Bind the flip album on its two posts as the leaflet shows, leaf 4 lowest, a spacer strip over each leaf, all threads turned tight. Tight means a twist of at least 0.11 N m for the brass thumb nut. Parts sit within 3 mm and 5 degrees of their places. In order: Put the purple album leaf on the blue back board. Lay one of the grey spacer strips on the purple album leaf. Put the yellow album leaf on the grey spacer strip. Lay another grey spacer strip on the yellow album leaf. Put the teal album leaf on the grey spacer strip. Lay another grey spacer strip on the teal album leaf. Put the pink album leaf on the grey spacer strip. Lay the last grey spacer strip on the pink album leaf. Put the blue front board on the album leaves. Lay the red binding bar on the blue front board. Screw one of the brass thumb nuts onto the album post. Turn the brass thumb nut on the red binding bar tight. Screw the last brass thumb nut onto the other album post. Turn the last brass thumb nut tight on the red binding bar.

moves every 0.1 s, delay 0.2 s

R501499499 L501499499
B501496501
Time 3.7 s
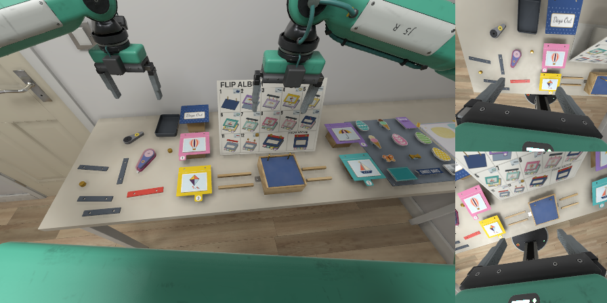C552 R533569337500600499600500495110e620534311 L438573357500600499600500495110e365532301 E503551

B504487504
B507475509
B511462513
B514451516
B516444518
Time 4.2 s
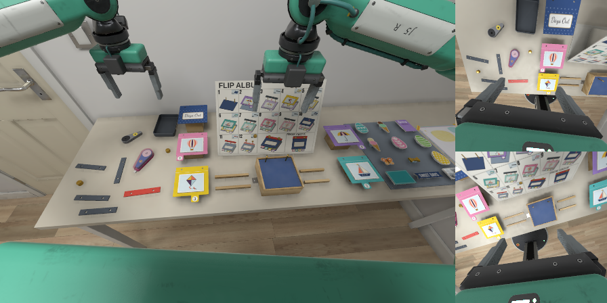C552 R534569337500600499600500495110e622534311 L439573357501600499600499495110e367532302 E503551

B518440520
B519438521
B518439520
B516443519
B514450516
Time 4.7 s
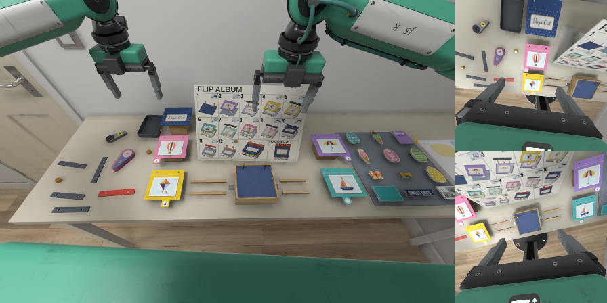C552 R533569337500600499600500495110e620534310 L438573357500600499600500495110e365532301 E503551

B512459513
B508471509
B504485506
hold
hold
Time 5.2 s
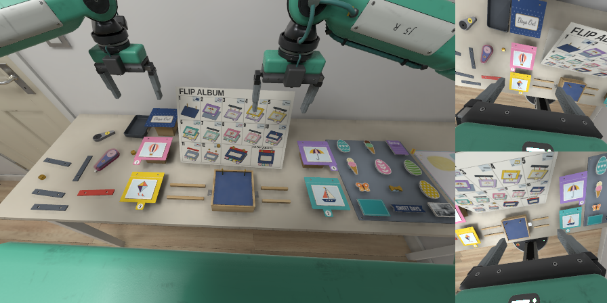C552 R533569337499600499600501495110e618534310 L438573357500600499600500495110e363532300 E503551

R497499498
hold
hold
L502499499
hold
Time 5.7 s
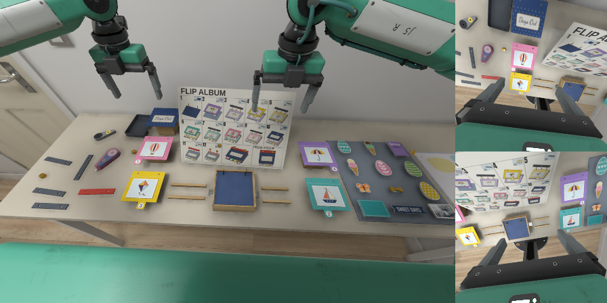C552 R533569337500600499600500495110e620534311 L438573357500600499600500495110e365532301 E503551

hold
hold
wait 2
E494501
E489501
E488501
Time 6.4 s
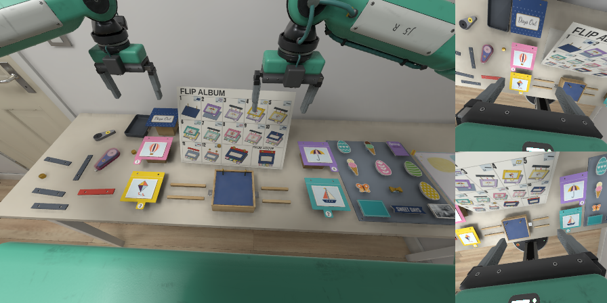C552 R533569337500600499600500495110e620534311 L438573357500600499600500495110e365532301 E503551

hold
hold
hold
hold
hold
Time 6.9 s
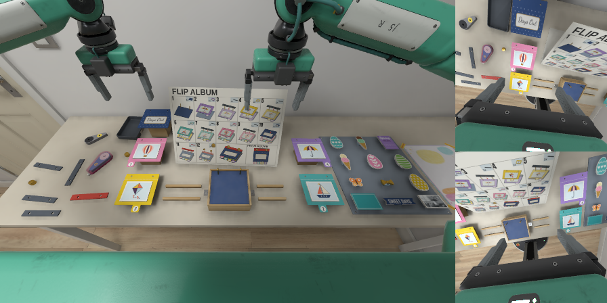C552 R528569338500600499600500500110e616534316 L433573354500600499600500499110e362532295 E500552

hold
R506504501500500500495 L495503495500503500460
R513511504 L487509490500507500460
R523521508 L475518483500512500460
R531529511 L465524478500517500460
R538536514 L458529474500521500465
R542539516 L455531471501522500500
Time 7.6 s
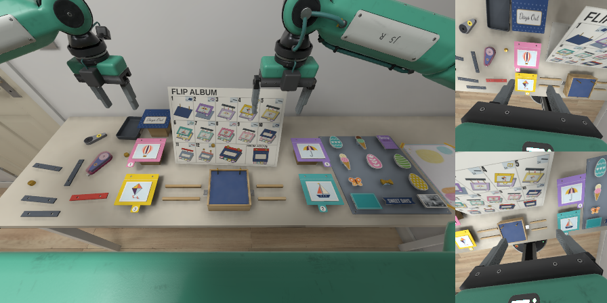C552 R537577342500600499600500500105e623540313 L423580348500600499599499483047e355538286 E500552

R543540517 L454532471501522500500
R544541516e524519479 L454532471500523501500
R544541516 L454532471499523501500
R543540517501500499500 L455532471500523500500
R543540517 L455532471500523500500
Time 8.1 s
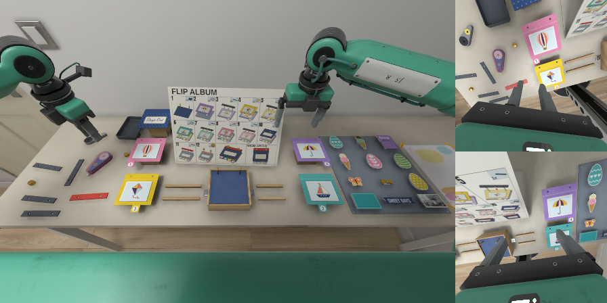C552 R559598351499600499600501500105e637551302 L399597334500600500583499445034e342550260 E500552

R542540516 L454532471500523501500
R540537515 L454532471500523501500
R536533514 L455532471500523500500
R527524510 L454532471500523500500
R517516506 L454532471500523501500e504508459
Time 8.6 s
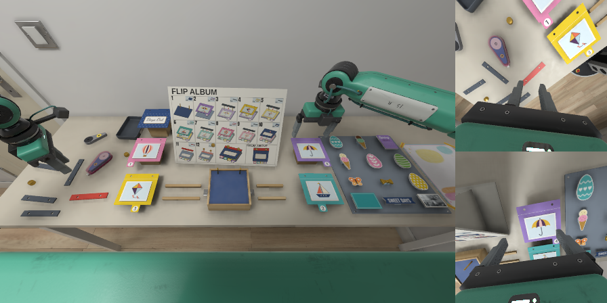C552 R580618360500600499600500500105e644560293 L374614319501600500554499416034e338557233 E500552

R508507502 L454532471500523501500e505509463
L455531472501522500500
L457530473501521500500
L461528474500520500500
L470520481500516501500
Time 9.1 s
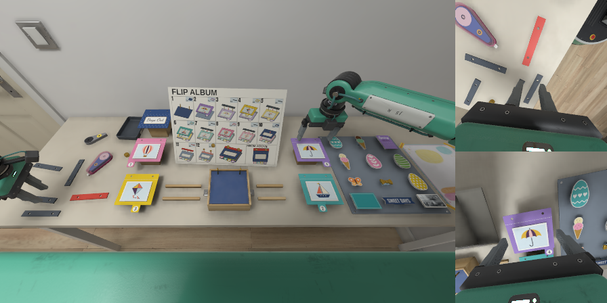C552 R584623362500600500600500500105e645561292 L350632305501600500517500401034e341560214 E500552

L481512488500510501500
L492505494
L498501497
L500499499500501500500
hold
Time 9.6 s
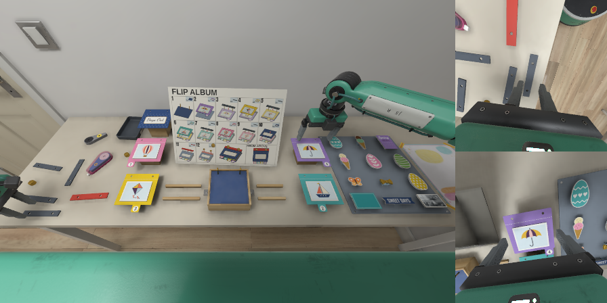C552 R584623362500600500600500500105e645561292 L341639300501600500501500400034e342560209 E500552

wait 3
R501499499
L502498499
R502499498
hold
R501499499
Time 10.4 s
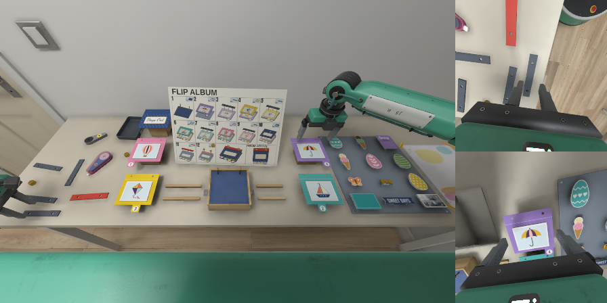C552 R584623362500600500600500500105e645561292 L341638300501600500500500400034e342560209 E500552

hold
R500500499 L501499499
R500504499
R500509499
R499516499
R499521499
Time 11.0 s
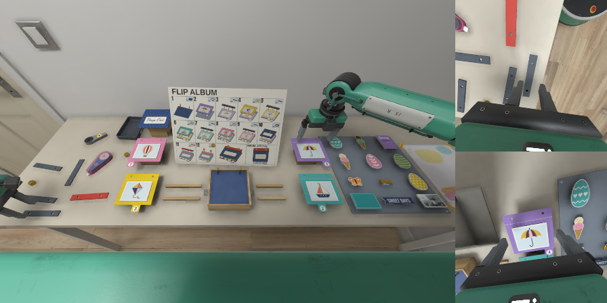C552 R584625361500600500600500500105e645562292 L341638299501600500500500400034e342560209 E500552

R499520499
R500516499
R500509500
R501505499
hold
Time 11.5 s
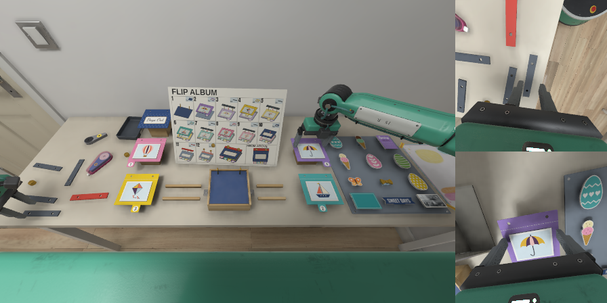C552 R584634362500600500600500500105e644565293 L341638299501600500500500400034e342560209 E500552

hold
hold
hold
R501499499501500500493
hold
hold
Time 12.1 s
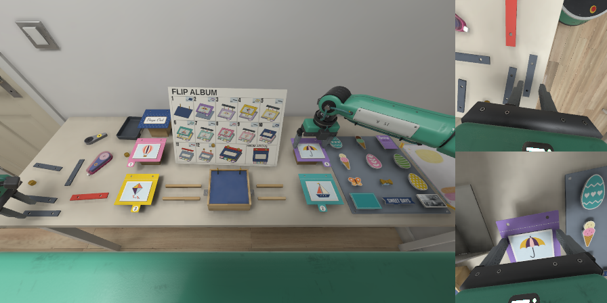C552 R584634362500600500600500500105e645566292 L341638299501600500500500400034e342560209 E500552

R500500499
hold
hold
R501499499500500500493
hold
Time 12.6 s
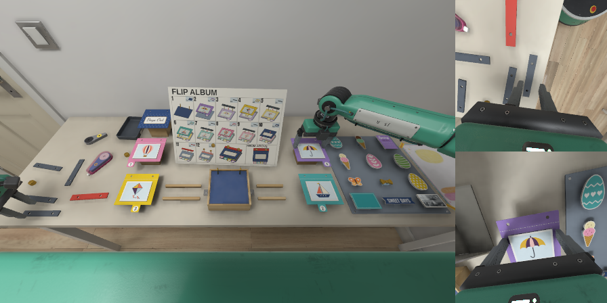C552 R584634362500600501600500500098e645566292 L341638299501600500500500400034e342560209 E500552

R501500499500500500493
hold
hold
hold
hold
hold
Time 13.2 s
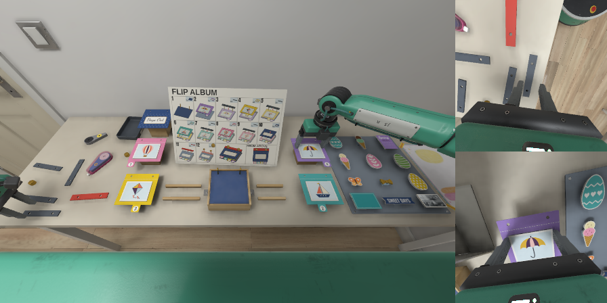C552 R584634362500600500600500500091e645566292 L341638300501600500500500400034e342560209 E500552

R500496499
R499492495
R496486484
R492483471e508490490
R484483458
R476485452
R464488456
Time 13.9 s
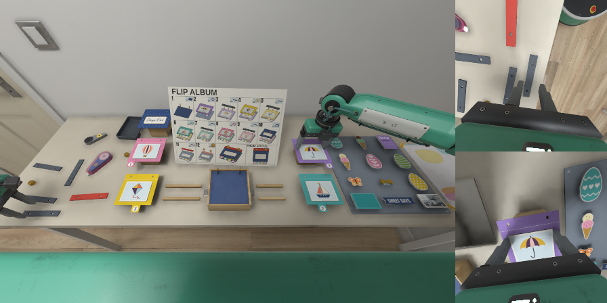C552 R581628353500600501600500500091e648562288 L341638299501600500500500400034e342560209 E500552

R453492465
R444494472
R440495476
R439495476e465503541
R440495476500499501500e460502541
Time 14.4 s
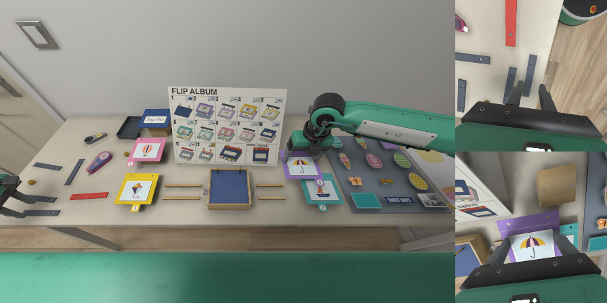C552 R558624334501600500600499500091e640563298 L341638300501600500500500400034e342560209 E500552

R441495476e454501541
R441496476
R440495476
R441496476
R446499478
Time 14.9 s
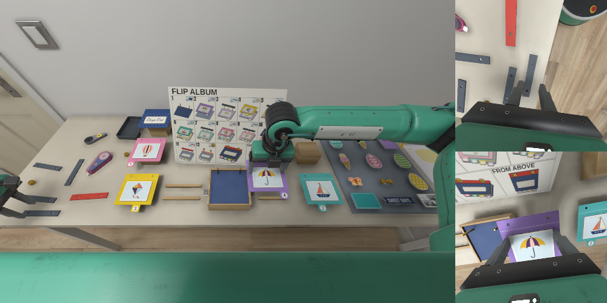C552 R527622322501600500600499500091e616564320 L341638299501600500500500400034e342560209 E500552

R454504481
R469508487
R484510492
R495507497
hold
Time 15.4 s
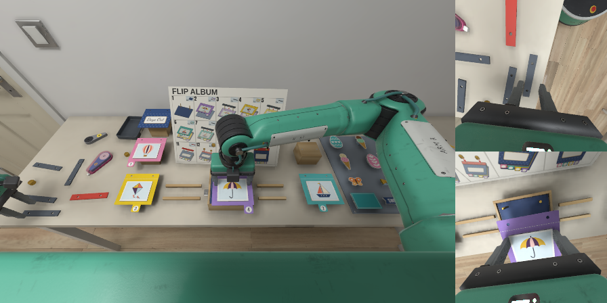C552 R504623313501600500600499500091e594568329 L342638299501600500500500400034e343560209 E500552

hold
hold
hold
hold
hold
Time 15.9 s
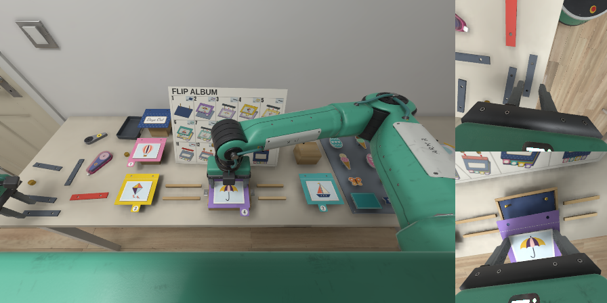C552 R503625313500600500600500500091e594569329 L342638299501600500500500400034e342560209 E500552

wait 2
R501500503 L501503500
R502500507 L501509500
R503500513 L500516501500500501500
R503500517 L500521501
R502500516501501500500 L501520501501500501500
R502500511 L501516501
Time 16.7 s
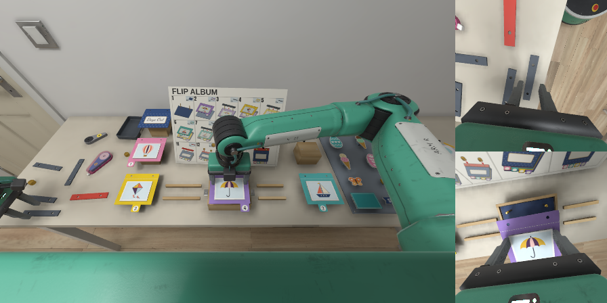C552 R503625318500600500600500500091e595568329 L341645300500600500500500400034e341559212 E500552

L501510499
R501500501 L501504499
L501500499
R501499499
hold
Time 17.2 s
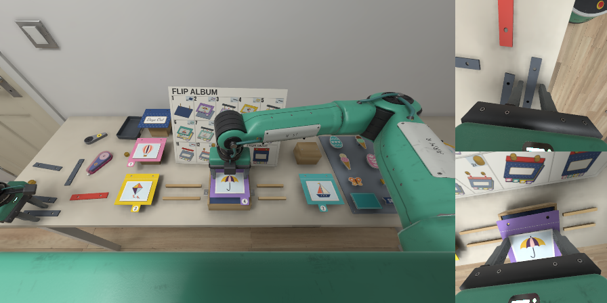C552 R503626322501600501600499500091e595568329 L342650300500600501500501400034e341558214 E500552

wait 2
R501500499
R501502499
R501503499
R501504499
R501504499
R500504499
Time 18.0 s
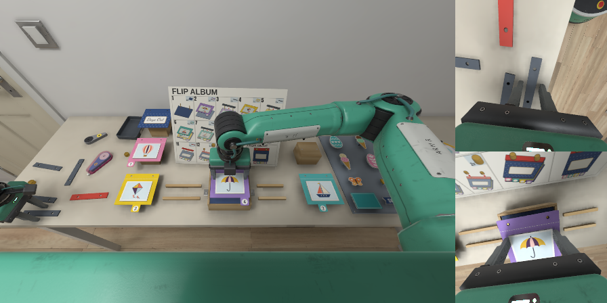C552 R503627322501600501600499500091e596569328 L342650300500600501500501400034e341558214 E500552

R500504499
R501504499
R501504499
R501504499
hold
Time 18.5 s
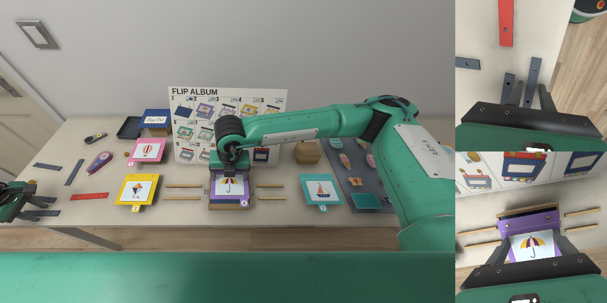C552 R503629322501600501600499500091e596570328 L342650300500600501500501400034e341558214 E500552

hold
hold
R501501499 L501499499500500500493
R501504499
R501508499 L501499499500500500493
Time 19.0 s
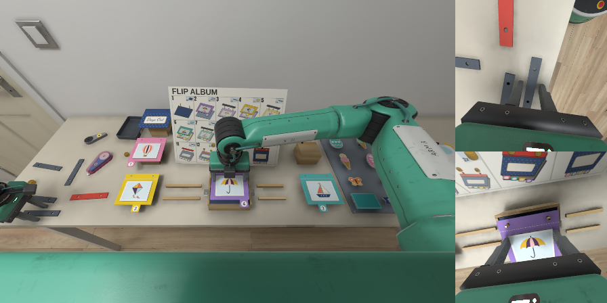C552 R503630322500600501600500500091e595571328 L342650300500600501500501400031e341558214 E500552

R501510499 L500499499500500500493
R501509499 L500499499500500500493
R501508499 L501499500500500500493
R501505499
R501503499500500501510 L501498499500500500493
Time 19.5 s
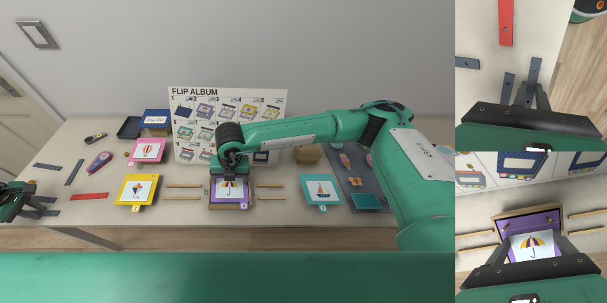C552 R503635322501600501600499500091e595574328 L341650301500600500500500400019e341558214 E500552

R501501499500500501508 L501498499500500500504
R501500499500500500500 L501499499
hold
hold
hold
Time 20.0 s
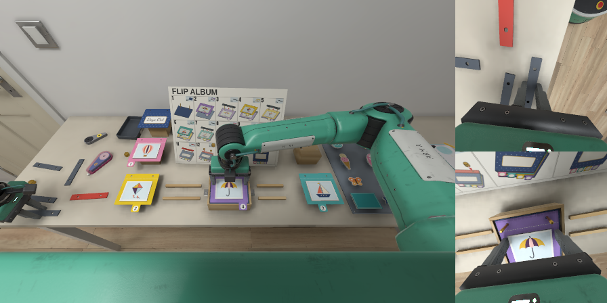C552 R503636322500600500600500500099e596574328 L341650301500600500500500400019e341558214 E500552

R501495499 L501494499e501505498
R501489499 L502488500e501505496
R505481499 L510480502
R511477500500500500506 L520475504
R526480500 L538478510
R540488500 L552484514
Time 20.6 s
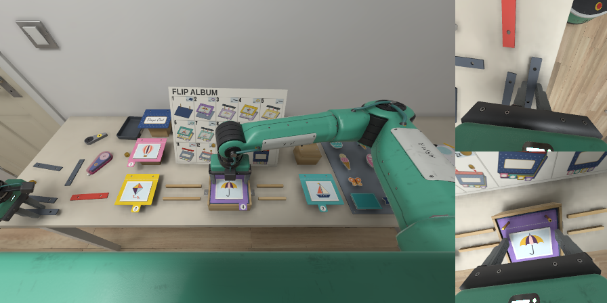C552 R505631321500600500600500500099e598571327 L344645301500600500500500400019e342560213 E500552

R553495500 L561488517
R561499500 L563490518500500500500
R564501499e559493462 L563491517
R564502499e557492457 L563491517
R564502499e554492452 L562491517
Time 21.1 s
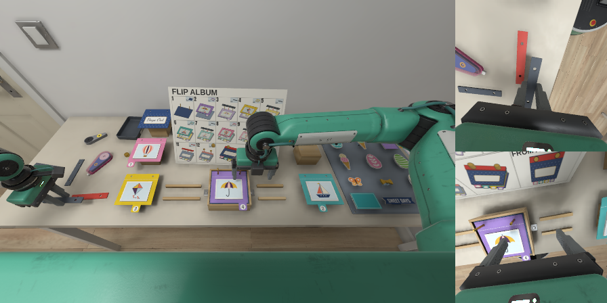C552 R528627322500600500600500500105e624567313 L372638309499600500500500400019e339558228 E500552

R565502499e550494447 L563491518
R564502499e545492445 L563491518
R563502500 L563491518e512493567
R561502500 L563491517e518492568
R556501499500499499500 L563491516e522491568
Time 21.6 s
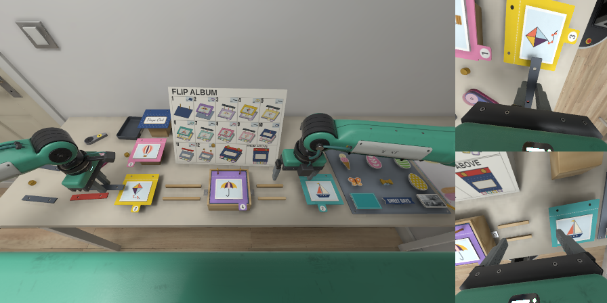C552 R561628322499600500600501500105e649562285 L404634319499600500500500400019e341556259 E500552

R543501498 L562491516e528492567
R528500499 L563490516e534494566
R513500500 L563491515e539496563
L563492514e543496559
L562491514e548493555
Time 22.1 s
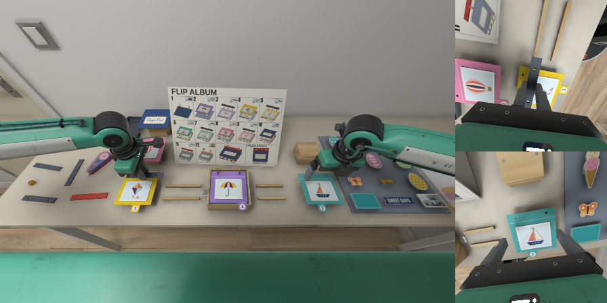C552 R583629322500600500600500501105e658560267 L437629327499600500500500400019e357552294 E500552

R499499499500500500500 L562491514
L563491515
L563491514
L562490514e556496535
L560492514e557495530
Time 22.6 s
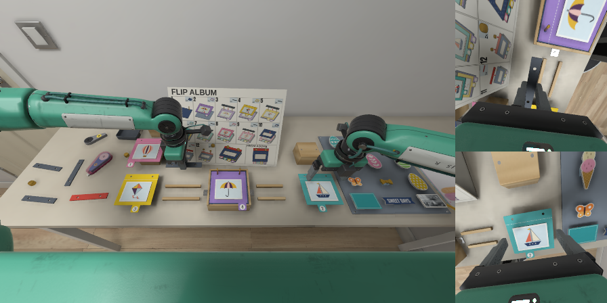C552 R584629322500600500600500501105e658560267 L470625335499600500500500400019e384550319 E500552

L557495514
L551499512
L534506507
L517510504
L504508501
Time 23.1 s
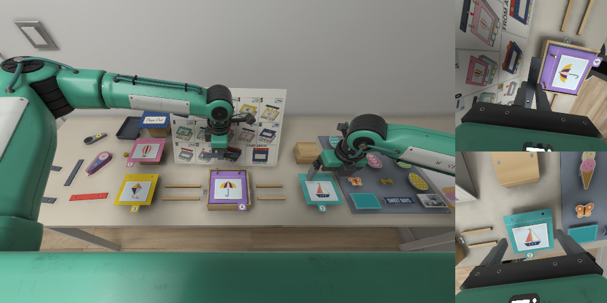C552 R583629321500600500600500501105e657560267 L500623342499600499500499400019e410550331 E500552

hold
hold
hold
hold
hold
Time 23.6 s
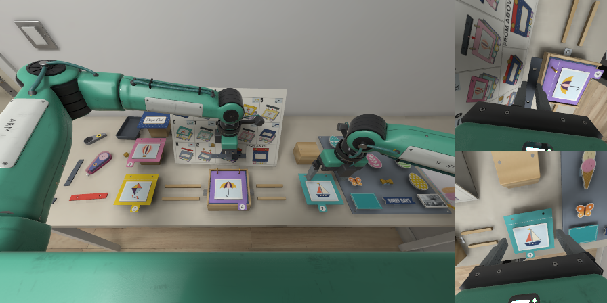C552 R583629321500600500600500501105e657560267 L502625343499600500500500400019e412551331 E500552

R498499499 L498499499
L497499499
R498499499
hold
hold
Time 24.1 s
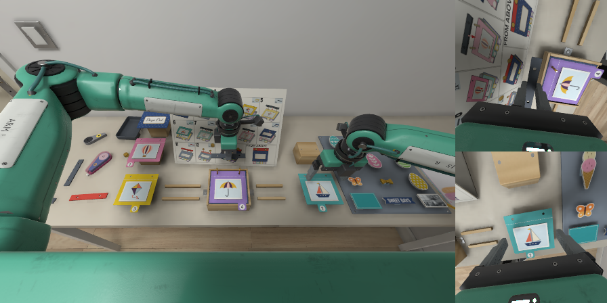C552 R583629321500600500600500501105e657560267 L502625343499600500500500400019e412551331 E500552

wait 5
L499500494
L499500487
L499500479
L499500474500499499500e498499499
Re499500502 L500501476e500499500
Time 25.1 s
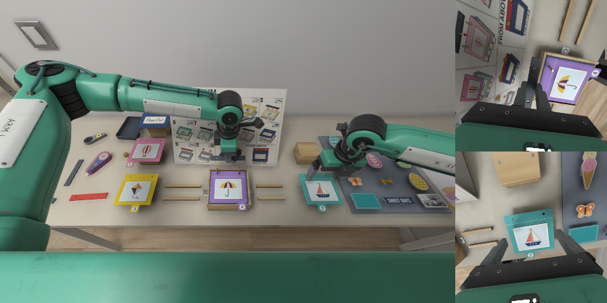C552 R583629321500600500600500501105e657560267 L502626338499600500500500400019e411552331 E500552

L499500483
L499500491
hold
hold
hold
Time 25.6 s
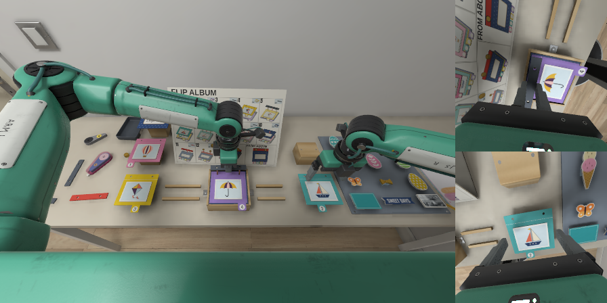C552 R583629321500600500600500501105e657561267 L502627331500600500501500400019e411552331 E500552

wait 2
L500500499
L500502499
L499504499
L499505499
L499505499
L499504499
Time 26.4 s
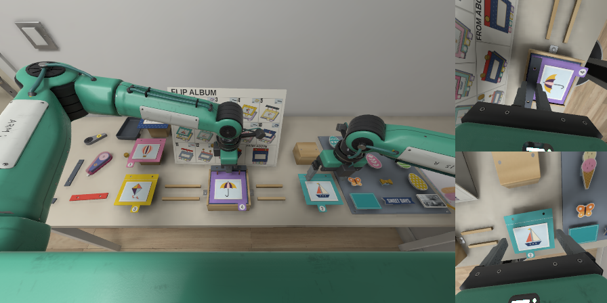C552 R583629321500600500600500501105e657561267 L502628331500600500501500400019e411553331 E500552

L499504499
L499504499
L499504499
hold
hold
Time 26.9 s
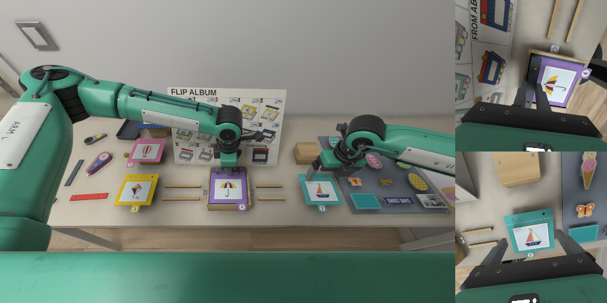C552 R583629321500600500600500501105e657561267 L502631331500600500501500400019e411554331 E500552

hold
L499502499
L499506499
L499509499
L499510499
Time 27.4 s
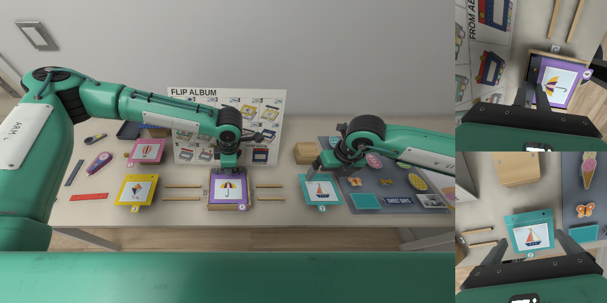C552 R583629321500600500600500501105e657561267 L502632331500600500501500400019e411555331 E500552

L499508499
L499505499501500500510
L500501499501500500509
hold
hold
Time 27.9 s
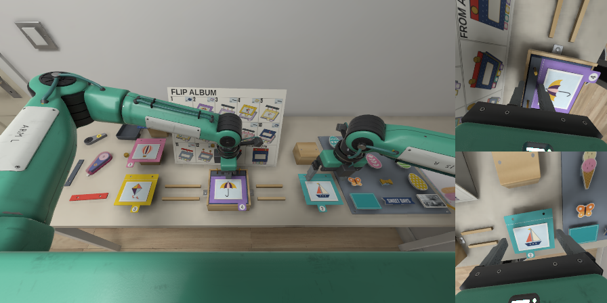C552 R583629321500600500600500501105e657561267 L502636331500600500501500400028e412557331 E500552

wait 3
L499494499
L498488499
L494481499
L488478497500498500540
L475482496500488500540e476487492
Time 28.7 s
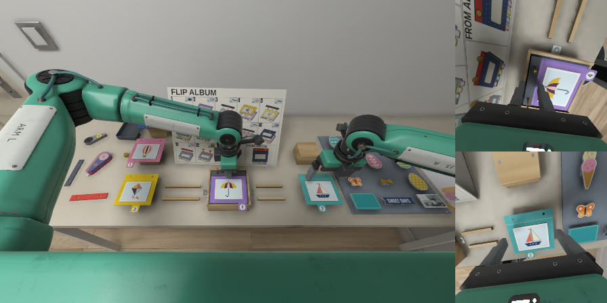C552 R583629321500600500600500501105e657561267 L501632331500600501501501400028e411555331 E500552

L463490495500477499540e465490487
L452497494499472499540
L448500493499471500537
L446502493500470500500
L447501493500470500500
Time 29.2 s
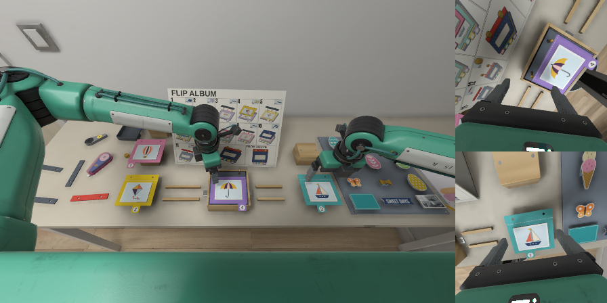C552 R583630321500600500600500501105e657561267 L482628329501600500538500407106e391552323 E500552

L446501493500471500500e452499465
L446502493500471500500
L446501493500471500500
L446501493499471500500
L446502493499471500500
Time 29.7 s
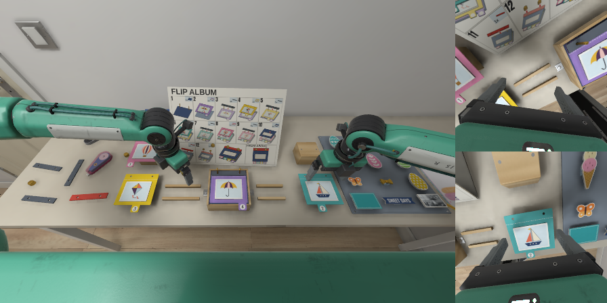C552 R583629322500600500600500501105e657560267 L454628326501600501580500440105e366552304 E500552

L447502493500471501500
L449502493500472501500e470502452
L453501493500474500500e477501455
L464500495500480500500e483500465
L477500497500487500500
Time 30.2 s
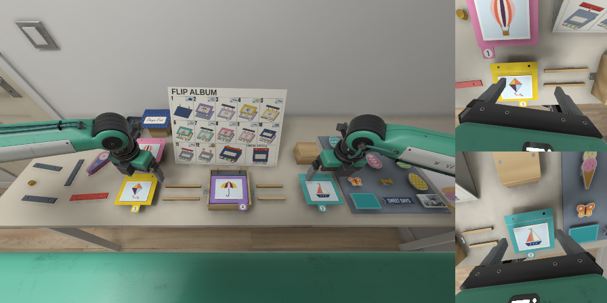C552 R583629322500600500600500501105e658560267 L427629323501600500599499488105e348554278 E500552

L489500499500494501500
hold
L500499499
hold
hold
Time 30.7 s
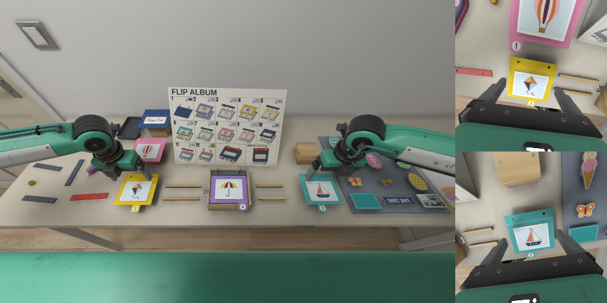C552 R583629322500600500600500501105e658561267 L421629322500600500600500500105e345554272 E500552

hold
hold
L501499500
hold
L501499499
hold
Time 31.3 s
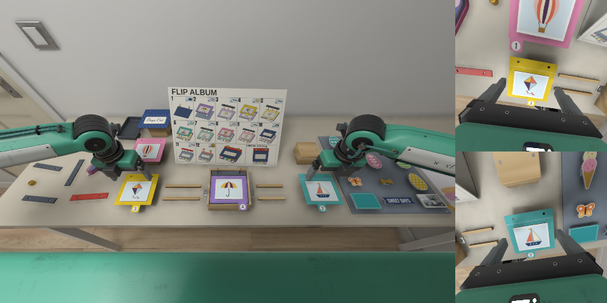C552 R583629322500600500600500501105e658561267 L421629322500600500600500499105e345554272 E500552

hold
L500504499
L500510499
L500517499
L500522499
L499521498
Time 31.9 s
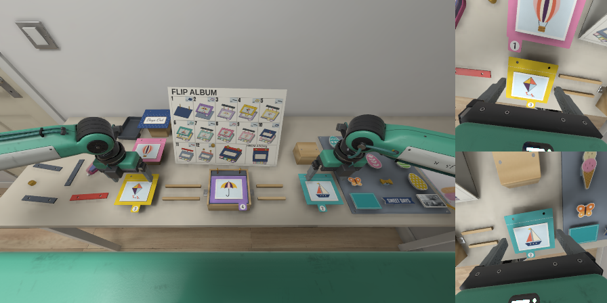C552 R583629322500600500600500501105e658561267 L422633322500600500600500499105e346556273 E500552

L499517498
L500511499
L501505499
L500501499
hold
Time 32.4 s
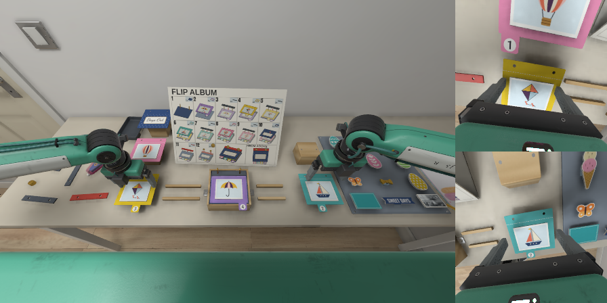C552 R583629322500600500600500501105e658561267 L421641322500600500600500499105e346558275 E500552

hold
L500500499500499500493
hold
L500500500500500500493
L500500500500500500493
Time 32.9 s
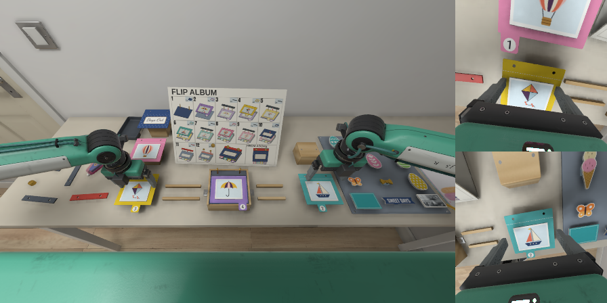C552 R583629322500600500600500501105e658561268 L421641322500600500600500500098e346558275 E500552

hold
L500500499500500500493
hold
hold
hold
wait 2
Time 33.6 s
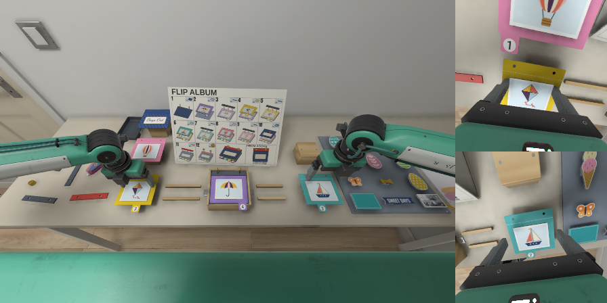C552 R583629322500600500600500501105e658561268 L421641322500600500600500500091e346558275 E500552

L501496499
L504492498
L516486498
L530483497e511493526
L546482496e521492541
L557482495e529495551
L563482494e537496556
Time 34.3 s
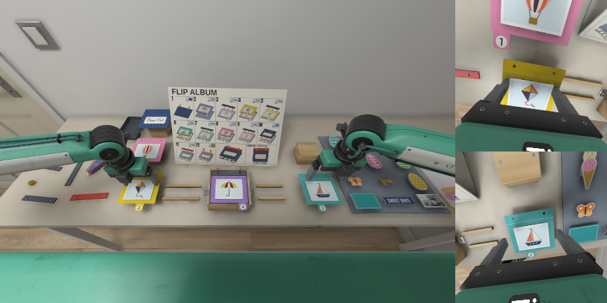C552 R583629322500600500600500501105e658561268 L430636321500600500600500500091e351556284 E500552

L563482494e544494556
L562482494e549494553
L562482494e551494549
L562483493e556492545
L562482493
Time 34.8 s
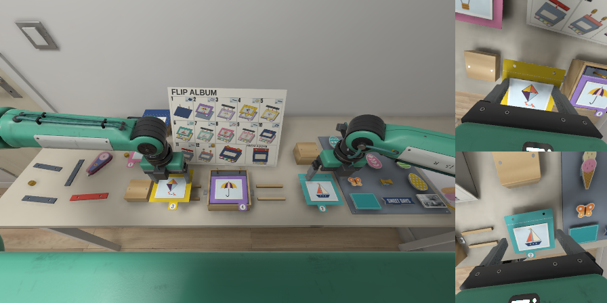C552 R583629322500600500600500501105e657561267 L462627318499600500600501500091e375553312 E500552

L562482494501500499500
L559485494
L549496494
L537508496e541505514
L520517497
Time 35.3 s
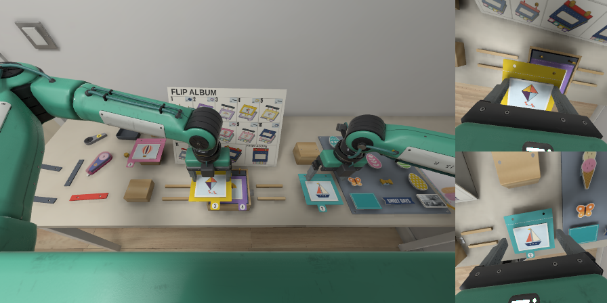C552 R583629322500600500600500501105e657560267 L494618315500600501600500500091e406550329 E500552

L507519499
L500512499
hold
L499500499
hold
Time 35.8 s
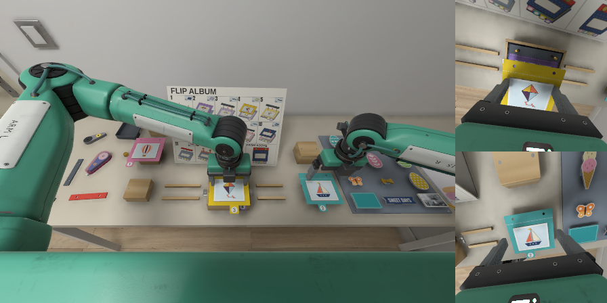C552 R583628321500600500600500501105e657560267 L502625315500600500600500500091e412553331 E500552

hold
hold
hold
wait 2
L499499502
L499499506
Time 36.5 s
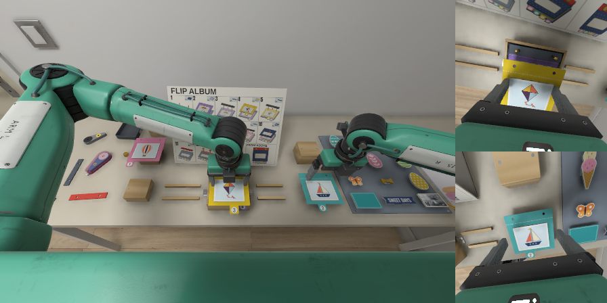C552 R583628322500600500600500501105e657560267 L502625315500600500600500500091e412553332 E500552

L498500511
L498500513
L498500512
L499499508
L499499503500500500500
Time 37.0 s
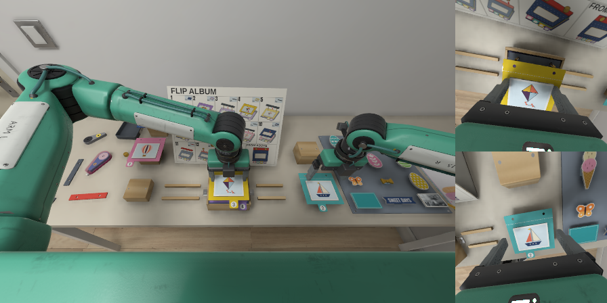C552 R583628321500600500600500501105e657560267 L502625320500600500600500500091e411553331 E500552

hold
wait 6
L498500499
L498501499
L499503499
L500504499
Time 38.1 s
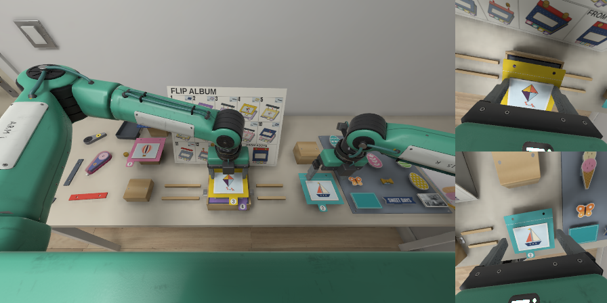C552 R583628322500600500600500501105e657560267 L501625321500600500600500500091e410554331 E500552

L499504499
L499504499
L499504499
L499504499
L499504499
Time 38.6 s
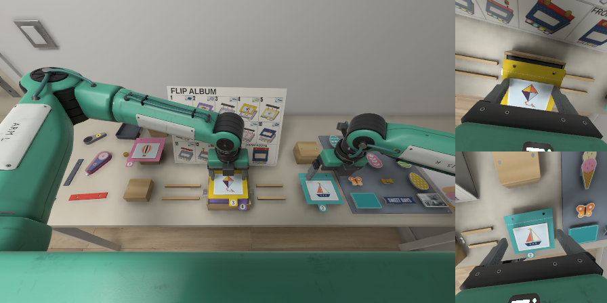C552 R583628321500600500600500501105e657560267 L501628321500600500600500500091e411555331 E500552

L499499499
hold
hold
hold
hold
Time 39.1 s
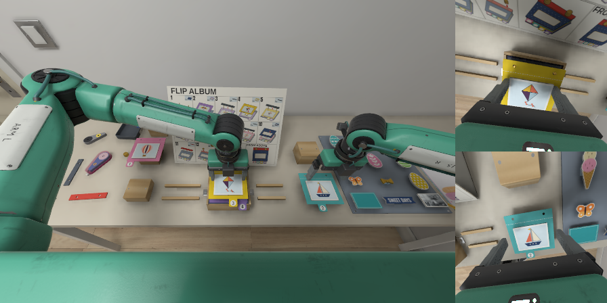C552 R583628321500600500600500501105e657560267 L501628321500600500600500500091e411556331 E500552

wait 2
L500500500499500500500
hold
L499500499499499500500
hold
L498499498500500500500
hold
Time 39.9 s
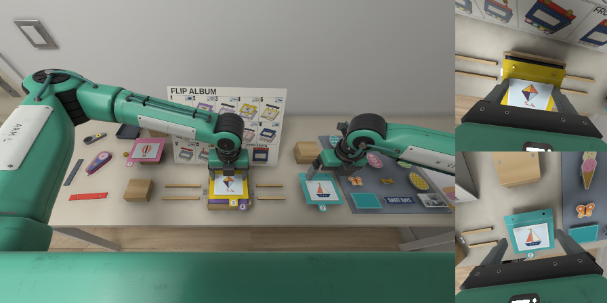C552 R583628321500600500600500501105e657560267 L502629321500600499600500501091e411556331 E500552

L499499498
L500500498
L500500499
hold
hold
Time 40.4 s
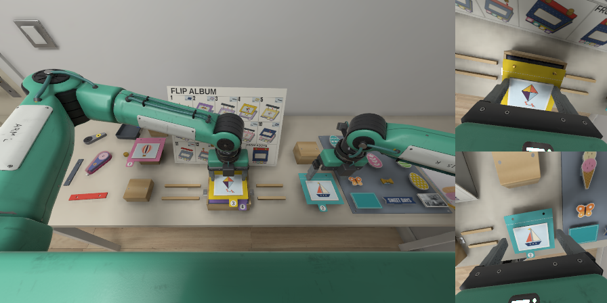C552 R583628321500600500600500501105e657560267 L502629321500600499600500500091e411556331 E500552

hold
L499500499
L499501499
L499502499
L499502499
L499501499
hold
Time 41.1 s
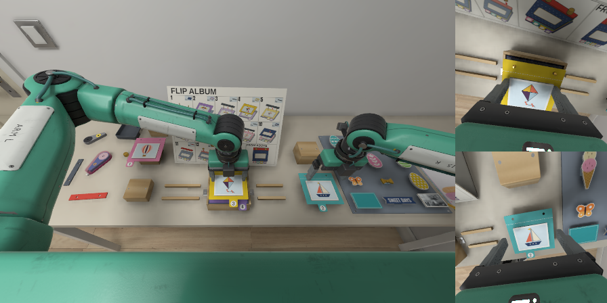C552 R583628321500600500600500501105e657560267 L502630321500600499600500501091e411557331 E500552

hold
L499502499
L499505499
L499509499
L499510499
L499507499
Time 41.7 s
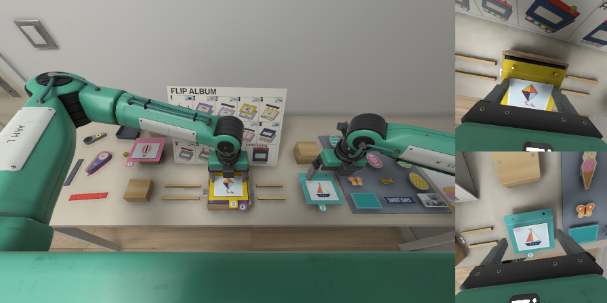C552 R583628321500600500600500501105e657560267 L502631321500600499600500501091e411558331 E500552

L499504499500500500510
L499501500500500500508
hold
L499500499
hold
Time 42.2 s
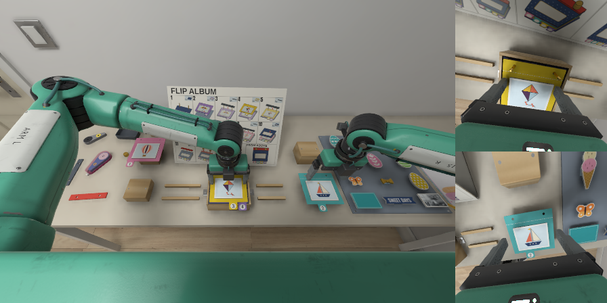C552 R583628322500600500600500501105e657560267 L502634321500600499600500501099e411560331 E500552

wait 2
L499493499
L498487499
L491480499500501500500
L481479498500504500493
L464485497500510500500e464488488
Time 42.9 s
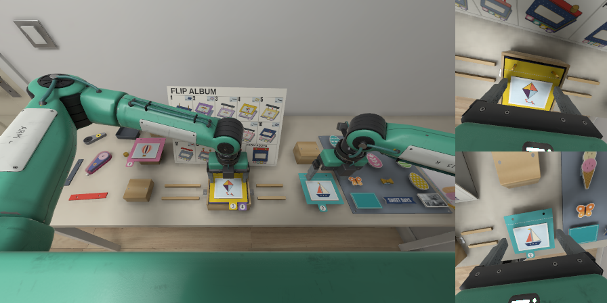C552 R583628321500600500600500501105e657560267 L500630321500600499600500500099e409557331 E500552

Re499500502 L448495496500515500493e448493479
L437502496500518500500e439496471
L435504496500518500493e439498465
L435503496500518500500e440496459
L435504495500518500493
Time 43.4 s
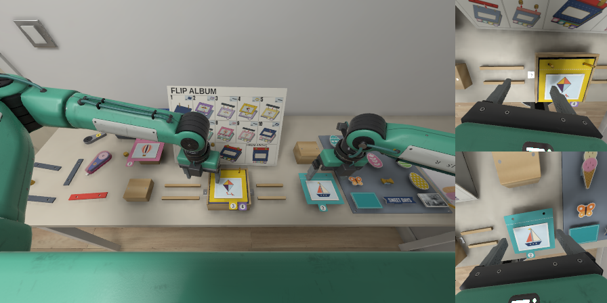C552 R583628321500600500600500501105e657560267 L474627320500600499597500474078e383553319 E500552

L434505495500518501500
L434504496500518501493
L434504496500519500500
L434504496500518500493e459501435
L435504496501518501500e465500435
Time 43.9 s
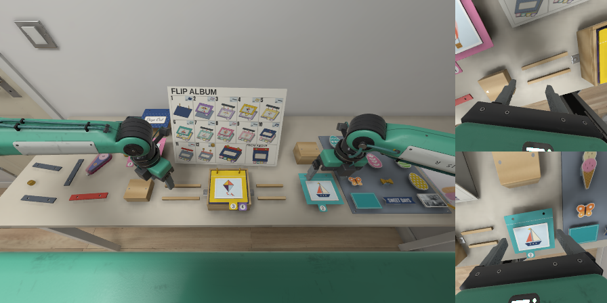C552 R583629322500600500600500501105e658560267 L440630318501600499583499444064e354554290 E500552

L435504496501518501493
L435504496500519501500
L435504495500519501493
L435504496500519501500
L435504496500518501493
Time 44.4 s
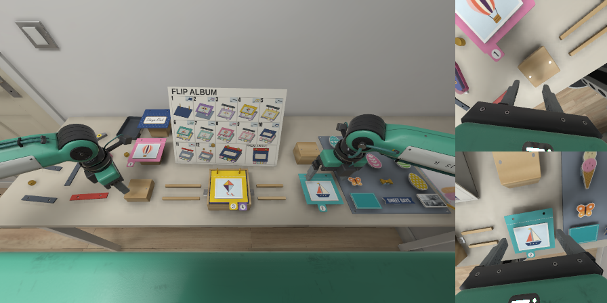C552 R583629322500600500600500501105e658560268 L406633317501600500560499420043e340556255 E500552

L435504496500518501500
L436504495500519500500e500506460
L436503495500519500500e501506466
L435503496500518501500e502506473
L435503496501518501500
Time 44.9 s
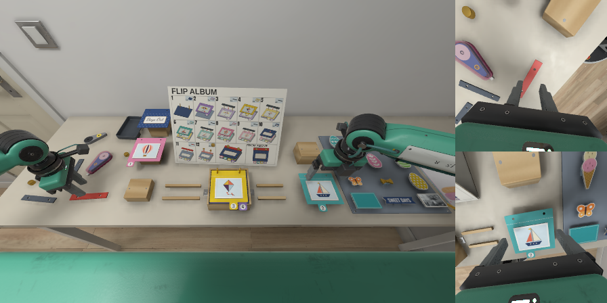C552 R583628322500600500600500501105e658560268 L372635315501600499531499405036e338558232 E500552

L437504496501519501497
L437504496500519501500
L440503496500517501500
L453502497500513500500
L469501498500509500500
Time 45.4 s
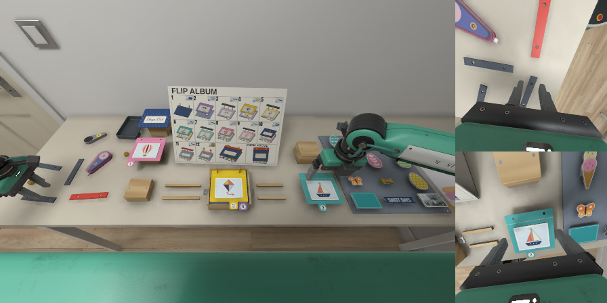C552 R583628322500600500600500501105e658560268 L339637314501600500499500400033e339559224 E500552

L485500499500505501500e500502503
Le501505500
hold
hold
hold
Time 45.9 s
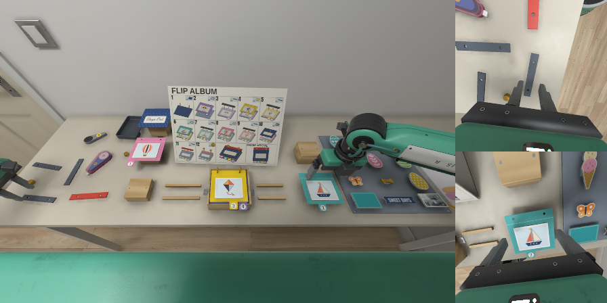C552 R583628322500600500600500501105e658560268 L330638314500600500491500400033e339560224 E500552

hold
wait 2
L502498499
hold
hold
L501499500
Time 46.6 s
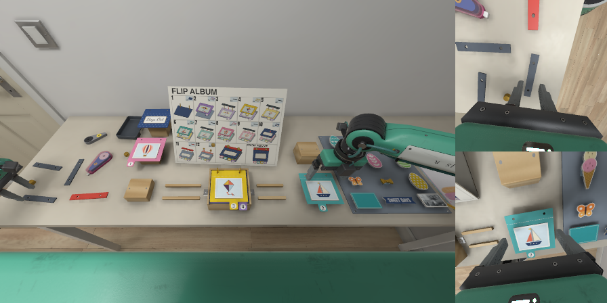C552 R583628322500600500600500501105e658560268 L331638314500600499491500400033e339560224 E500552

hold
hold
L501503499
L501509499501501500500
L501516499
L500521499
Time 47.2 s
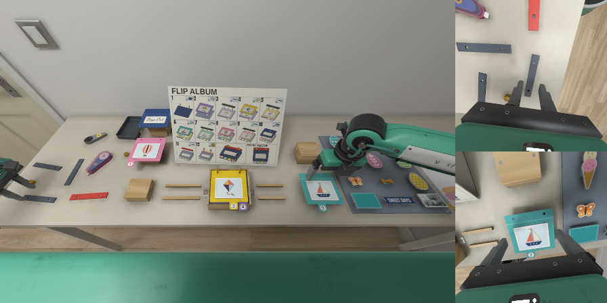C552 R583628322500600500600500501105e658560268 L331639314500600499491500400033e339560224 E500552

L501521500
L501516500
L500510499
L500504499
hold
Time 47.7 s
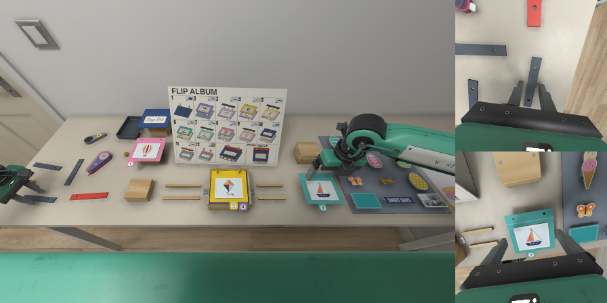C552 R583628322500600500600500501105e658560268 L331649314501600500490500401033e339559228 E500552

L501499499
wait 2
L501499499500500500493
hold
L501499499500500500493
hold
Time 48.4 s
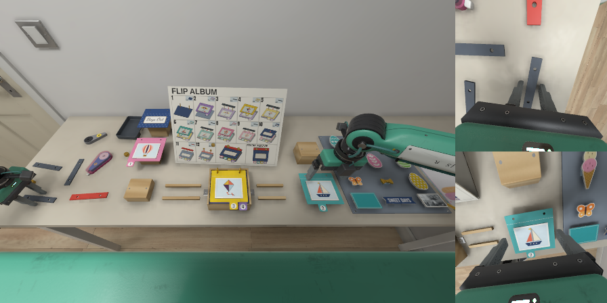C552 R583628322500600500600500501105e658560268 L331650314501600500490500401026e339559228 E500552

L500498499500500501493
hold
hold
hold
L501499500500500500493
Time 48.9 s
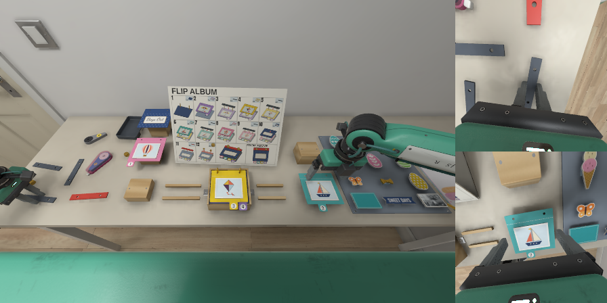C552 R583628322500600500600500501105e658560268 L331650314500600500490500401019e339559228 E500552

L501499500500500500504
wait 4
L501496499
L504493499
L513490501
L525488504
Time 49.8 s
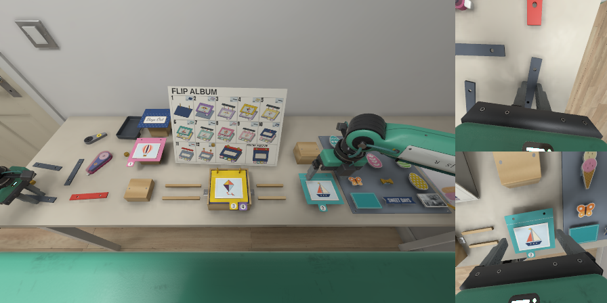C552 R583628322500600500600500501105e658560268 L331649314500600500490500401019e339559227 E500552

L540487506
L552488508500499500500
L559489510
L562489511500499499500
L563489510
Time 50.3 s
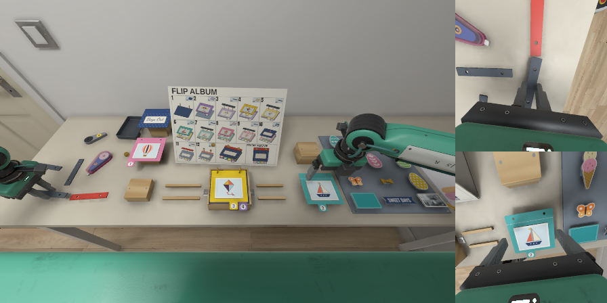C552 R583628322500600500600500501105e658560268 L350644317499600500491500400019e338558231 E500552

L562490510501499499500
L562490510
L563490510500499500500
Re500500502 L563489510500499500500e506495547
L563490510500499499500e509493550
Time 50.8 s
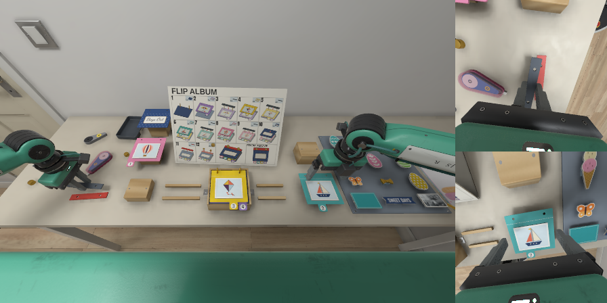C552 R583628322500600500600500501105e658560268 L382638322500600501492501400019e339557246 E500552

L562489511500499499500e511492552
L562490510500499499500e517493557
L562490510500499500500e520492558
Re500503501 L562490510500499500500e526493560
L562490510500499499500e531495558
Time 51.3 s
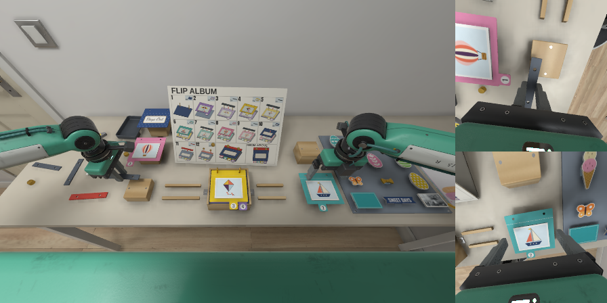C552 R583629322500600500600500501105e658560268 L415634328500600500494500400019e346554274 E500552

L562489510500499499500e535495556
L563489510500499499500e541494556
L562490510501499499500e544495552
L562490509501499499500e547495548
L562489510e551496545
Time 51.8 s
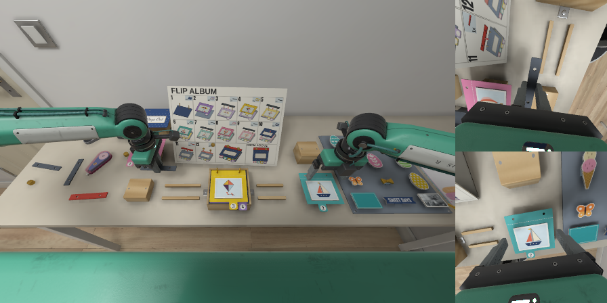C552 R583628322500600500600500501105e658560267 L447628333500600500496500400019e366550304 E500552

L562489510500499500500e554496542
L561490510500498500500e555498537
L561491509e556498532
L559492509e556499527
L551496508501499499500e547500520
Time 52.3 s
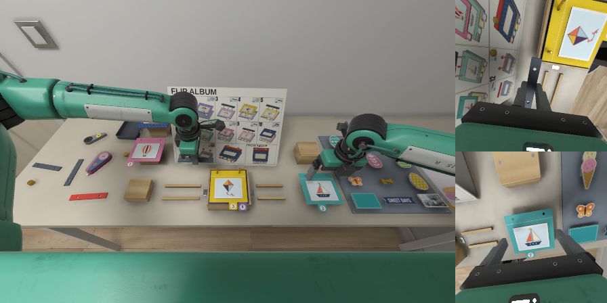C552 R583629321500600500600500501105e657560267 L480623339499600500499500400019e394548324 E500552

L540502506
L525507504
L512508502
L503505500
hold
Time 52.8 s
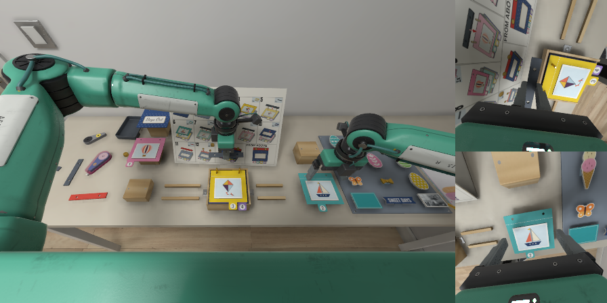C552 R583628321500600500600500501105e657560267 L501624342500600501500501400019e411549331 E500552

hold
hold
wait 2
L498499499
L497499499
hold
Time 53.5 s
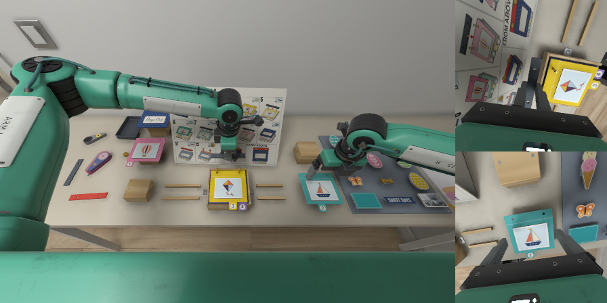C552 R583628321500600500600500501105e657560267 L502625342500600501500501400019e411550331 E500552

hold
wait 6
R499503499 L499500494
R499509499 L500500488
R498517498 L500500479499499500500
R498521498500501500500 L500500474
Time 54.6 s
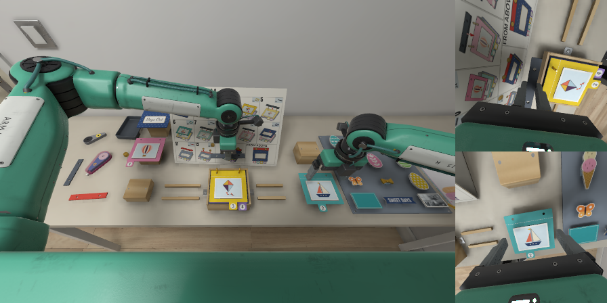C552 R583629321500600500600500501105e657561267 L502625341500600501500501400019e411550331 E500552

R499520499 L500501477499500500500
R499516499 L500500483
R499510499 L499500491
R499504499 L499499496
hold
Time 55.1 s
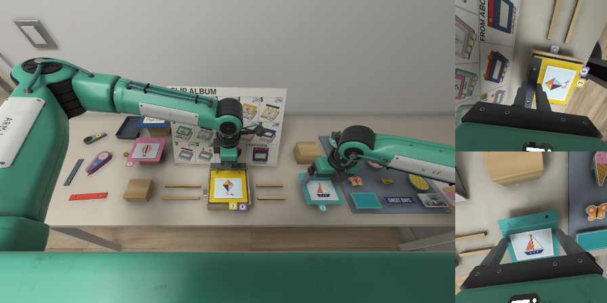C552 R583639321500600500600500500105e656564269 L502626331500600500500500400019e411550331 E500552

R499500499
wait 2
L499500499
L499501499
L499503499e501498500
Re499500504 L499504499e502499502
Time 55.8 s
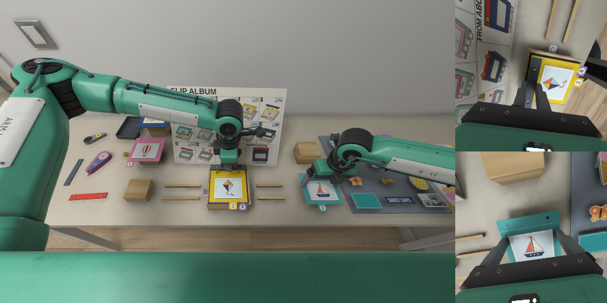C552 R583640321500600500600500500105e656564269 L502626331500600499500499400019e411551331 E500552

L500503499
L499503500
L499505499
L499504499
L499504499
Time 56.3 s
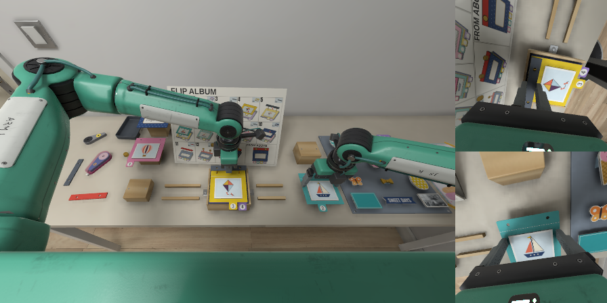C552 R583640321499600500600501500105e656563269 L502628331500600499500499400019e412551331 E500552

L499504499
L499503499
hold
hold
hold
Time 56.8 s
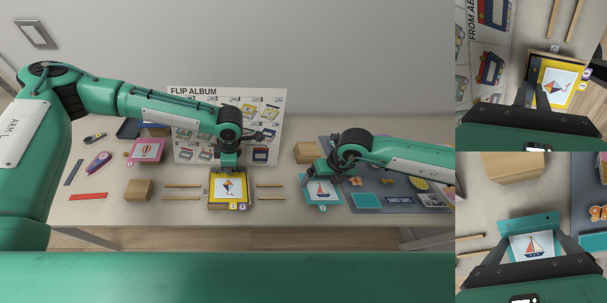C552 R583640321499600500600501500105e656563269 L502630331500600499500499400019e412552331 E500552

R499499499500500499493 L499502499
L499505499
R499500499500500499493 L499507499
L500508499
R499500499500500500493 L500506499
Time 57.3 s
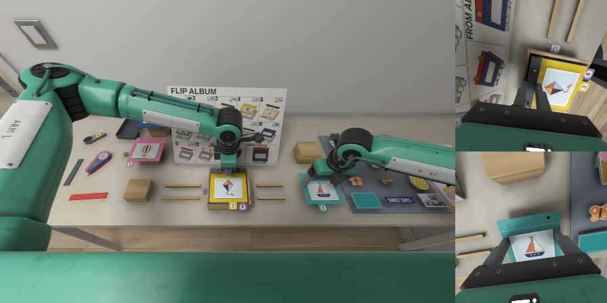C552 R583640321500600500600500500092e656563269 L502632331500600499500499400019e412553332 E500552

L499503500500500500510
L499501500500500500509
hold
L499499499
hold
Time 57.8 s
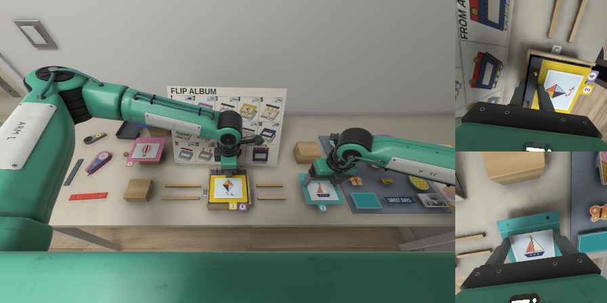C552 R583640321500600500600500500091e656563269 L502634331500600499500499400028e412555332 E500552

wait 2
R499497499 L499494499
R498493497 L499488499
R492485491 L497479499
R484480485 L493473498500498500506
R471479481 L481474496500492500500
R458481482 L467481495500486500500e467485488
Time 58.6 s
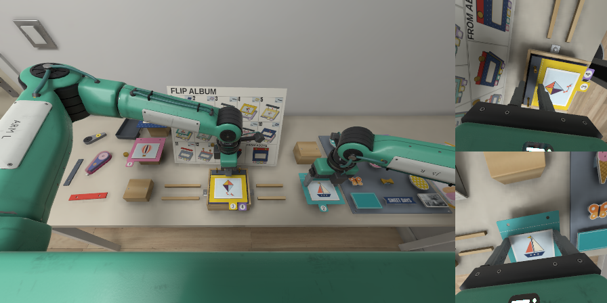C552 R581636319500600500600500500091e656563269 L501628331500600499500499400031e410551331 E500552

R447485488 L452492495500483500500
R440490494e467505559 L442501494500482500500
R437493497e458506563 L437506493500481500500
R437494498e451506561 L436507492500481500500
R437495498e447507557 L436506492500482500500
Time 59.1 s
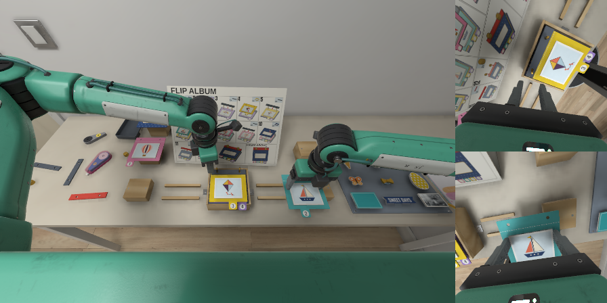C552 R556629313501600500600499500091e643565294 L480623329500600500527500404034e386547320 E500552

R437494499 L436506492500482500500
R437494498 L436507492500482501500
R438494498 L437507492500482501500
R441495499 L437506494500482501500
R448495499 L437506497500482500500e464505442
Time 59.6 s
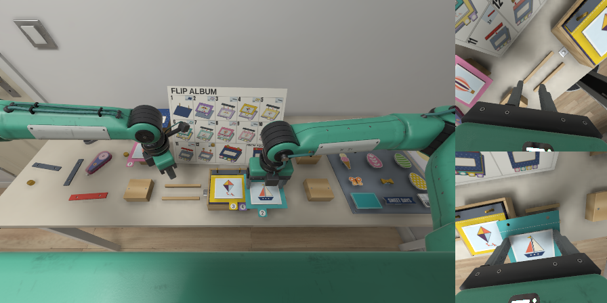C552 R524626313501600500600499500091e612568321 L447627325500600500557500418034e358551294 E500552

R461496499 L438506501500482500500e472503446
R476497498 L439506506500482501500
R490499499 L440505510500482501500
L440505512500482501500
L439506513500482501500
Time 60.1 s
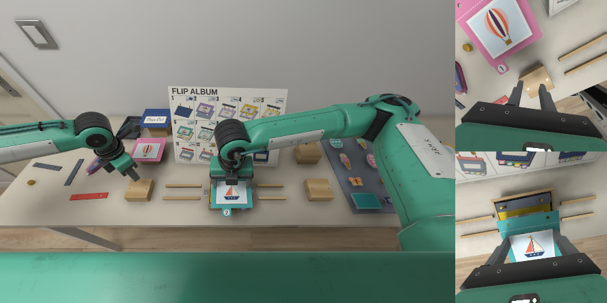C552 R503625313501600500600499500091e594569329 L414631326501600500581499441034e344554266 E500552

L439506514500482501500
L439505513500481500500
L439505513500481500500
L439505513500482501500
L440505513501483501500
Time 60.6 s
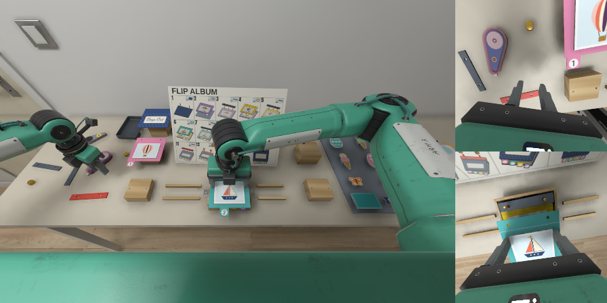C552 R503625313501600500600499500091e594569329 L382634334501600499596499471034e340556253 E500552

L444505513501483501500
Re500501500 L449504512500484501500e501498506
L462503508500489501500e500498508
L476501505501493501500e500499506
L489500502e500500504
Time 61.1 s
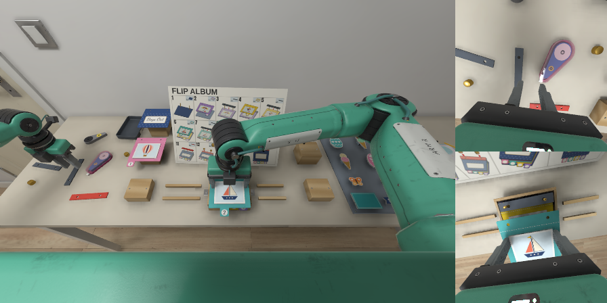C552 R503625313501600500600499500091e594569329 L352638341501600499600499501034e340556252 E500552

hold
L502498499500500500500
hold
hold
hold
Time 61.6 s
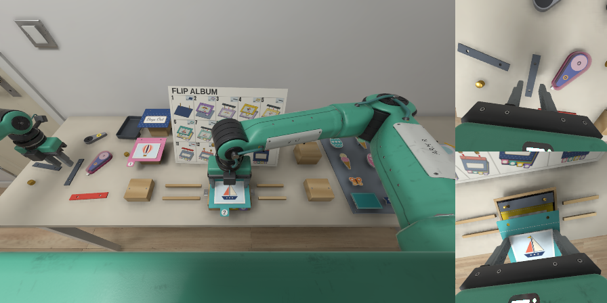C552 R503625313501600500600499500091e594569329 L347638342500600500600500506034e340556253 E500552

hold
hold
R502499499 L503498499
hold
hold
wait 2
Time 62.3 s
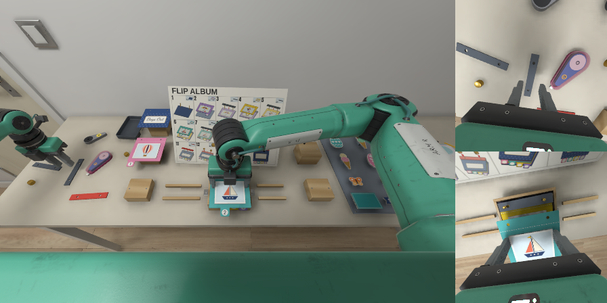C552 R503625313501600500600499500091e594569329 L348638342500600500600500506034e340556253 E500552

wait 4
R501500502 L501503499
R501500507 L501509499
R501500513501500501500 L501517499500501501500
R501500517 L501521500
R501500515 L500521499
R500500511 L500516499
L501509499
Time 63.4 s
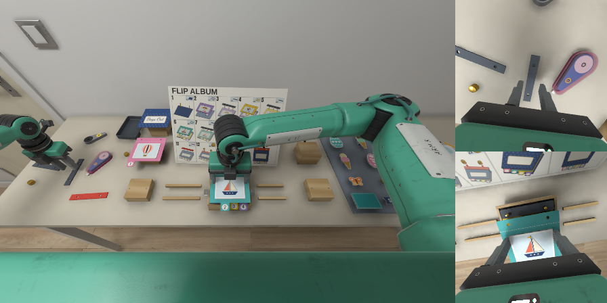C552 R503625319500600500600500500091e596569328 L348646342500600500600500505034e341557256 E500552

R501499501 L501504499
hold
L501499499
hold
hold
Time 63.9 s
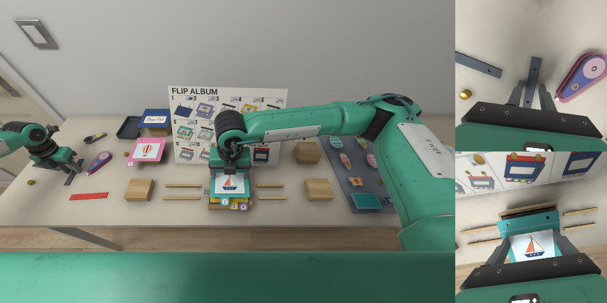C552 R503625321500600500600500500091e596569328 L348650342500600500600500505034e341558256 E500552

R501500499
R500501499
R500502499
R501503499
R501504499
R501504499
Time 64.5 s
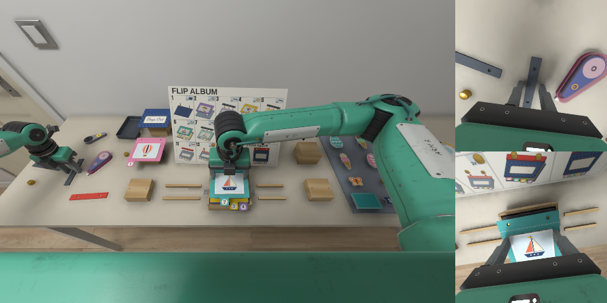C552 R503626321500600500600500500091e596569328 L348650342500600500600500505034e341558256 E500552

R501504499
R501505498
R501505498
R501504499
R501503499
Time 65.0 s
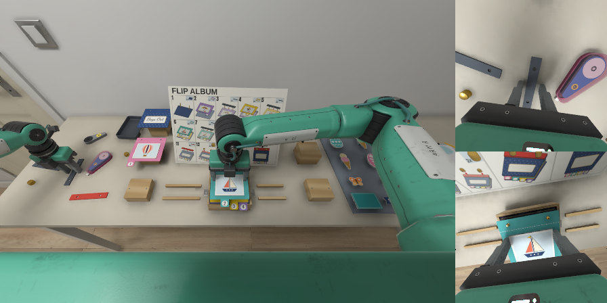C552 R503629321500600501600500500091e596571328 L348650342500600500600500505034e341558256 E500552

hold
hold
hold
R501500499 L501498499500500500493
R501502499
R501505499 L501499499500500500493
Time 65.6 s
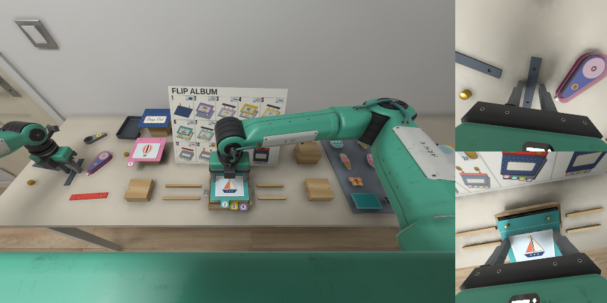C552 R503630321500600500600500500091e596572328 L348650342500600500600500505027e341558256 E500552

R501506499
R501504499 L501499499500500500493
R501502499500500500510
R501501499500500500508 L501498499501500500493
hold
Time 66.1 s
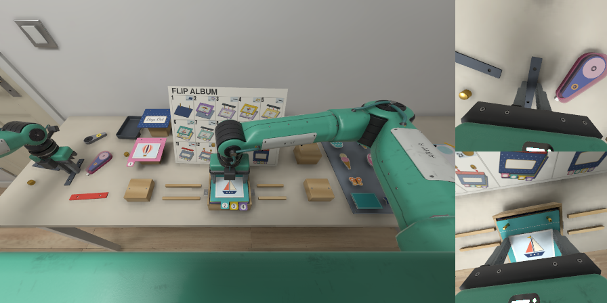C552 R503632321500600500600500500092e596573328 L348650342500600499600500505019e341558257 E500552

hold
L501499500
hold
hold
hold
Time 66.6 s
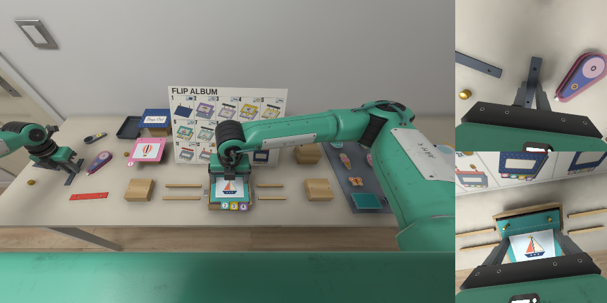C552 R503633321500600500600500500099e596573328 L348650342500600500600500505019e341558256 E500552

R501494499 L501495499
R503489499 L501489499500501500500
R511482499 L501476499500504500500
R521478498 L502464499500507500500
R537480498e536482488 L510457499500512501500
R552485497e549484479 L520458498500515501500
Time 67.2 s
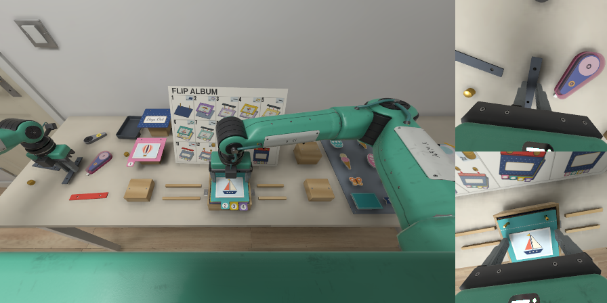C552 R506627321500600500600500500099e600569326 L348643342500600500600500501019e341557253 E500552

R561487497e558489470 L537469499500517500500e501494504
R563488497e558492463 L551483500499517500500
R563489497e558491457 L560492501499518500500
R562490497e554489453 L563497500500518500500
R561490497 L565498499500517499500
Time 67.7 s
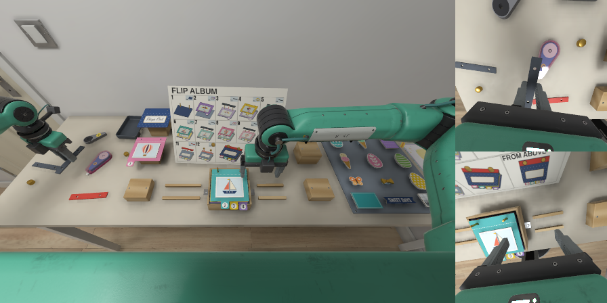C552 R533620320499600501600501500099e629563310 L365628342499600500596501473019e341554255 E500552

R556490496 L565498499500517499500
R543492497 L566498500500517500500
R529495498 L565498500500517500500e515494541
R514498499 L564498501500517500500e518492544
L564497501500517499500e521493545
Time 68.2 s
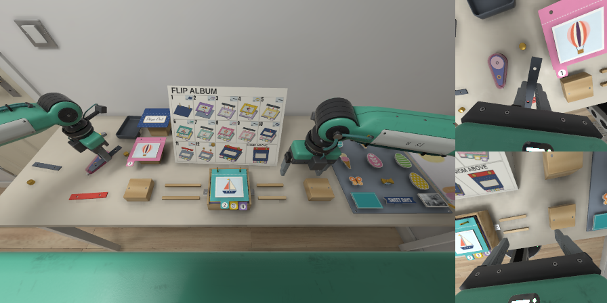C552 R560615319499600501600501500099e649559287 L398627343499600500583501444019e345552272 E500552

R500500499 L565498500500518499500e524497546
L565498499500518499500e529497547
L565497499500517500500e533496548
L565497499500517500500e537496548
L565497500500517499500e540497546
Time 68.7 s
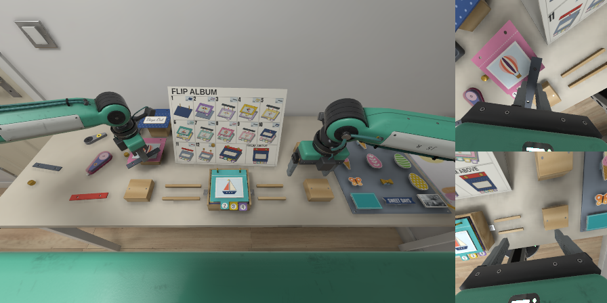C552 R562615318500600501600500500099e649559285 L432626342499600500561500421019e359549295 E500552

L564498500500517499500e544498544
L564498499500518500500e548500542
L564497500500518500500e551500539
R500499499 L564497500500517499500e554500535
L563497500501517499500
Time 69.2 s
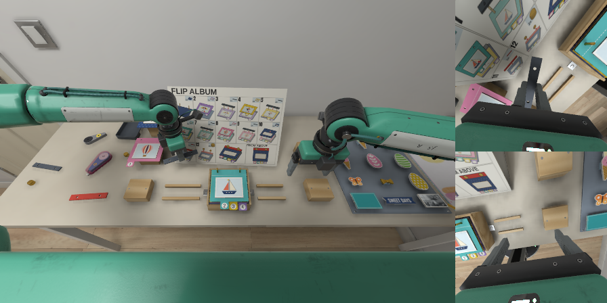C552 R562616318500600501600500500099e649559285 L466626342499600500533500406019e383548318 E500552

L561498499501516499500
L556498499500515500500
L542498499500511500500
L527498499500508499500e525500508
L511499499
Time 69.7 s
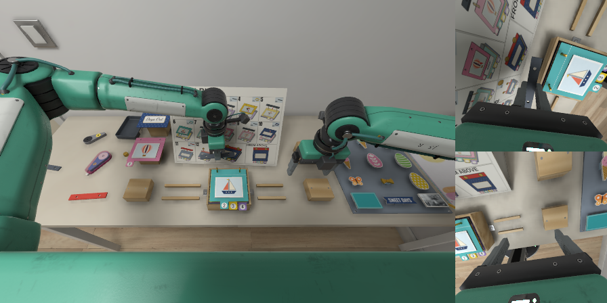C552 R562615318500600501600500500099e649559285 L497625342499600500505500400019e409549330 E500552

L502499499
hold
hold
hold
hold
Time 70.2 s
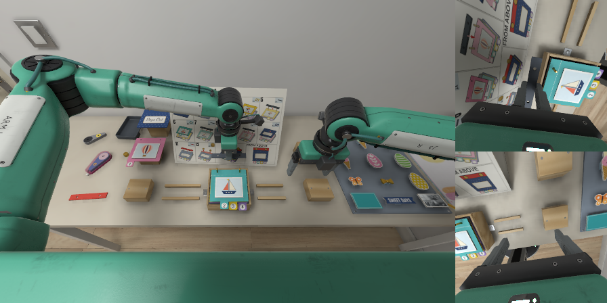C552 R562615318500600501600500500099e649559285 L502625342500600500500500400019e412549331 E500552

R498499499 L498499499
R497499499 L497500499
hold
hold
L499499499
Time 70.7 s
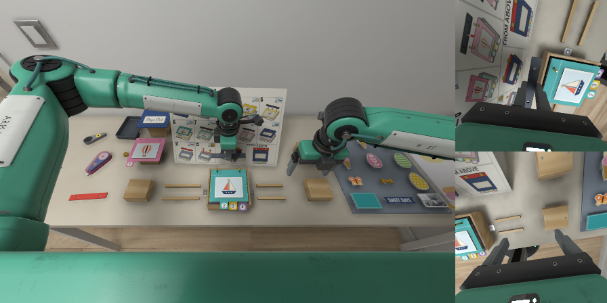C552 R562615318500600501600500500099e649559286 L502625342500600500500500400019e412549331 E500552

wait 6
L499499494
L499499487
L499500479501500500500
L499501474
L499501476
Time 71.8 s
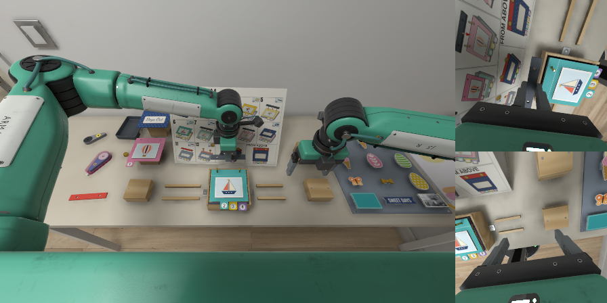C552 R562615318499600501600501500099e649559286 L502625339500600500500500400019e411549331 E500552

L500500483
L499499491
hold
L499499499
hold
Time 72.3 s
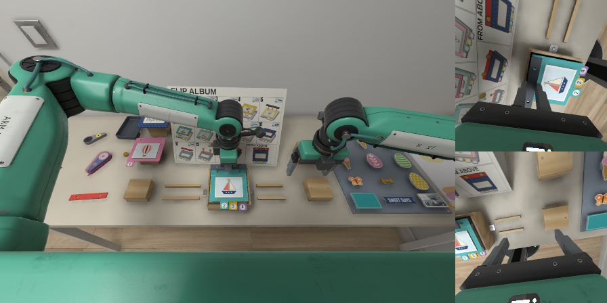C552 R562615318499600501600501500099e649559286 L502626331500600501500501400019e411549331 E500552

hold
L500501499
L500502499
L499503499
L499504499
L499504499
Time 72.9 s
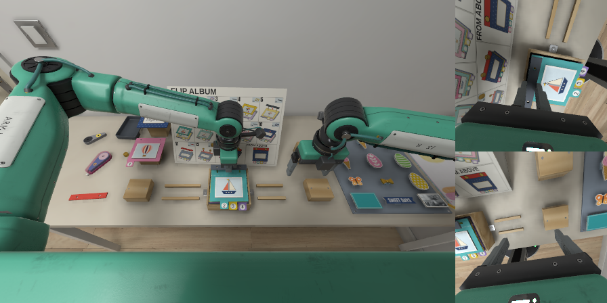C552 R562615318499600501600501500099e649559286 L502626331500600500500500400019e411550331 E500552

L499504499
L499504499
L499505499e502499500
Re499500502 L499504499e503500501
L499503499
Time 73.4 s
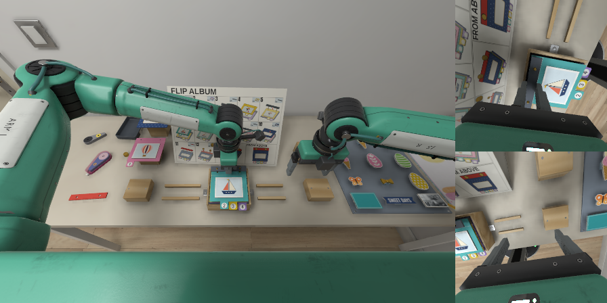C552 R562615318499600501600501500099e649559286 L502628331500600500500500400019e412550331 E500551

R499498500 L499501499
hold
hold
hold
L499500499
L499502499
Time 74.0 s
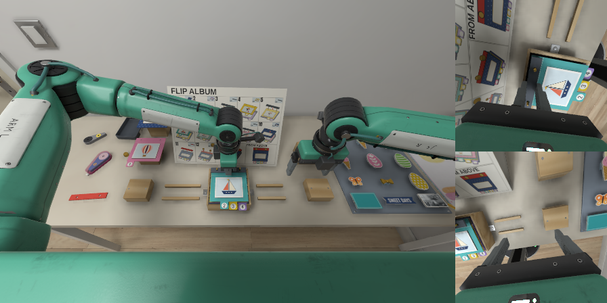C552 R562615318499600501600501500099e649559286 L502630331500600500500500400019e412551331 E500552

L499504499
L500505499
hold
L499502499500500500510
L499500499500500500509
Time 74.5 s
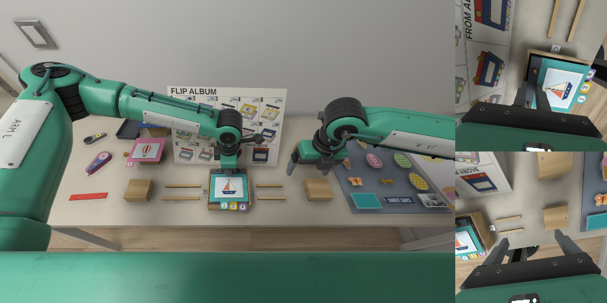C552 R562615318499600501600501500099e649559286 L502632330500600500500500400019e412553331 E500552

hold
L499499499
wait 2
L499495499
L497490500
L491484502500498500500
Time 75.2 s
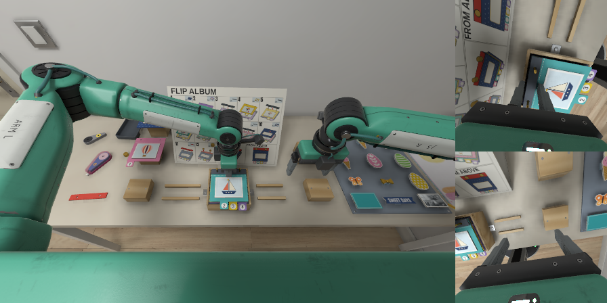C552 R562615318499600501600501500099e649559286 L502632331500600500500500400028e412553331 E500552

L483482504500493500540
L469485508500484500540
L457491511500476500540e461493485
L449495513500472499540e456495480
L446496515500471500536
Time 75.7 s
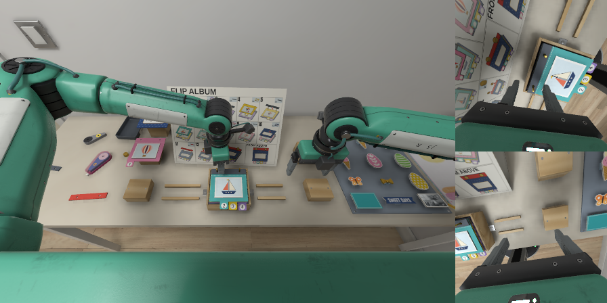C552 R562616318499600501600501500099e648559286 L490625334500600500521500402069e400549327 E500552

L446497515500471500500
L447497516500471500500
L447497517500471500500e462500473
L447497519500471500500e466499473
L448497521501471500500e470499474
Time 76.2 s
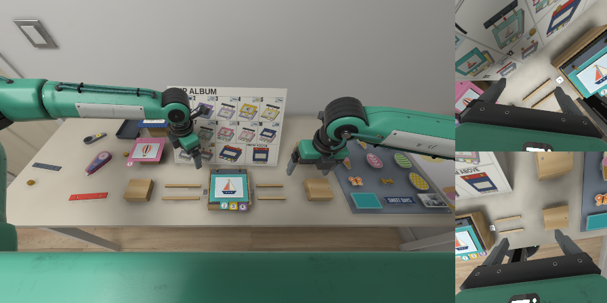C552 R562615319499600501600501500099e649559286 L463624343500600500568500426105e377548314 E500552

L448498521500472501500e476501477
L449497522500472501500e477501477
L450497522500471500500e482502480
L452497521501473500500e484502482
L456497519501476500500e488500485
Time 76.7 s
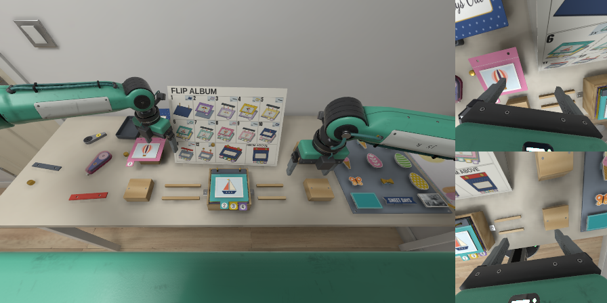C552 R562615319500600501600500500099e649559286 L436622355500600500595500470105e363548300 E500552

L468498514500482500500e493499491
L480499509500488500500e497501496
L491498504500494501500e499500499
Le501502502
hold
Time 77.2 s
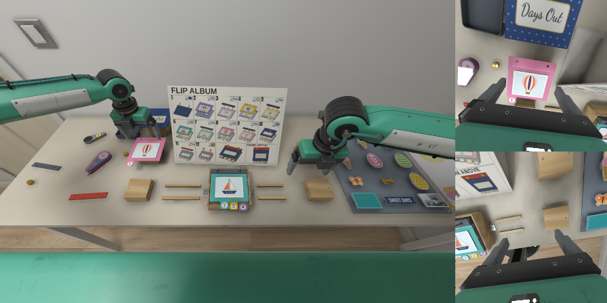C552 R562615319500600501600500500099e649559286 L421622362500600500600500499105e359547295 E500552

hold
hold
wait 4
L501499499
hold
hold
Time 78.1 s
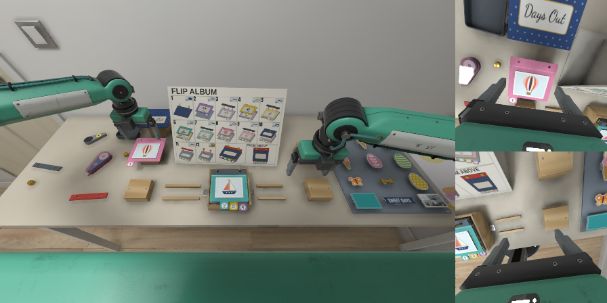C552 R562616319500600501600500500099e649559286 L421623362499600500600501499105e359549295 E500552

hold
L500503499
L500509499
L501517499500500499500
L501522499
L500521499
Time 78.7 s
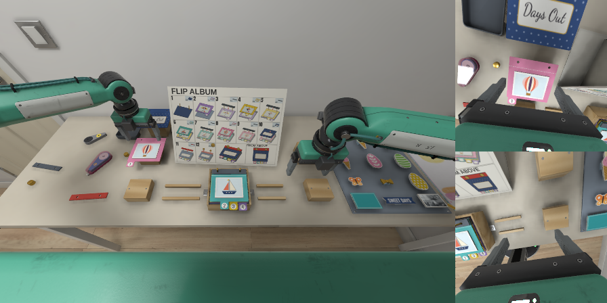C552 R562616319500600501600500500099e649559286 L421625362500600500600500499105e359550296 E500552

L500517499
L500510499501499500500
L500505498
hold
hold
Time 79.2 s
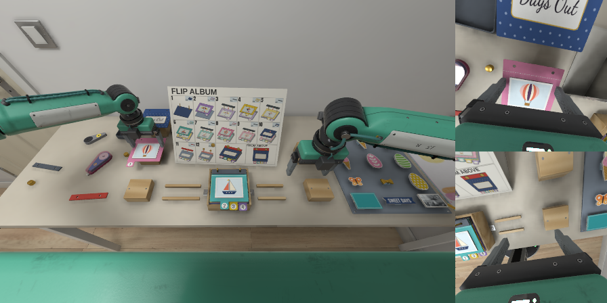C552 R562616319500600501600500500099e649559286 L422634362500600500600500500105e360554297 E500552

hold
L500499500500500500493
hold
L501499499500500500493
L501499499500500500493
L500499499500500500493
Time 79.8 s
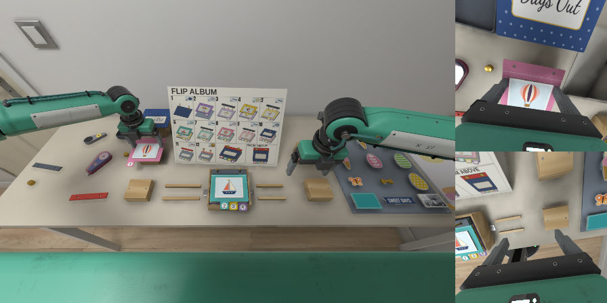C552 R562616319500600501600500500099e649559286 L422635362500600500600500500095e360554297 E500552

L500499499500500500493
hold
L500499499500500500493
L500499499500500500504
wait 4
L500496498
L501492495
L504486483e495492493
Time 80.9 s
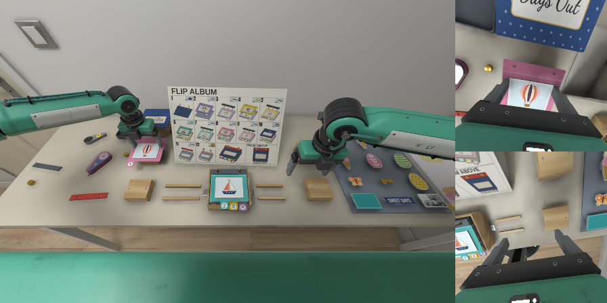C552 R562616319500600501600500500099e649559286 L422634362500600500600500500091e360554297 E500552

L508483470e492492488
L515483457e490494486
L522485451e493495489
L534488455e503494503
L545492464e512497517
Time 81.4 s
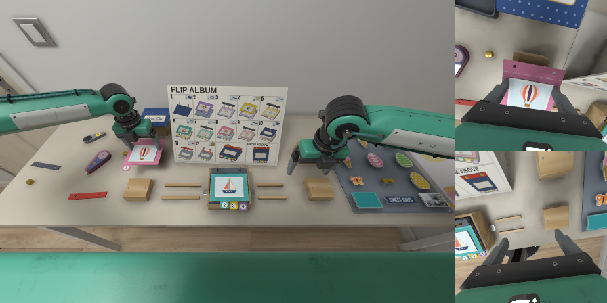C552 R562615319500600501600500500099e649559286 L426627348500600501600500500091e355550290 E500552

L556492474e525495533
L561495477e533496540
L562495478500501499500e540496542
L562495478e545497542
L561494478e550497541
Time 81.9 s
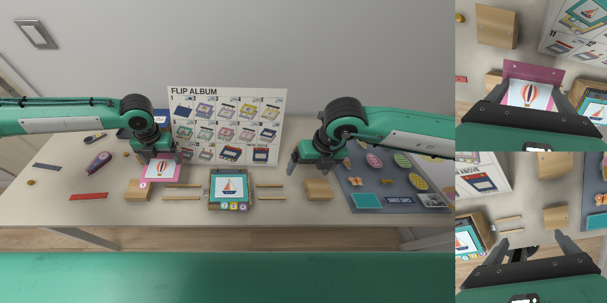C552 R562615319500600501600500500099e649559286 L452623332500600500600500500091e368547306 E500552

L561495478e554498539
L561496478e558499536
L560496478e561500532
L555499480e557502526
L547504483
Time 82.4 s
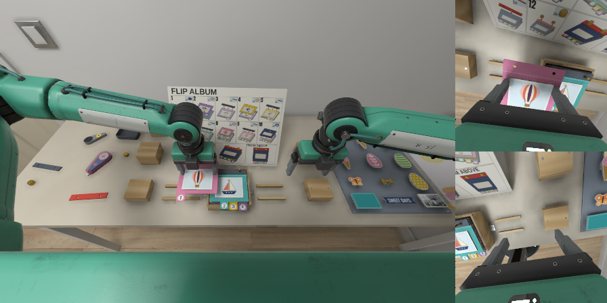C552 R562616319500600501600500500099e649559286 L484622321500600500600500500091e397546326 E500552

L531508488
L516510493
L505507497
L500502499500500500500
hold
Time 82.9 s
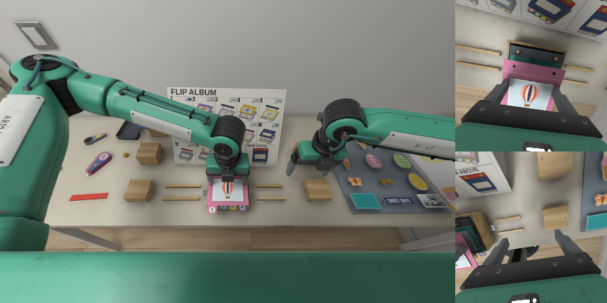C552 R562616319499600501600501500099e648559286 L502625314500600500600500499091e413550332 E500552

L499499499
hold
hold
L498499499
hold
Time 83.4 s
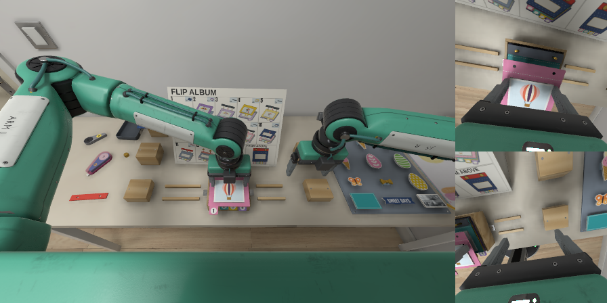C552 R562616319499600501600501500099e649559286 L502626314500600500600500499091e413550332 E500552

L498500499
hold
hold
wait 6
L499499502
L499499506
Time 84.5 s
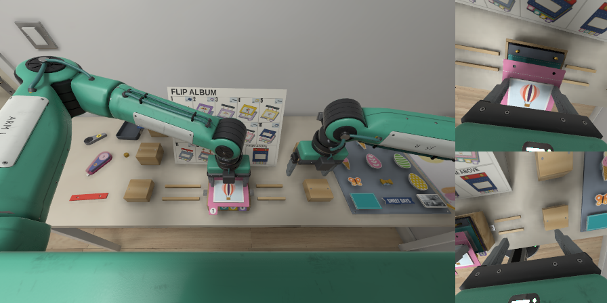C552 R562616319499600501600501500099e649559286 L502626314500600500600500499091e413550332 E500552

L499499511
L499500514501499499500
L499500512
L499500508
L499499504
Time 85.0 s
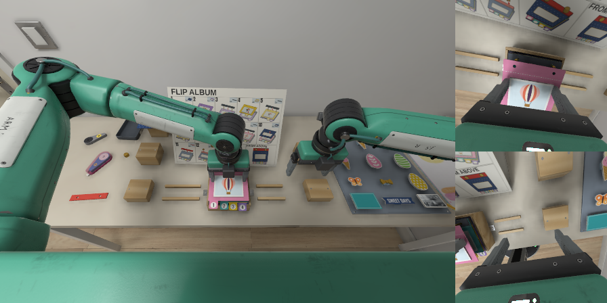C552 R562616319499600501600501500099e649559286 L502626320501600501600499500091e411550331 E500552

hold
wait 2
L499500499
L499501499
L500502499
L500503499
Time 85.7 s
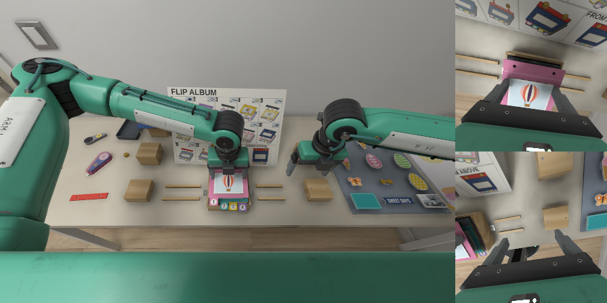C552 R562616319499600501600501500099e649559286 L502626321501600501600499500091e411550331 E500552

L499504499
L499505499
L499505499
L499505499
L499504499
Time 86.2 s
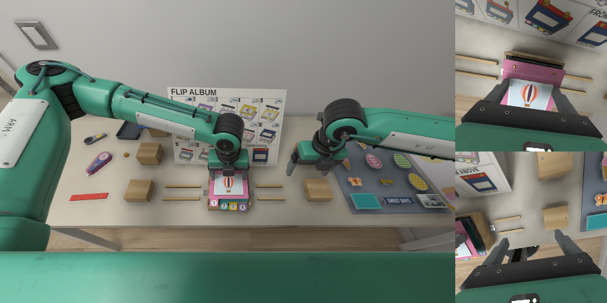C552 R562616319499600501600501500099e649559286 L502629321501600501600499500091e412552331 E500552

L499504499
L499505498
L499505498
L499503499
hold
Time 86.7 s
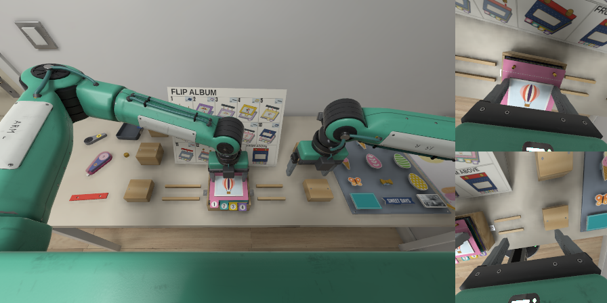C552 R562616319499600501600501500099e649559286 L502631321501600501600499500091e412554331 E500552

L499500499
hold
hold
L499499499500500500510
L499499499500500500508
hold
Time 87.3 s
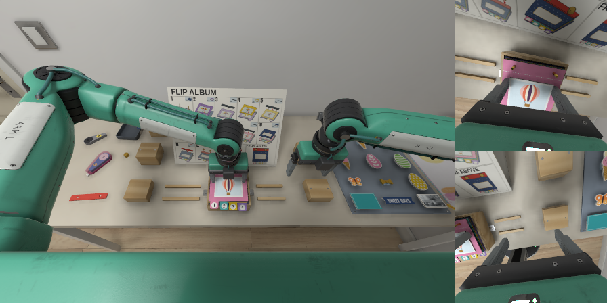C552 R562616319499600501600501500099e649559286 L502632321500600501600500500099e412554331 E500552

hold
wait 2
L499495499e499493500
L498489499e500492499
L494481500500502500500e493488497
L486477501500505500493
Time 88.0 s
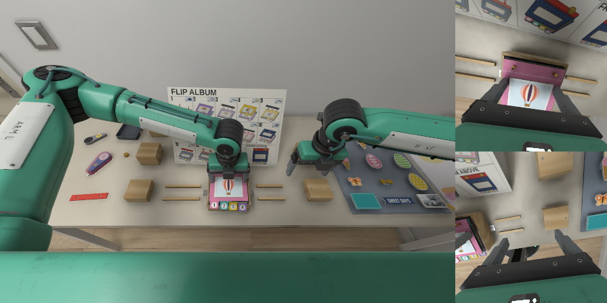C552 R562616319499600501600501500099e649559286 L502631321500600501600500500099e412552331 E500552

L471480503500510500500
L457488504500514500493
L445497507500516500500
L439502508500517500493e442500470
L436505508500517500500e441500464
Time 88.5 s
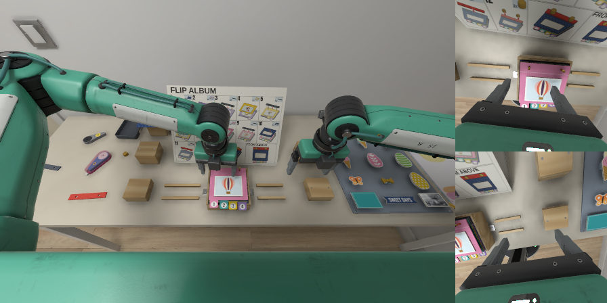C552 R562615319499600501600501500099e648558286 L488621323501600501599499484087e394546324 E500552

L437505507500517501493e444501461
L437506507500516501500e449505458
L437505508500516501493e453505455
L436506508500517501500e457503453
L436506508500517501493
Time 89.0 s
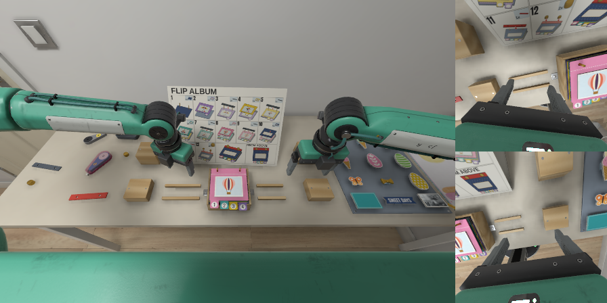C552 R562615319499600501600501500099e649559286 L456625328501600500590499455066e365548303 E500552

L437504508501517501500
L437505507500517501493
L437505508500517500500
L438505508500516500493
L437505508500516501500e485503463
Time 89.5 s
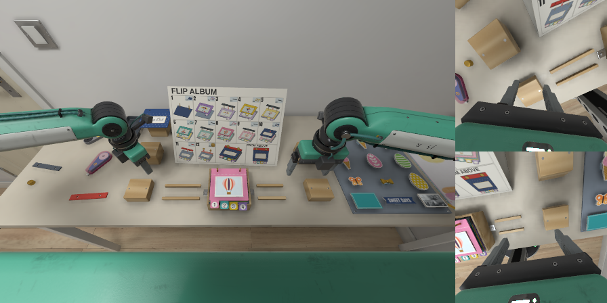C552 R562615319500600501600500500099e649559286 L423628333501600500572499430052e348552277 E500552

L437505508500517501493e488502467
L438505508501517501500e491504471
L438505507501517501496e494504476
L438504507500517501500
L437504508500517501500
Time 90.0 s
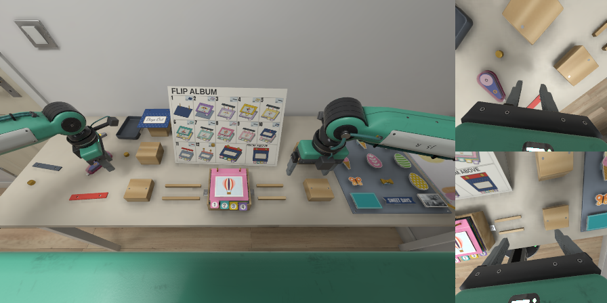C552 R562615319500600501600500500099e649559286 L390631338502600500548499412034e341554259 E500552

L438505508500517501500
L438505508500517501500
L438504508500517501500
L438504508501517501500
L438505508501517501500e502499509
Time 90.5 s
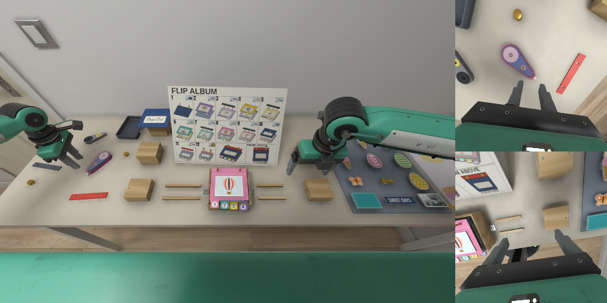C552 R562615319500600501600500500099e649559286 L356634343501600499519499402034e340555254 E500552

L439504508500516501500e503498514
L444504507500515501500e504499518
L450504507500514501500e504502521
L463502506500511501500e504502519
L477500504500507500500e504501514
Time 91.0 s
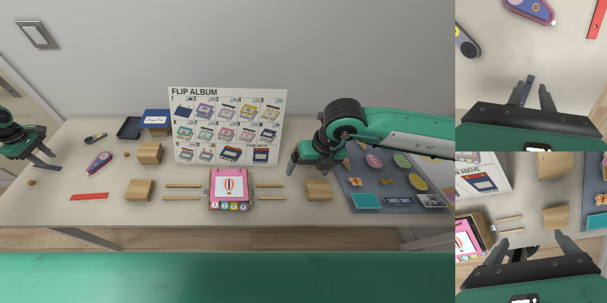C552 R562616319500600501600500500099e649559286 L325638347501600499491499400034e342556260 E500552

L491499502e502499508
L498499500501501501500
hold
hold
hold
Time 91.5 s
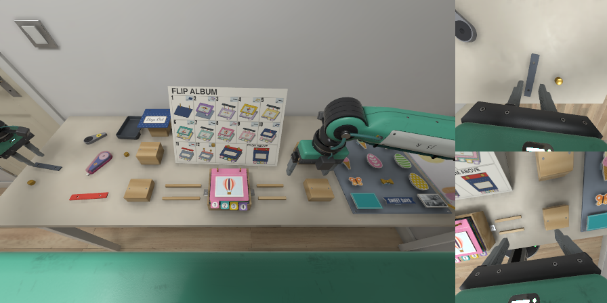C552 R562615319500600501600500500099e649559286 L316638348501600500482500402034e343556263 E500552

hold
hold
L503498499
L503497499
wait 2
L501499499
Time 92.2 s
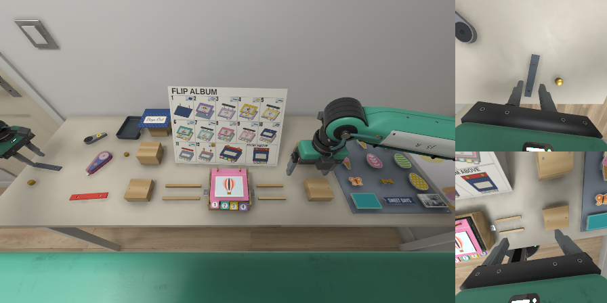C552 R562615319500600501600500500099e649559286 L316638349501600500482500402034e342556263 E500552

hold
L501502499
L501507499
L501514499
L501520499
L501521499
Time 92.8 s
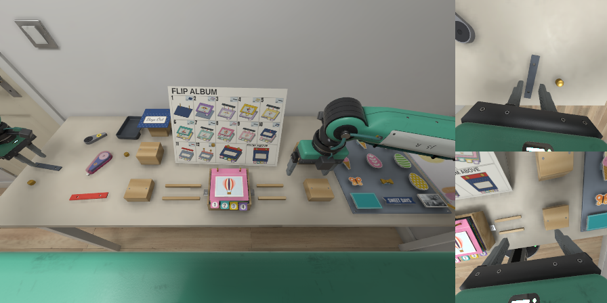C552 R562615319500600501600500500099e649559286 L316641349501600500482500402034e343557264 E500552

L501517499
L501510499
L501505499
hold
hold
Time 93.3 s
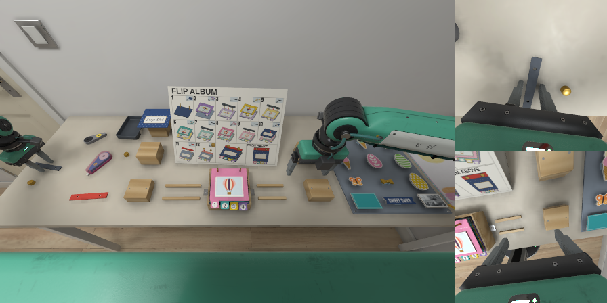C552 R562615319500600501600500500099e649559286 L316650348501600500482500402034e344559266 E500552

hold
L501498499500500500493
hold
hold
L501498499500500501493
hold
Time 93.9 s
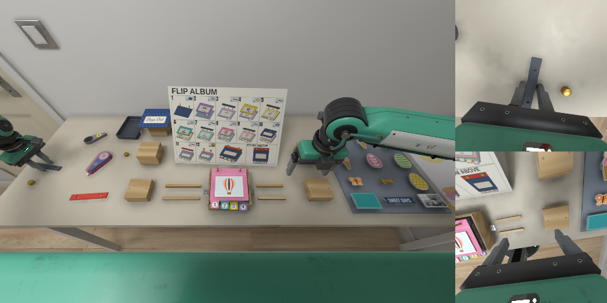C552 R562615319500600501600500500099e649559286 L316650348501600500482500402027e344559266 E500552

L501499499500500500493
hold
hold
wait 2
L500494499
L502488499
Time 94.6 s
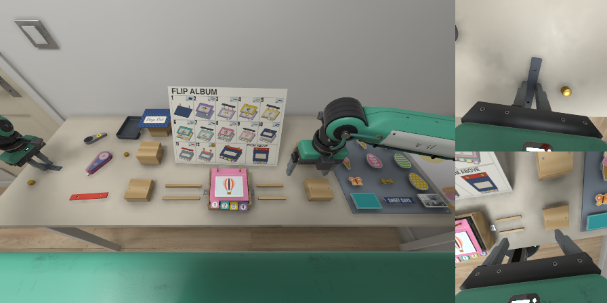C552 R562615319500600501600500500099e649559286 L316650348500600499482500402019e344559267 E500552

L510480498
L521475497500499500500
L539478497
L554486496500498500500e496494487
Re499499502 L563491495500498500500e498495490
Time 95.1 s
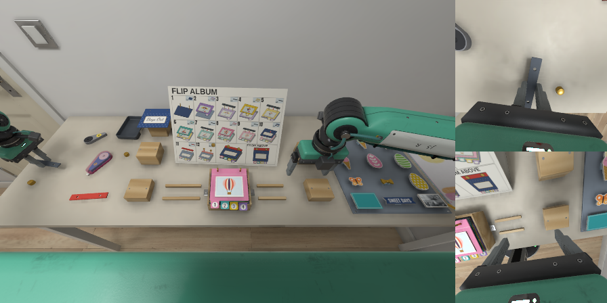C552 R562615319500600501600500500099e649559286 L325641348500600500483500401019e342557261 E500552

L565493494e499497494
L566494494500499499500e500499499
L566494494500498499500e502498505
L566493495500498500500e502497510
L567493495500498500500e504497515
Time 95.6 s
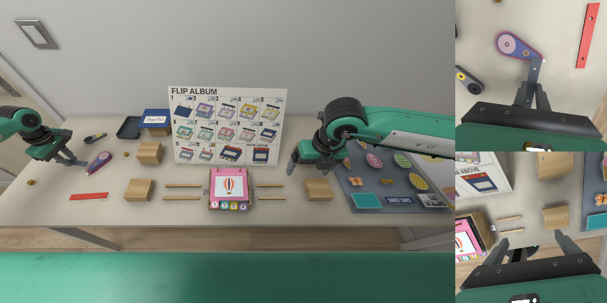C552 R562615319500600501600500500099e649558286 L358638345500600500486500401019e341555257 E500552

L567494495500498499500e505497519
L565494494500498499500e507498524
L565493494e509496528
L566493495500499500500e512495534
L566494496500498500500e514495537
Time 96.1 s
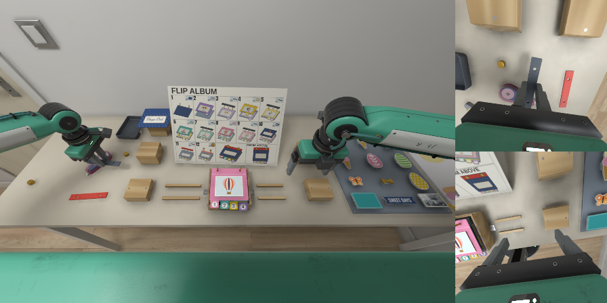C552 R562615319500600501600500500099e649558286 L392635342500600500489500401019e344553267 E500552

L566494497500498499500e519495542
L565494498500498499500e523493545
L565494500
L566494501500498500500
L566494501
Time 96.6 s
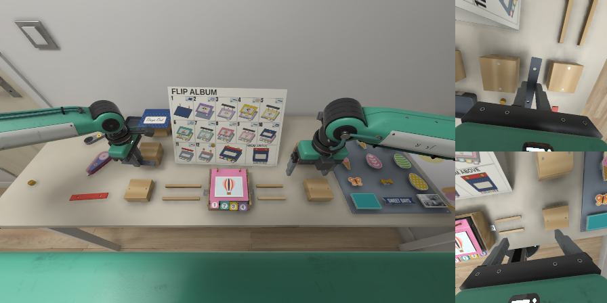C552 R562616319500600501600500500099e649559286 L426632341499600500493500400019e354551289 E500552

L565493500500498499500e541496547
L564493500e543495544
L564493501500498499500e549496543
L565494501e553498541
L565494501501498500500e555498537
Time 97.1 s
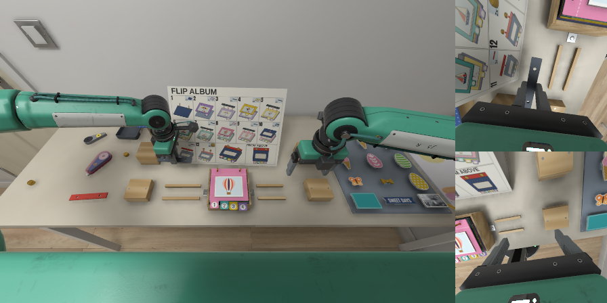C552 R562616319500600501600500500099e649558286 L460629342500600499496499400019e376548313 E500552

L565493500
L564493500500499499500
L560494501500498499500
L546496500e544500516
L531497499
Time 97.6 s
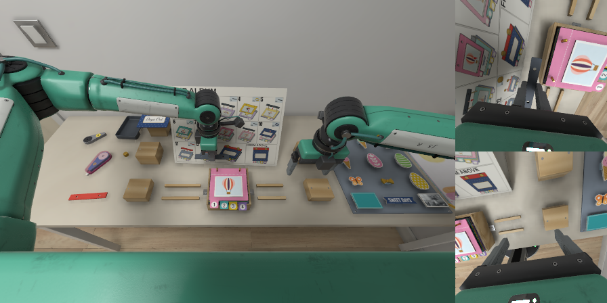C552 R562615318500600501600500500099e649558286 L494626342499600500499500400019e404548329 E500552

L514497499
hold
L499499499
hold
hold
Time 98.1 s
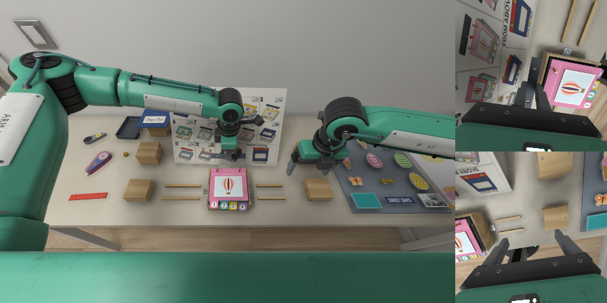C552 R562615318500600501600500500099e649558286 L502625342500600500500500400019e413548331 E500552

hold
hold
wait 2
L499500494
L498500488
L498500480
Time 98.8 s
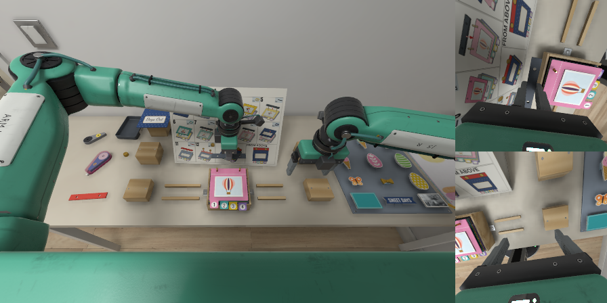C552 R562615318499600501600501500099e649558286 L502625341500600500500500400019e413548331 E500552

L499500474
L499500476
L499500483
L499500492
hold
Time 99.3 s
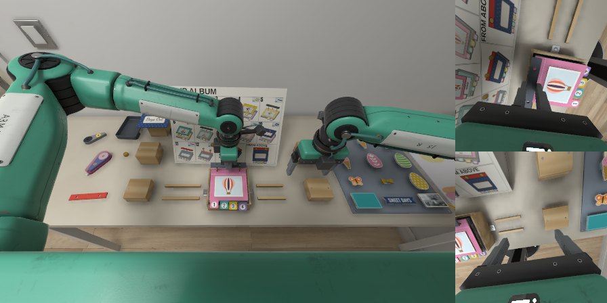C552 R562615319499600501600501500099e649558286 L502625331500600500499500400019e412548331 E500552

hold
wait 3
L497500498
hold
hold
hold
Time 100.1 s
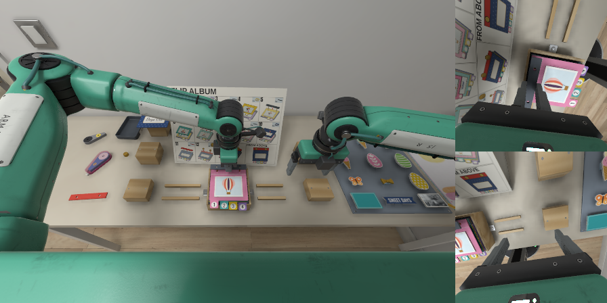C552 R562615318499600501600501500099e649558286 L501626331500600500499500400019e411548331 E500552

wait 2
L500501499
L500503499
L499504499
L499499499
hold
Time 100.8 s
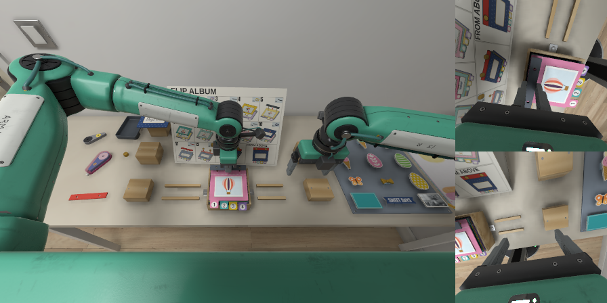C552 R562615319499600501600501500099e649558286 L502627331500600500499500400019e412549331 E500552

hold
L499499499
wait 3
L500499499
L501500499500499499500
L500500500
hold
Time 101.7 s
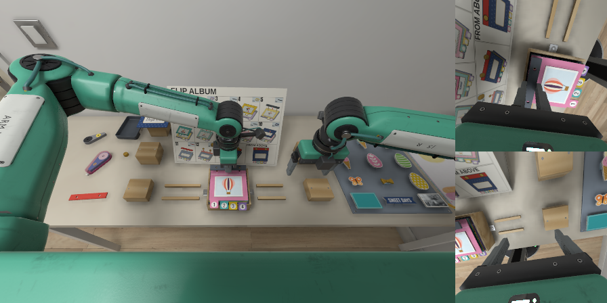C552 R562615318499600501600501500099e649558286 L502626331500600500500500400019e412549331 E500552

L498499500
L498499499
L498499498
hold
L499499498
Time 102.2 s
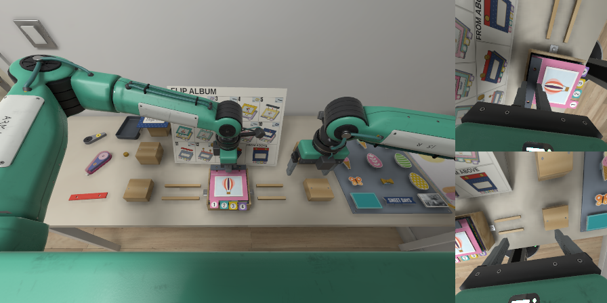C552 R562615319499600501600501500099e649558286 L502627331500600500500500400019e411549331 E500552

L500499498
hold
L499500500
L499501500
L499503499
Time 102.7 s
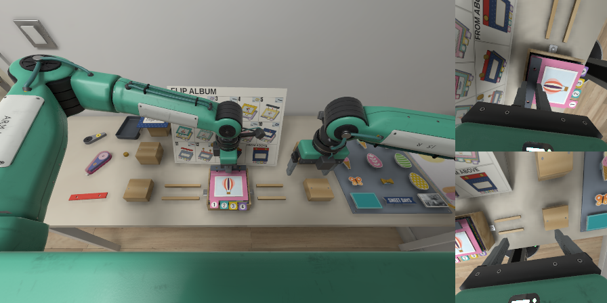C552 R562615318499600501600501500099e649558286 L502627330500600500500500400019e411549331 E500552

L499505499
L499505499
L499505499
L499505499
L499505499
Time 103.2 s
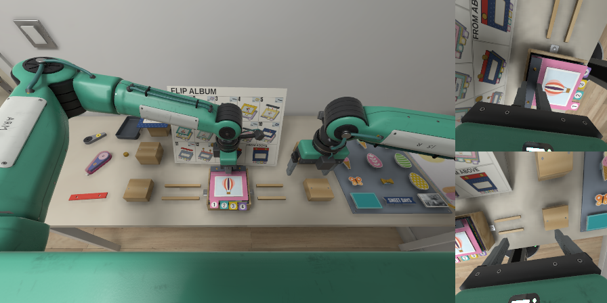C552 R562615318499600501600501500099e649558286 L502629331500600500500500400019e411550331 E500552

L499505499
hold
hold
L499500499501500500510
L499500499501500500509
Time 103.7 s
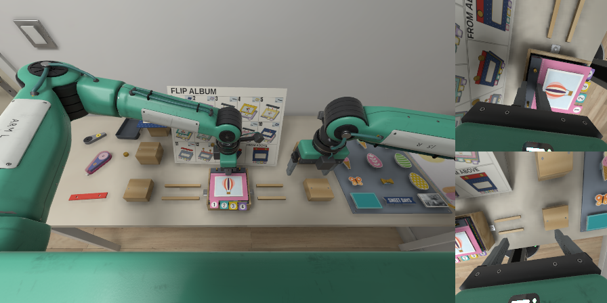C552 R562615319499600501600501500099e649558286 L502631331500600500500500400019e412552331 E500552

hold
hold
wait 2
L500494499
L499488499
L494479500498496498500
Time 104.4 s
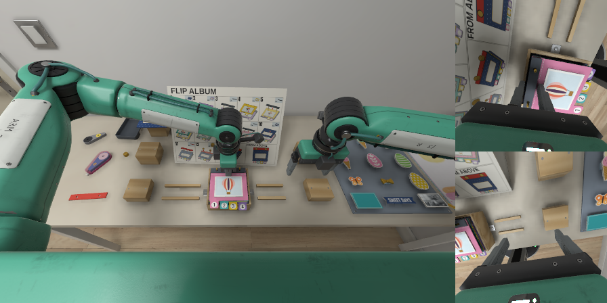C552 R562615318499600501600501500099e649558286 L502631331500600500500500400028e412551331 E500552

L487475502496492495497
L473478507493485491500e456498484
L460484511491480487500e439506474
L449492515490477486500e431513465
L444497516489477486500e431518458
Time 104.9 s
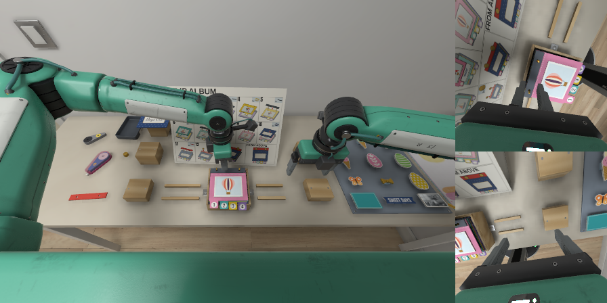C552 R562616319499600501600501500099e648558286 L494622333510599494516492402025e394550325 E500552

L443498518489477486500e438518455
L444498518490477486500e446514453
L443499518489477486500
L443498519489477486500
L443497519490477486500
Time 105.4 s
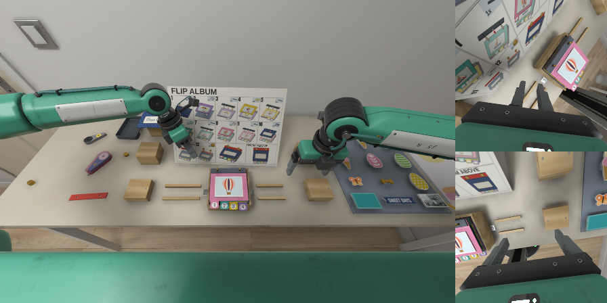C552 R562615318499600501600501500099e649558286 L466619342539591486549466420025e363558301 E500552

L443497520490477486500e475507462
L445497522490477487500
L447497526490477487500
L449497531489477486500
L451498536489477486500
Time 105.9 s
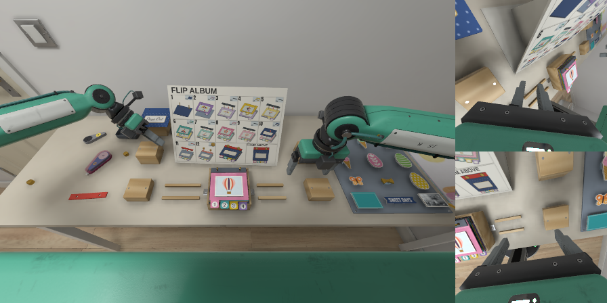C552 R562615319500600501600500500099e649558286 L437618354566575492564439454025e349562281 E500552

L453497540490477486500e501506501
L455497542490478487500
L456497541491478487500
L461497536491480488500
L470498527493485491500e507513509
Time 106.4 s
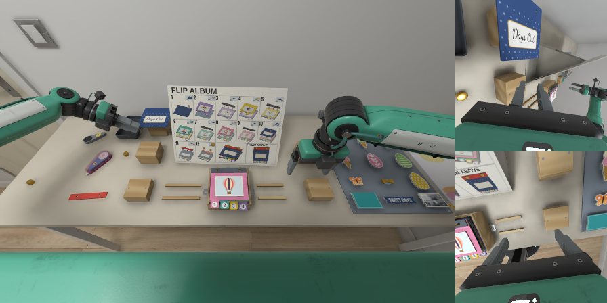C552 R562615319500600501600500500099e649558286 L411617375582556510557418494025e350566280 E500552

L482498518496490495500e506514507
L492499508498495498500
hold
hold
hold
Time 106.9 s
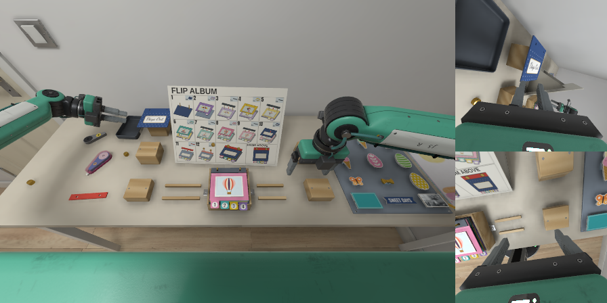C552 R562615319500600501600500500099e649558286 L399617386585548522546412512025e352571282 E500552

hold
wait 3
L502498499
hold
hold
L501499499
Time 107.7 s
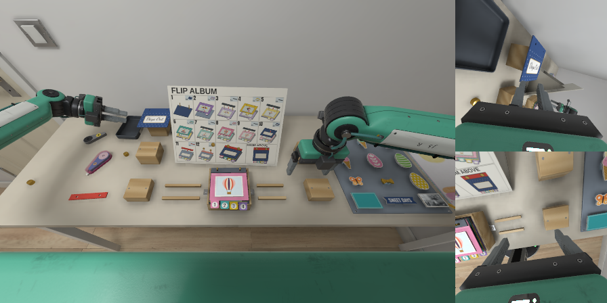C552 R562615319500600501600500500099e649558286 L400616386585548522546412512025e352571282 E500552

hold
L501500499501500498500
L501502499502500496500
L502506500502500491500e506519502
L503510500503500486500e509530503
L502514499505500483500e511536503
L502514500506499481500e514539503
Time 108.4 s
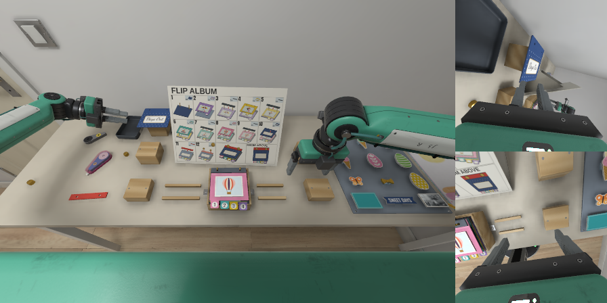C552 R562615319500600501600500500099e649558286 L400619386589539523538408510025e353578283 E500552

L502513500505499481500e518541505
L504512500505500481500e524544507
L507510501504500485500e523537507
L513508502502500491500e518525506
L517504503501500496500e514518504
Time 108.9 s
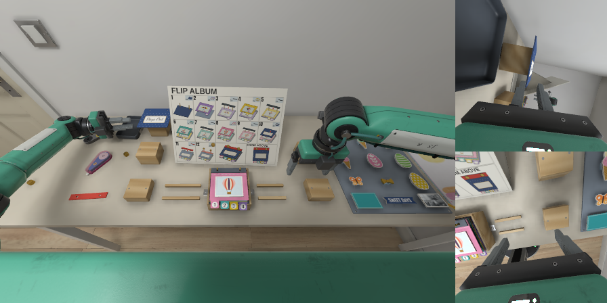C552 R562615319500600501600500500099e649558286 L401626387597505525505400501025e362598284 E500552

L518501503e512515503
L515499503e510512502
L510499502e507508502
Le505505502
L502499499
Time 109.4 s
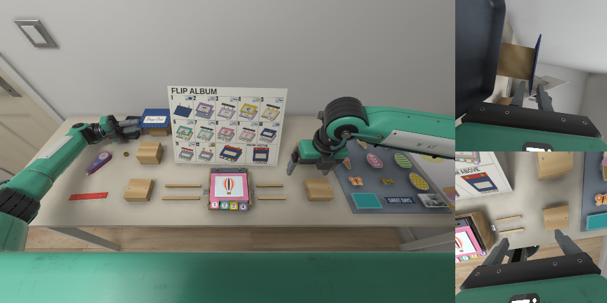C552 R562615319500600501600500500099e649558286 L409628389597500526500400500025e367605285 E500552

hold
hold
hold
L500498499500500500487
Le504503502
L500497499
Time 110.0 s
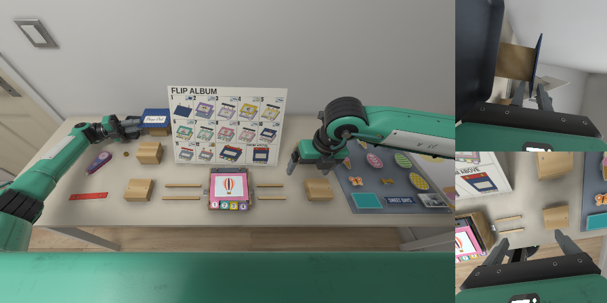C552 R562615319500600501600500500099e649558286 L409628389597500526500400500024e367606285 E500552

Le505505502
hold
hold
hold
L500498499500500500488
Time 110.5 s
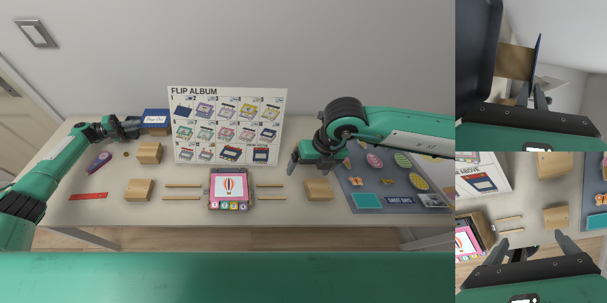C552 R562615319500600501600500500099e649558286 L409628389597500526500400500012e368607284 E500552

hold
hold
hold
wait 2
R495500501500504500493 L501495499
R489500504500509500500 L501492496e501504497
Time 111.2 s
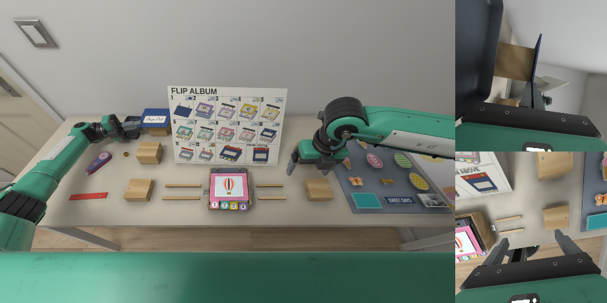C552 R562615319500600501600500500099e649558286 L409627389597500525500400500002e368607284 E500552

R480500508500516500493 L501489485e496509484
R472500511500522500493 L501490471e491514469
R466500513500526500493 L500491454e489519453
R464500515501528500493 L499494442500500499500e487519442
R464501515501529501493 L500495435499500499500e485511437
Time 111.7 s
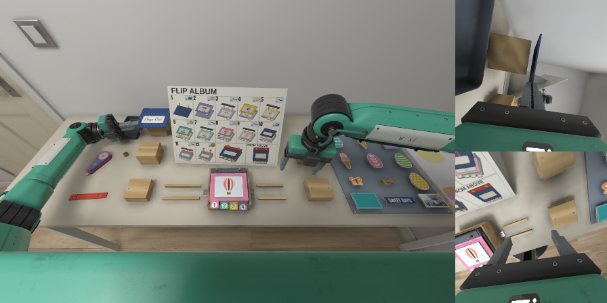C552 R552615323500600500596500474082e640559299 L409623381597500526500400500002e364612271 E500552

R464501515500529501493 L500496434e487505437
R465501515500529501493 L501496434e493506438
R464501515501529500493 L501497434499501500500e496503438
R464501515501529500493 L502496433e499499438
R464500515501529501493 L502496434499501499500e506501439
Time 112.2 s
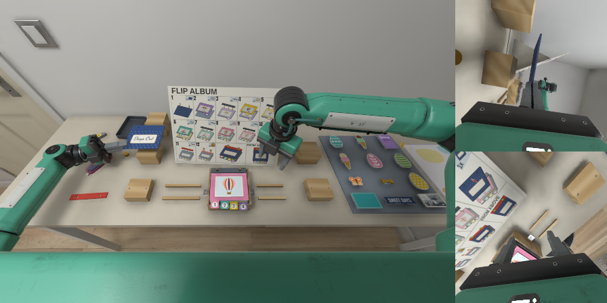C552 R533616331500600500570500429064e622561315 L409621348596501527500400502002e358615237 E500552

R465501515500529501493 L506497437e510501442
R465501516500528501493 L513496444
R467501515501527501493 L529496458499501500500
R470501513501525500493 L545497472
R477500510501519500493 L557497483e509506488
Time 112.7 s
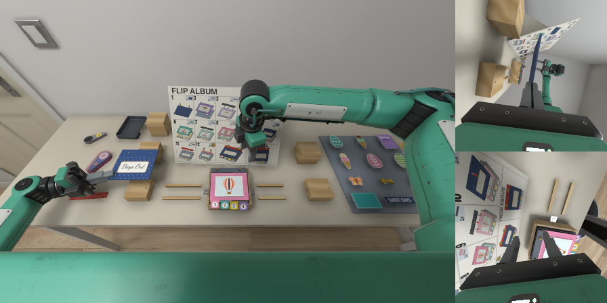C552 R514617340500600499525499403047e604563326 L413620317596501526500400504002e362614208 E500552

R485500506501513501493 L562497488499500499500e507507496
R494499502500506501493 L565496489e506508501
R500499500500502500493 L565496489499500500500
R501499499500500500493 L565497489
R501500499501500500493 L565497490499500500500
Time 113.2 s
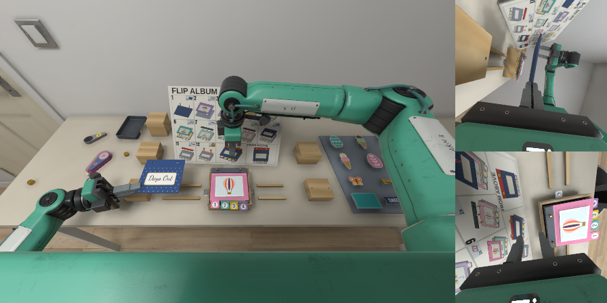C552 R505617344500600499500499400029e597563329 L444619309597501526500400506002e366618205 E500552

R501499499500500500494 L565497490
R501499499 L564498490499500500500
L559501490
L551505491
L536510494e510514518
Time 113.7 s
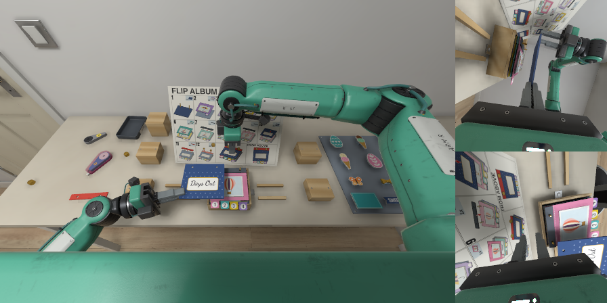C552 R505617344500600499500499400020e596563329 L476617304597501526499400507002e370626215 E500552

L520512497499500501500e507509510
L508509498e504505504
Le502503501
hold
hold
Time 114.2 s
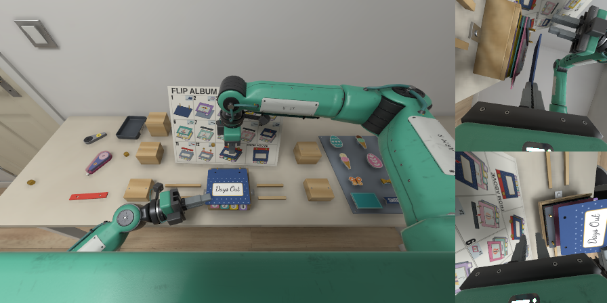C552 R505617344500600499500500400020e596563329 L489621301597502526500400508002e374630219 E500552

hold
hold
R502499499 L500500500
hold
hold
L501500499
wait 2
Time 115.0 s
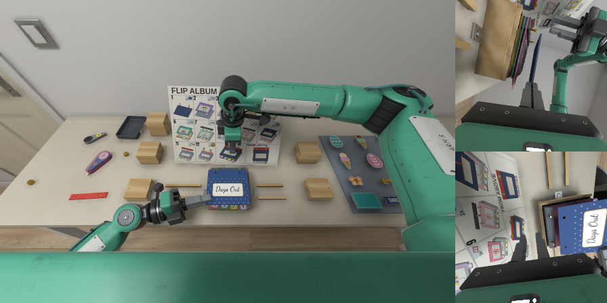C552 R505617344500600500500500400020e596563329 L489622302597503526500400508002e374631220 E500552

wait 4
L501500502
L501501506500500499500
L502502511
L503503513501500499500
L503502511
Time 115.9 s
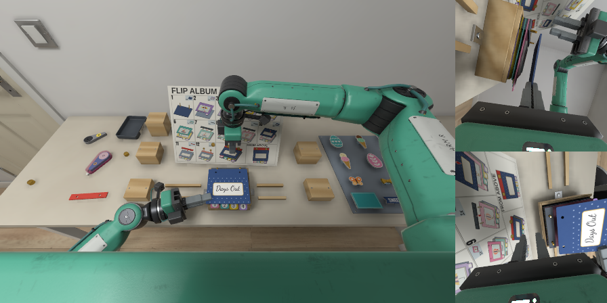C552 R505617344500600500500500400020e596563329 L489622304597502526499400509002e375632221 E500552

L502501508
R501499499
L501500500
hold
hold
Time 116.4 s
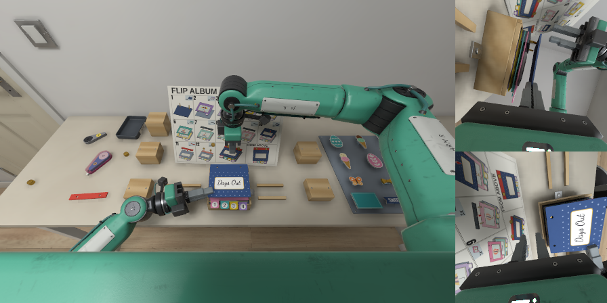C552 R506617344500600500500500400020e597563328 L490623308597501526499400508002e377634224 E500552

hold
L500500500
L500502499
L500503499
L500504499
L501504499
L501504499
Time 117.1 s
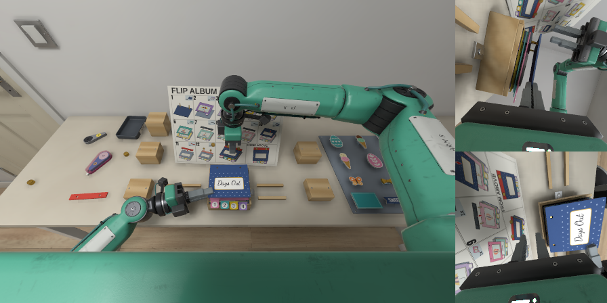C552 R506617344500600500500500400020e597563328 L490625308597501526499400508002e378635223 E500552

L501504499
L500504499
L500504499
L501504499
L501502499
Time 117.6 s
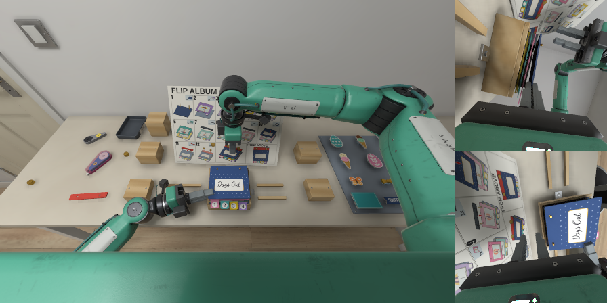C552 R506617344500600500500500400020e597563328 L490627308597501526499400508002e379635222 E500552

L500499499
hold
hold
L501499499
hold
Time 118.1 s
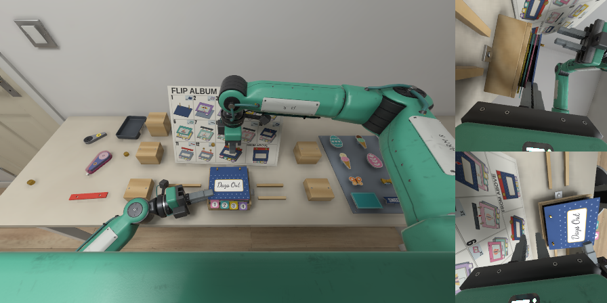C552 R506617344500600500500500400020e597563328 L490628308597501526499400508002e379635222 E500552

hold
L501498499500500499510
L501497499500500499507
L501498499500500500500
L500500499
L498500499
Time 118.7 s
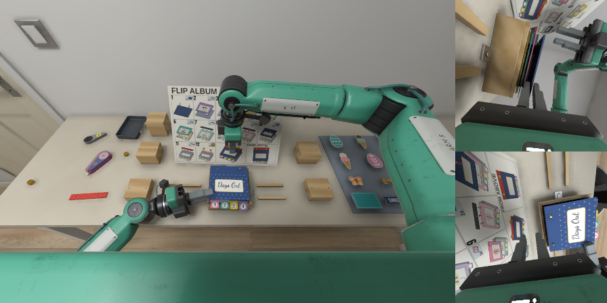C552 R506617344500600500500500400020e597563329 L490627308597500526498400508008e379635222 E500552

L496499498
L493499497
L489499495
L485496494
L484493494
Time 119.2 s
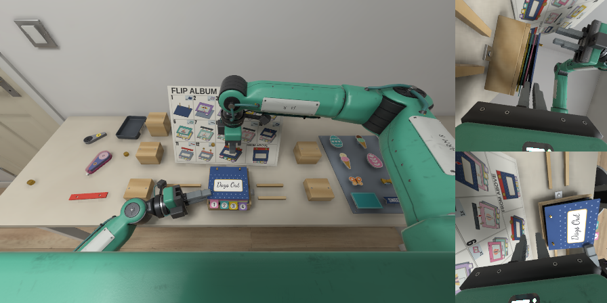C552 R506617344500600499500499400020e597563328 L487627307597500526498400508008e377634220 E500552

L486492495
L490493496
L495496498
hold
hold
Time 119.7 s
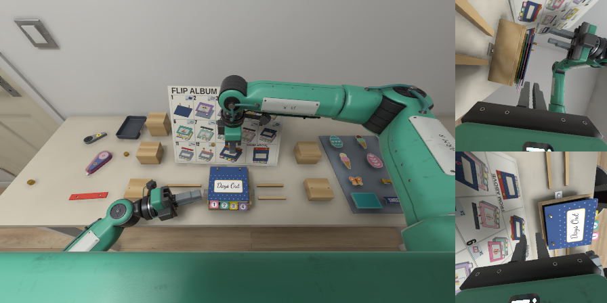C552 R506617344500600500500500400020e597563329 L481624306597501526499400508008e374630216 E500552

R508499496 L494500499502502502528
R517499492 L486501499505506506500
R530498487 L474502500508511511500
R541498483 L465502501511514514500
R551497479 L458503500513517517500
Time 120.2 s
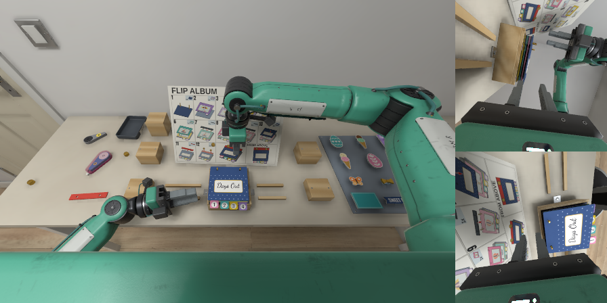C552 R512617342500600500500500400020e603563326 L475625306598507518507400501036e369626219 E500552

R556497477 L455503500514518518500
R557497476 L453504501514519518500
R557497476 L452504501514519518500
R557497476 L451504502514519519500
R557498476e547493451 L451504502514519519500
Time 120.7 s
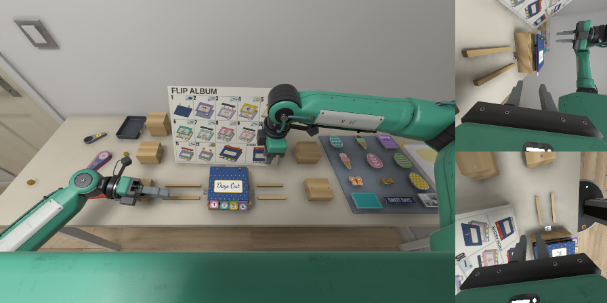C552 R540616330500600500500500400020e630563309 L451627307593536492532410471036e354609230 E500552

R553498477 L450505502514519519500
R547497480 L450505502514518519500
R535498485 L449504503514518519500
R523499490 L448504504514519519500
R510499495 L448504505514519519500
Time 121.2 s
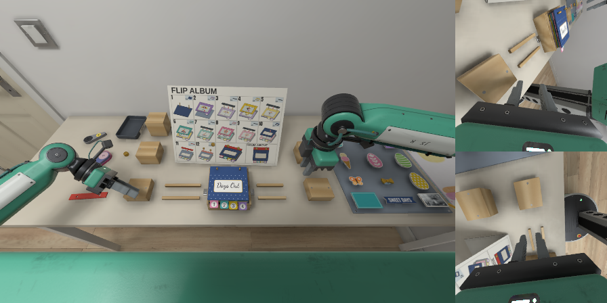C552 R565615320500600500500500400020e650560284 L424629309570568478543435437036e345593237 E500552

L448504505514519518500
L448504505514519518500
L448503505514519519500
R501500499 L448502505515518519500
L450501506514518519500
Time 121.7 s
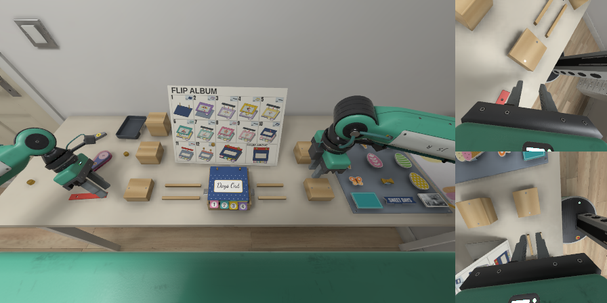C552 R567615319500600500500500400020e652560281 L397632312536591480533468411036e340576238 E500552

L456506505513517518500
L464510505513516516500
L477512503510513513500
L489510501507508509500
L497506500
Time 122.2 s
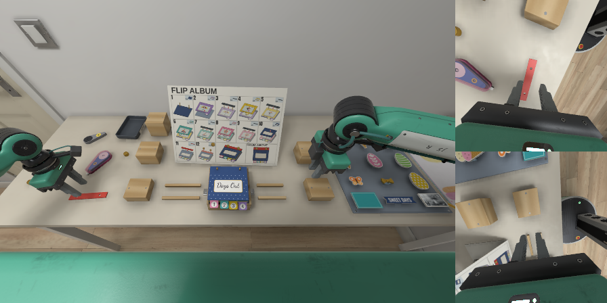C552 R568615319500600500500500400020e652560281 L376635316505600497509496401036e341577231 E500552

L500502499501501501500
hold
hold
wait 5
L501503498500500501500
L500509498
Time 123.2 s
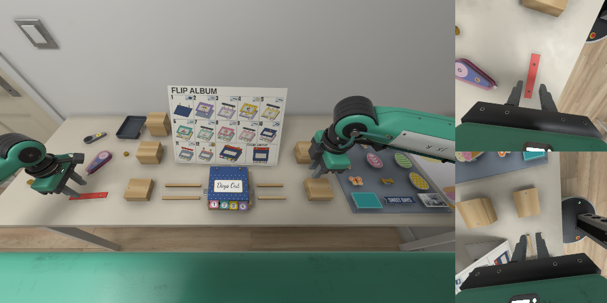C552 R567615319500600500500500400020e652560281 L375637316501600499506499400036e341578230 E500552

L500516498501500501500
L500521498
L500521498
L500516499e499495505
L500510499
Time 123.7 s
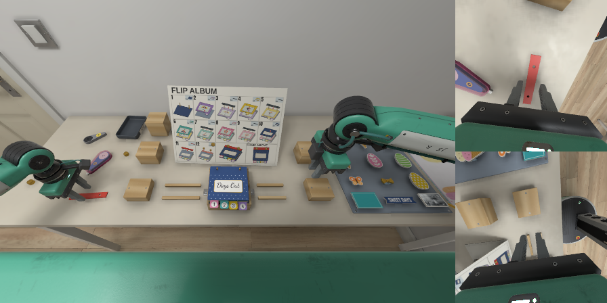C552 R567615319500600500500500400020e652560281 L375646316500600500506500400036e341579230 E500552

L500504499
hold
hold
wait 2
L501499499500500501493
hold
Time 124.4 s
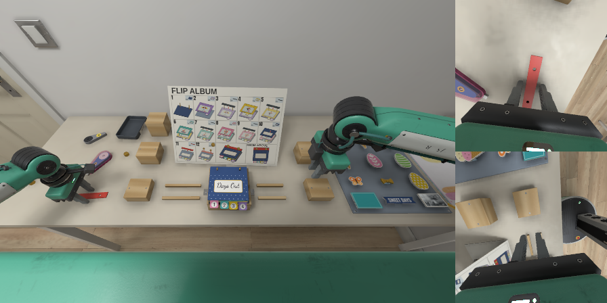C552 R567615319500600500500500400020e652560281 L375649316500600500506500400036e341578230 E500552

L500499499500500500493
hold
L500499498500500500493
hold
hold
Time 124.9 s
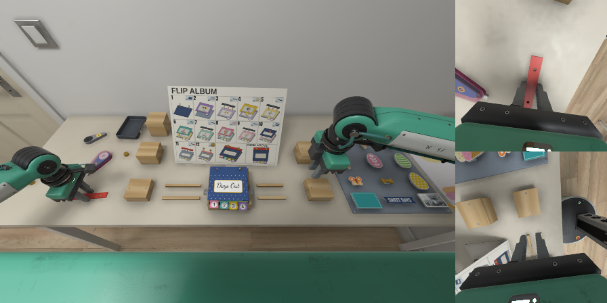C552 R567615319500600500500500400020e652560281 L375649316500600500506500400021e341578231 E500552

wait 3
L500496499
L501490499
L503479500
L506471501
L511474504
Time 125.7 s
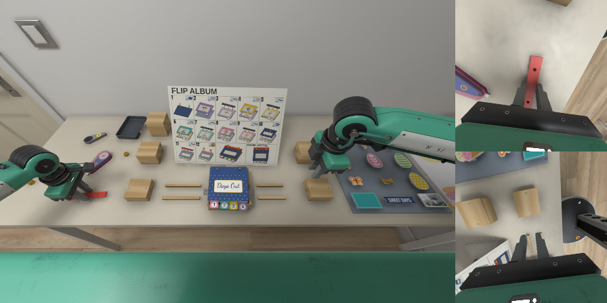C552 R567615319500600500500500400020e652560281 L376645316500600500506500400021e341577230 E500552

L515482507
L517487508500501500500
L516488507e498487517
L518490507
L524494509500500499500
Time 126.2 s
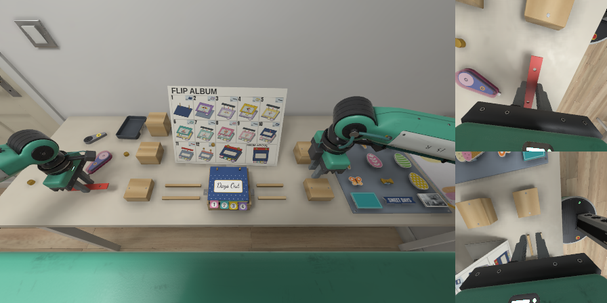C552 R567615319500600500500500400020e652560281 L382636319499600500505500400021e339566238 E500552

L526496512
L527497513
L532496515
L544494520500501500500e524543543
L554493525e525530555
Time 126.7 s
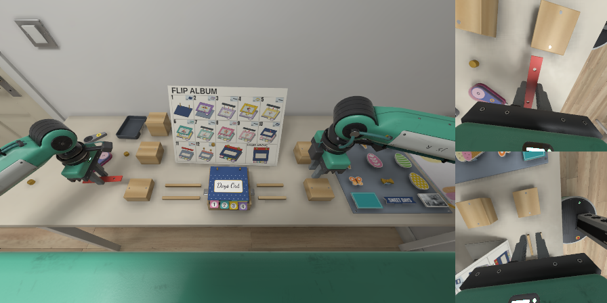C552 R567615319500600500500500400020e652560281 L396634326500600500505500400021e346591249 E500552

L558493528501501500500e523511560
L559493526501501499500e522497560
L559492521e522489558
L560493515500501499500e523484555
L562494508e527486552
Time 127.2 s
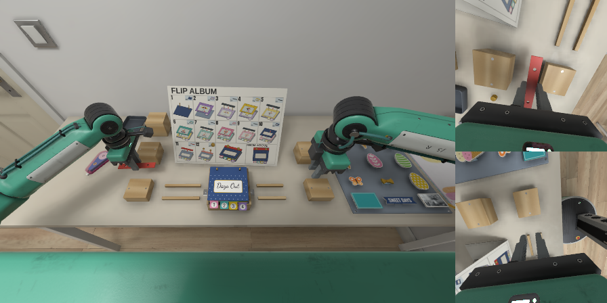C552 R567615319500600500500500400020e652560281 L426631339499600500504500400021e358596279 E500552

R500499499 L563494503e532490549
L564494501501501499500e536491547
L564494501e539491545
L564495501500501499500e545488545
L563495501e549492541
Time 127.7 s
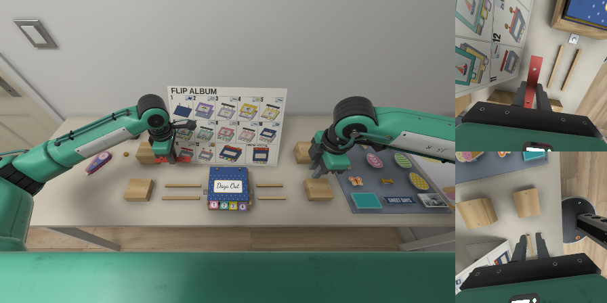C552 R567615318500600500500500400020e652560281 L459628341500600500502500400021e375590305 E500552

L563494501500501500500e550488538
L562495500e552487534
L559494500501501499500e551493527
L551495500500501499500e547499520
L536496500
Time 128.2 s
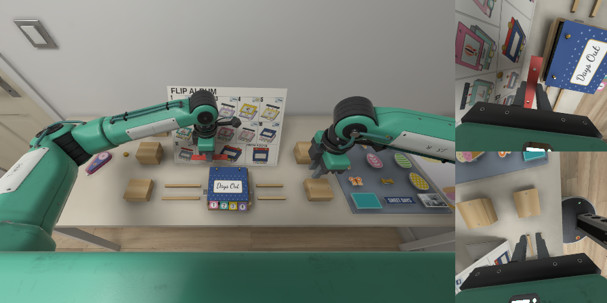C552 R567615318500600500500500400020e651560280 L491626342499600500500500400021e402585323 E500552

L521497500
L508499499
hold
hold
L499499499
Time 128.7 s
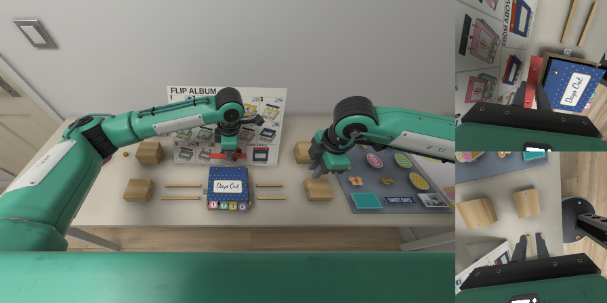C552 R567615318500600500500500400020e651560281 L502625342500600500500500400021e412585327 E500552

hold
hold
L498499499
hold
L498499499
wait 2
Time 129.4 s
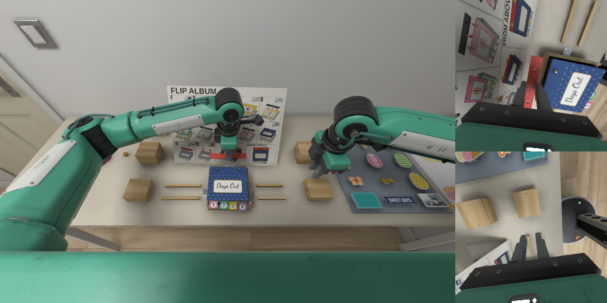C552 R567615318500600500500500400020e651560280 L502625342500600500500500400021e412585327 E500552

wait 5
L499499494
L499499488
L499500480
L499500475e497496500
L499500477e497490502
L499499484e499488503
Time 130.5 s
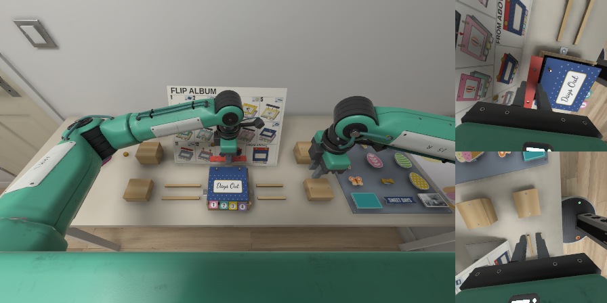C552 R567615318500600500500500400020e651560280 L502625336500600500500500400021e411585327 E500552

L499500491500500500500
hold
hold
hold
L499500499
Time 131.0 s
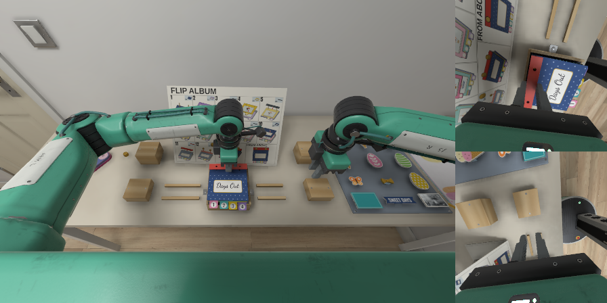C552 R567615318500600500500500400020e651560280 L502625331500600500500500400021e410582327 E500552

L499501499
L499502499
L499503499
L499503499
L499503499
L499498499
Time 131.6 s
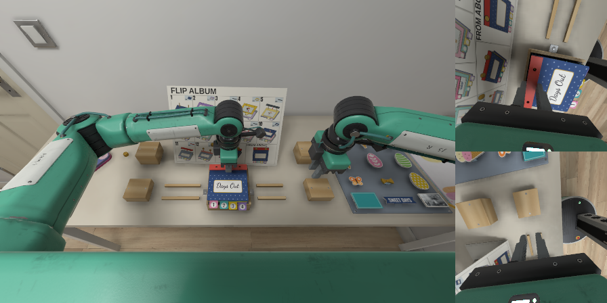C552 R567615318500600500500500400020e651560281 L502626331500600500500500400021e410583327 E500552

hold
hold
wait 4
L500500498
hold
L500500499
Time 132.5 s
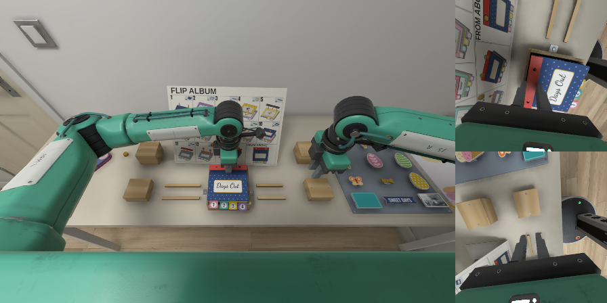C552 R567615318500600500500500400020e651560281 L502626331500600500500500400021e410583327 E500552

hold
L499499500
L498499500
L497499499
hold
L499499498
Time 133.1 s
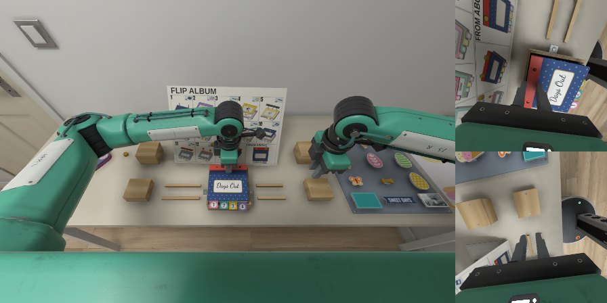C552 R567615318500600500500500400020e651560281 L502627331500600500500500400021e410583327 E500552

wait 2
L500500499
L500502499
L499503499
L499504499
L499504499
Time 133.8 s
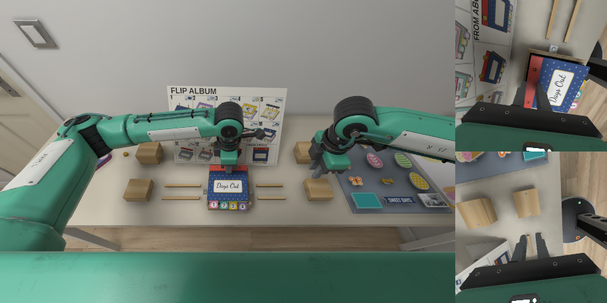C552 R567615318500600500500500400020e651560280 L502627331500600500500500400021e410583327 E500552

L499504499
L499503499
hold
hold
hold
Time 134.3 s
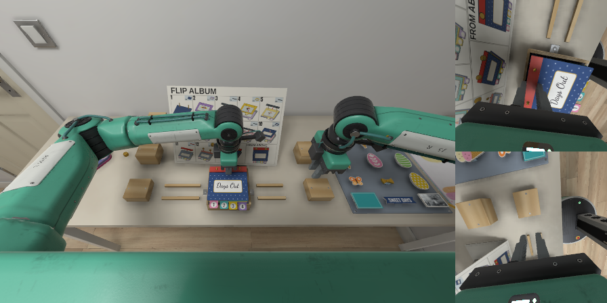C552 R567615318500600500500500400020e651560281 L502629331499600500500500400021e410584327 E500552

L499500499500500500500
L499500499500500500510
L499500499500500500509
hold
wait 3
L499492499
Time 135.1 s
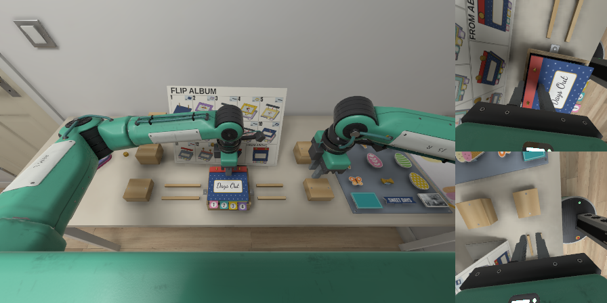C552 R567615318500600500500500400020e651560281 L502629331499600500500500400030e410584327 E500552

L497485500500499500506
L488479503500493500500
L475478507500485500500
L459486513500480499500
L445497517500477499500
L438503518500476500500
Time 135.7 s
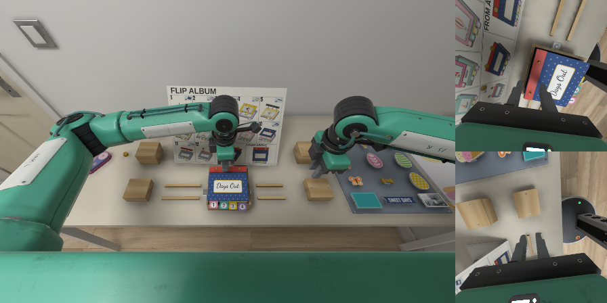C552 R567615318500600500500500400020e651560281 L495621333499600500514500401036e401580325 E500552

L437504519500477501500
L438504519500477500500
L438504519501477500500e456494468
L438504519501476500500e460492468
L438504519500476500500
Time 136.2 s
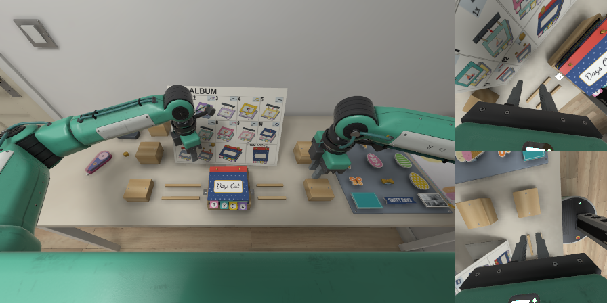C552 R567615318500600500500500400020e652560280 L464623343500600499554499416036e375580309 E500552

L438505519500477500500
L438505519500477501500
L438505518500477501500
L438507516500476500500
L438509514501477500500e481494474
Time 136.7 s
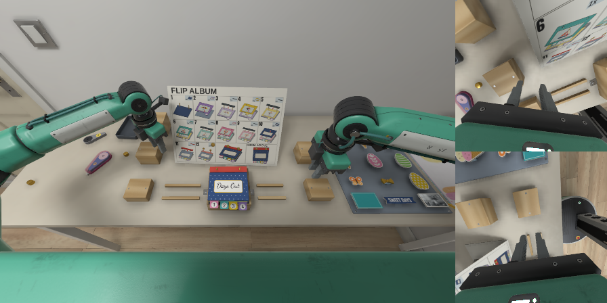C552 R567615318500600500500500400020e652560281 L432626354500600500584500446036e360577293 E500552

L438510513501477500500e484493477
L442512511501477500500
L449515510500478500500
L466516507500483501500
L482515503500489501500
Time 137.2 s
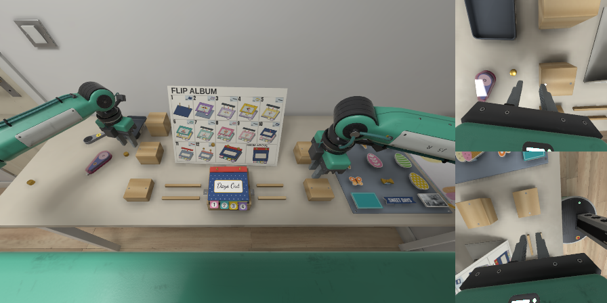C552 R567615319500600500500500400020e652560281 L400632362501600500599499485036e352575281 E500552

L494509500501494501500
hold
hold
hold
hold
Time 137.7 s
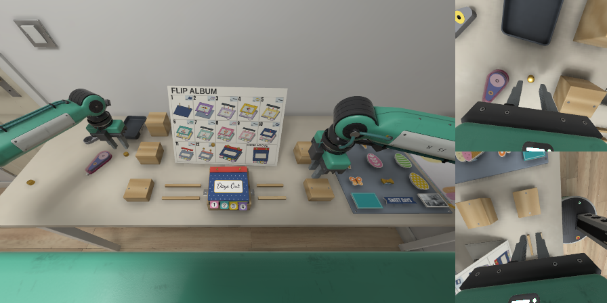C552 R567615318500600500500500400020e652560281 L393637363500600500600500500036e351576280 E500552

hold
hold
L502499500
hold
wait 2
L500503498
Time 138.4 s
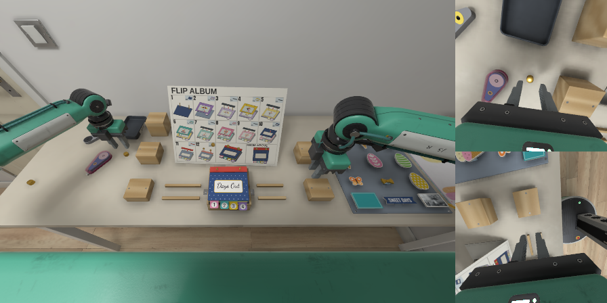C552 R567615318500600500500500400020e652560281 L393637364500600500600500500036e351576280 E500552

L500509498
L500517498499500499500
L500522498
L500521498
L500516499
L500509499
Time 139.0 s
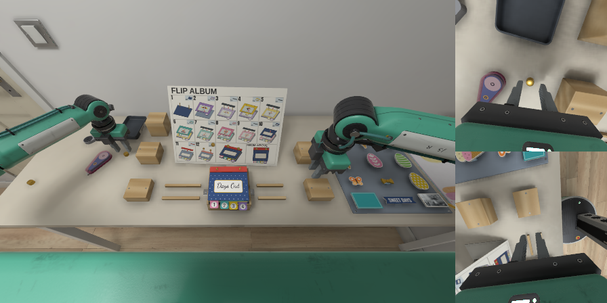C552 R567615318500600500500500400020e652560281 L393645363501600499600499500036e352579280 E500552

L500504499
L500501499
hold
hold
L500499499500500500493
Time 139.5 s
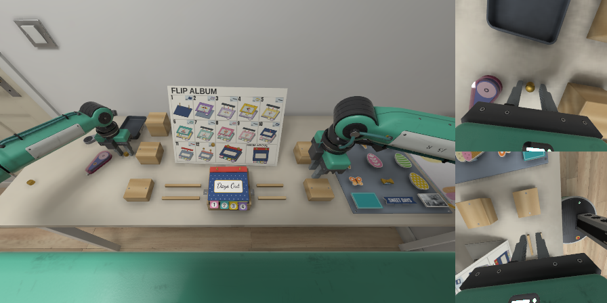C552 R567615318500600500500500400020e652560281 L393649363501600499600499500036e352580280 E500552

hold
hold
L501499499500500500493
hold
L500499499501500500493
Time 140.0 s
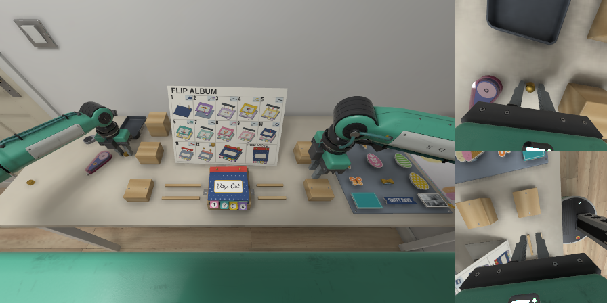C552 R567615318500600500500500400020e652560281 L393649363501600499600499500022e353580280 E500552

hold
L500499499500500500493
hold
hold
L500495499
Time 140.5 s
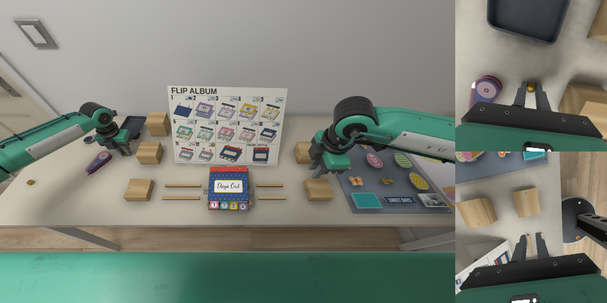C552 R567615318500600500500500400020e652560281 L393649363501600500600499500019e352580280 E500552

L500490499
L500479499
L502468499
L507460498e498486503
L516460496
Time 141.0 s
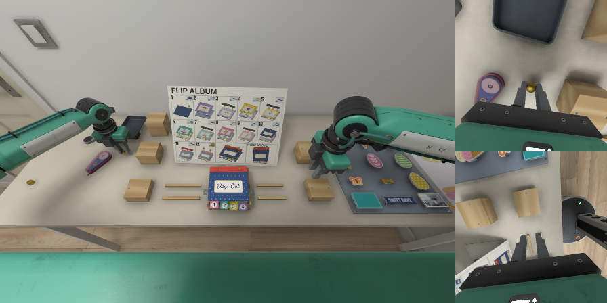C552 R567615318500600500500500400020e652560281 L393641363501600500600499500019e352577280 E500552

L530468493
L543480490
L554490488
L560495486
L562498486e520509527
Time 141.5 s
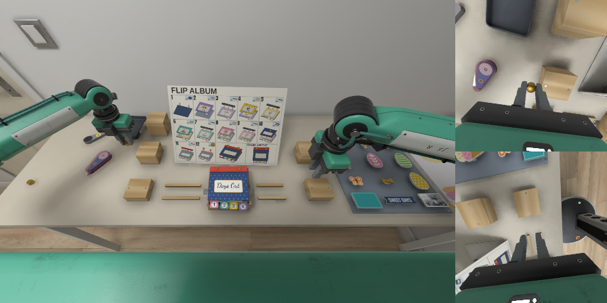C552 R567615319500600500500500400020e652560281 L410627359500600500600500500019e354575285 E500552

L561498486e523509529
L562498486e526509531
L562498485e530510532
L562498486e534510533
L561498486e537509533
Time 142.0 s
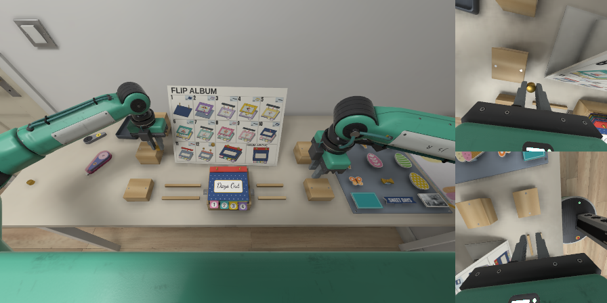C552 R567615318500600500500500400020e652560281 L442627352500600500600500500019e366580300 E500552

L561498486
L561498486
L561498485
L558497484
L550495481
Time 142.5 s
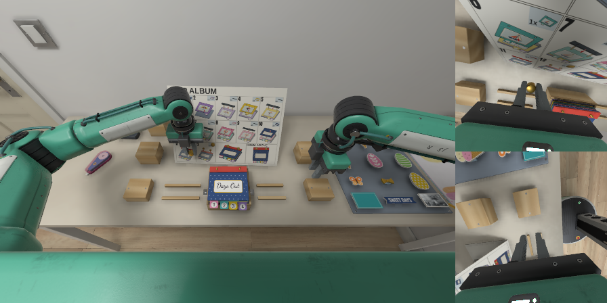C552 R567615318500600500500500400020e652560281 L474626345500600499600500500019e387585316 E500552

L538494479501500500500e531494517
L523494481e517484513
L510495485e507487507
L502497491
hold
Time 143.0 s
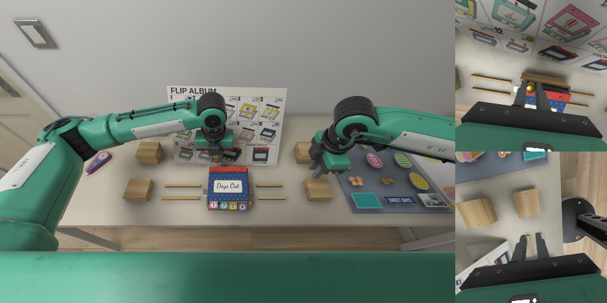C552 R567615318500600500500500400020e651560281 L492624336499600500600501500019e401582324 E500552

L499499499
hold
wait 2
L498500499
hold
L498499499
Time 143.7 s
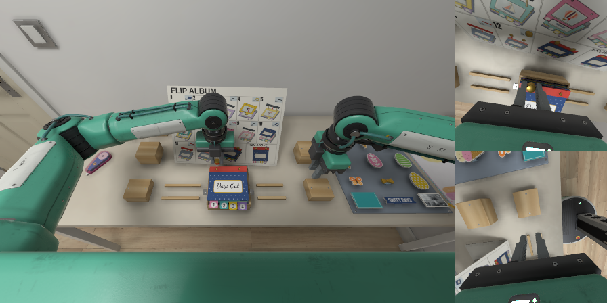C552 R567615318500600500500500400020e652560280 L492624335500600500600500500019e401582324 E500552

hold
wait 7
L499501495
L499502490
L499502488
L499501490
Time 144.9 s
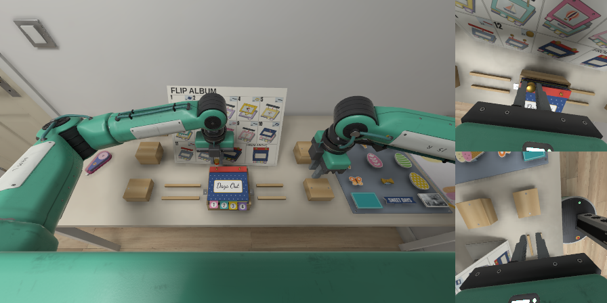C552 R567615318500600500500500400020e651560280 L492624334500600500600500500019e400583324 E500552

L499501493499501500500
hold
hold
hold
L499499499500500500490
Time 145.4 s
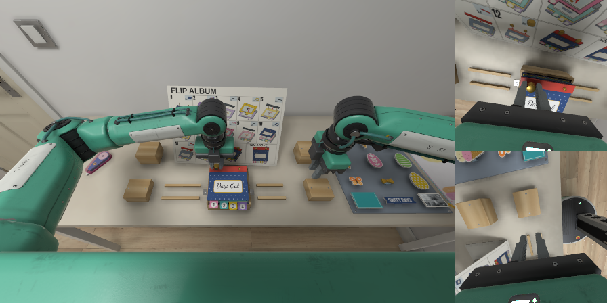C552 R567615318500600500500500400020e652560280 L492625331500600499600500499019e400583323 E500552

L499500499
L500501499
L500503499
L499503499
L499503499
L499504499
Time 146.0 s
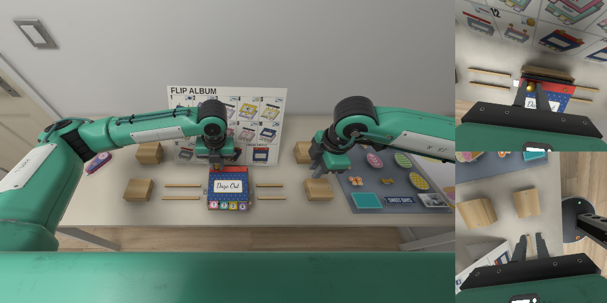C552 R567615318500600500500500400020e651560280 L492626331500600499600500499019e400584323 E500552

L499503499
L499502499
hold
L499499499
hold
hold
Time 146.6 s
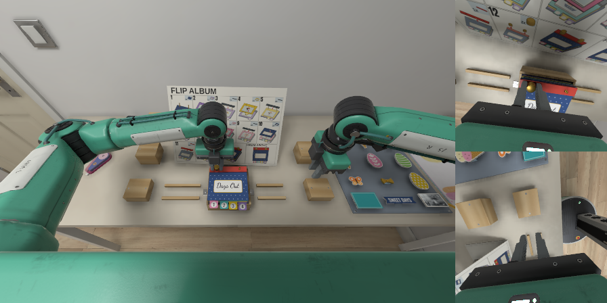C552 R567615318500600500500500400020e651560280 L492627331500600499600500499019e400584323 E500552

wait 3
L499499499500503500500
L499499498500522500500
L499499498500543500500
L499499498500553499500
L499499498500555499500
L499500498500556500500
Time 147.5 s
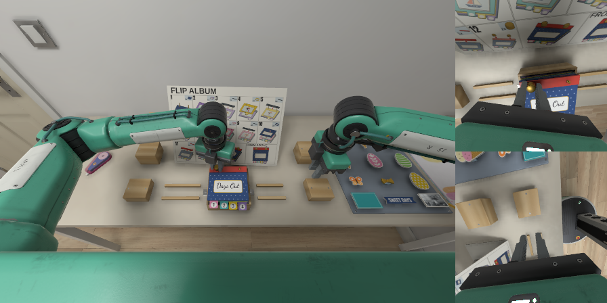C552 R567615318500600500500500400020e651560280 L492627331500600500587500451019e400582323 E500552

L499500498500556500500e499488503
L499500498499556500500
L499500498499556500500
L499500498499556500500
L499500498500555500500
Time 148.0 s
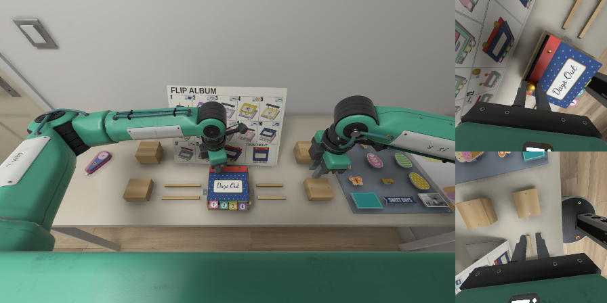C552 R567615318500600500500500400020e651560280 L492627331500600499505499400019e399577325 E500552

L498500498500555500500
L498500498500556500500e501489502
L498500498499556500500
L498500499499556500500
L498500499499555500500
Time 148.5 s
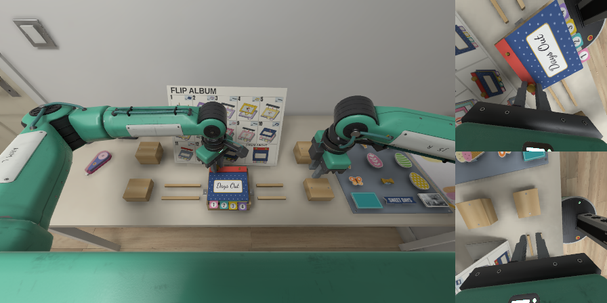C552 R567615318500600500500500400020e651560280 L492627330500600499418499443019e399572326 E500552

L498500499500555500500
L498500499500556500500
L498500499500556500500
L498500499500556500500e500492501
L499500499500555500500
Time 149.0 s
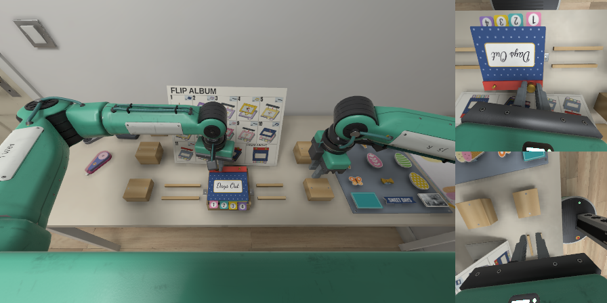C552 R567615318500600500500500400020e651560281 L492627331499600499408500539019e399569326 E500552

L499500499500555500500
L499500499500552500510
L499500499500534500500
hold
hold
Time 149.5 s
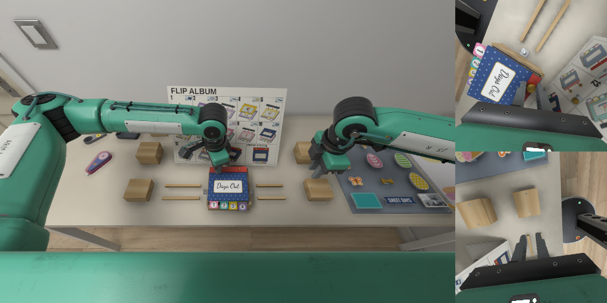C552 R567615318500600500500500400020e652560280 L492628331499600500471500596029e400566327 E500552

L499499499500496500500
L499499499500477500500
L499499499500456500500e501503500
L499499499500445500500
L499499499500443500500
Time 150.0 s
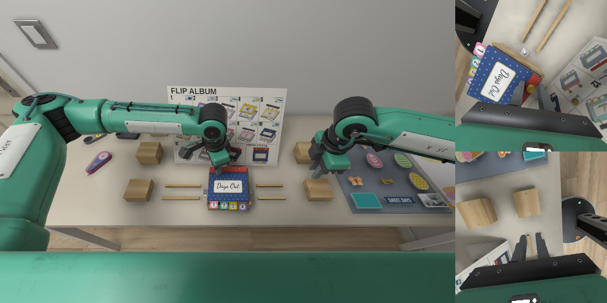C552 R567615318500600500500500400020e652560280 L492628330499600499444500583029e400567327 E500552

L499499499501443500500
L499499499501443500500
L499499499500443500500e500505499
L499499499500442500500
L499499499500442500500
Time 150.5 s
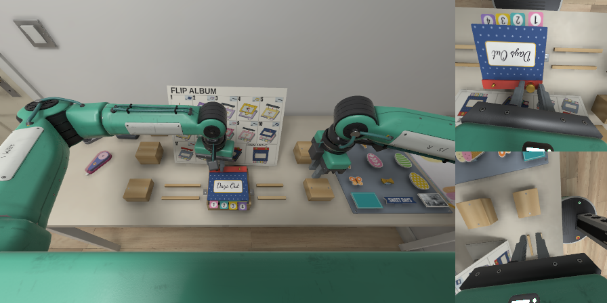C552 R567615318500600500500500400020e652560280 L491627330499600499400499495029e399570326 E500552

L500500499500443500500
L500500499501443500500
L499499499501443501500
L499499499500443500500e501505499
L499499499500443500500
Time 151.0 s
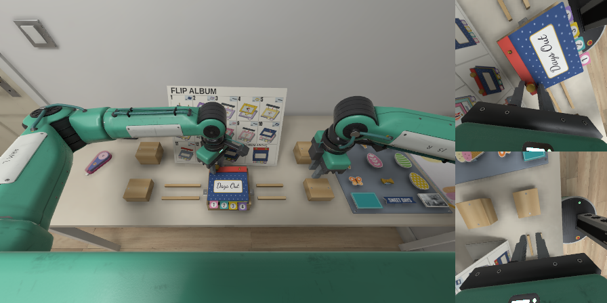C552 R567615318500600500500500400020e652560280 L492628330500600499454499411029e399575325 E500552

L499499499500443500500
L499499499500443500500
L499499499500443500500
L499500499500443500500
L500499499501443500500e502510498
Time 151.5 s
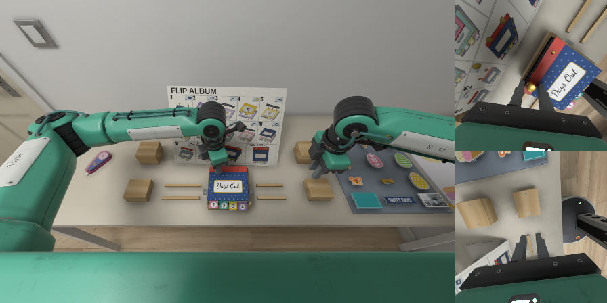C552 R567615318500600500500500400020e652560280 L491627331500600499553499415029e399579324 E500552

L500500499501443500500
L499499499500443500500
L499499499500443500500e502509498
L499499499500443500500
L499499499501442500500e502506499
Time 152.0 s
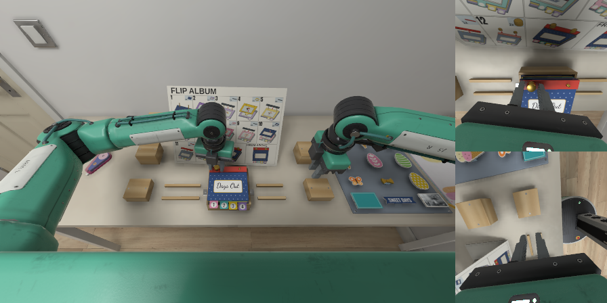C552 R567615318500600500500500400020e652560280 L492627331500600500600500502029e400585323 E500552

L499500499500443500500e500497501
L499499499500443500500
L499499499500443500500e502505499
L499500499501447500500
L499499500501465500500
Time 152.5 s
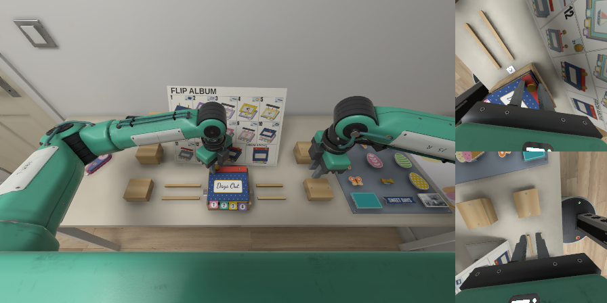C552 R567615318500600500500500400020e652560281 L492627330499600499549501587029e400587322 E500552

hold
L499499499500498500500
hold
L499499499500500500483
hold
hold
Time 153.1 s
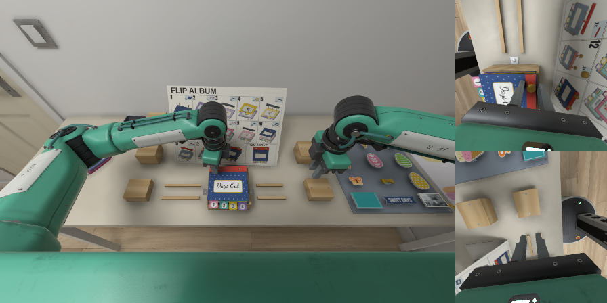C552 R567615318500600500500500400020e652560281 L492627331499600500520500598029e401588322 E500552

hold
L499500498500504500500
L499500499500523500500
L499500499500544500500
L499500498499555500500e499485504
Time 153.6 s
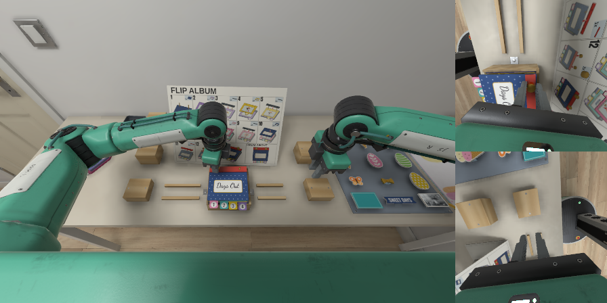C552 R567615318500600500500500400020e652560280 L492627331499600500526500597019e401588322 E500552

L499500498499557501500
L499500498499558501500
L499500498499557500500
L499500498499557500500
L499500498500557501500
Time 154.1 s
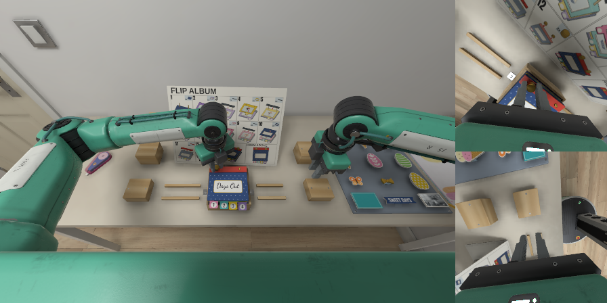C552 R567615318500600500500500400020e651560280 L492627331499600500595501531019e400582324 E500552

L498500498500557501500e499487503
L498500498499558501500
L498500498499558501500
L498500498499557501500
L498500498500557501500
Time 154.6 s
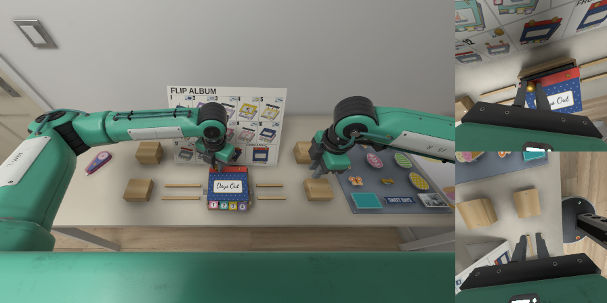C552 R567615318500600500500500400020e651560280 L492627331500600500575500434019e399576325 E500552

L498500498500557501500
L498500499499557501500e499490502
L498500499499557501500
L498500499500558501500
L498500499500558500500
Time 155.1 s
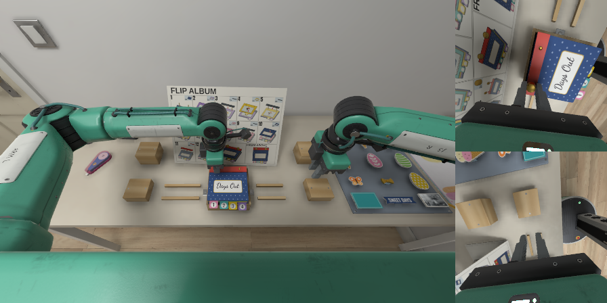C552 R567615318500600500500500400020e651560281 L492628331499600500483500402019e399572326 E500552

L498500499500557500500e499491501
L498500499500557501500
L498500500500557501500
L498500500499557501500
L498500500499557500500
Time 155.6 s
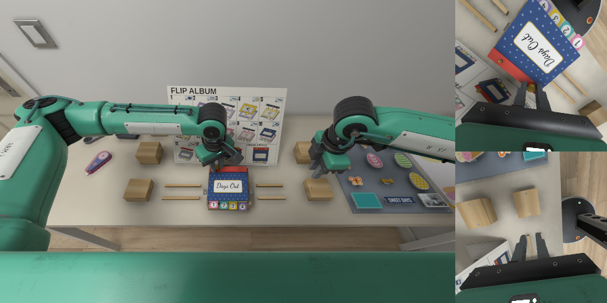C552 R567615318500600500500500400020e651560281 L492628331500600500406500465019e399568326 E500552

L498500500500557500500e501492501
L498500500500557500500
L499500500500557500500
L499500500500557500500
L499500499500554500510
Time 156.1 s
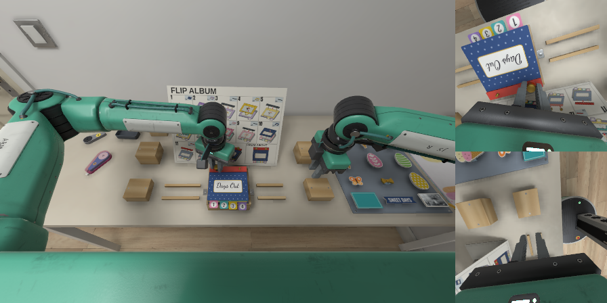C552 R567615318500600500500500400020e651560281 L491627331500600499422500563019e399564327 E500552

L499500499500535500509
hold
hold
L499499499500496500500
L499499499501477500500e500500500
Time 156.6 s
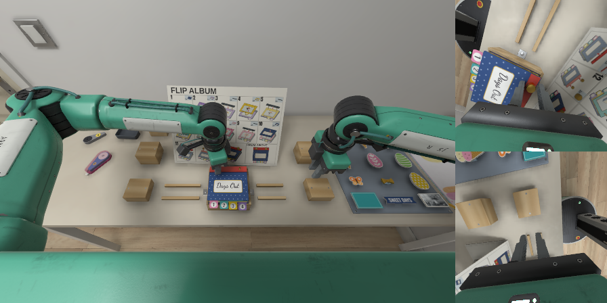C552 R567615318500600500500500400020e652560280 L492628331499600499473500596028e399563327 E500552

L499499499501456500500
L500499499500445500500
L499500499500443500500e501504500
L499500499501443500500
L499499499501443500500
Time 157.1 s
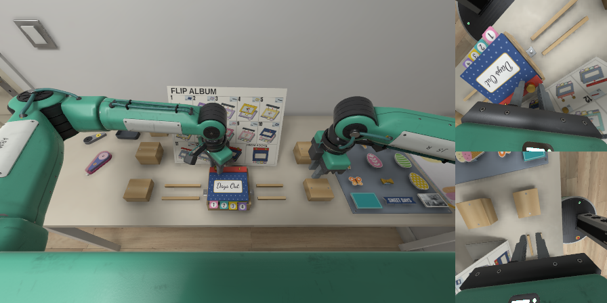C552 R567615318500600500500500400020e652560280 L492628331499600499421500562028e400565327 E500552

L500499499501443499500
L499499499501443499500
L499499499500442500500
L499499499500443500500e502505500
L499500499501443500500
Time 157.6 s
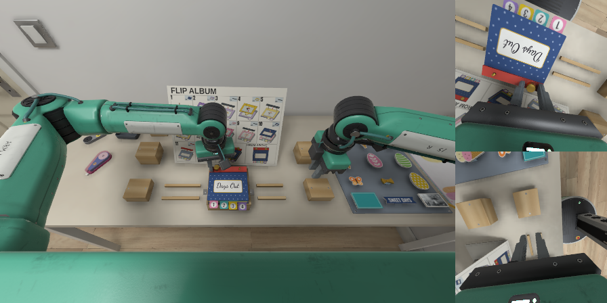C552 R567615318500600500500500400020e652560280 L491628331500600500407500464028e399569326 E500552

L499499499501443500500
L499499499500442500500
L499500499500442499500
L499500499501443500500e501506499
L499499499501443500500
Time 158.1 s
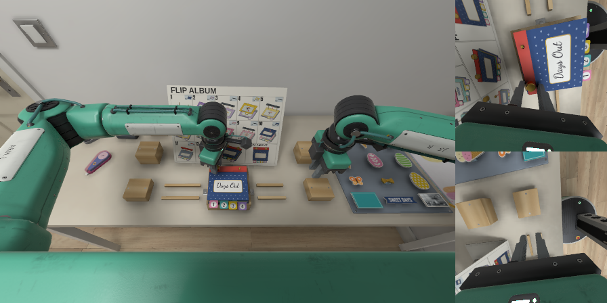C552 R567614318500600500500500400020e652560280 L492627331499600500484499401028e399573326 E500552

L500499499501443500500
L499500499500443499500
L499499499500443499500
L499499499501443500500e501507499
L499499499501443500500
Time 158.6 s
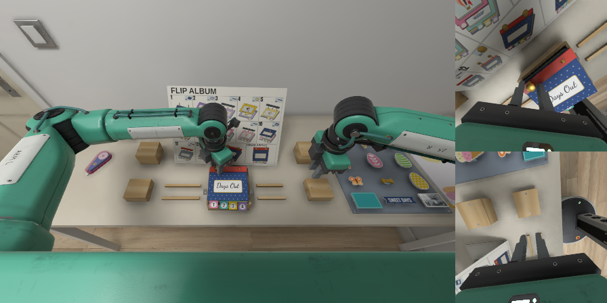C552 R567615318500600500500500400020e651560280 L491628331499600500576500436028e399578324 E500552

L499500499500443500500
L499500499500443499500
L500499499501443500500
L500499499501443500500e502510498
L499499499501443500500
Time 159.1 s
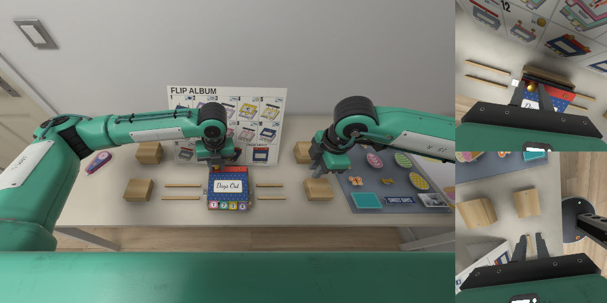C552 R567615318500600500500500400020e652560280 L491628331499600500594501533028e400583323 E500552

L499500499501443499500
L499500498501447499500
L499500498500466500500e501507498
L499499499500486500500
hold
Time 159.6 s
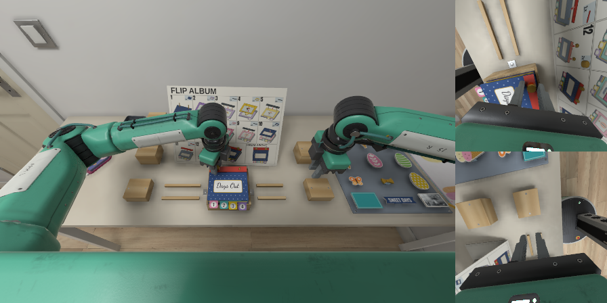C552 R567615318500600500500500400020e652560280 L492628330499600500525500597028e401589322 E500552

hold
L499499499500501500483
hold
hold
hold
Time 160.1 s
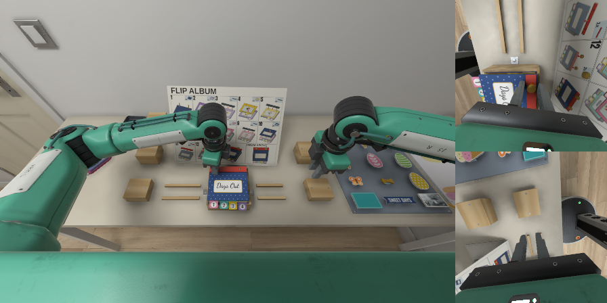C552 R567615318500600500500500400020e652560280 L491628331499600500520500598020e401588322 E500552

L499499499500504500500
L499499499500523500500
L499499499500544500500
L499499498500555500500
L499499498499557500500e498486504
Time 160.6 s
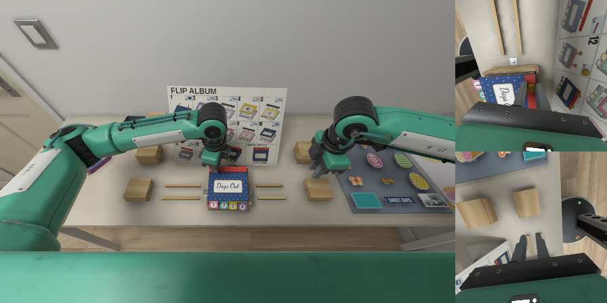C552 R567615318500600500500500400020e652560280 L491628331499600500541500591019e400587322 E500552

L499500498499557500500
L499499498499557500500
L499499498499557500500
L499500498499557501500e499489503
L498500498500557501500
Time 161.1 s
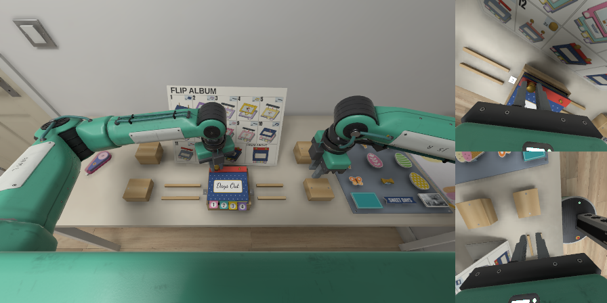C552 R567615318500600500500500400020e651560280 L492628331500600500599500511019e399581324 E500552

L498500498500558500500
L498500498499557501500
L498500498499557501500e501489503
L498500498499557501500
L498500498500557500500
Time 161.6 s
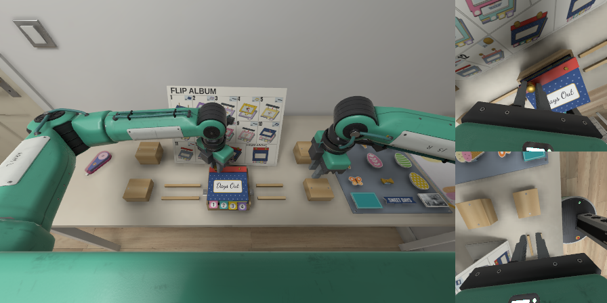C552 R567615318500600500500500400020e651560280 L492628331500600500561500420019e399575325 E500552

L497500498499557500500
L497500499499558501500
L497500499500558501500e501490502
L497500499500557501500
L497500499500557500500
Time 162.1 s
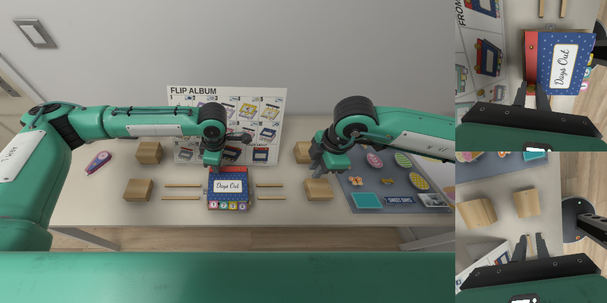C552 R567615318500600500500500400020e651560281 L492628331499600499462499408019e399571326 E500552

L498500499500557500500
L498500500499557501500
L498500500500557501500e502491502
L498500500500557500500
L498500500500557500500
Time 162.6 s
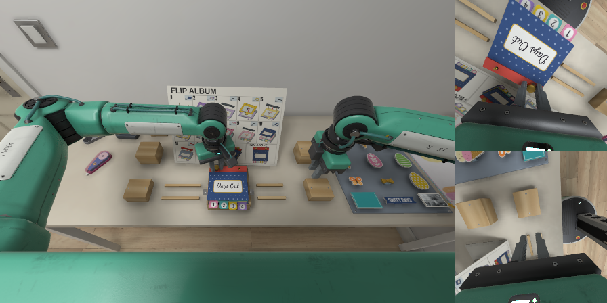C552 R567615318500600500500500400020e651560281 L492628331499600499401499485019e399567327 E500552

L498500500500557500500
L499500500500557500500
L499500500500557500500e501493501
L499500500500554500510
L499500499500534500509
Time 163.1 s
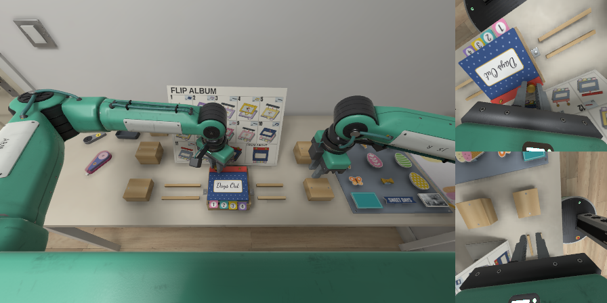C552 R567615318500600500500500400020e652560281 L492628331499600500437500578019e399564327 E500552

L499500499500513500500
hold
L499498499500497500500
L500498499500478500500
L500499499500457500500
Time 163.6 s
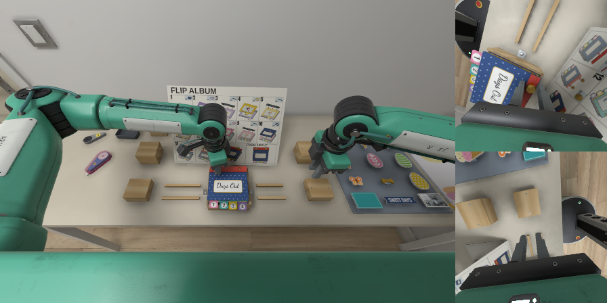C552 R567615318500600500500500400020e652560280 L491628331499600500473500596028e400563327 E500552

L499500499500447500500e501503500
L498500499501445500500
L499499499501445500500
L499499499501445500500
L499500499501445500500
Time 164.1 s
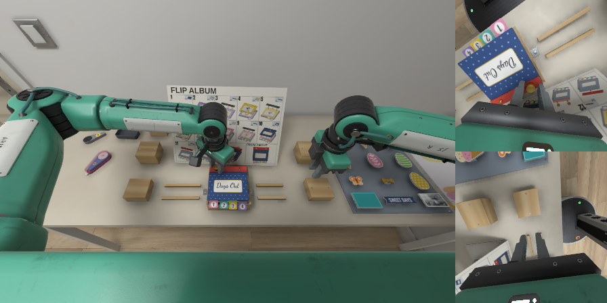C552 R567615318500600500500500400020e652560280 L491628331499600500412499548028e399565327 E500552

L499500499500445500500
L499499499500445500500
L500499499501445500500e499506499
L499499499501445500500
L499500499500445500500
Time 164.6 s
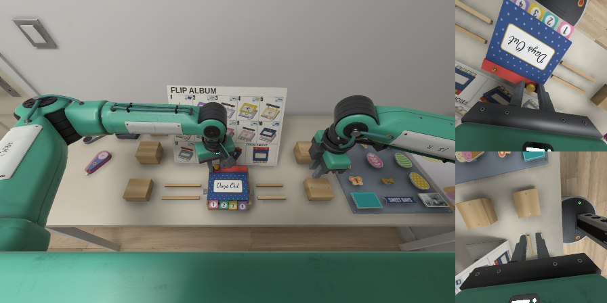C552 R567615318500600500500500400020e652560280 L491628331499600499412499452028e399569326 E500552

L499500499500445500500e499507499
L500499499501445500500
L499499499501446500500
L499499499501446500500
L499499499500445500500e501506499
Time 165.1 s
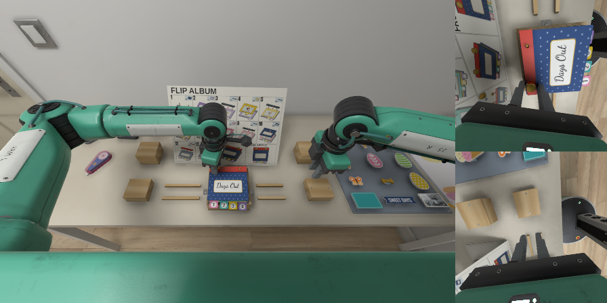C552 R567615318500600500500500400020e652560280 L492628331499600499493499400028e399573325 E500552

L500500499500445500500
L499500499501445500500
L499499498501445500500
L499499499501445500500
L499499499500445499500e501508498
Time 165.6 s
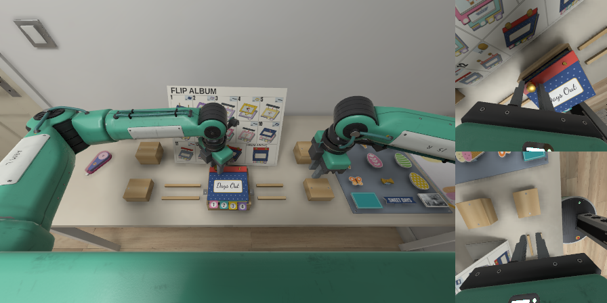C552 R567615318500600500500500400020e651560280 L491628331499600500579501439028e399578325 E500552

L499500499500445499500
L499499499501449500500
L500499499501467500500
hold
L499499499500498500500
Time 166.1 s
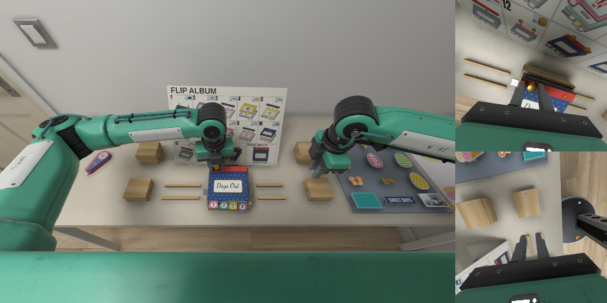C552 R567615318500600500500500400020e652560280 L491628331499600500596501529028e400582324 E500552

hold
L499500499500500500483
hold
hold
hold
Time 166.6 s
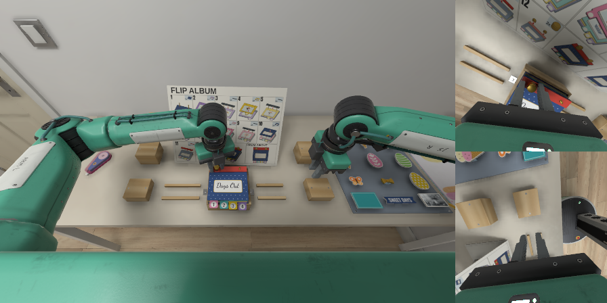C552 R567615318500600500500500400020e651560280 L492628331499600500594501534019e400582324 E500552

L498499499500504500500
L498499499500523500500
L498499499500543500500
L499499499499553500500
L499499499499555500500e500487503
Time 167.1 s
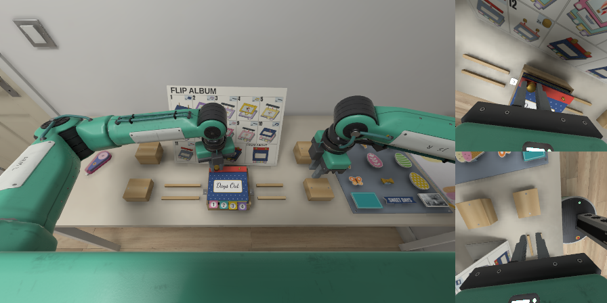C552 R567615318500600500500500400020e651560281 L492628331499600500600501503019e400581324 E500552

L498499499500556500500
L498499499500556500500
L498499499500556501500
L498499499500555501500
L498499499500555500500
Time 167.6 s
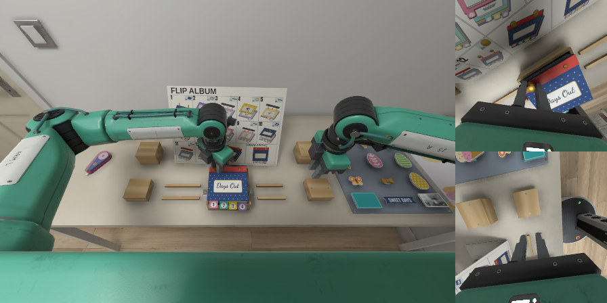C552 R567615318500600500500500400020e651560280 L492628331499600500556500417019e399575325 E500552

L498499499500556500500e501489502
L498499499500556501500
L498499499500555501500
L498499499500555500500
L498499499499553500500
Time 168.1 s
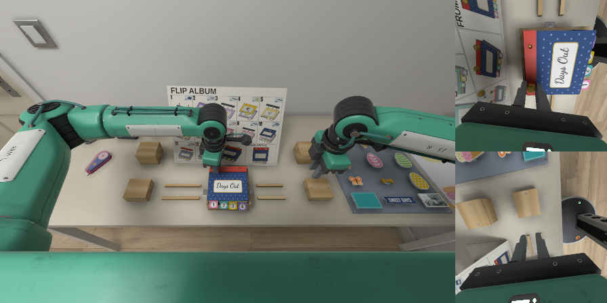C552 R567615318500600500500500400020e651560280 L492628331499600500461500408019e399571326 E500552

L498499499500543501500
L498499499500531501500
L499499499500519500500
L498499499500512500500
L498499499500509500500
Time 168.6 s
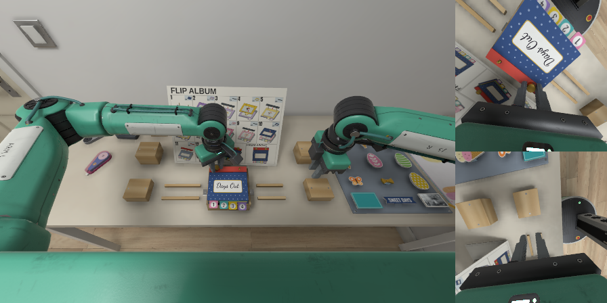C552 R567615318500600500500500400020e651560280 L492628331499600500411499454019e399569326 E500552

L498499499500508500500
L499499499500508500500e501496501
L499499499500508500500
L498499499500508500500
L498499499500508500500
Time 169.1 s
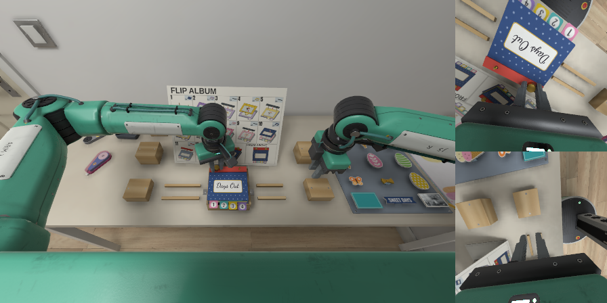C552 R567615318500600500500500400020e651560280 L492628331500600500405500468019e399567326 E500552

L499499498500508501500
L499499498500508501500
L499499498500508500500
L498499498500510500500
L498499499500515500500
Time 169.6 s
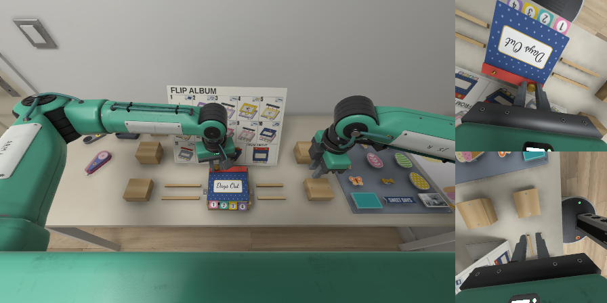C552 R567615318500600500500500400020e651560280 L492628331499600500402499482019e399567326 E500552

L498499499500521500500
L498499499500524500500
L498499499500523500500
L498499499500518501500
L499499499500495500500
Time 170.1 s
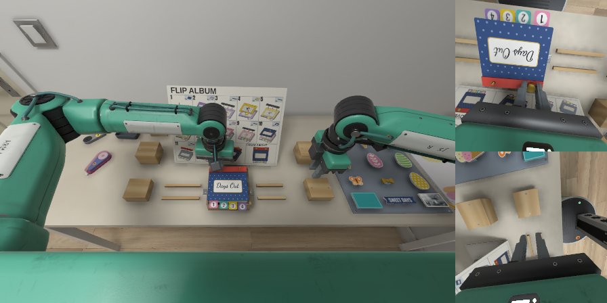C552 R567615318500600500500500400020e651560280 L492628331500600500401500517018e399566326 E500552

hold
hold
hold
hold
L499499499500509500500
L499499499500518500500
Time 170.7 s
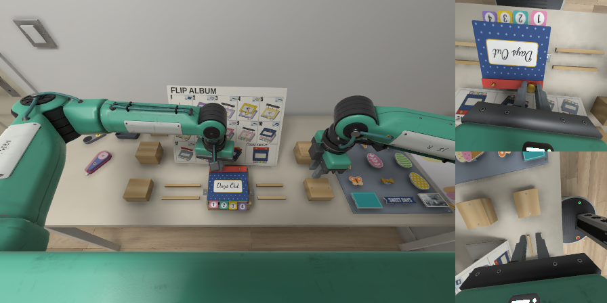C552 R567615318500600500500500400020e651560280 L492628331500600500401500513018e399566326 E500552

L499499499500523500500
L499499499500524500500
L499499499500524500500
L499499499500523500500
L499499499500518500500
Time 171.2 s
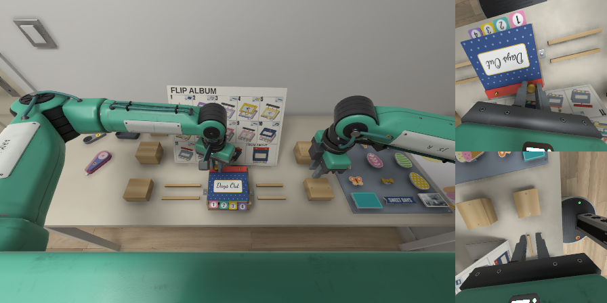C552 R567615318500600500500500400020e651560280 L492628331500600500412500548018e399566327 E500552

L499499499500512500500
L499499499500509500500
L499499499500508500500
L499499499500508500500
L499499499500509500500
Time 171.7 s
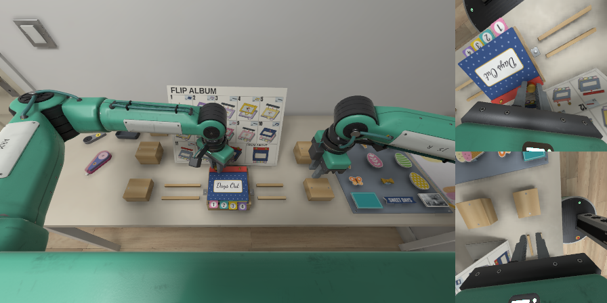C552 R567615318500600500500500400020e652560280 L492628331500600500425500566019e399565327 E500552

L499499499500515500500e499497500
L499499499500520500500
L499499499500523500500
L499499499500522500500
L499499499500514500500
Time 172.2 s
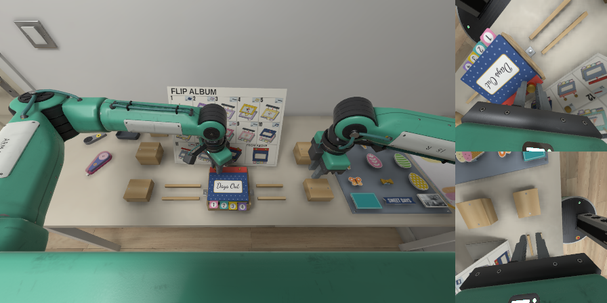C552 R567616318500600500500500400020e652560280 L492629331500600499447500585020e399565327 E500552

L499499499500506500515
hold
hold
hold
hold
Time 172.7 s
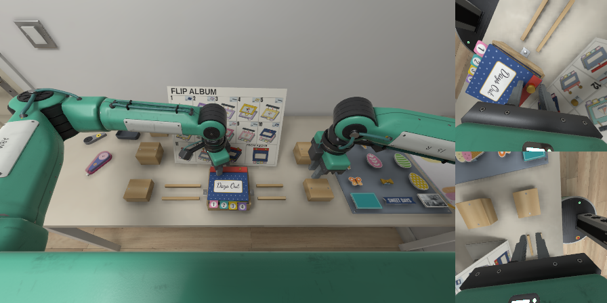C552 R567615318500600500500500400020e652560280 L492629331500600499459500591034e399564327 E500552

hold
R506499499 L499494499
R514499499 L498487499500498500500
R524499498 L492480498500492500500
R531499498 L482477498500485500500
R528498499 L466484499501477499500e466489484
R519498499 L453494499500473500500
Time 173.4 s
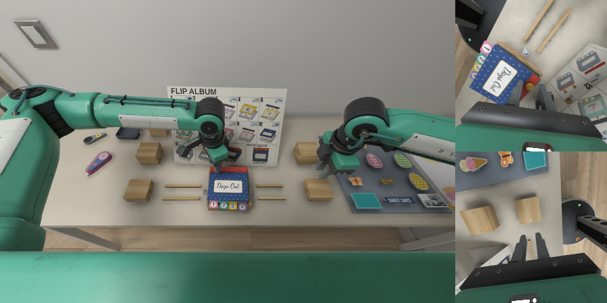C552 R576616318500600500500500400020e656559271 L488622331500600499449500586034e396561325 E500552

R508498499 L444502499500471500500
L441505499500470500500
L440506498500470500500
L441505498500470500500
L441505498500470500500e459498455
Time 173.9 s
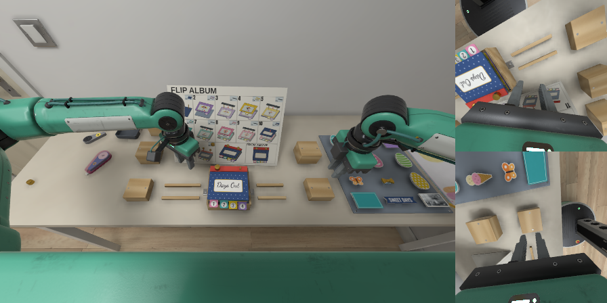C552 R582614318500600500500500400020e658559265 L461621331500600500413500549034e371560309 E500552

L441506498500471501500
L441505498500471501500
L441505498500471500500
L441505499500470500500
L441506499500470500500
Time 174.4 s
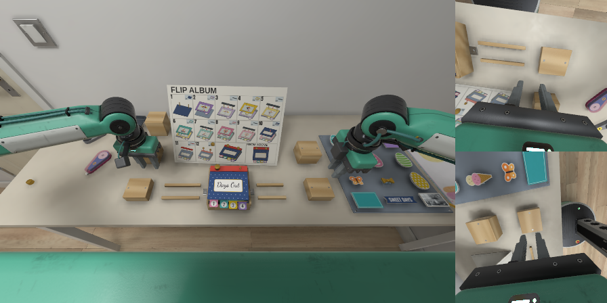C552 R582614318500600500500500400020e658559266 L430624330500600500400500496034e350559283 E500552

L442505499500471501500
L442506498500471501500e486496459
L442505498500471501500e489495462
L441505498500470500500e491495464
R500500499 L441505498500470500500
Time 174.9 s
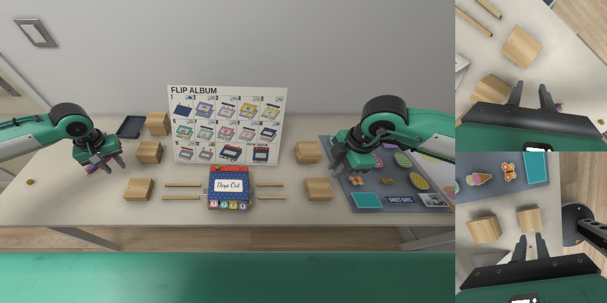C552 R582614319500600500500500400020e658559266 L400628330500600500416500445034e341559259 E500552

L442505499501470501500
L442506498500471501500
L442505498500471500500
L442505498500471500500
L442505498500471501500
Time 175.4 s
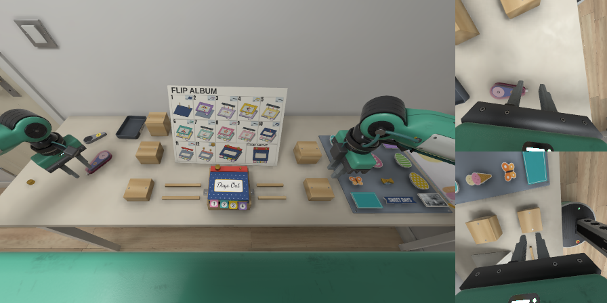C552 R582615319500600500500500400020e658559266 L369631330500600499457500410034e339557244 E500552

L443505498500470501500
L442505498501470501500
L442504499501471501500
L443504498500471501500
L445505498500472500500
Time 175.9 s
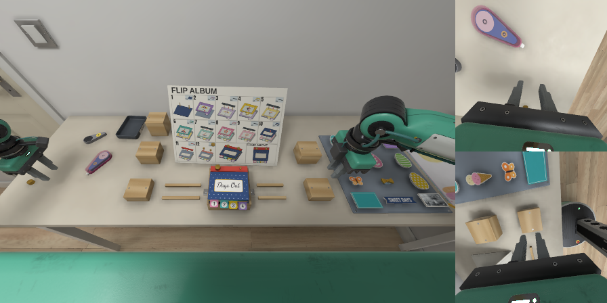C552 R582615319500600500500500400020e658559266 L338634330500600500510500400034e338557239 E500552

L449505499500474500500
L461503499500480501500
L475501499500486501500
L488499499501493501500
hold
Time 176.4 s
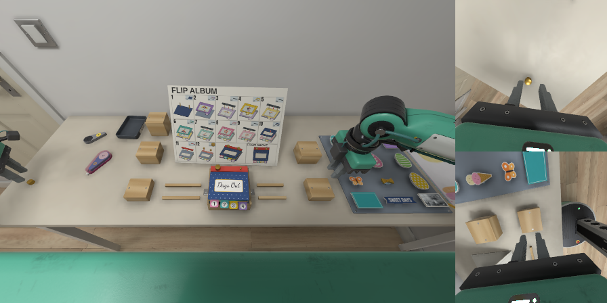C552 R582615319500600500500500400020e659559266 L315637330500600499549499413034e339558243 E500552

hold
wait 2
L501499499
hold
L503499499
hold
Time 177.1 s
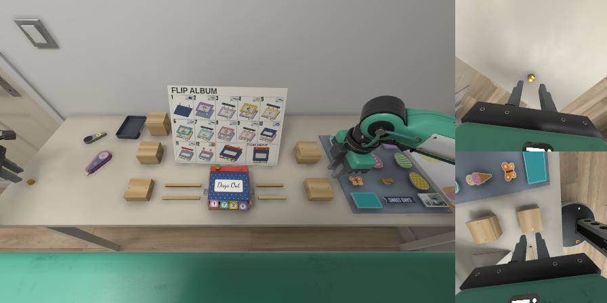C552 R582615319500600500500500400020e659559266 L314637330500600500550500414034e339558243 E500552

hold
hold
L501503499
L501508499
L501516499
L501521500
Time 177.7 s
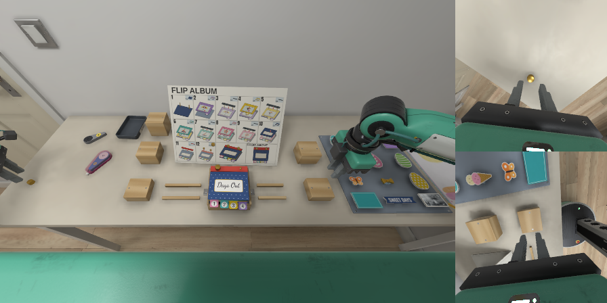C552 R582615319500600500500500400020e658559266 L314638330500600500550500414034e339558243 E500552

L501520500
L500515499500500500500
L500509499
L501504499
hold
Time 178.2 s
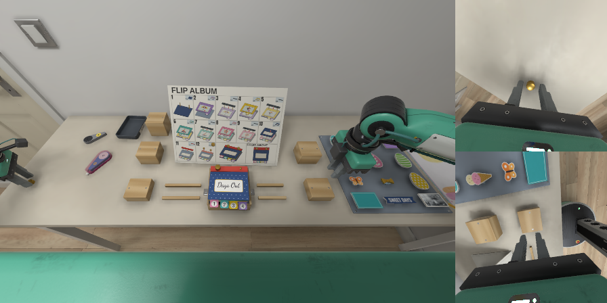C552 R582615319500600500500500400020e659559266 L314648330500600500550500414034e339560246 E500552

L501499499
hold
hold
L500498499500500500493
hold
L501499500500500500493
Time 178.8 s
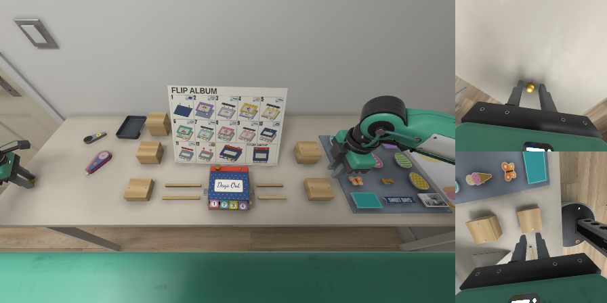C552 R582615319500600500500500400020e659559266 L314648330500600500550500414029e339560246 E500552

hold
L501499499500500500493
hold
hold
hold
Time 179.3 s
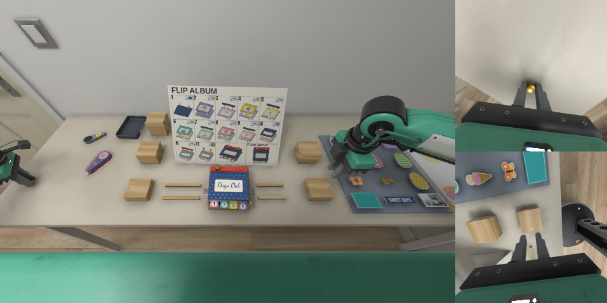C552 R582615319500600500500500400020e659559266 L314649330500600500550500414019e339560247 E500552

L501495499500500500493
L504492499500500500504
L514488500500499500500
L527487500500497500500
L543486501500494500500
L555487501500492500500
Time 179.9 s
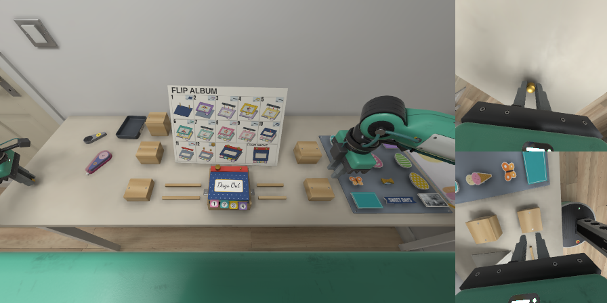C552 R582615319500600500500500400020e659559266 L320645330500600500552500415019e339559244 E500552

L562488502500491500500
L563489502500491500500
L564489501500491499500
L564489501500491499500
L564489501500491499500
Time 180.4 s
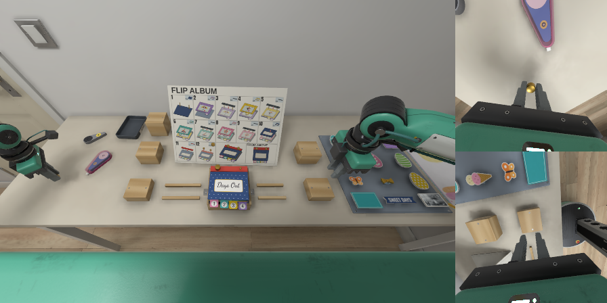C552 R582615319500600500500500400020e658559266 L350639331499600500565500424019e339558242 E500552

L564489502500491500500
L564489502500490500500
L564490502500490499500e504505529
L564489501500491499500e506503533
L564489502500491500500
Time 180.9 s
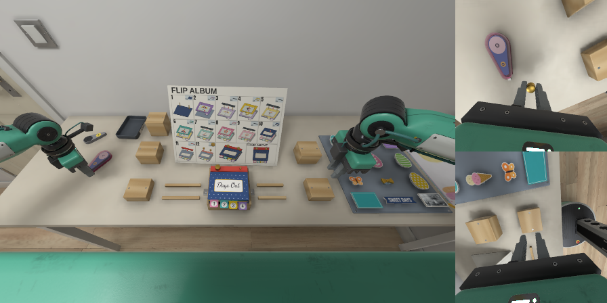C552 R582615319500600500500500400020e658559266 L384634332500600500577500436019e340560252 E500552

L564489501500491500500
L564490501500491499500
L563489501500491499500
L564489501500491499500
L564489502500491500500e526504553
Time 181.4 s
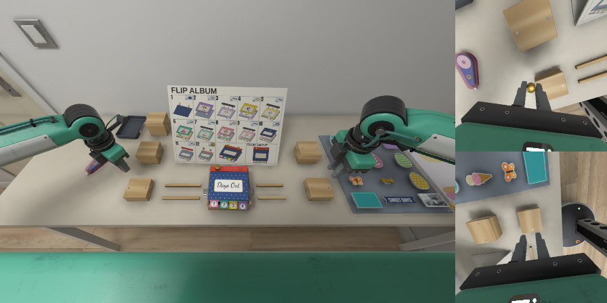C552 R582615319500600500500500400020e658559266 L417628333500600499586500449019e346564274 E500552

L564490501500491500500
L563489501500490500500
L563489501500490499500
L563489502501491499500
L563489502501491499500e550500547
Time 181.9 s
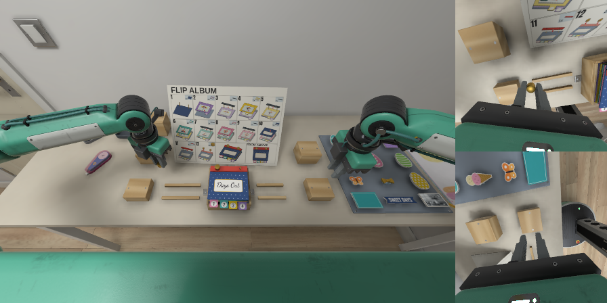C552 R582614318500600500500500400020e658559266 L450623333499600499594500465019e364566301 E500552

L563489501500491500500
L563489501500491500500
L563490501500491499500
L562490501501491499500
L561491501501491499500e560496526
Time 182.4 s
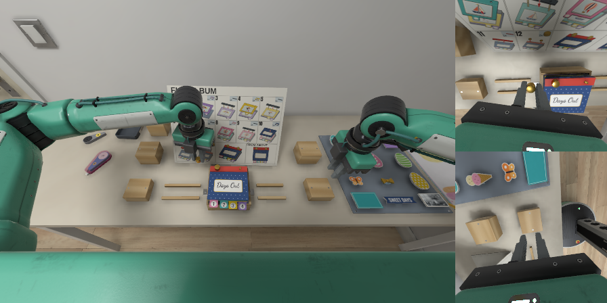C552 R582615318500600500500500400020e658559266 L483618334499600499598501481019e392567323 E500552

L557494500500491499500
L546504500500492499500
L532514500500493499500
L516519500501494500500
L505517499501496500500
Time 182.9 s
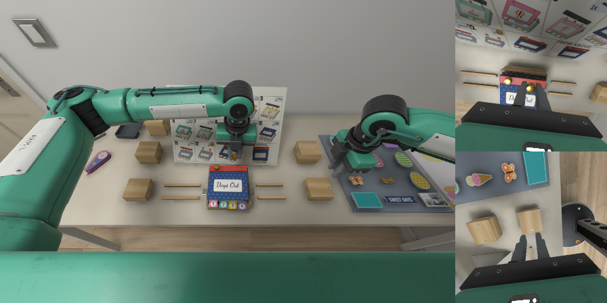C552 R582614318500600500500500400020e657559266 L510618335499600499600501496019e417567332 E500552

L500510499
hold
hold
hold
L499499499
hold
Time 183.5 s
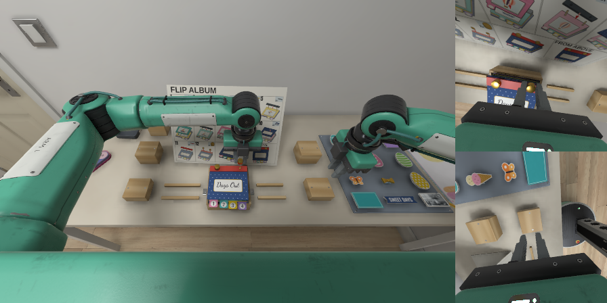C552 R582614318500600500500500400020e658559266 L512623335499600500600501499019e419570332 E500552

L497499499
hold
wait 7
Re499494502 L500500496
L500501492500499499500
L500502490
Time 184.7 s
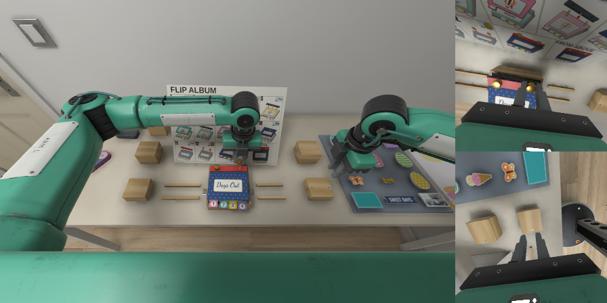C552 R582614318500600500500500400020e658558266 L511623335499600500600501499019e419570332 E500552

L500502490
L500500494
hold
hold
hold
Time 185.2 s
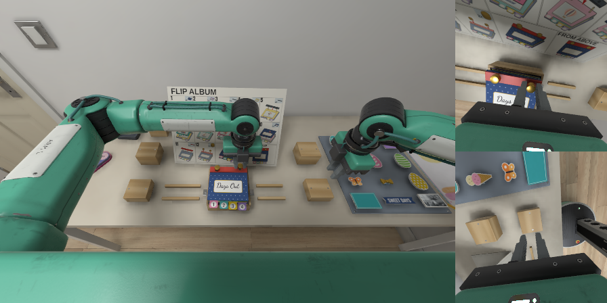C552 R582616318500600500500500400020e658559266 L512625331500600500600500500019e419572332 E500552

L499499499500500500490
L499500499
L499502499
L499503499
L499503499
L499503499
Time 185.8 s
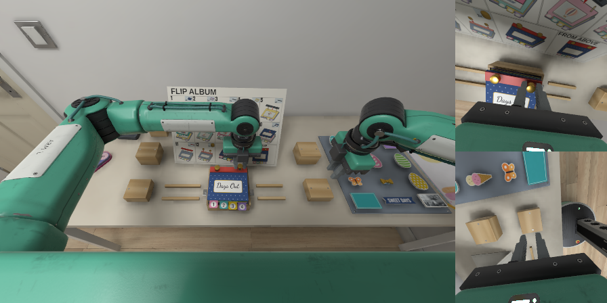C552 R582616318500600500500500400020e658559266 L512626331500600500600500500019e419573332 E500552

L499504499
L499503499
L500502499
hold
L499499499
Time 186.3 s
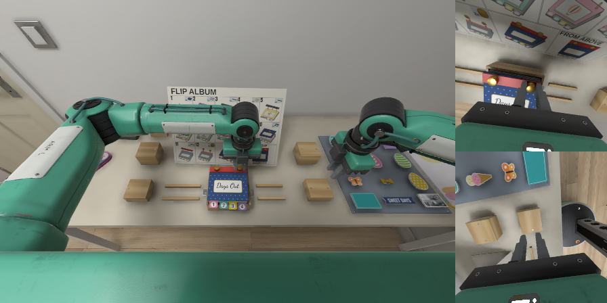C552 R582615318500600500500500400020e658559266 L512628332500600500600500500019e419574332 E500552

hold
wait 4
L500499499500523500500
L500499499500546500500
L501499498500556500500
L500499498500556500500
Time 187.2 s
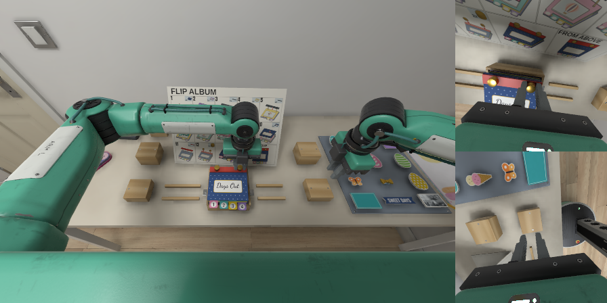C552 R582616318500600500500500400020e658559266 L512628331500600500598500479019e419573332 E500552

L500499498500557500500e502489502
L499499498500557500500
L499499498500557500500
L499499498500557500500
L499500498500556501500
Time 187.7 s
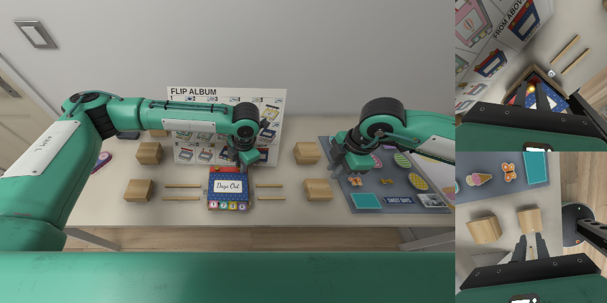C552 R582616318500600500500500400020e658559266 L512628331500600500532499405019e419568332 E500552

L499500498500557501500e501493501
L498500498500557500500
L498500498500557500500
L498500498500557500500
L498500499500557500500e501493501
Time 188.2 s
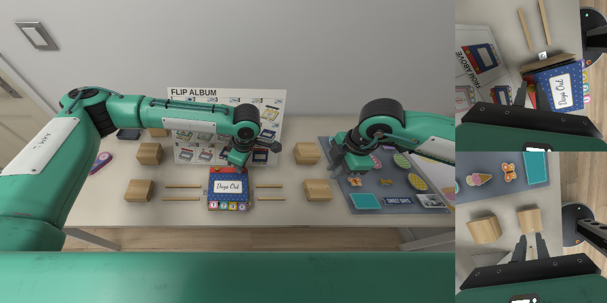C552 R582616318500600500500500400020e658559266 L512629330500600499436499423019e420566333 E500552

L498500499500557500500
L498500499500556500500
L498500499500557500500
L498500499500557500500
L498500500500557501500e502492501
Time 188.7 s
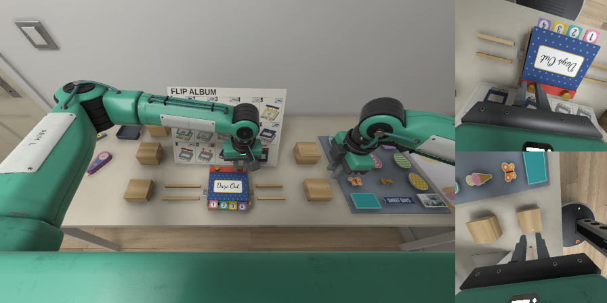C552 R582616318500600500500500400020e658559266 L512628330500600499401500515019e419563333 E500552

L498500500500557500500
L498500500500557500500
L498500500501553500510
L499500500501534500509
L499500499500514500500
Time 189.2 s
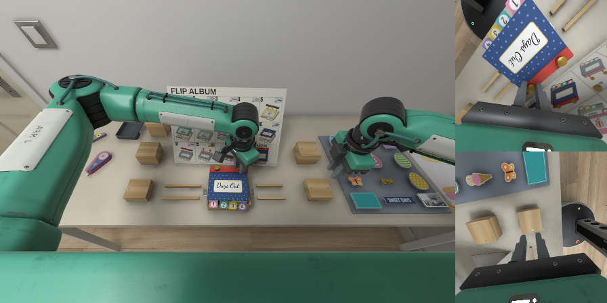C552 R582615318500600500500500400020e658558266 L511628331500600500462500593019e419560333 E500552

hold
L499499499500496500500
L499499500500476500500e500500500
L499499499500456500500
L499499499501445500500
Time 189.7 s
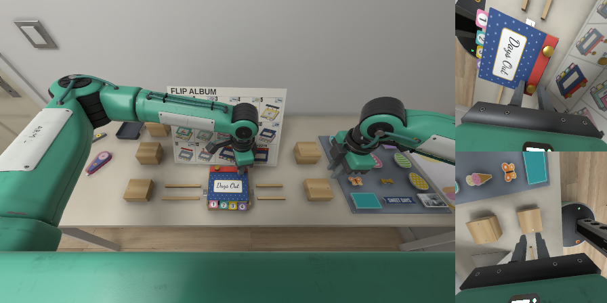C552 R582615318500600500500500400020e658558266 L511628331500600500477500597028e419560333 E500552

L500499499501443500500e499505500
L500499499500443499500
L499499499500443499500e499503500
L499499499500443500500
L499499499500443500500
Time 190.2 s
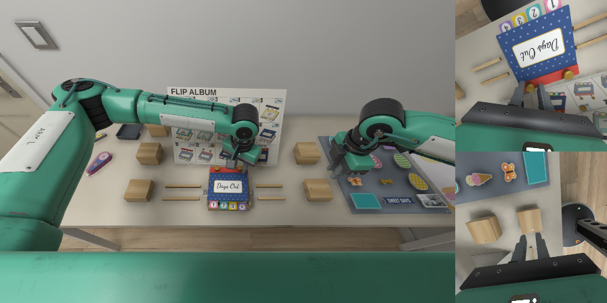C552 R582616318500600500500500400020e658559266 L511628331500600500406500534028e419562333 E500552

L500499499500443500500
L499499499500443500500
L499499499500443500500e500505499
L499499499500443500500
L500499499500442500500
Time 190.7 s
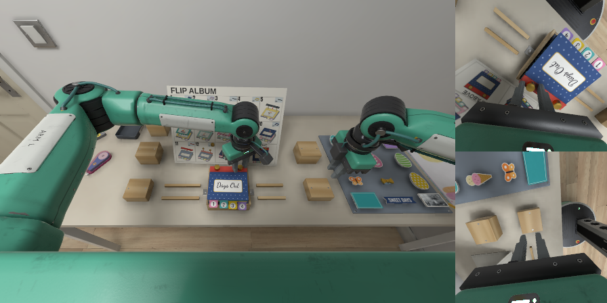C552 R582615318500600500500500400020e658558266 L511627331500600499422499437028e419565333 E500552

L500500499500442500500e501507500
L499499500500443500500
L499499499500443500500
L499499499500443500500e499507499
L500499499501443500500
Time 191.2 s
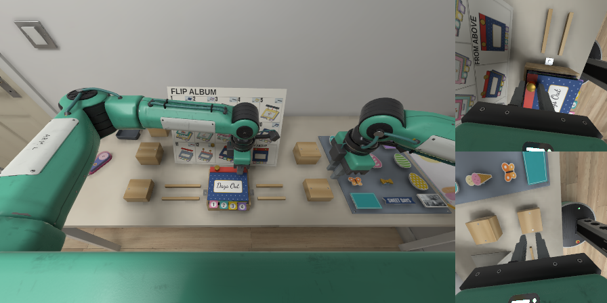C552 R582615318500600500500500400020e658558266 L512628331500600499515499401028e419569332 E500552

L500499499501443500500
L500500499500443499500e501507499
L499500499500443499500
L499499500500443500500
L499499499500443500500
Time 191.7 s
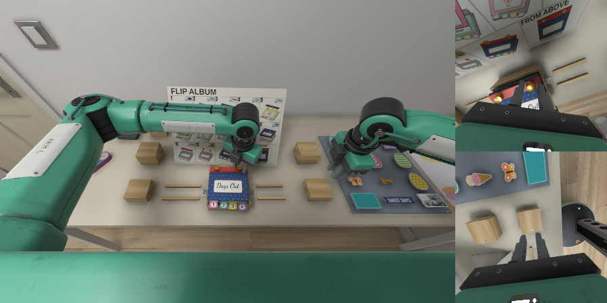C552 R582615318500600500500500400020e658559266 L512628331500600500593500462028e419572332 E500552

L499499499500442500500
L499499499500442499500e500509498
L499499499501443499500
L499499499501443500500
L500499499500447500500
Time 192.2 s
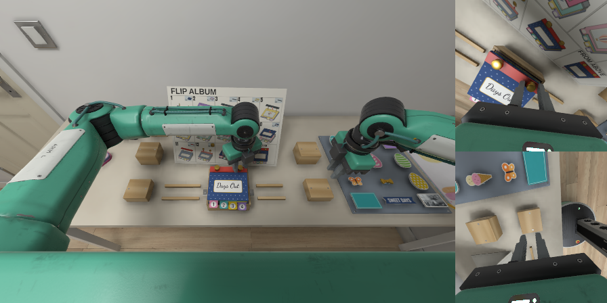C552 R582615318500600500500500400020e658558266 L512628331500600500579500561028e419577331 E500552

L500499499500466500500e502505499
L499500499500487500500
hold
hold
L499499499500500500483
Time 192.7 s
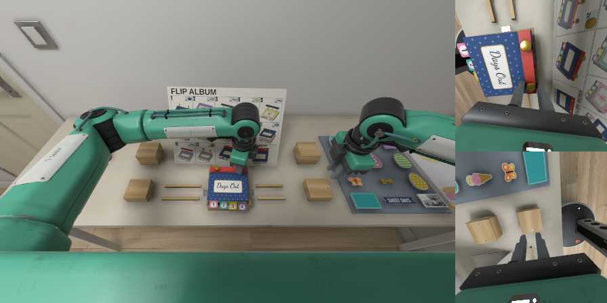C552 R582616318500600500500500400020e658559266 L512628331500600500530500595028e419580330 E500552

hold
hold
hold
L499499499500504499500
L499499499500523499500
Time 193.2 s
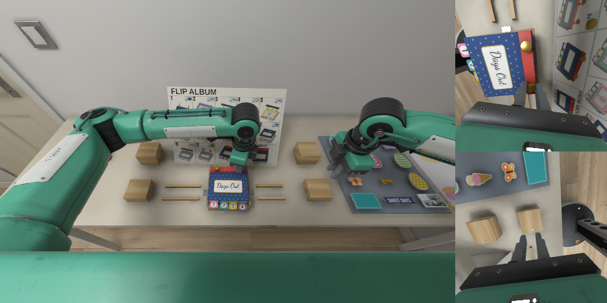C552 R582616318500600500500500400020e658559266 L512628331500600500530500596019e420580330 E500552

L499499499500544500500
L499499499500555500500
L499499499500557500500e501487503
L499499499500557500500
L499499499500557500500
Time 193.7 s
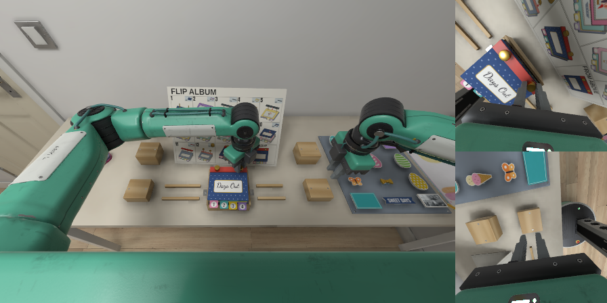C552 R582616318500600500500500400020e658559266 L512628331500600500586500551019e419577331 E500552

L499499499500557500500
L499499499500557500500
L499499499500557501500e501490502
L499499499500557501500
L499499499500557500500
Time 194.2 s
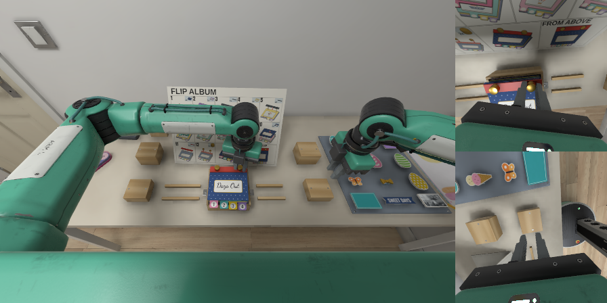C552 R582616318500600500500500400020e658559266 L512628331500600499588500452019e419572332 E500552

L499499499500557500500
L499499499500557500500e503489502
L499499499500557500500
L499499499500557500500
L499499499500557500500
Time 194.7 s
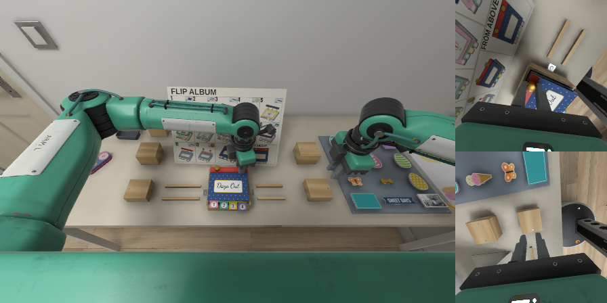C552 R582616318500600500500500400020e658559266 L512628331499600499504499400019e419567333 E500552

L499499499500558501500
L499499499500557501500
L499499499500557500500e502491501
L499499499500557500500
L499499499500557500500
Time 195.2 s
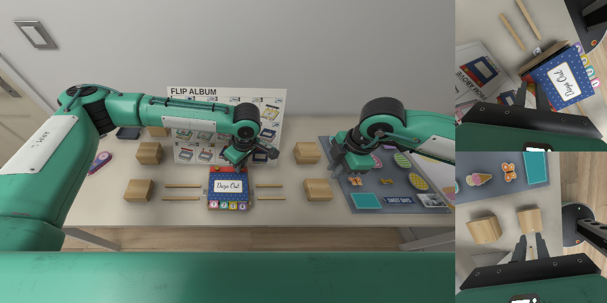C552 R582615318500600500500500400020e658559266 L512628331499600500416499445019e420564333 E500552

L499499499500557500500
L499499499500557501500
L499499499500557501500
L499499499500557501500e502494501
Re500499501 L499499499500558500500
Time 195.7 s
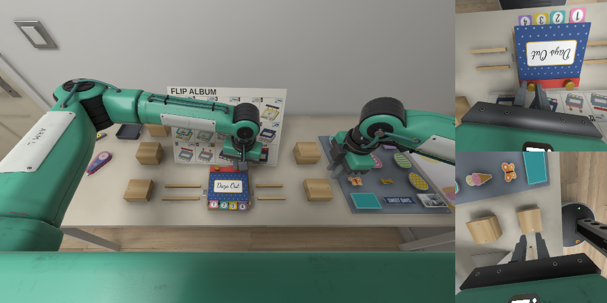C552 R582615318500600500500500400020e658559266 L512628331499600500410499544019e420562333 E500552

L499499499500558500500
L499499499500553500510
L499500499500534500509
L499499499500513500500
hold
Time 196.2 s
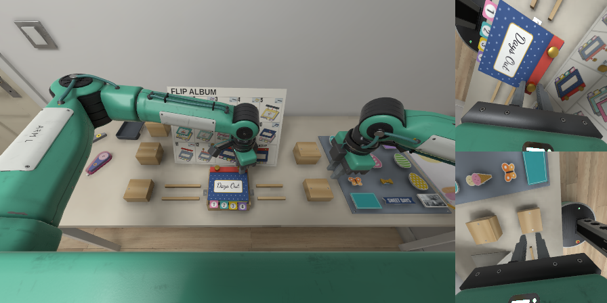C552 R582616318500600500500500400020e658558266 L512628331500600500480500598029e420559333 E500552

L499499499500496500500
L499499499500477500500
L499499499500456500500
L499499499500445500500e500504500
L499499500501443500500
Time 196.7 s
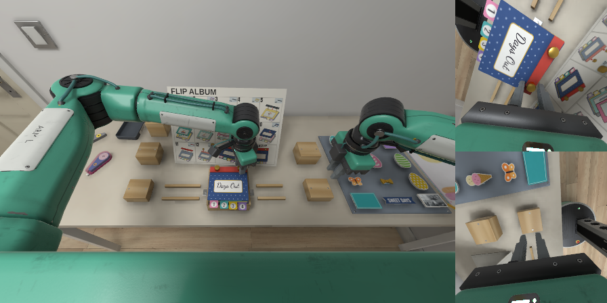C552 R582616318500600500500500400020e658558266 L512628331500600500452500588028e420560333 E500552

L499499499501443500500
L499500499500443499500e502503500
L499500499500442499500
L499499499500442500500
L499499499500443500500
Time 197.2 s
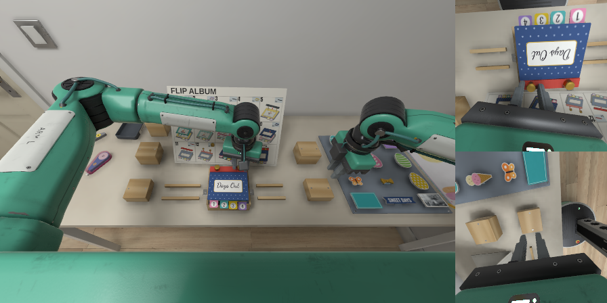C552 R582615318500600500500500400020e658558266 L512627331500600500400500503028e420561333 E500552

L499499499501443500500
L499499499501443500500
L499499499500443500500e500506499
L499500499500443499500
L499500499500443500500
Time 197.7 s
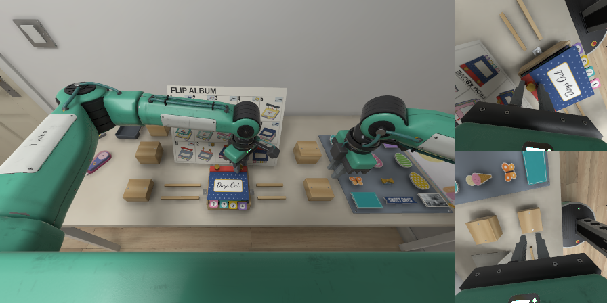C552 R582615318500600500500500400020e658558266 L512628331499600500446499416028e420565333 E500552

L499500498500443500500e502506500
L500499499500443500500
L500499499501443500500
L499499499501442500500
L499499499500442499500
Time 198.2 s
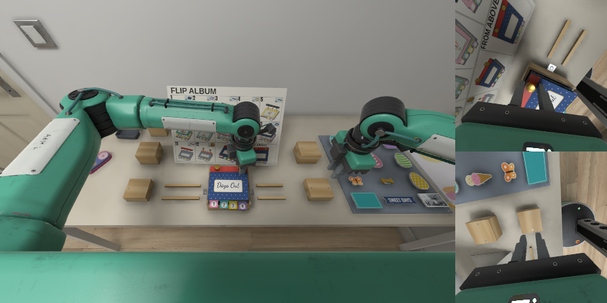C552 R582615318500600500500500400020e658558266 L512628331499600499545500411028e420568332 E500552

L499499499500443499500e498508498
L499499499500443500500
L499499499501443500500
L499500499501443500500e501507499
L499499499500443499500
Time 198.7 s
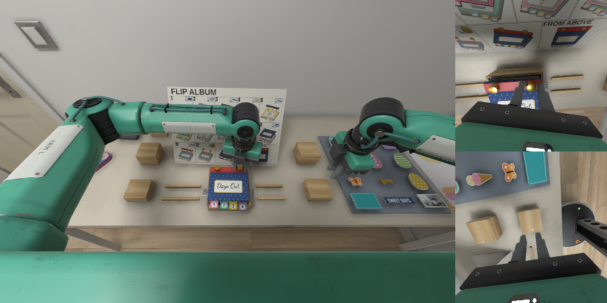C552 R582616318500600500500500400020e658558266 L512628331500600499600500493028e419574331 E500552

L499499499500443499500
L499499499500443500500
L499499499501443500500e502510498
L499499499501447500500
L499500499500466500500
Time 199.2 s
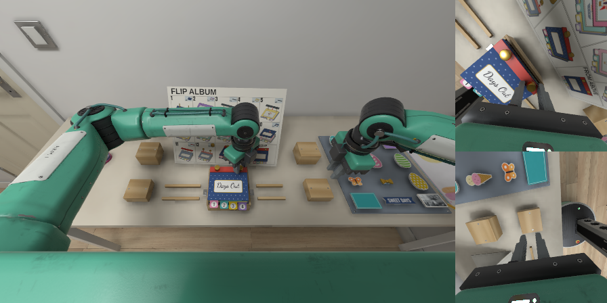C552 R582616318500600500500500400020e658558266 L512628331500600500557500582028e419579330 E500552

L499500499500486500500
hold
hold
L499499499500501499483
hold
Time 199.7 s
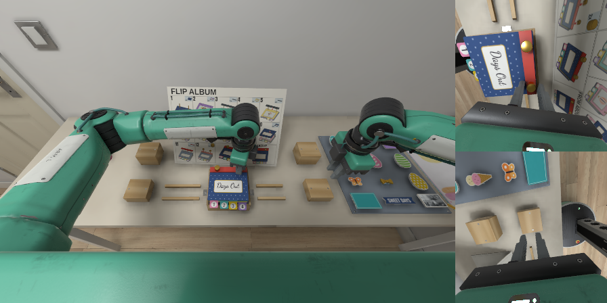C552 R582616318500600500500500400020e658558266 L512628331500600500529500596028e420581330 E500552

L499499499500500500500
hold
L499499499500504500500
L499499499500523500500
L499499499500544500500e500488503
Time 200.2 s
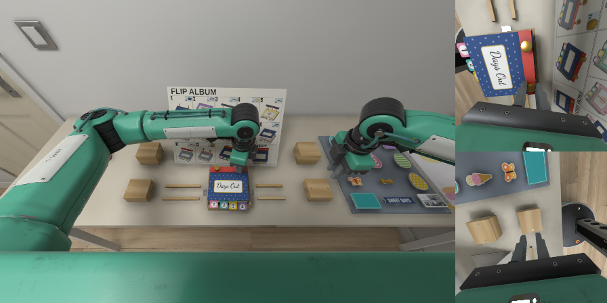C552 R582616318500600500500500400020e658558266 L512628331500600500531500595019e419581330 E500552

L499499499500555500500
L499499499500557500500
L499499499500557500500
L499499499500557501500
L499499499500557501500e502490502
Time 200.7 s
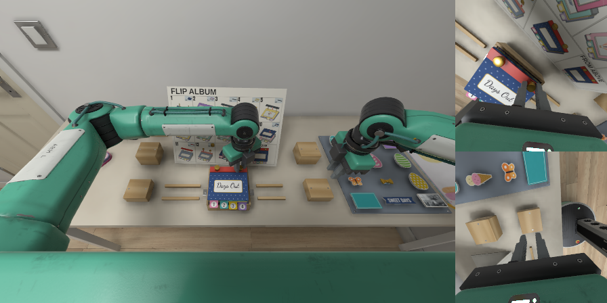C552 R582615318500600500500500400020e658558266 L512628331500600500594500533019e419576331 E500552

L499499499500557501500
L499499499500557500500
L499499499499557501500e501491502
L499499499500558501500
L499499499500558500500
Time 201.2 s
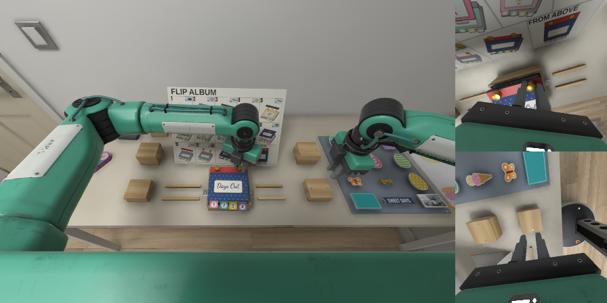C552 R582616318500600500500500400020e658558266 L512629331500600499577500436019e419571332 E500552

L499499499500557500500e502490502
L499499499500557500500
L499499499500557500500
L499499499500557500500
L499500499500557501500
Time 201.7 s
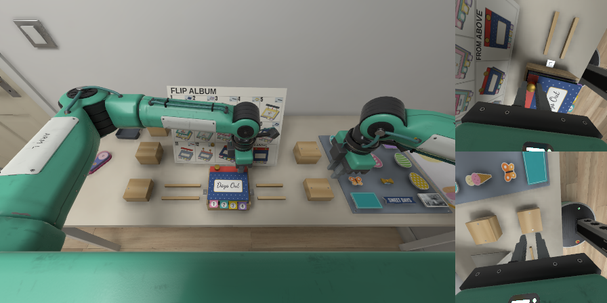C552 R582615318500600500500500400020e658558266 L512628331499600500484500401019e419566333 E500552

L499500499500557501500e502492501
L499499499500557501500
L499500499499557500500
L499500499499557500500
L499500499500558500500
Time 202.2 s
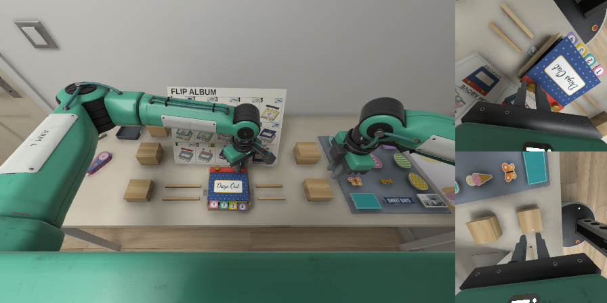C552 R582616318500600500500500400020e658558266 L512628331499600500407499464019e420564333 E500552

L499500499500558500500e501492501
L499500499500557500500
L499500499500557500500
L499500499500557500500
L499500499500557501500
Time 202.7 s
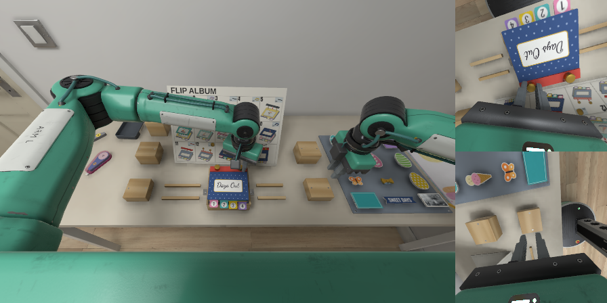C552 R582615318500600500500500400020e658558266 L512628331500600500421500562019e420560333 E500552

L499500499500553501510e502495500
Re500498501 L499500499500534500500
L499500499500514500500
L499500499
L500496500501496500500
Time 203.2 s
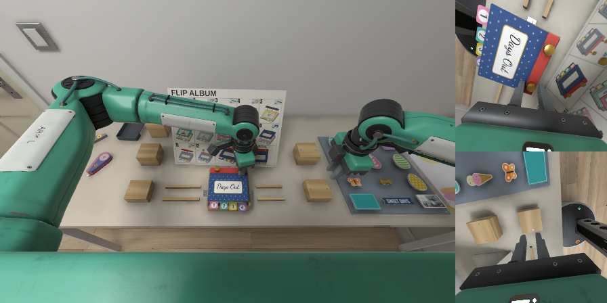C552 R582616318500600500500500400020e658558266 L512629331500600500482500598029e420560333 E500552

L499499499501478499500e500498500
L499499499500458499500
L499499499500448500500
L499500499500446500500
L499499499501446499500e501503500
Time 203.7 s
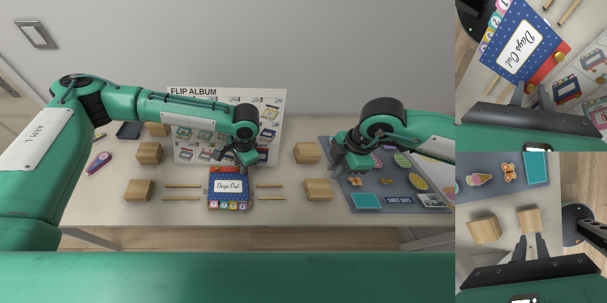C552 R582615318500600500500500400020e658558266 L512628331499600500437499578029e420560333 E500552

L499499499501446499500
L499499499500446500500
L499499499500446500500
L499500499500446500500
L499500499500447500500e501504500
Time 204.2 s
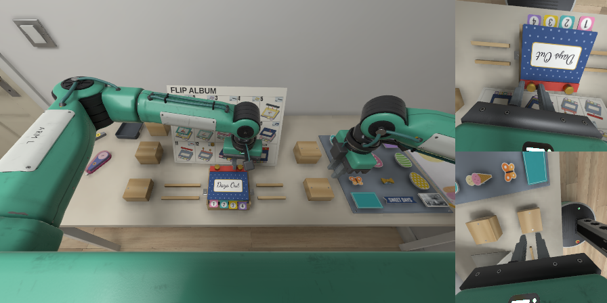C552 R582614318500600500500500400020e658558266 L512627331499600500400499491029e420562333 E500552

L499499499500447500500
L499499499501446500500
L499499499501446500500
L499499499501446499500
L499499499500446499500e500505499
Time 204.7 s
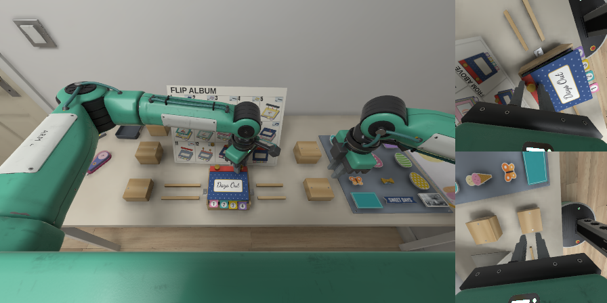C552 R582614318500600500500500400020e658558266 L512627331499600500451499413029e420565333 E500552

L499500499500446500500
L499499499500446500500
L499500498500446500500
L499499499501446499500
L499499499501446500500e500506499
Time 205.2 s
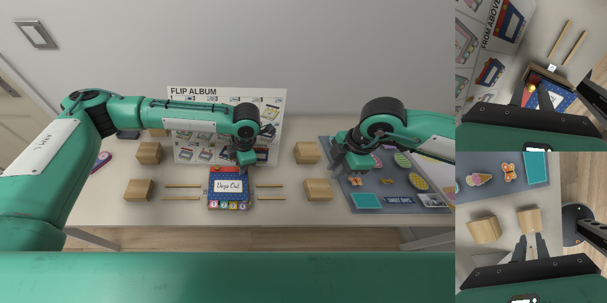C552 R582615318500600500500500400020e658558266 L512628331499600499545500411029e419569332 E500552

L499499499500446500500
L500499499500446499500
L499500499500446499500e498509498
L499500499500450500500
L499499499500468500500
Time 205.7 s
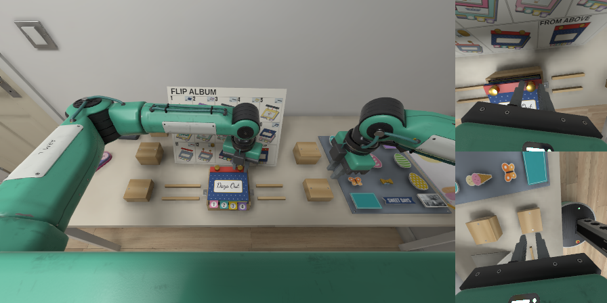C552 R582616318500600500500500400020e658558266 L512629331500600499599500488029e419573332 E500552

hold
hold
hold
L499499499501500500482
hold
L499500499500500500500
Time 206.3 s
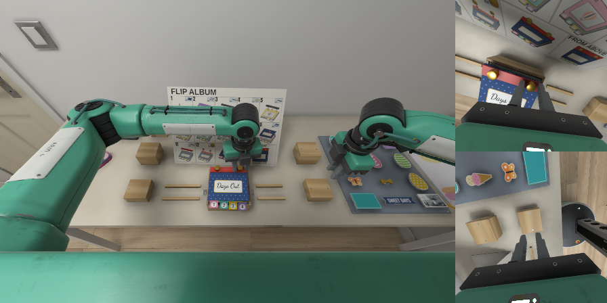C552 R582616318500600500500500400020e658558266 L512629331500600499599500516029e419575331 E500552

hold
L499499499500512500500
L499499499500532500500
L499500499500547500500
L499499499500553500500e500490502
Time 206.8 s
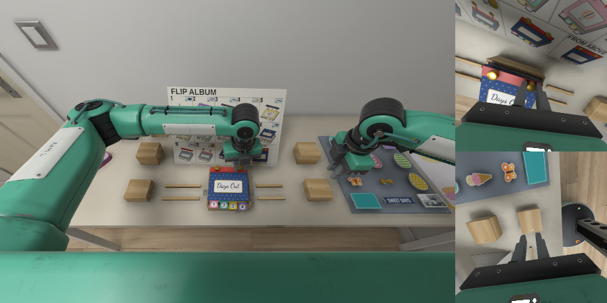C552 R582616318500600500500500400020e658558266 L512629331500600500600500504019e419574331 E500552

L499499499500554500500
L499499499500554500500
L499499499500553499500
L499499499500553500500e499493501
L499499499500554500500
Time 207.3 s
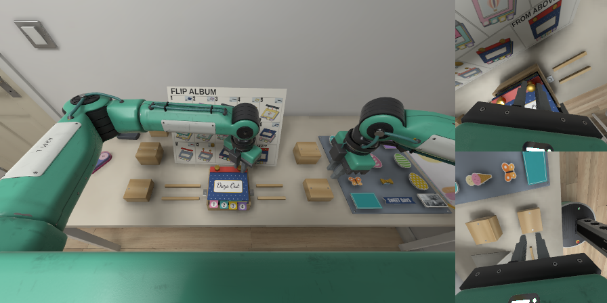C552 R582615318500600500500500400020e658558266 L512628331500600499561500421019e419570332 E500552

L499499499500554500500
L499499499500554500500
L499499499500553500500e501493501
L499499499500553500500
L499499499500554500500
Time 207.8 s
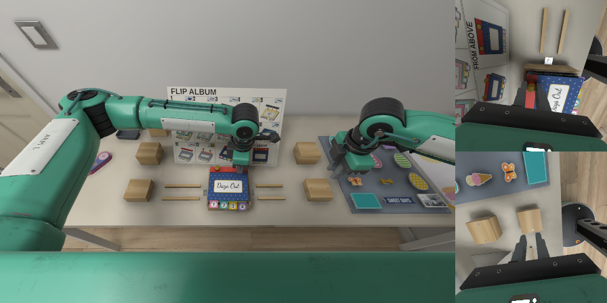C552 R582616318500600500500500400020e658558266 L512629331500600499469499405019e419567333 E500552

L499499499500547500500
L499499499500536500500
L499499499500528500500e502494501
L499499499500525500500
L499499499500524500500
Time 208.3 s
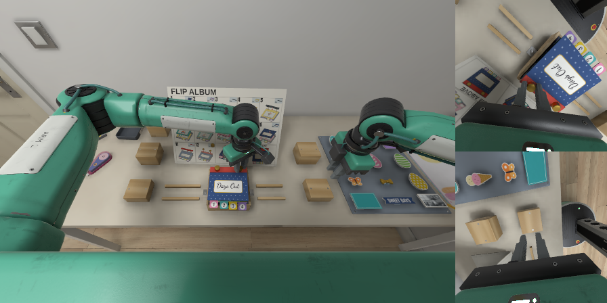C552 R582616318500600500500500400020e658558266 L512629331500600499410500457019e419564333 E500552

L499499499500524500500
L499499499500521500500
L499499499500515500500
L499499499500500500500
hold
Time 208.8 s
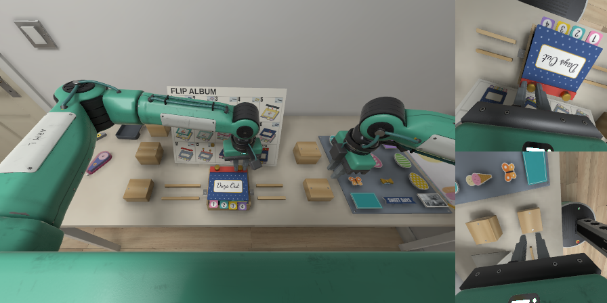C552 R582615318500600500500500400020e658558266 L512628331500600499400500496019e420563333 E500552

hold
hold
hold
L499499499500501500500
L499499499500509500500
L499499499500518500500
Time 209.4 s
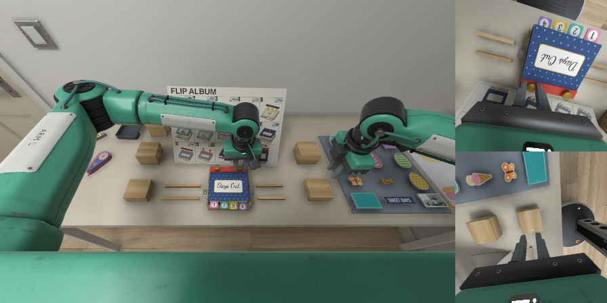C552 R582615318500600500500500400020e658558266 L512628331500600499400500494019e420563333 E500552

L499499499500523500500
L499499499500523500500
L499499499500518499500
L499499499500512499500
L499499499500508500500
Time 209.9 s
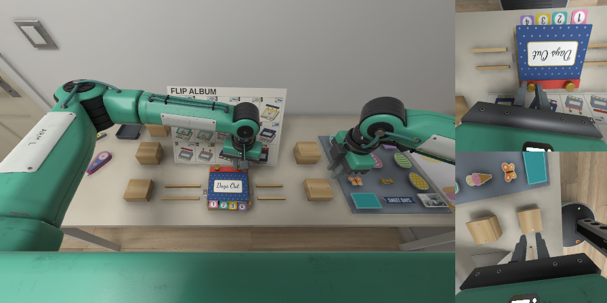C552 R582615318500600500500500400020e658558266 L512628331500600499404500528019e420563333 E500552

L499499499500508500500
L499499499501508500500
L499499499501509500500
L499499499500514500500
L499499499500520500500e500497500
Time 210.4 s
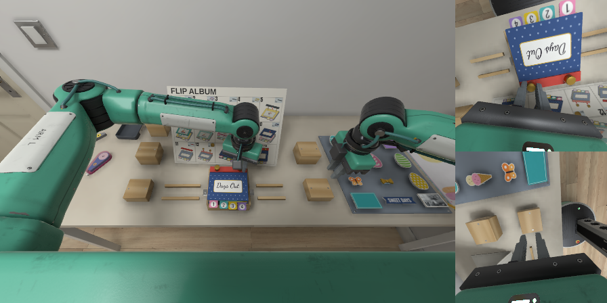C552 R582615318500600500500500400020e658558266 L512628331500600499409500542019e420562333 E500552

Re500500501 L499499499500523500500
L499499499500523500500e502495501
L499500499500524500500
L499499499500522500500
L499499499500514500500
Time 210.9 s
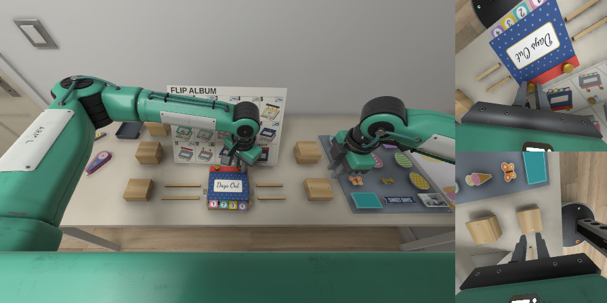C552 R582614318500600500500500400020e658558266 L512627331500600499432500573019e420559333 E500552

L499499499500506500500
hold
hold
hold
L499499499500500500515
hold
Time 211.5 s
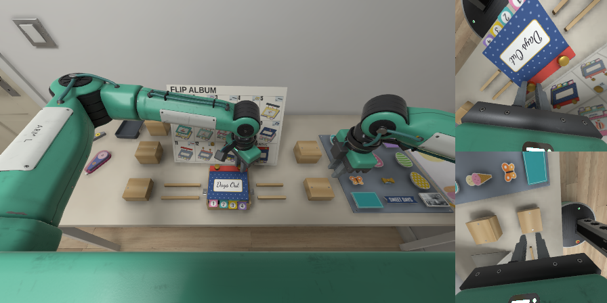C552 R582614318500600500500500400020e658558266 L512627331500600499442501581019e420559333 E500552

hold
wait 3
L498492499
L496484498
L485478496
L470477494
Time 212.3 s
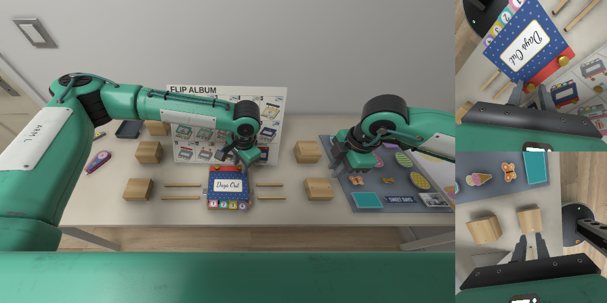C552 R582614318500600500500500400020e658558266 L512625331500600499442501581034e419557333 E500552

L453483492
L441491490e443494481
L435495489e436494474
Re501500501 L434496489500500500500e438496469
L434497488e436499462
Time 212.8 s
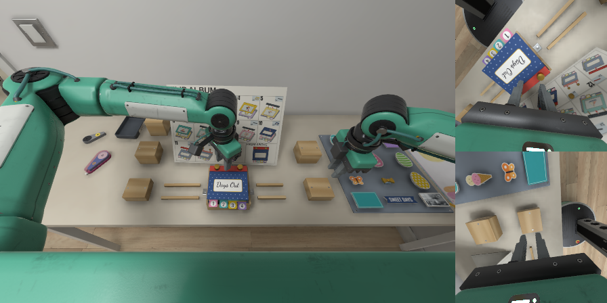C552 R582614318500600500500500400020e658558266 L491617327500600499442501581034e395553325 E500552

L434495489e440498457
L434497488e441500451
L435496489e445499446
L435497488
L438496489
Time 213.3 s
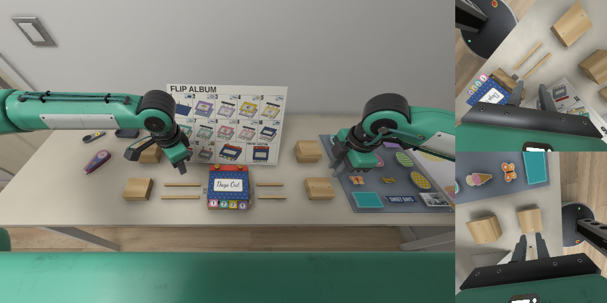C552 R582614318500600500500500400020e658557266 L457615322500600499442501581034e363552301 E500552

L451497491
L466498494
L484499497
L495499499
hold
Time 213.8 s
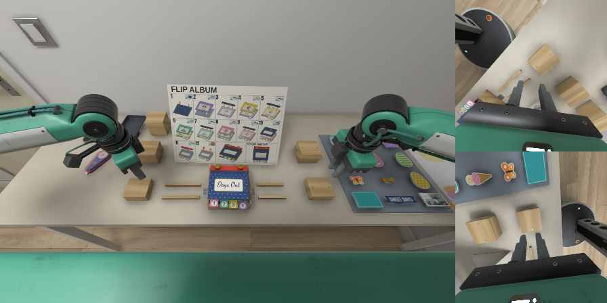C552 R582614319500600500500500400020e658557266 L432614318500600499442501581034e348553279 E500552

hold
hold
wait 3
L501499499
hold
hold
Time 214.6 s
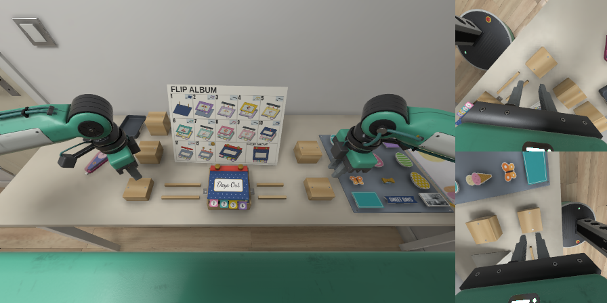C552 R582614319500600500500500400020e658557266 L432614318500600499442501581034e348553279 E500552

hold
hold
hold
hold
hold
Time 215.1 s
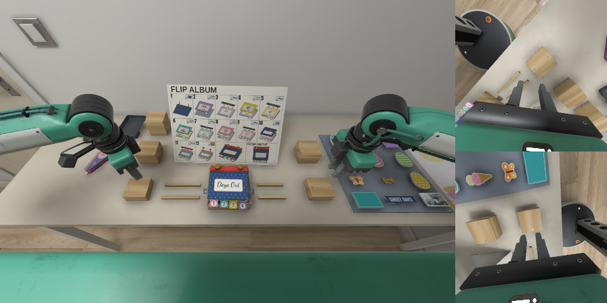C552 R582614319500600500500500400020e658557266 L432614318500600499442501581034e348553279 E500552

hold
hold
hold
hold
hold
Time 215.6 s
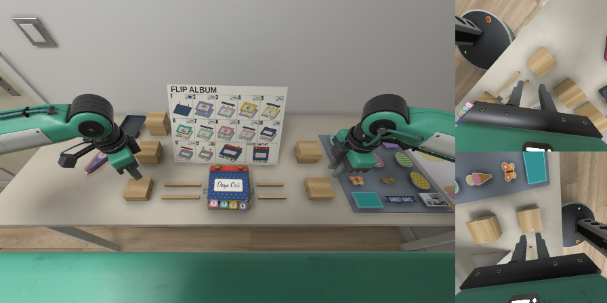C552 R582614319500600500500500400020e658557266 L432614318500600499442501581034e348553279 E500552

done
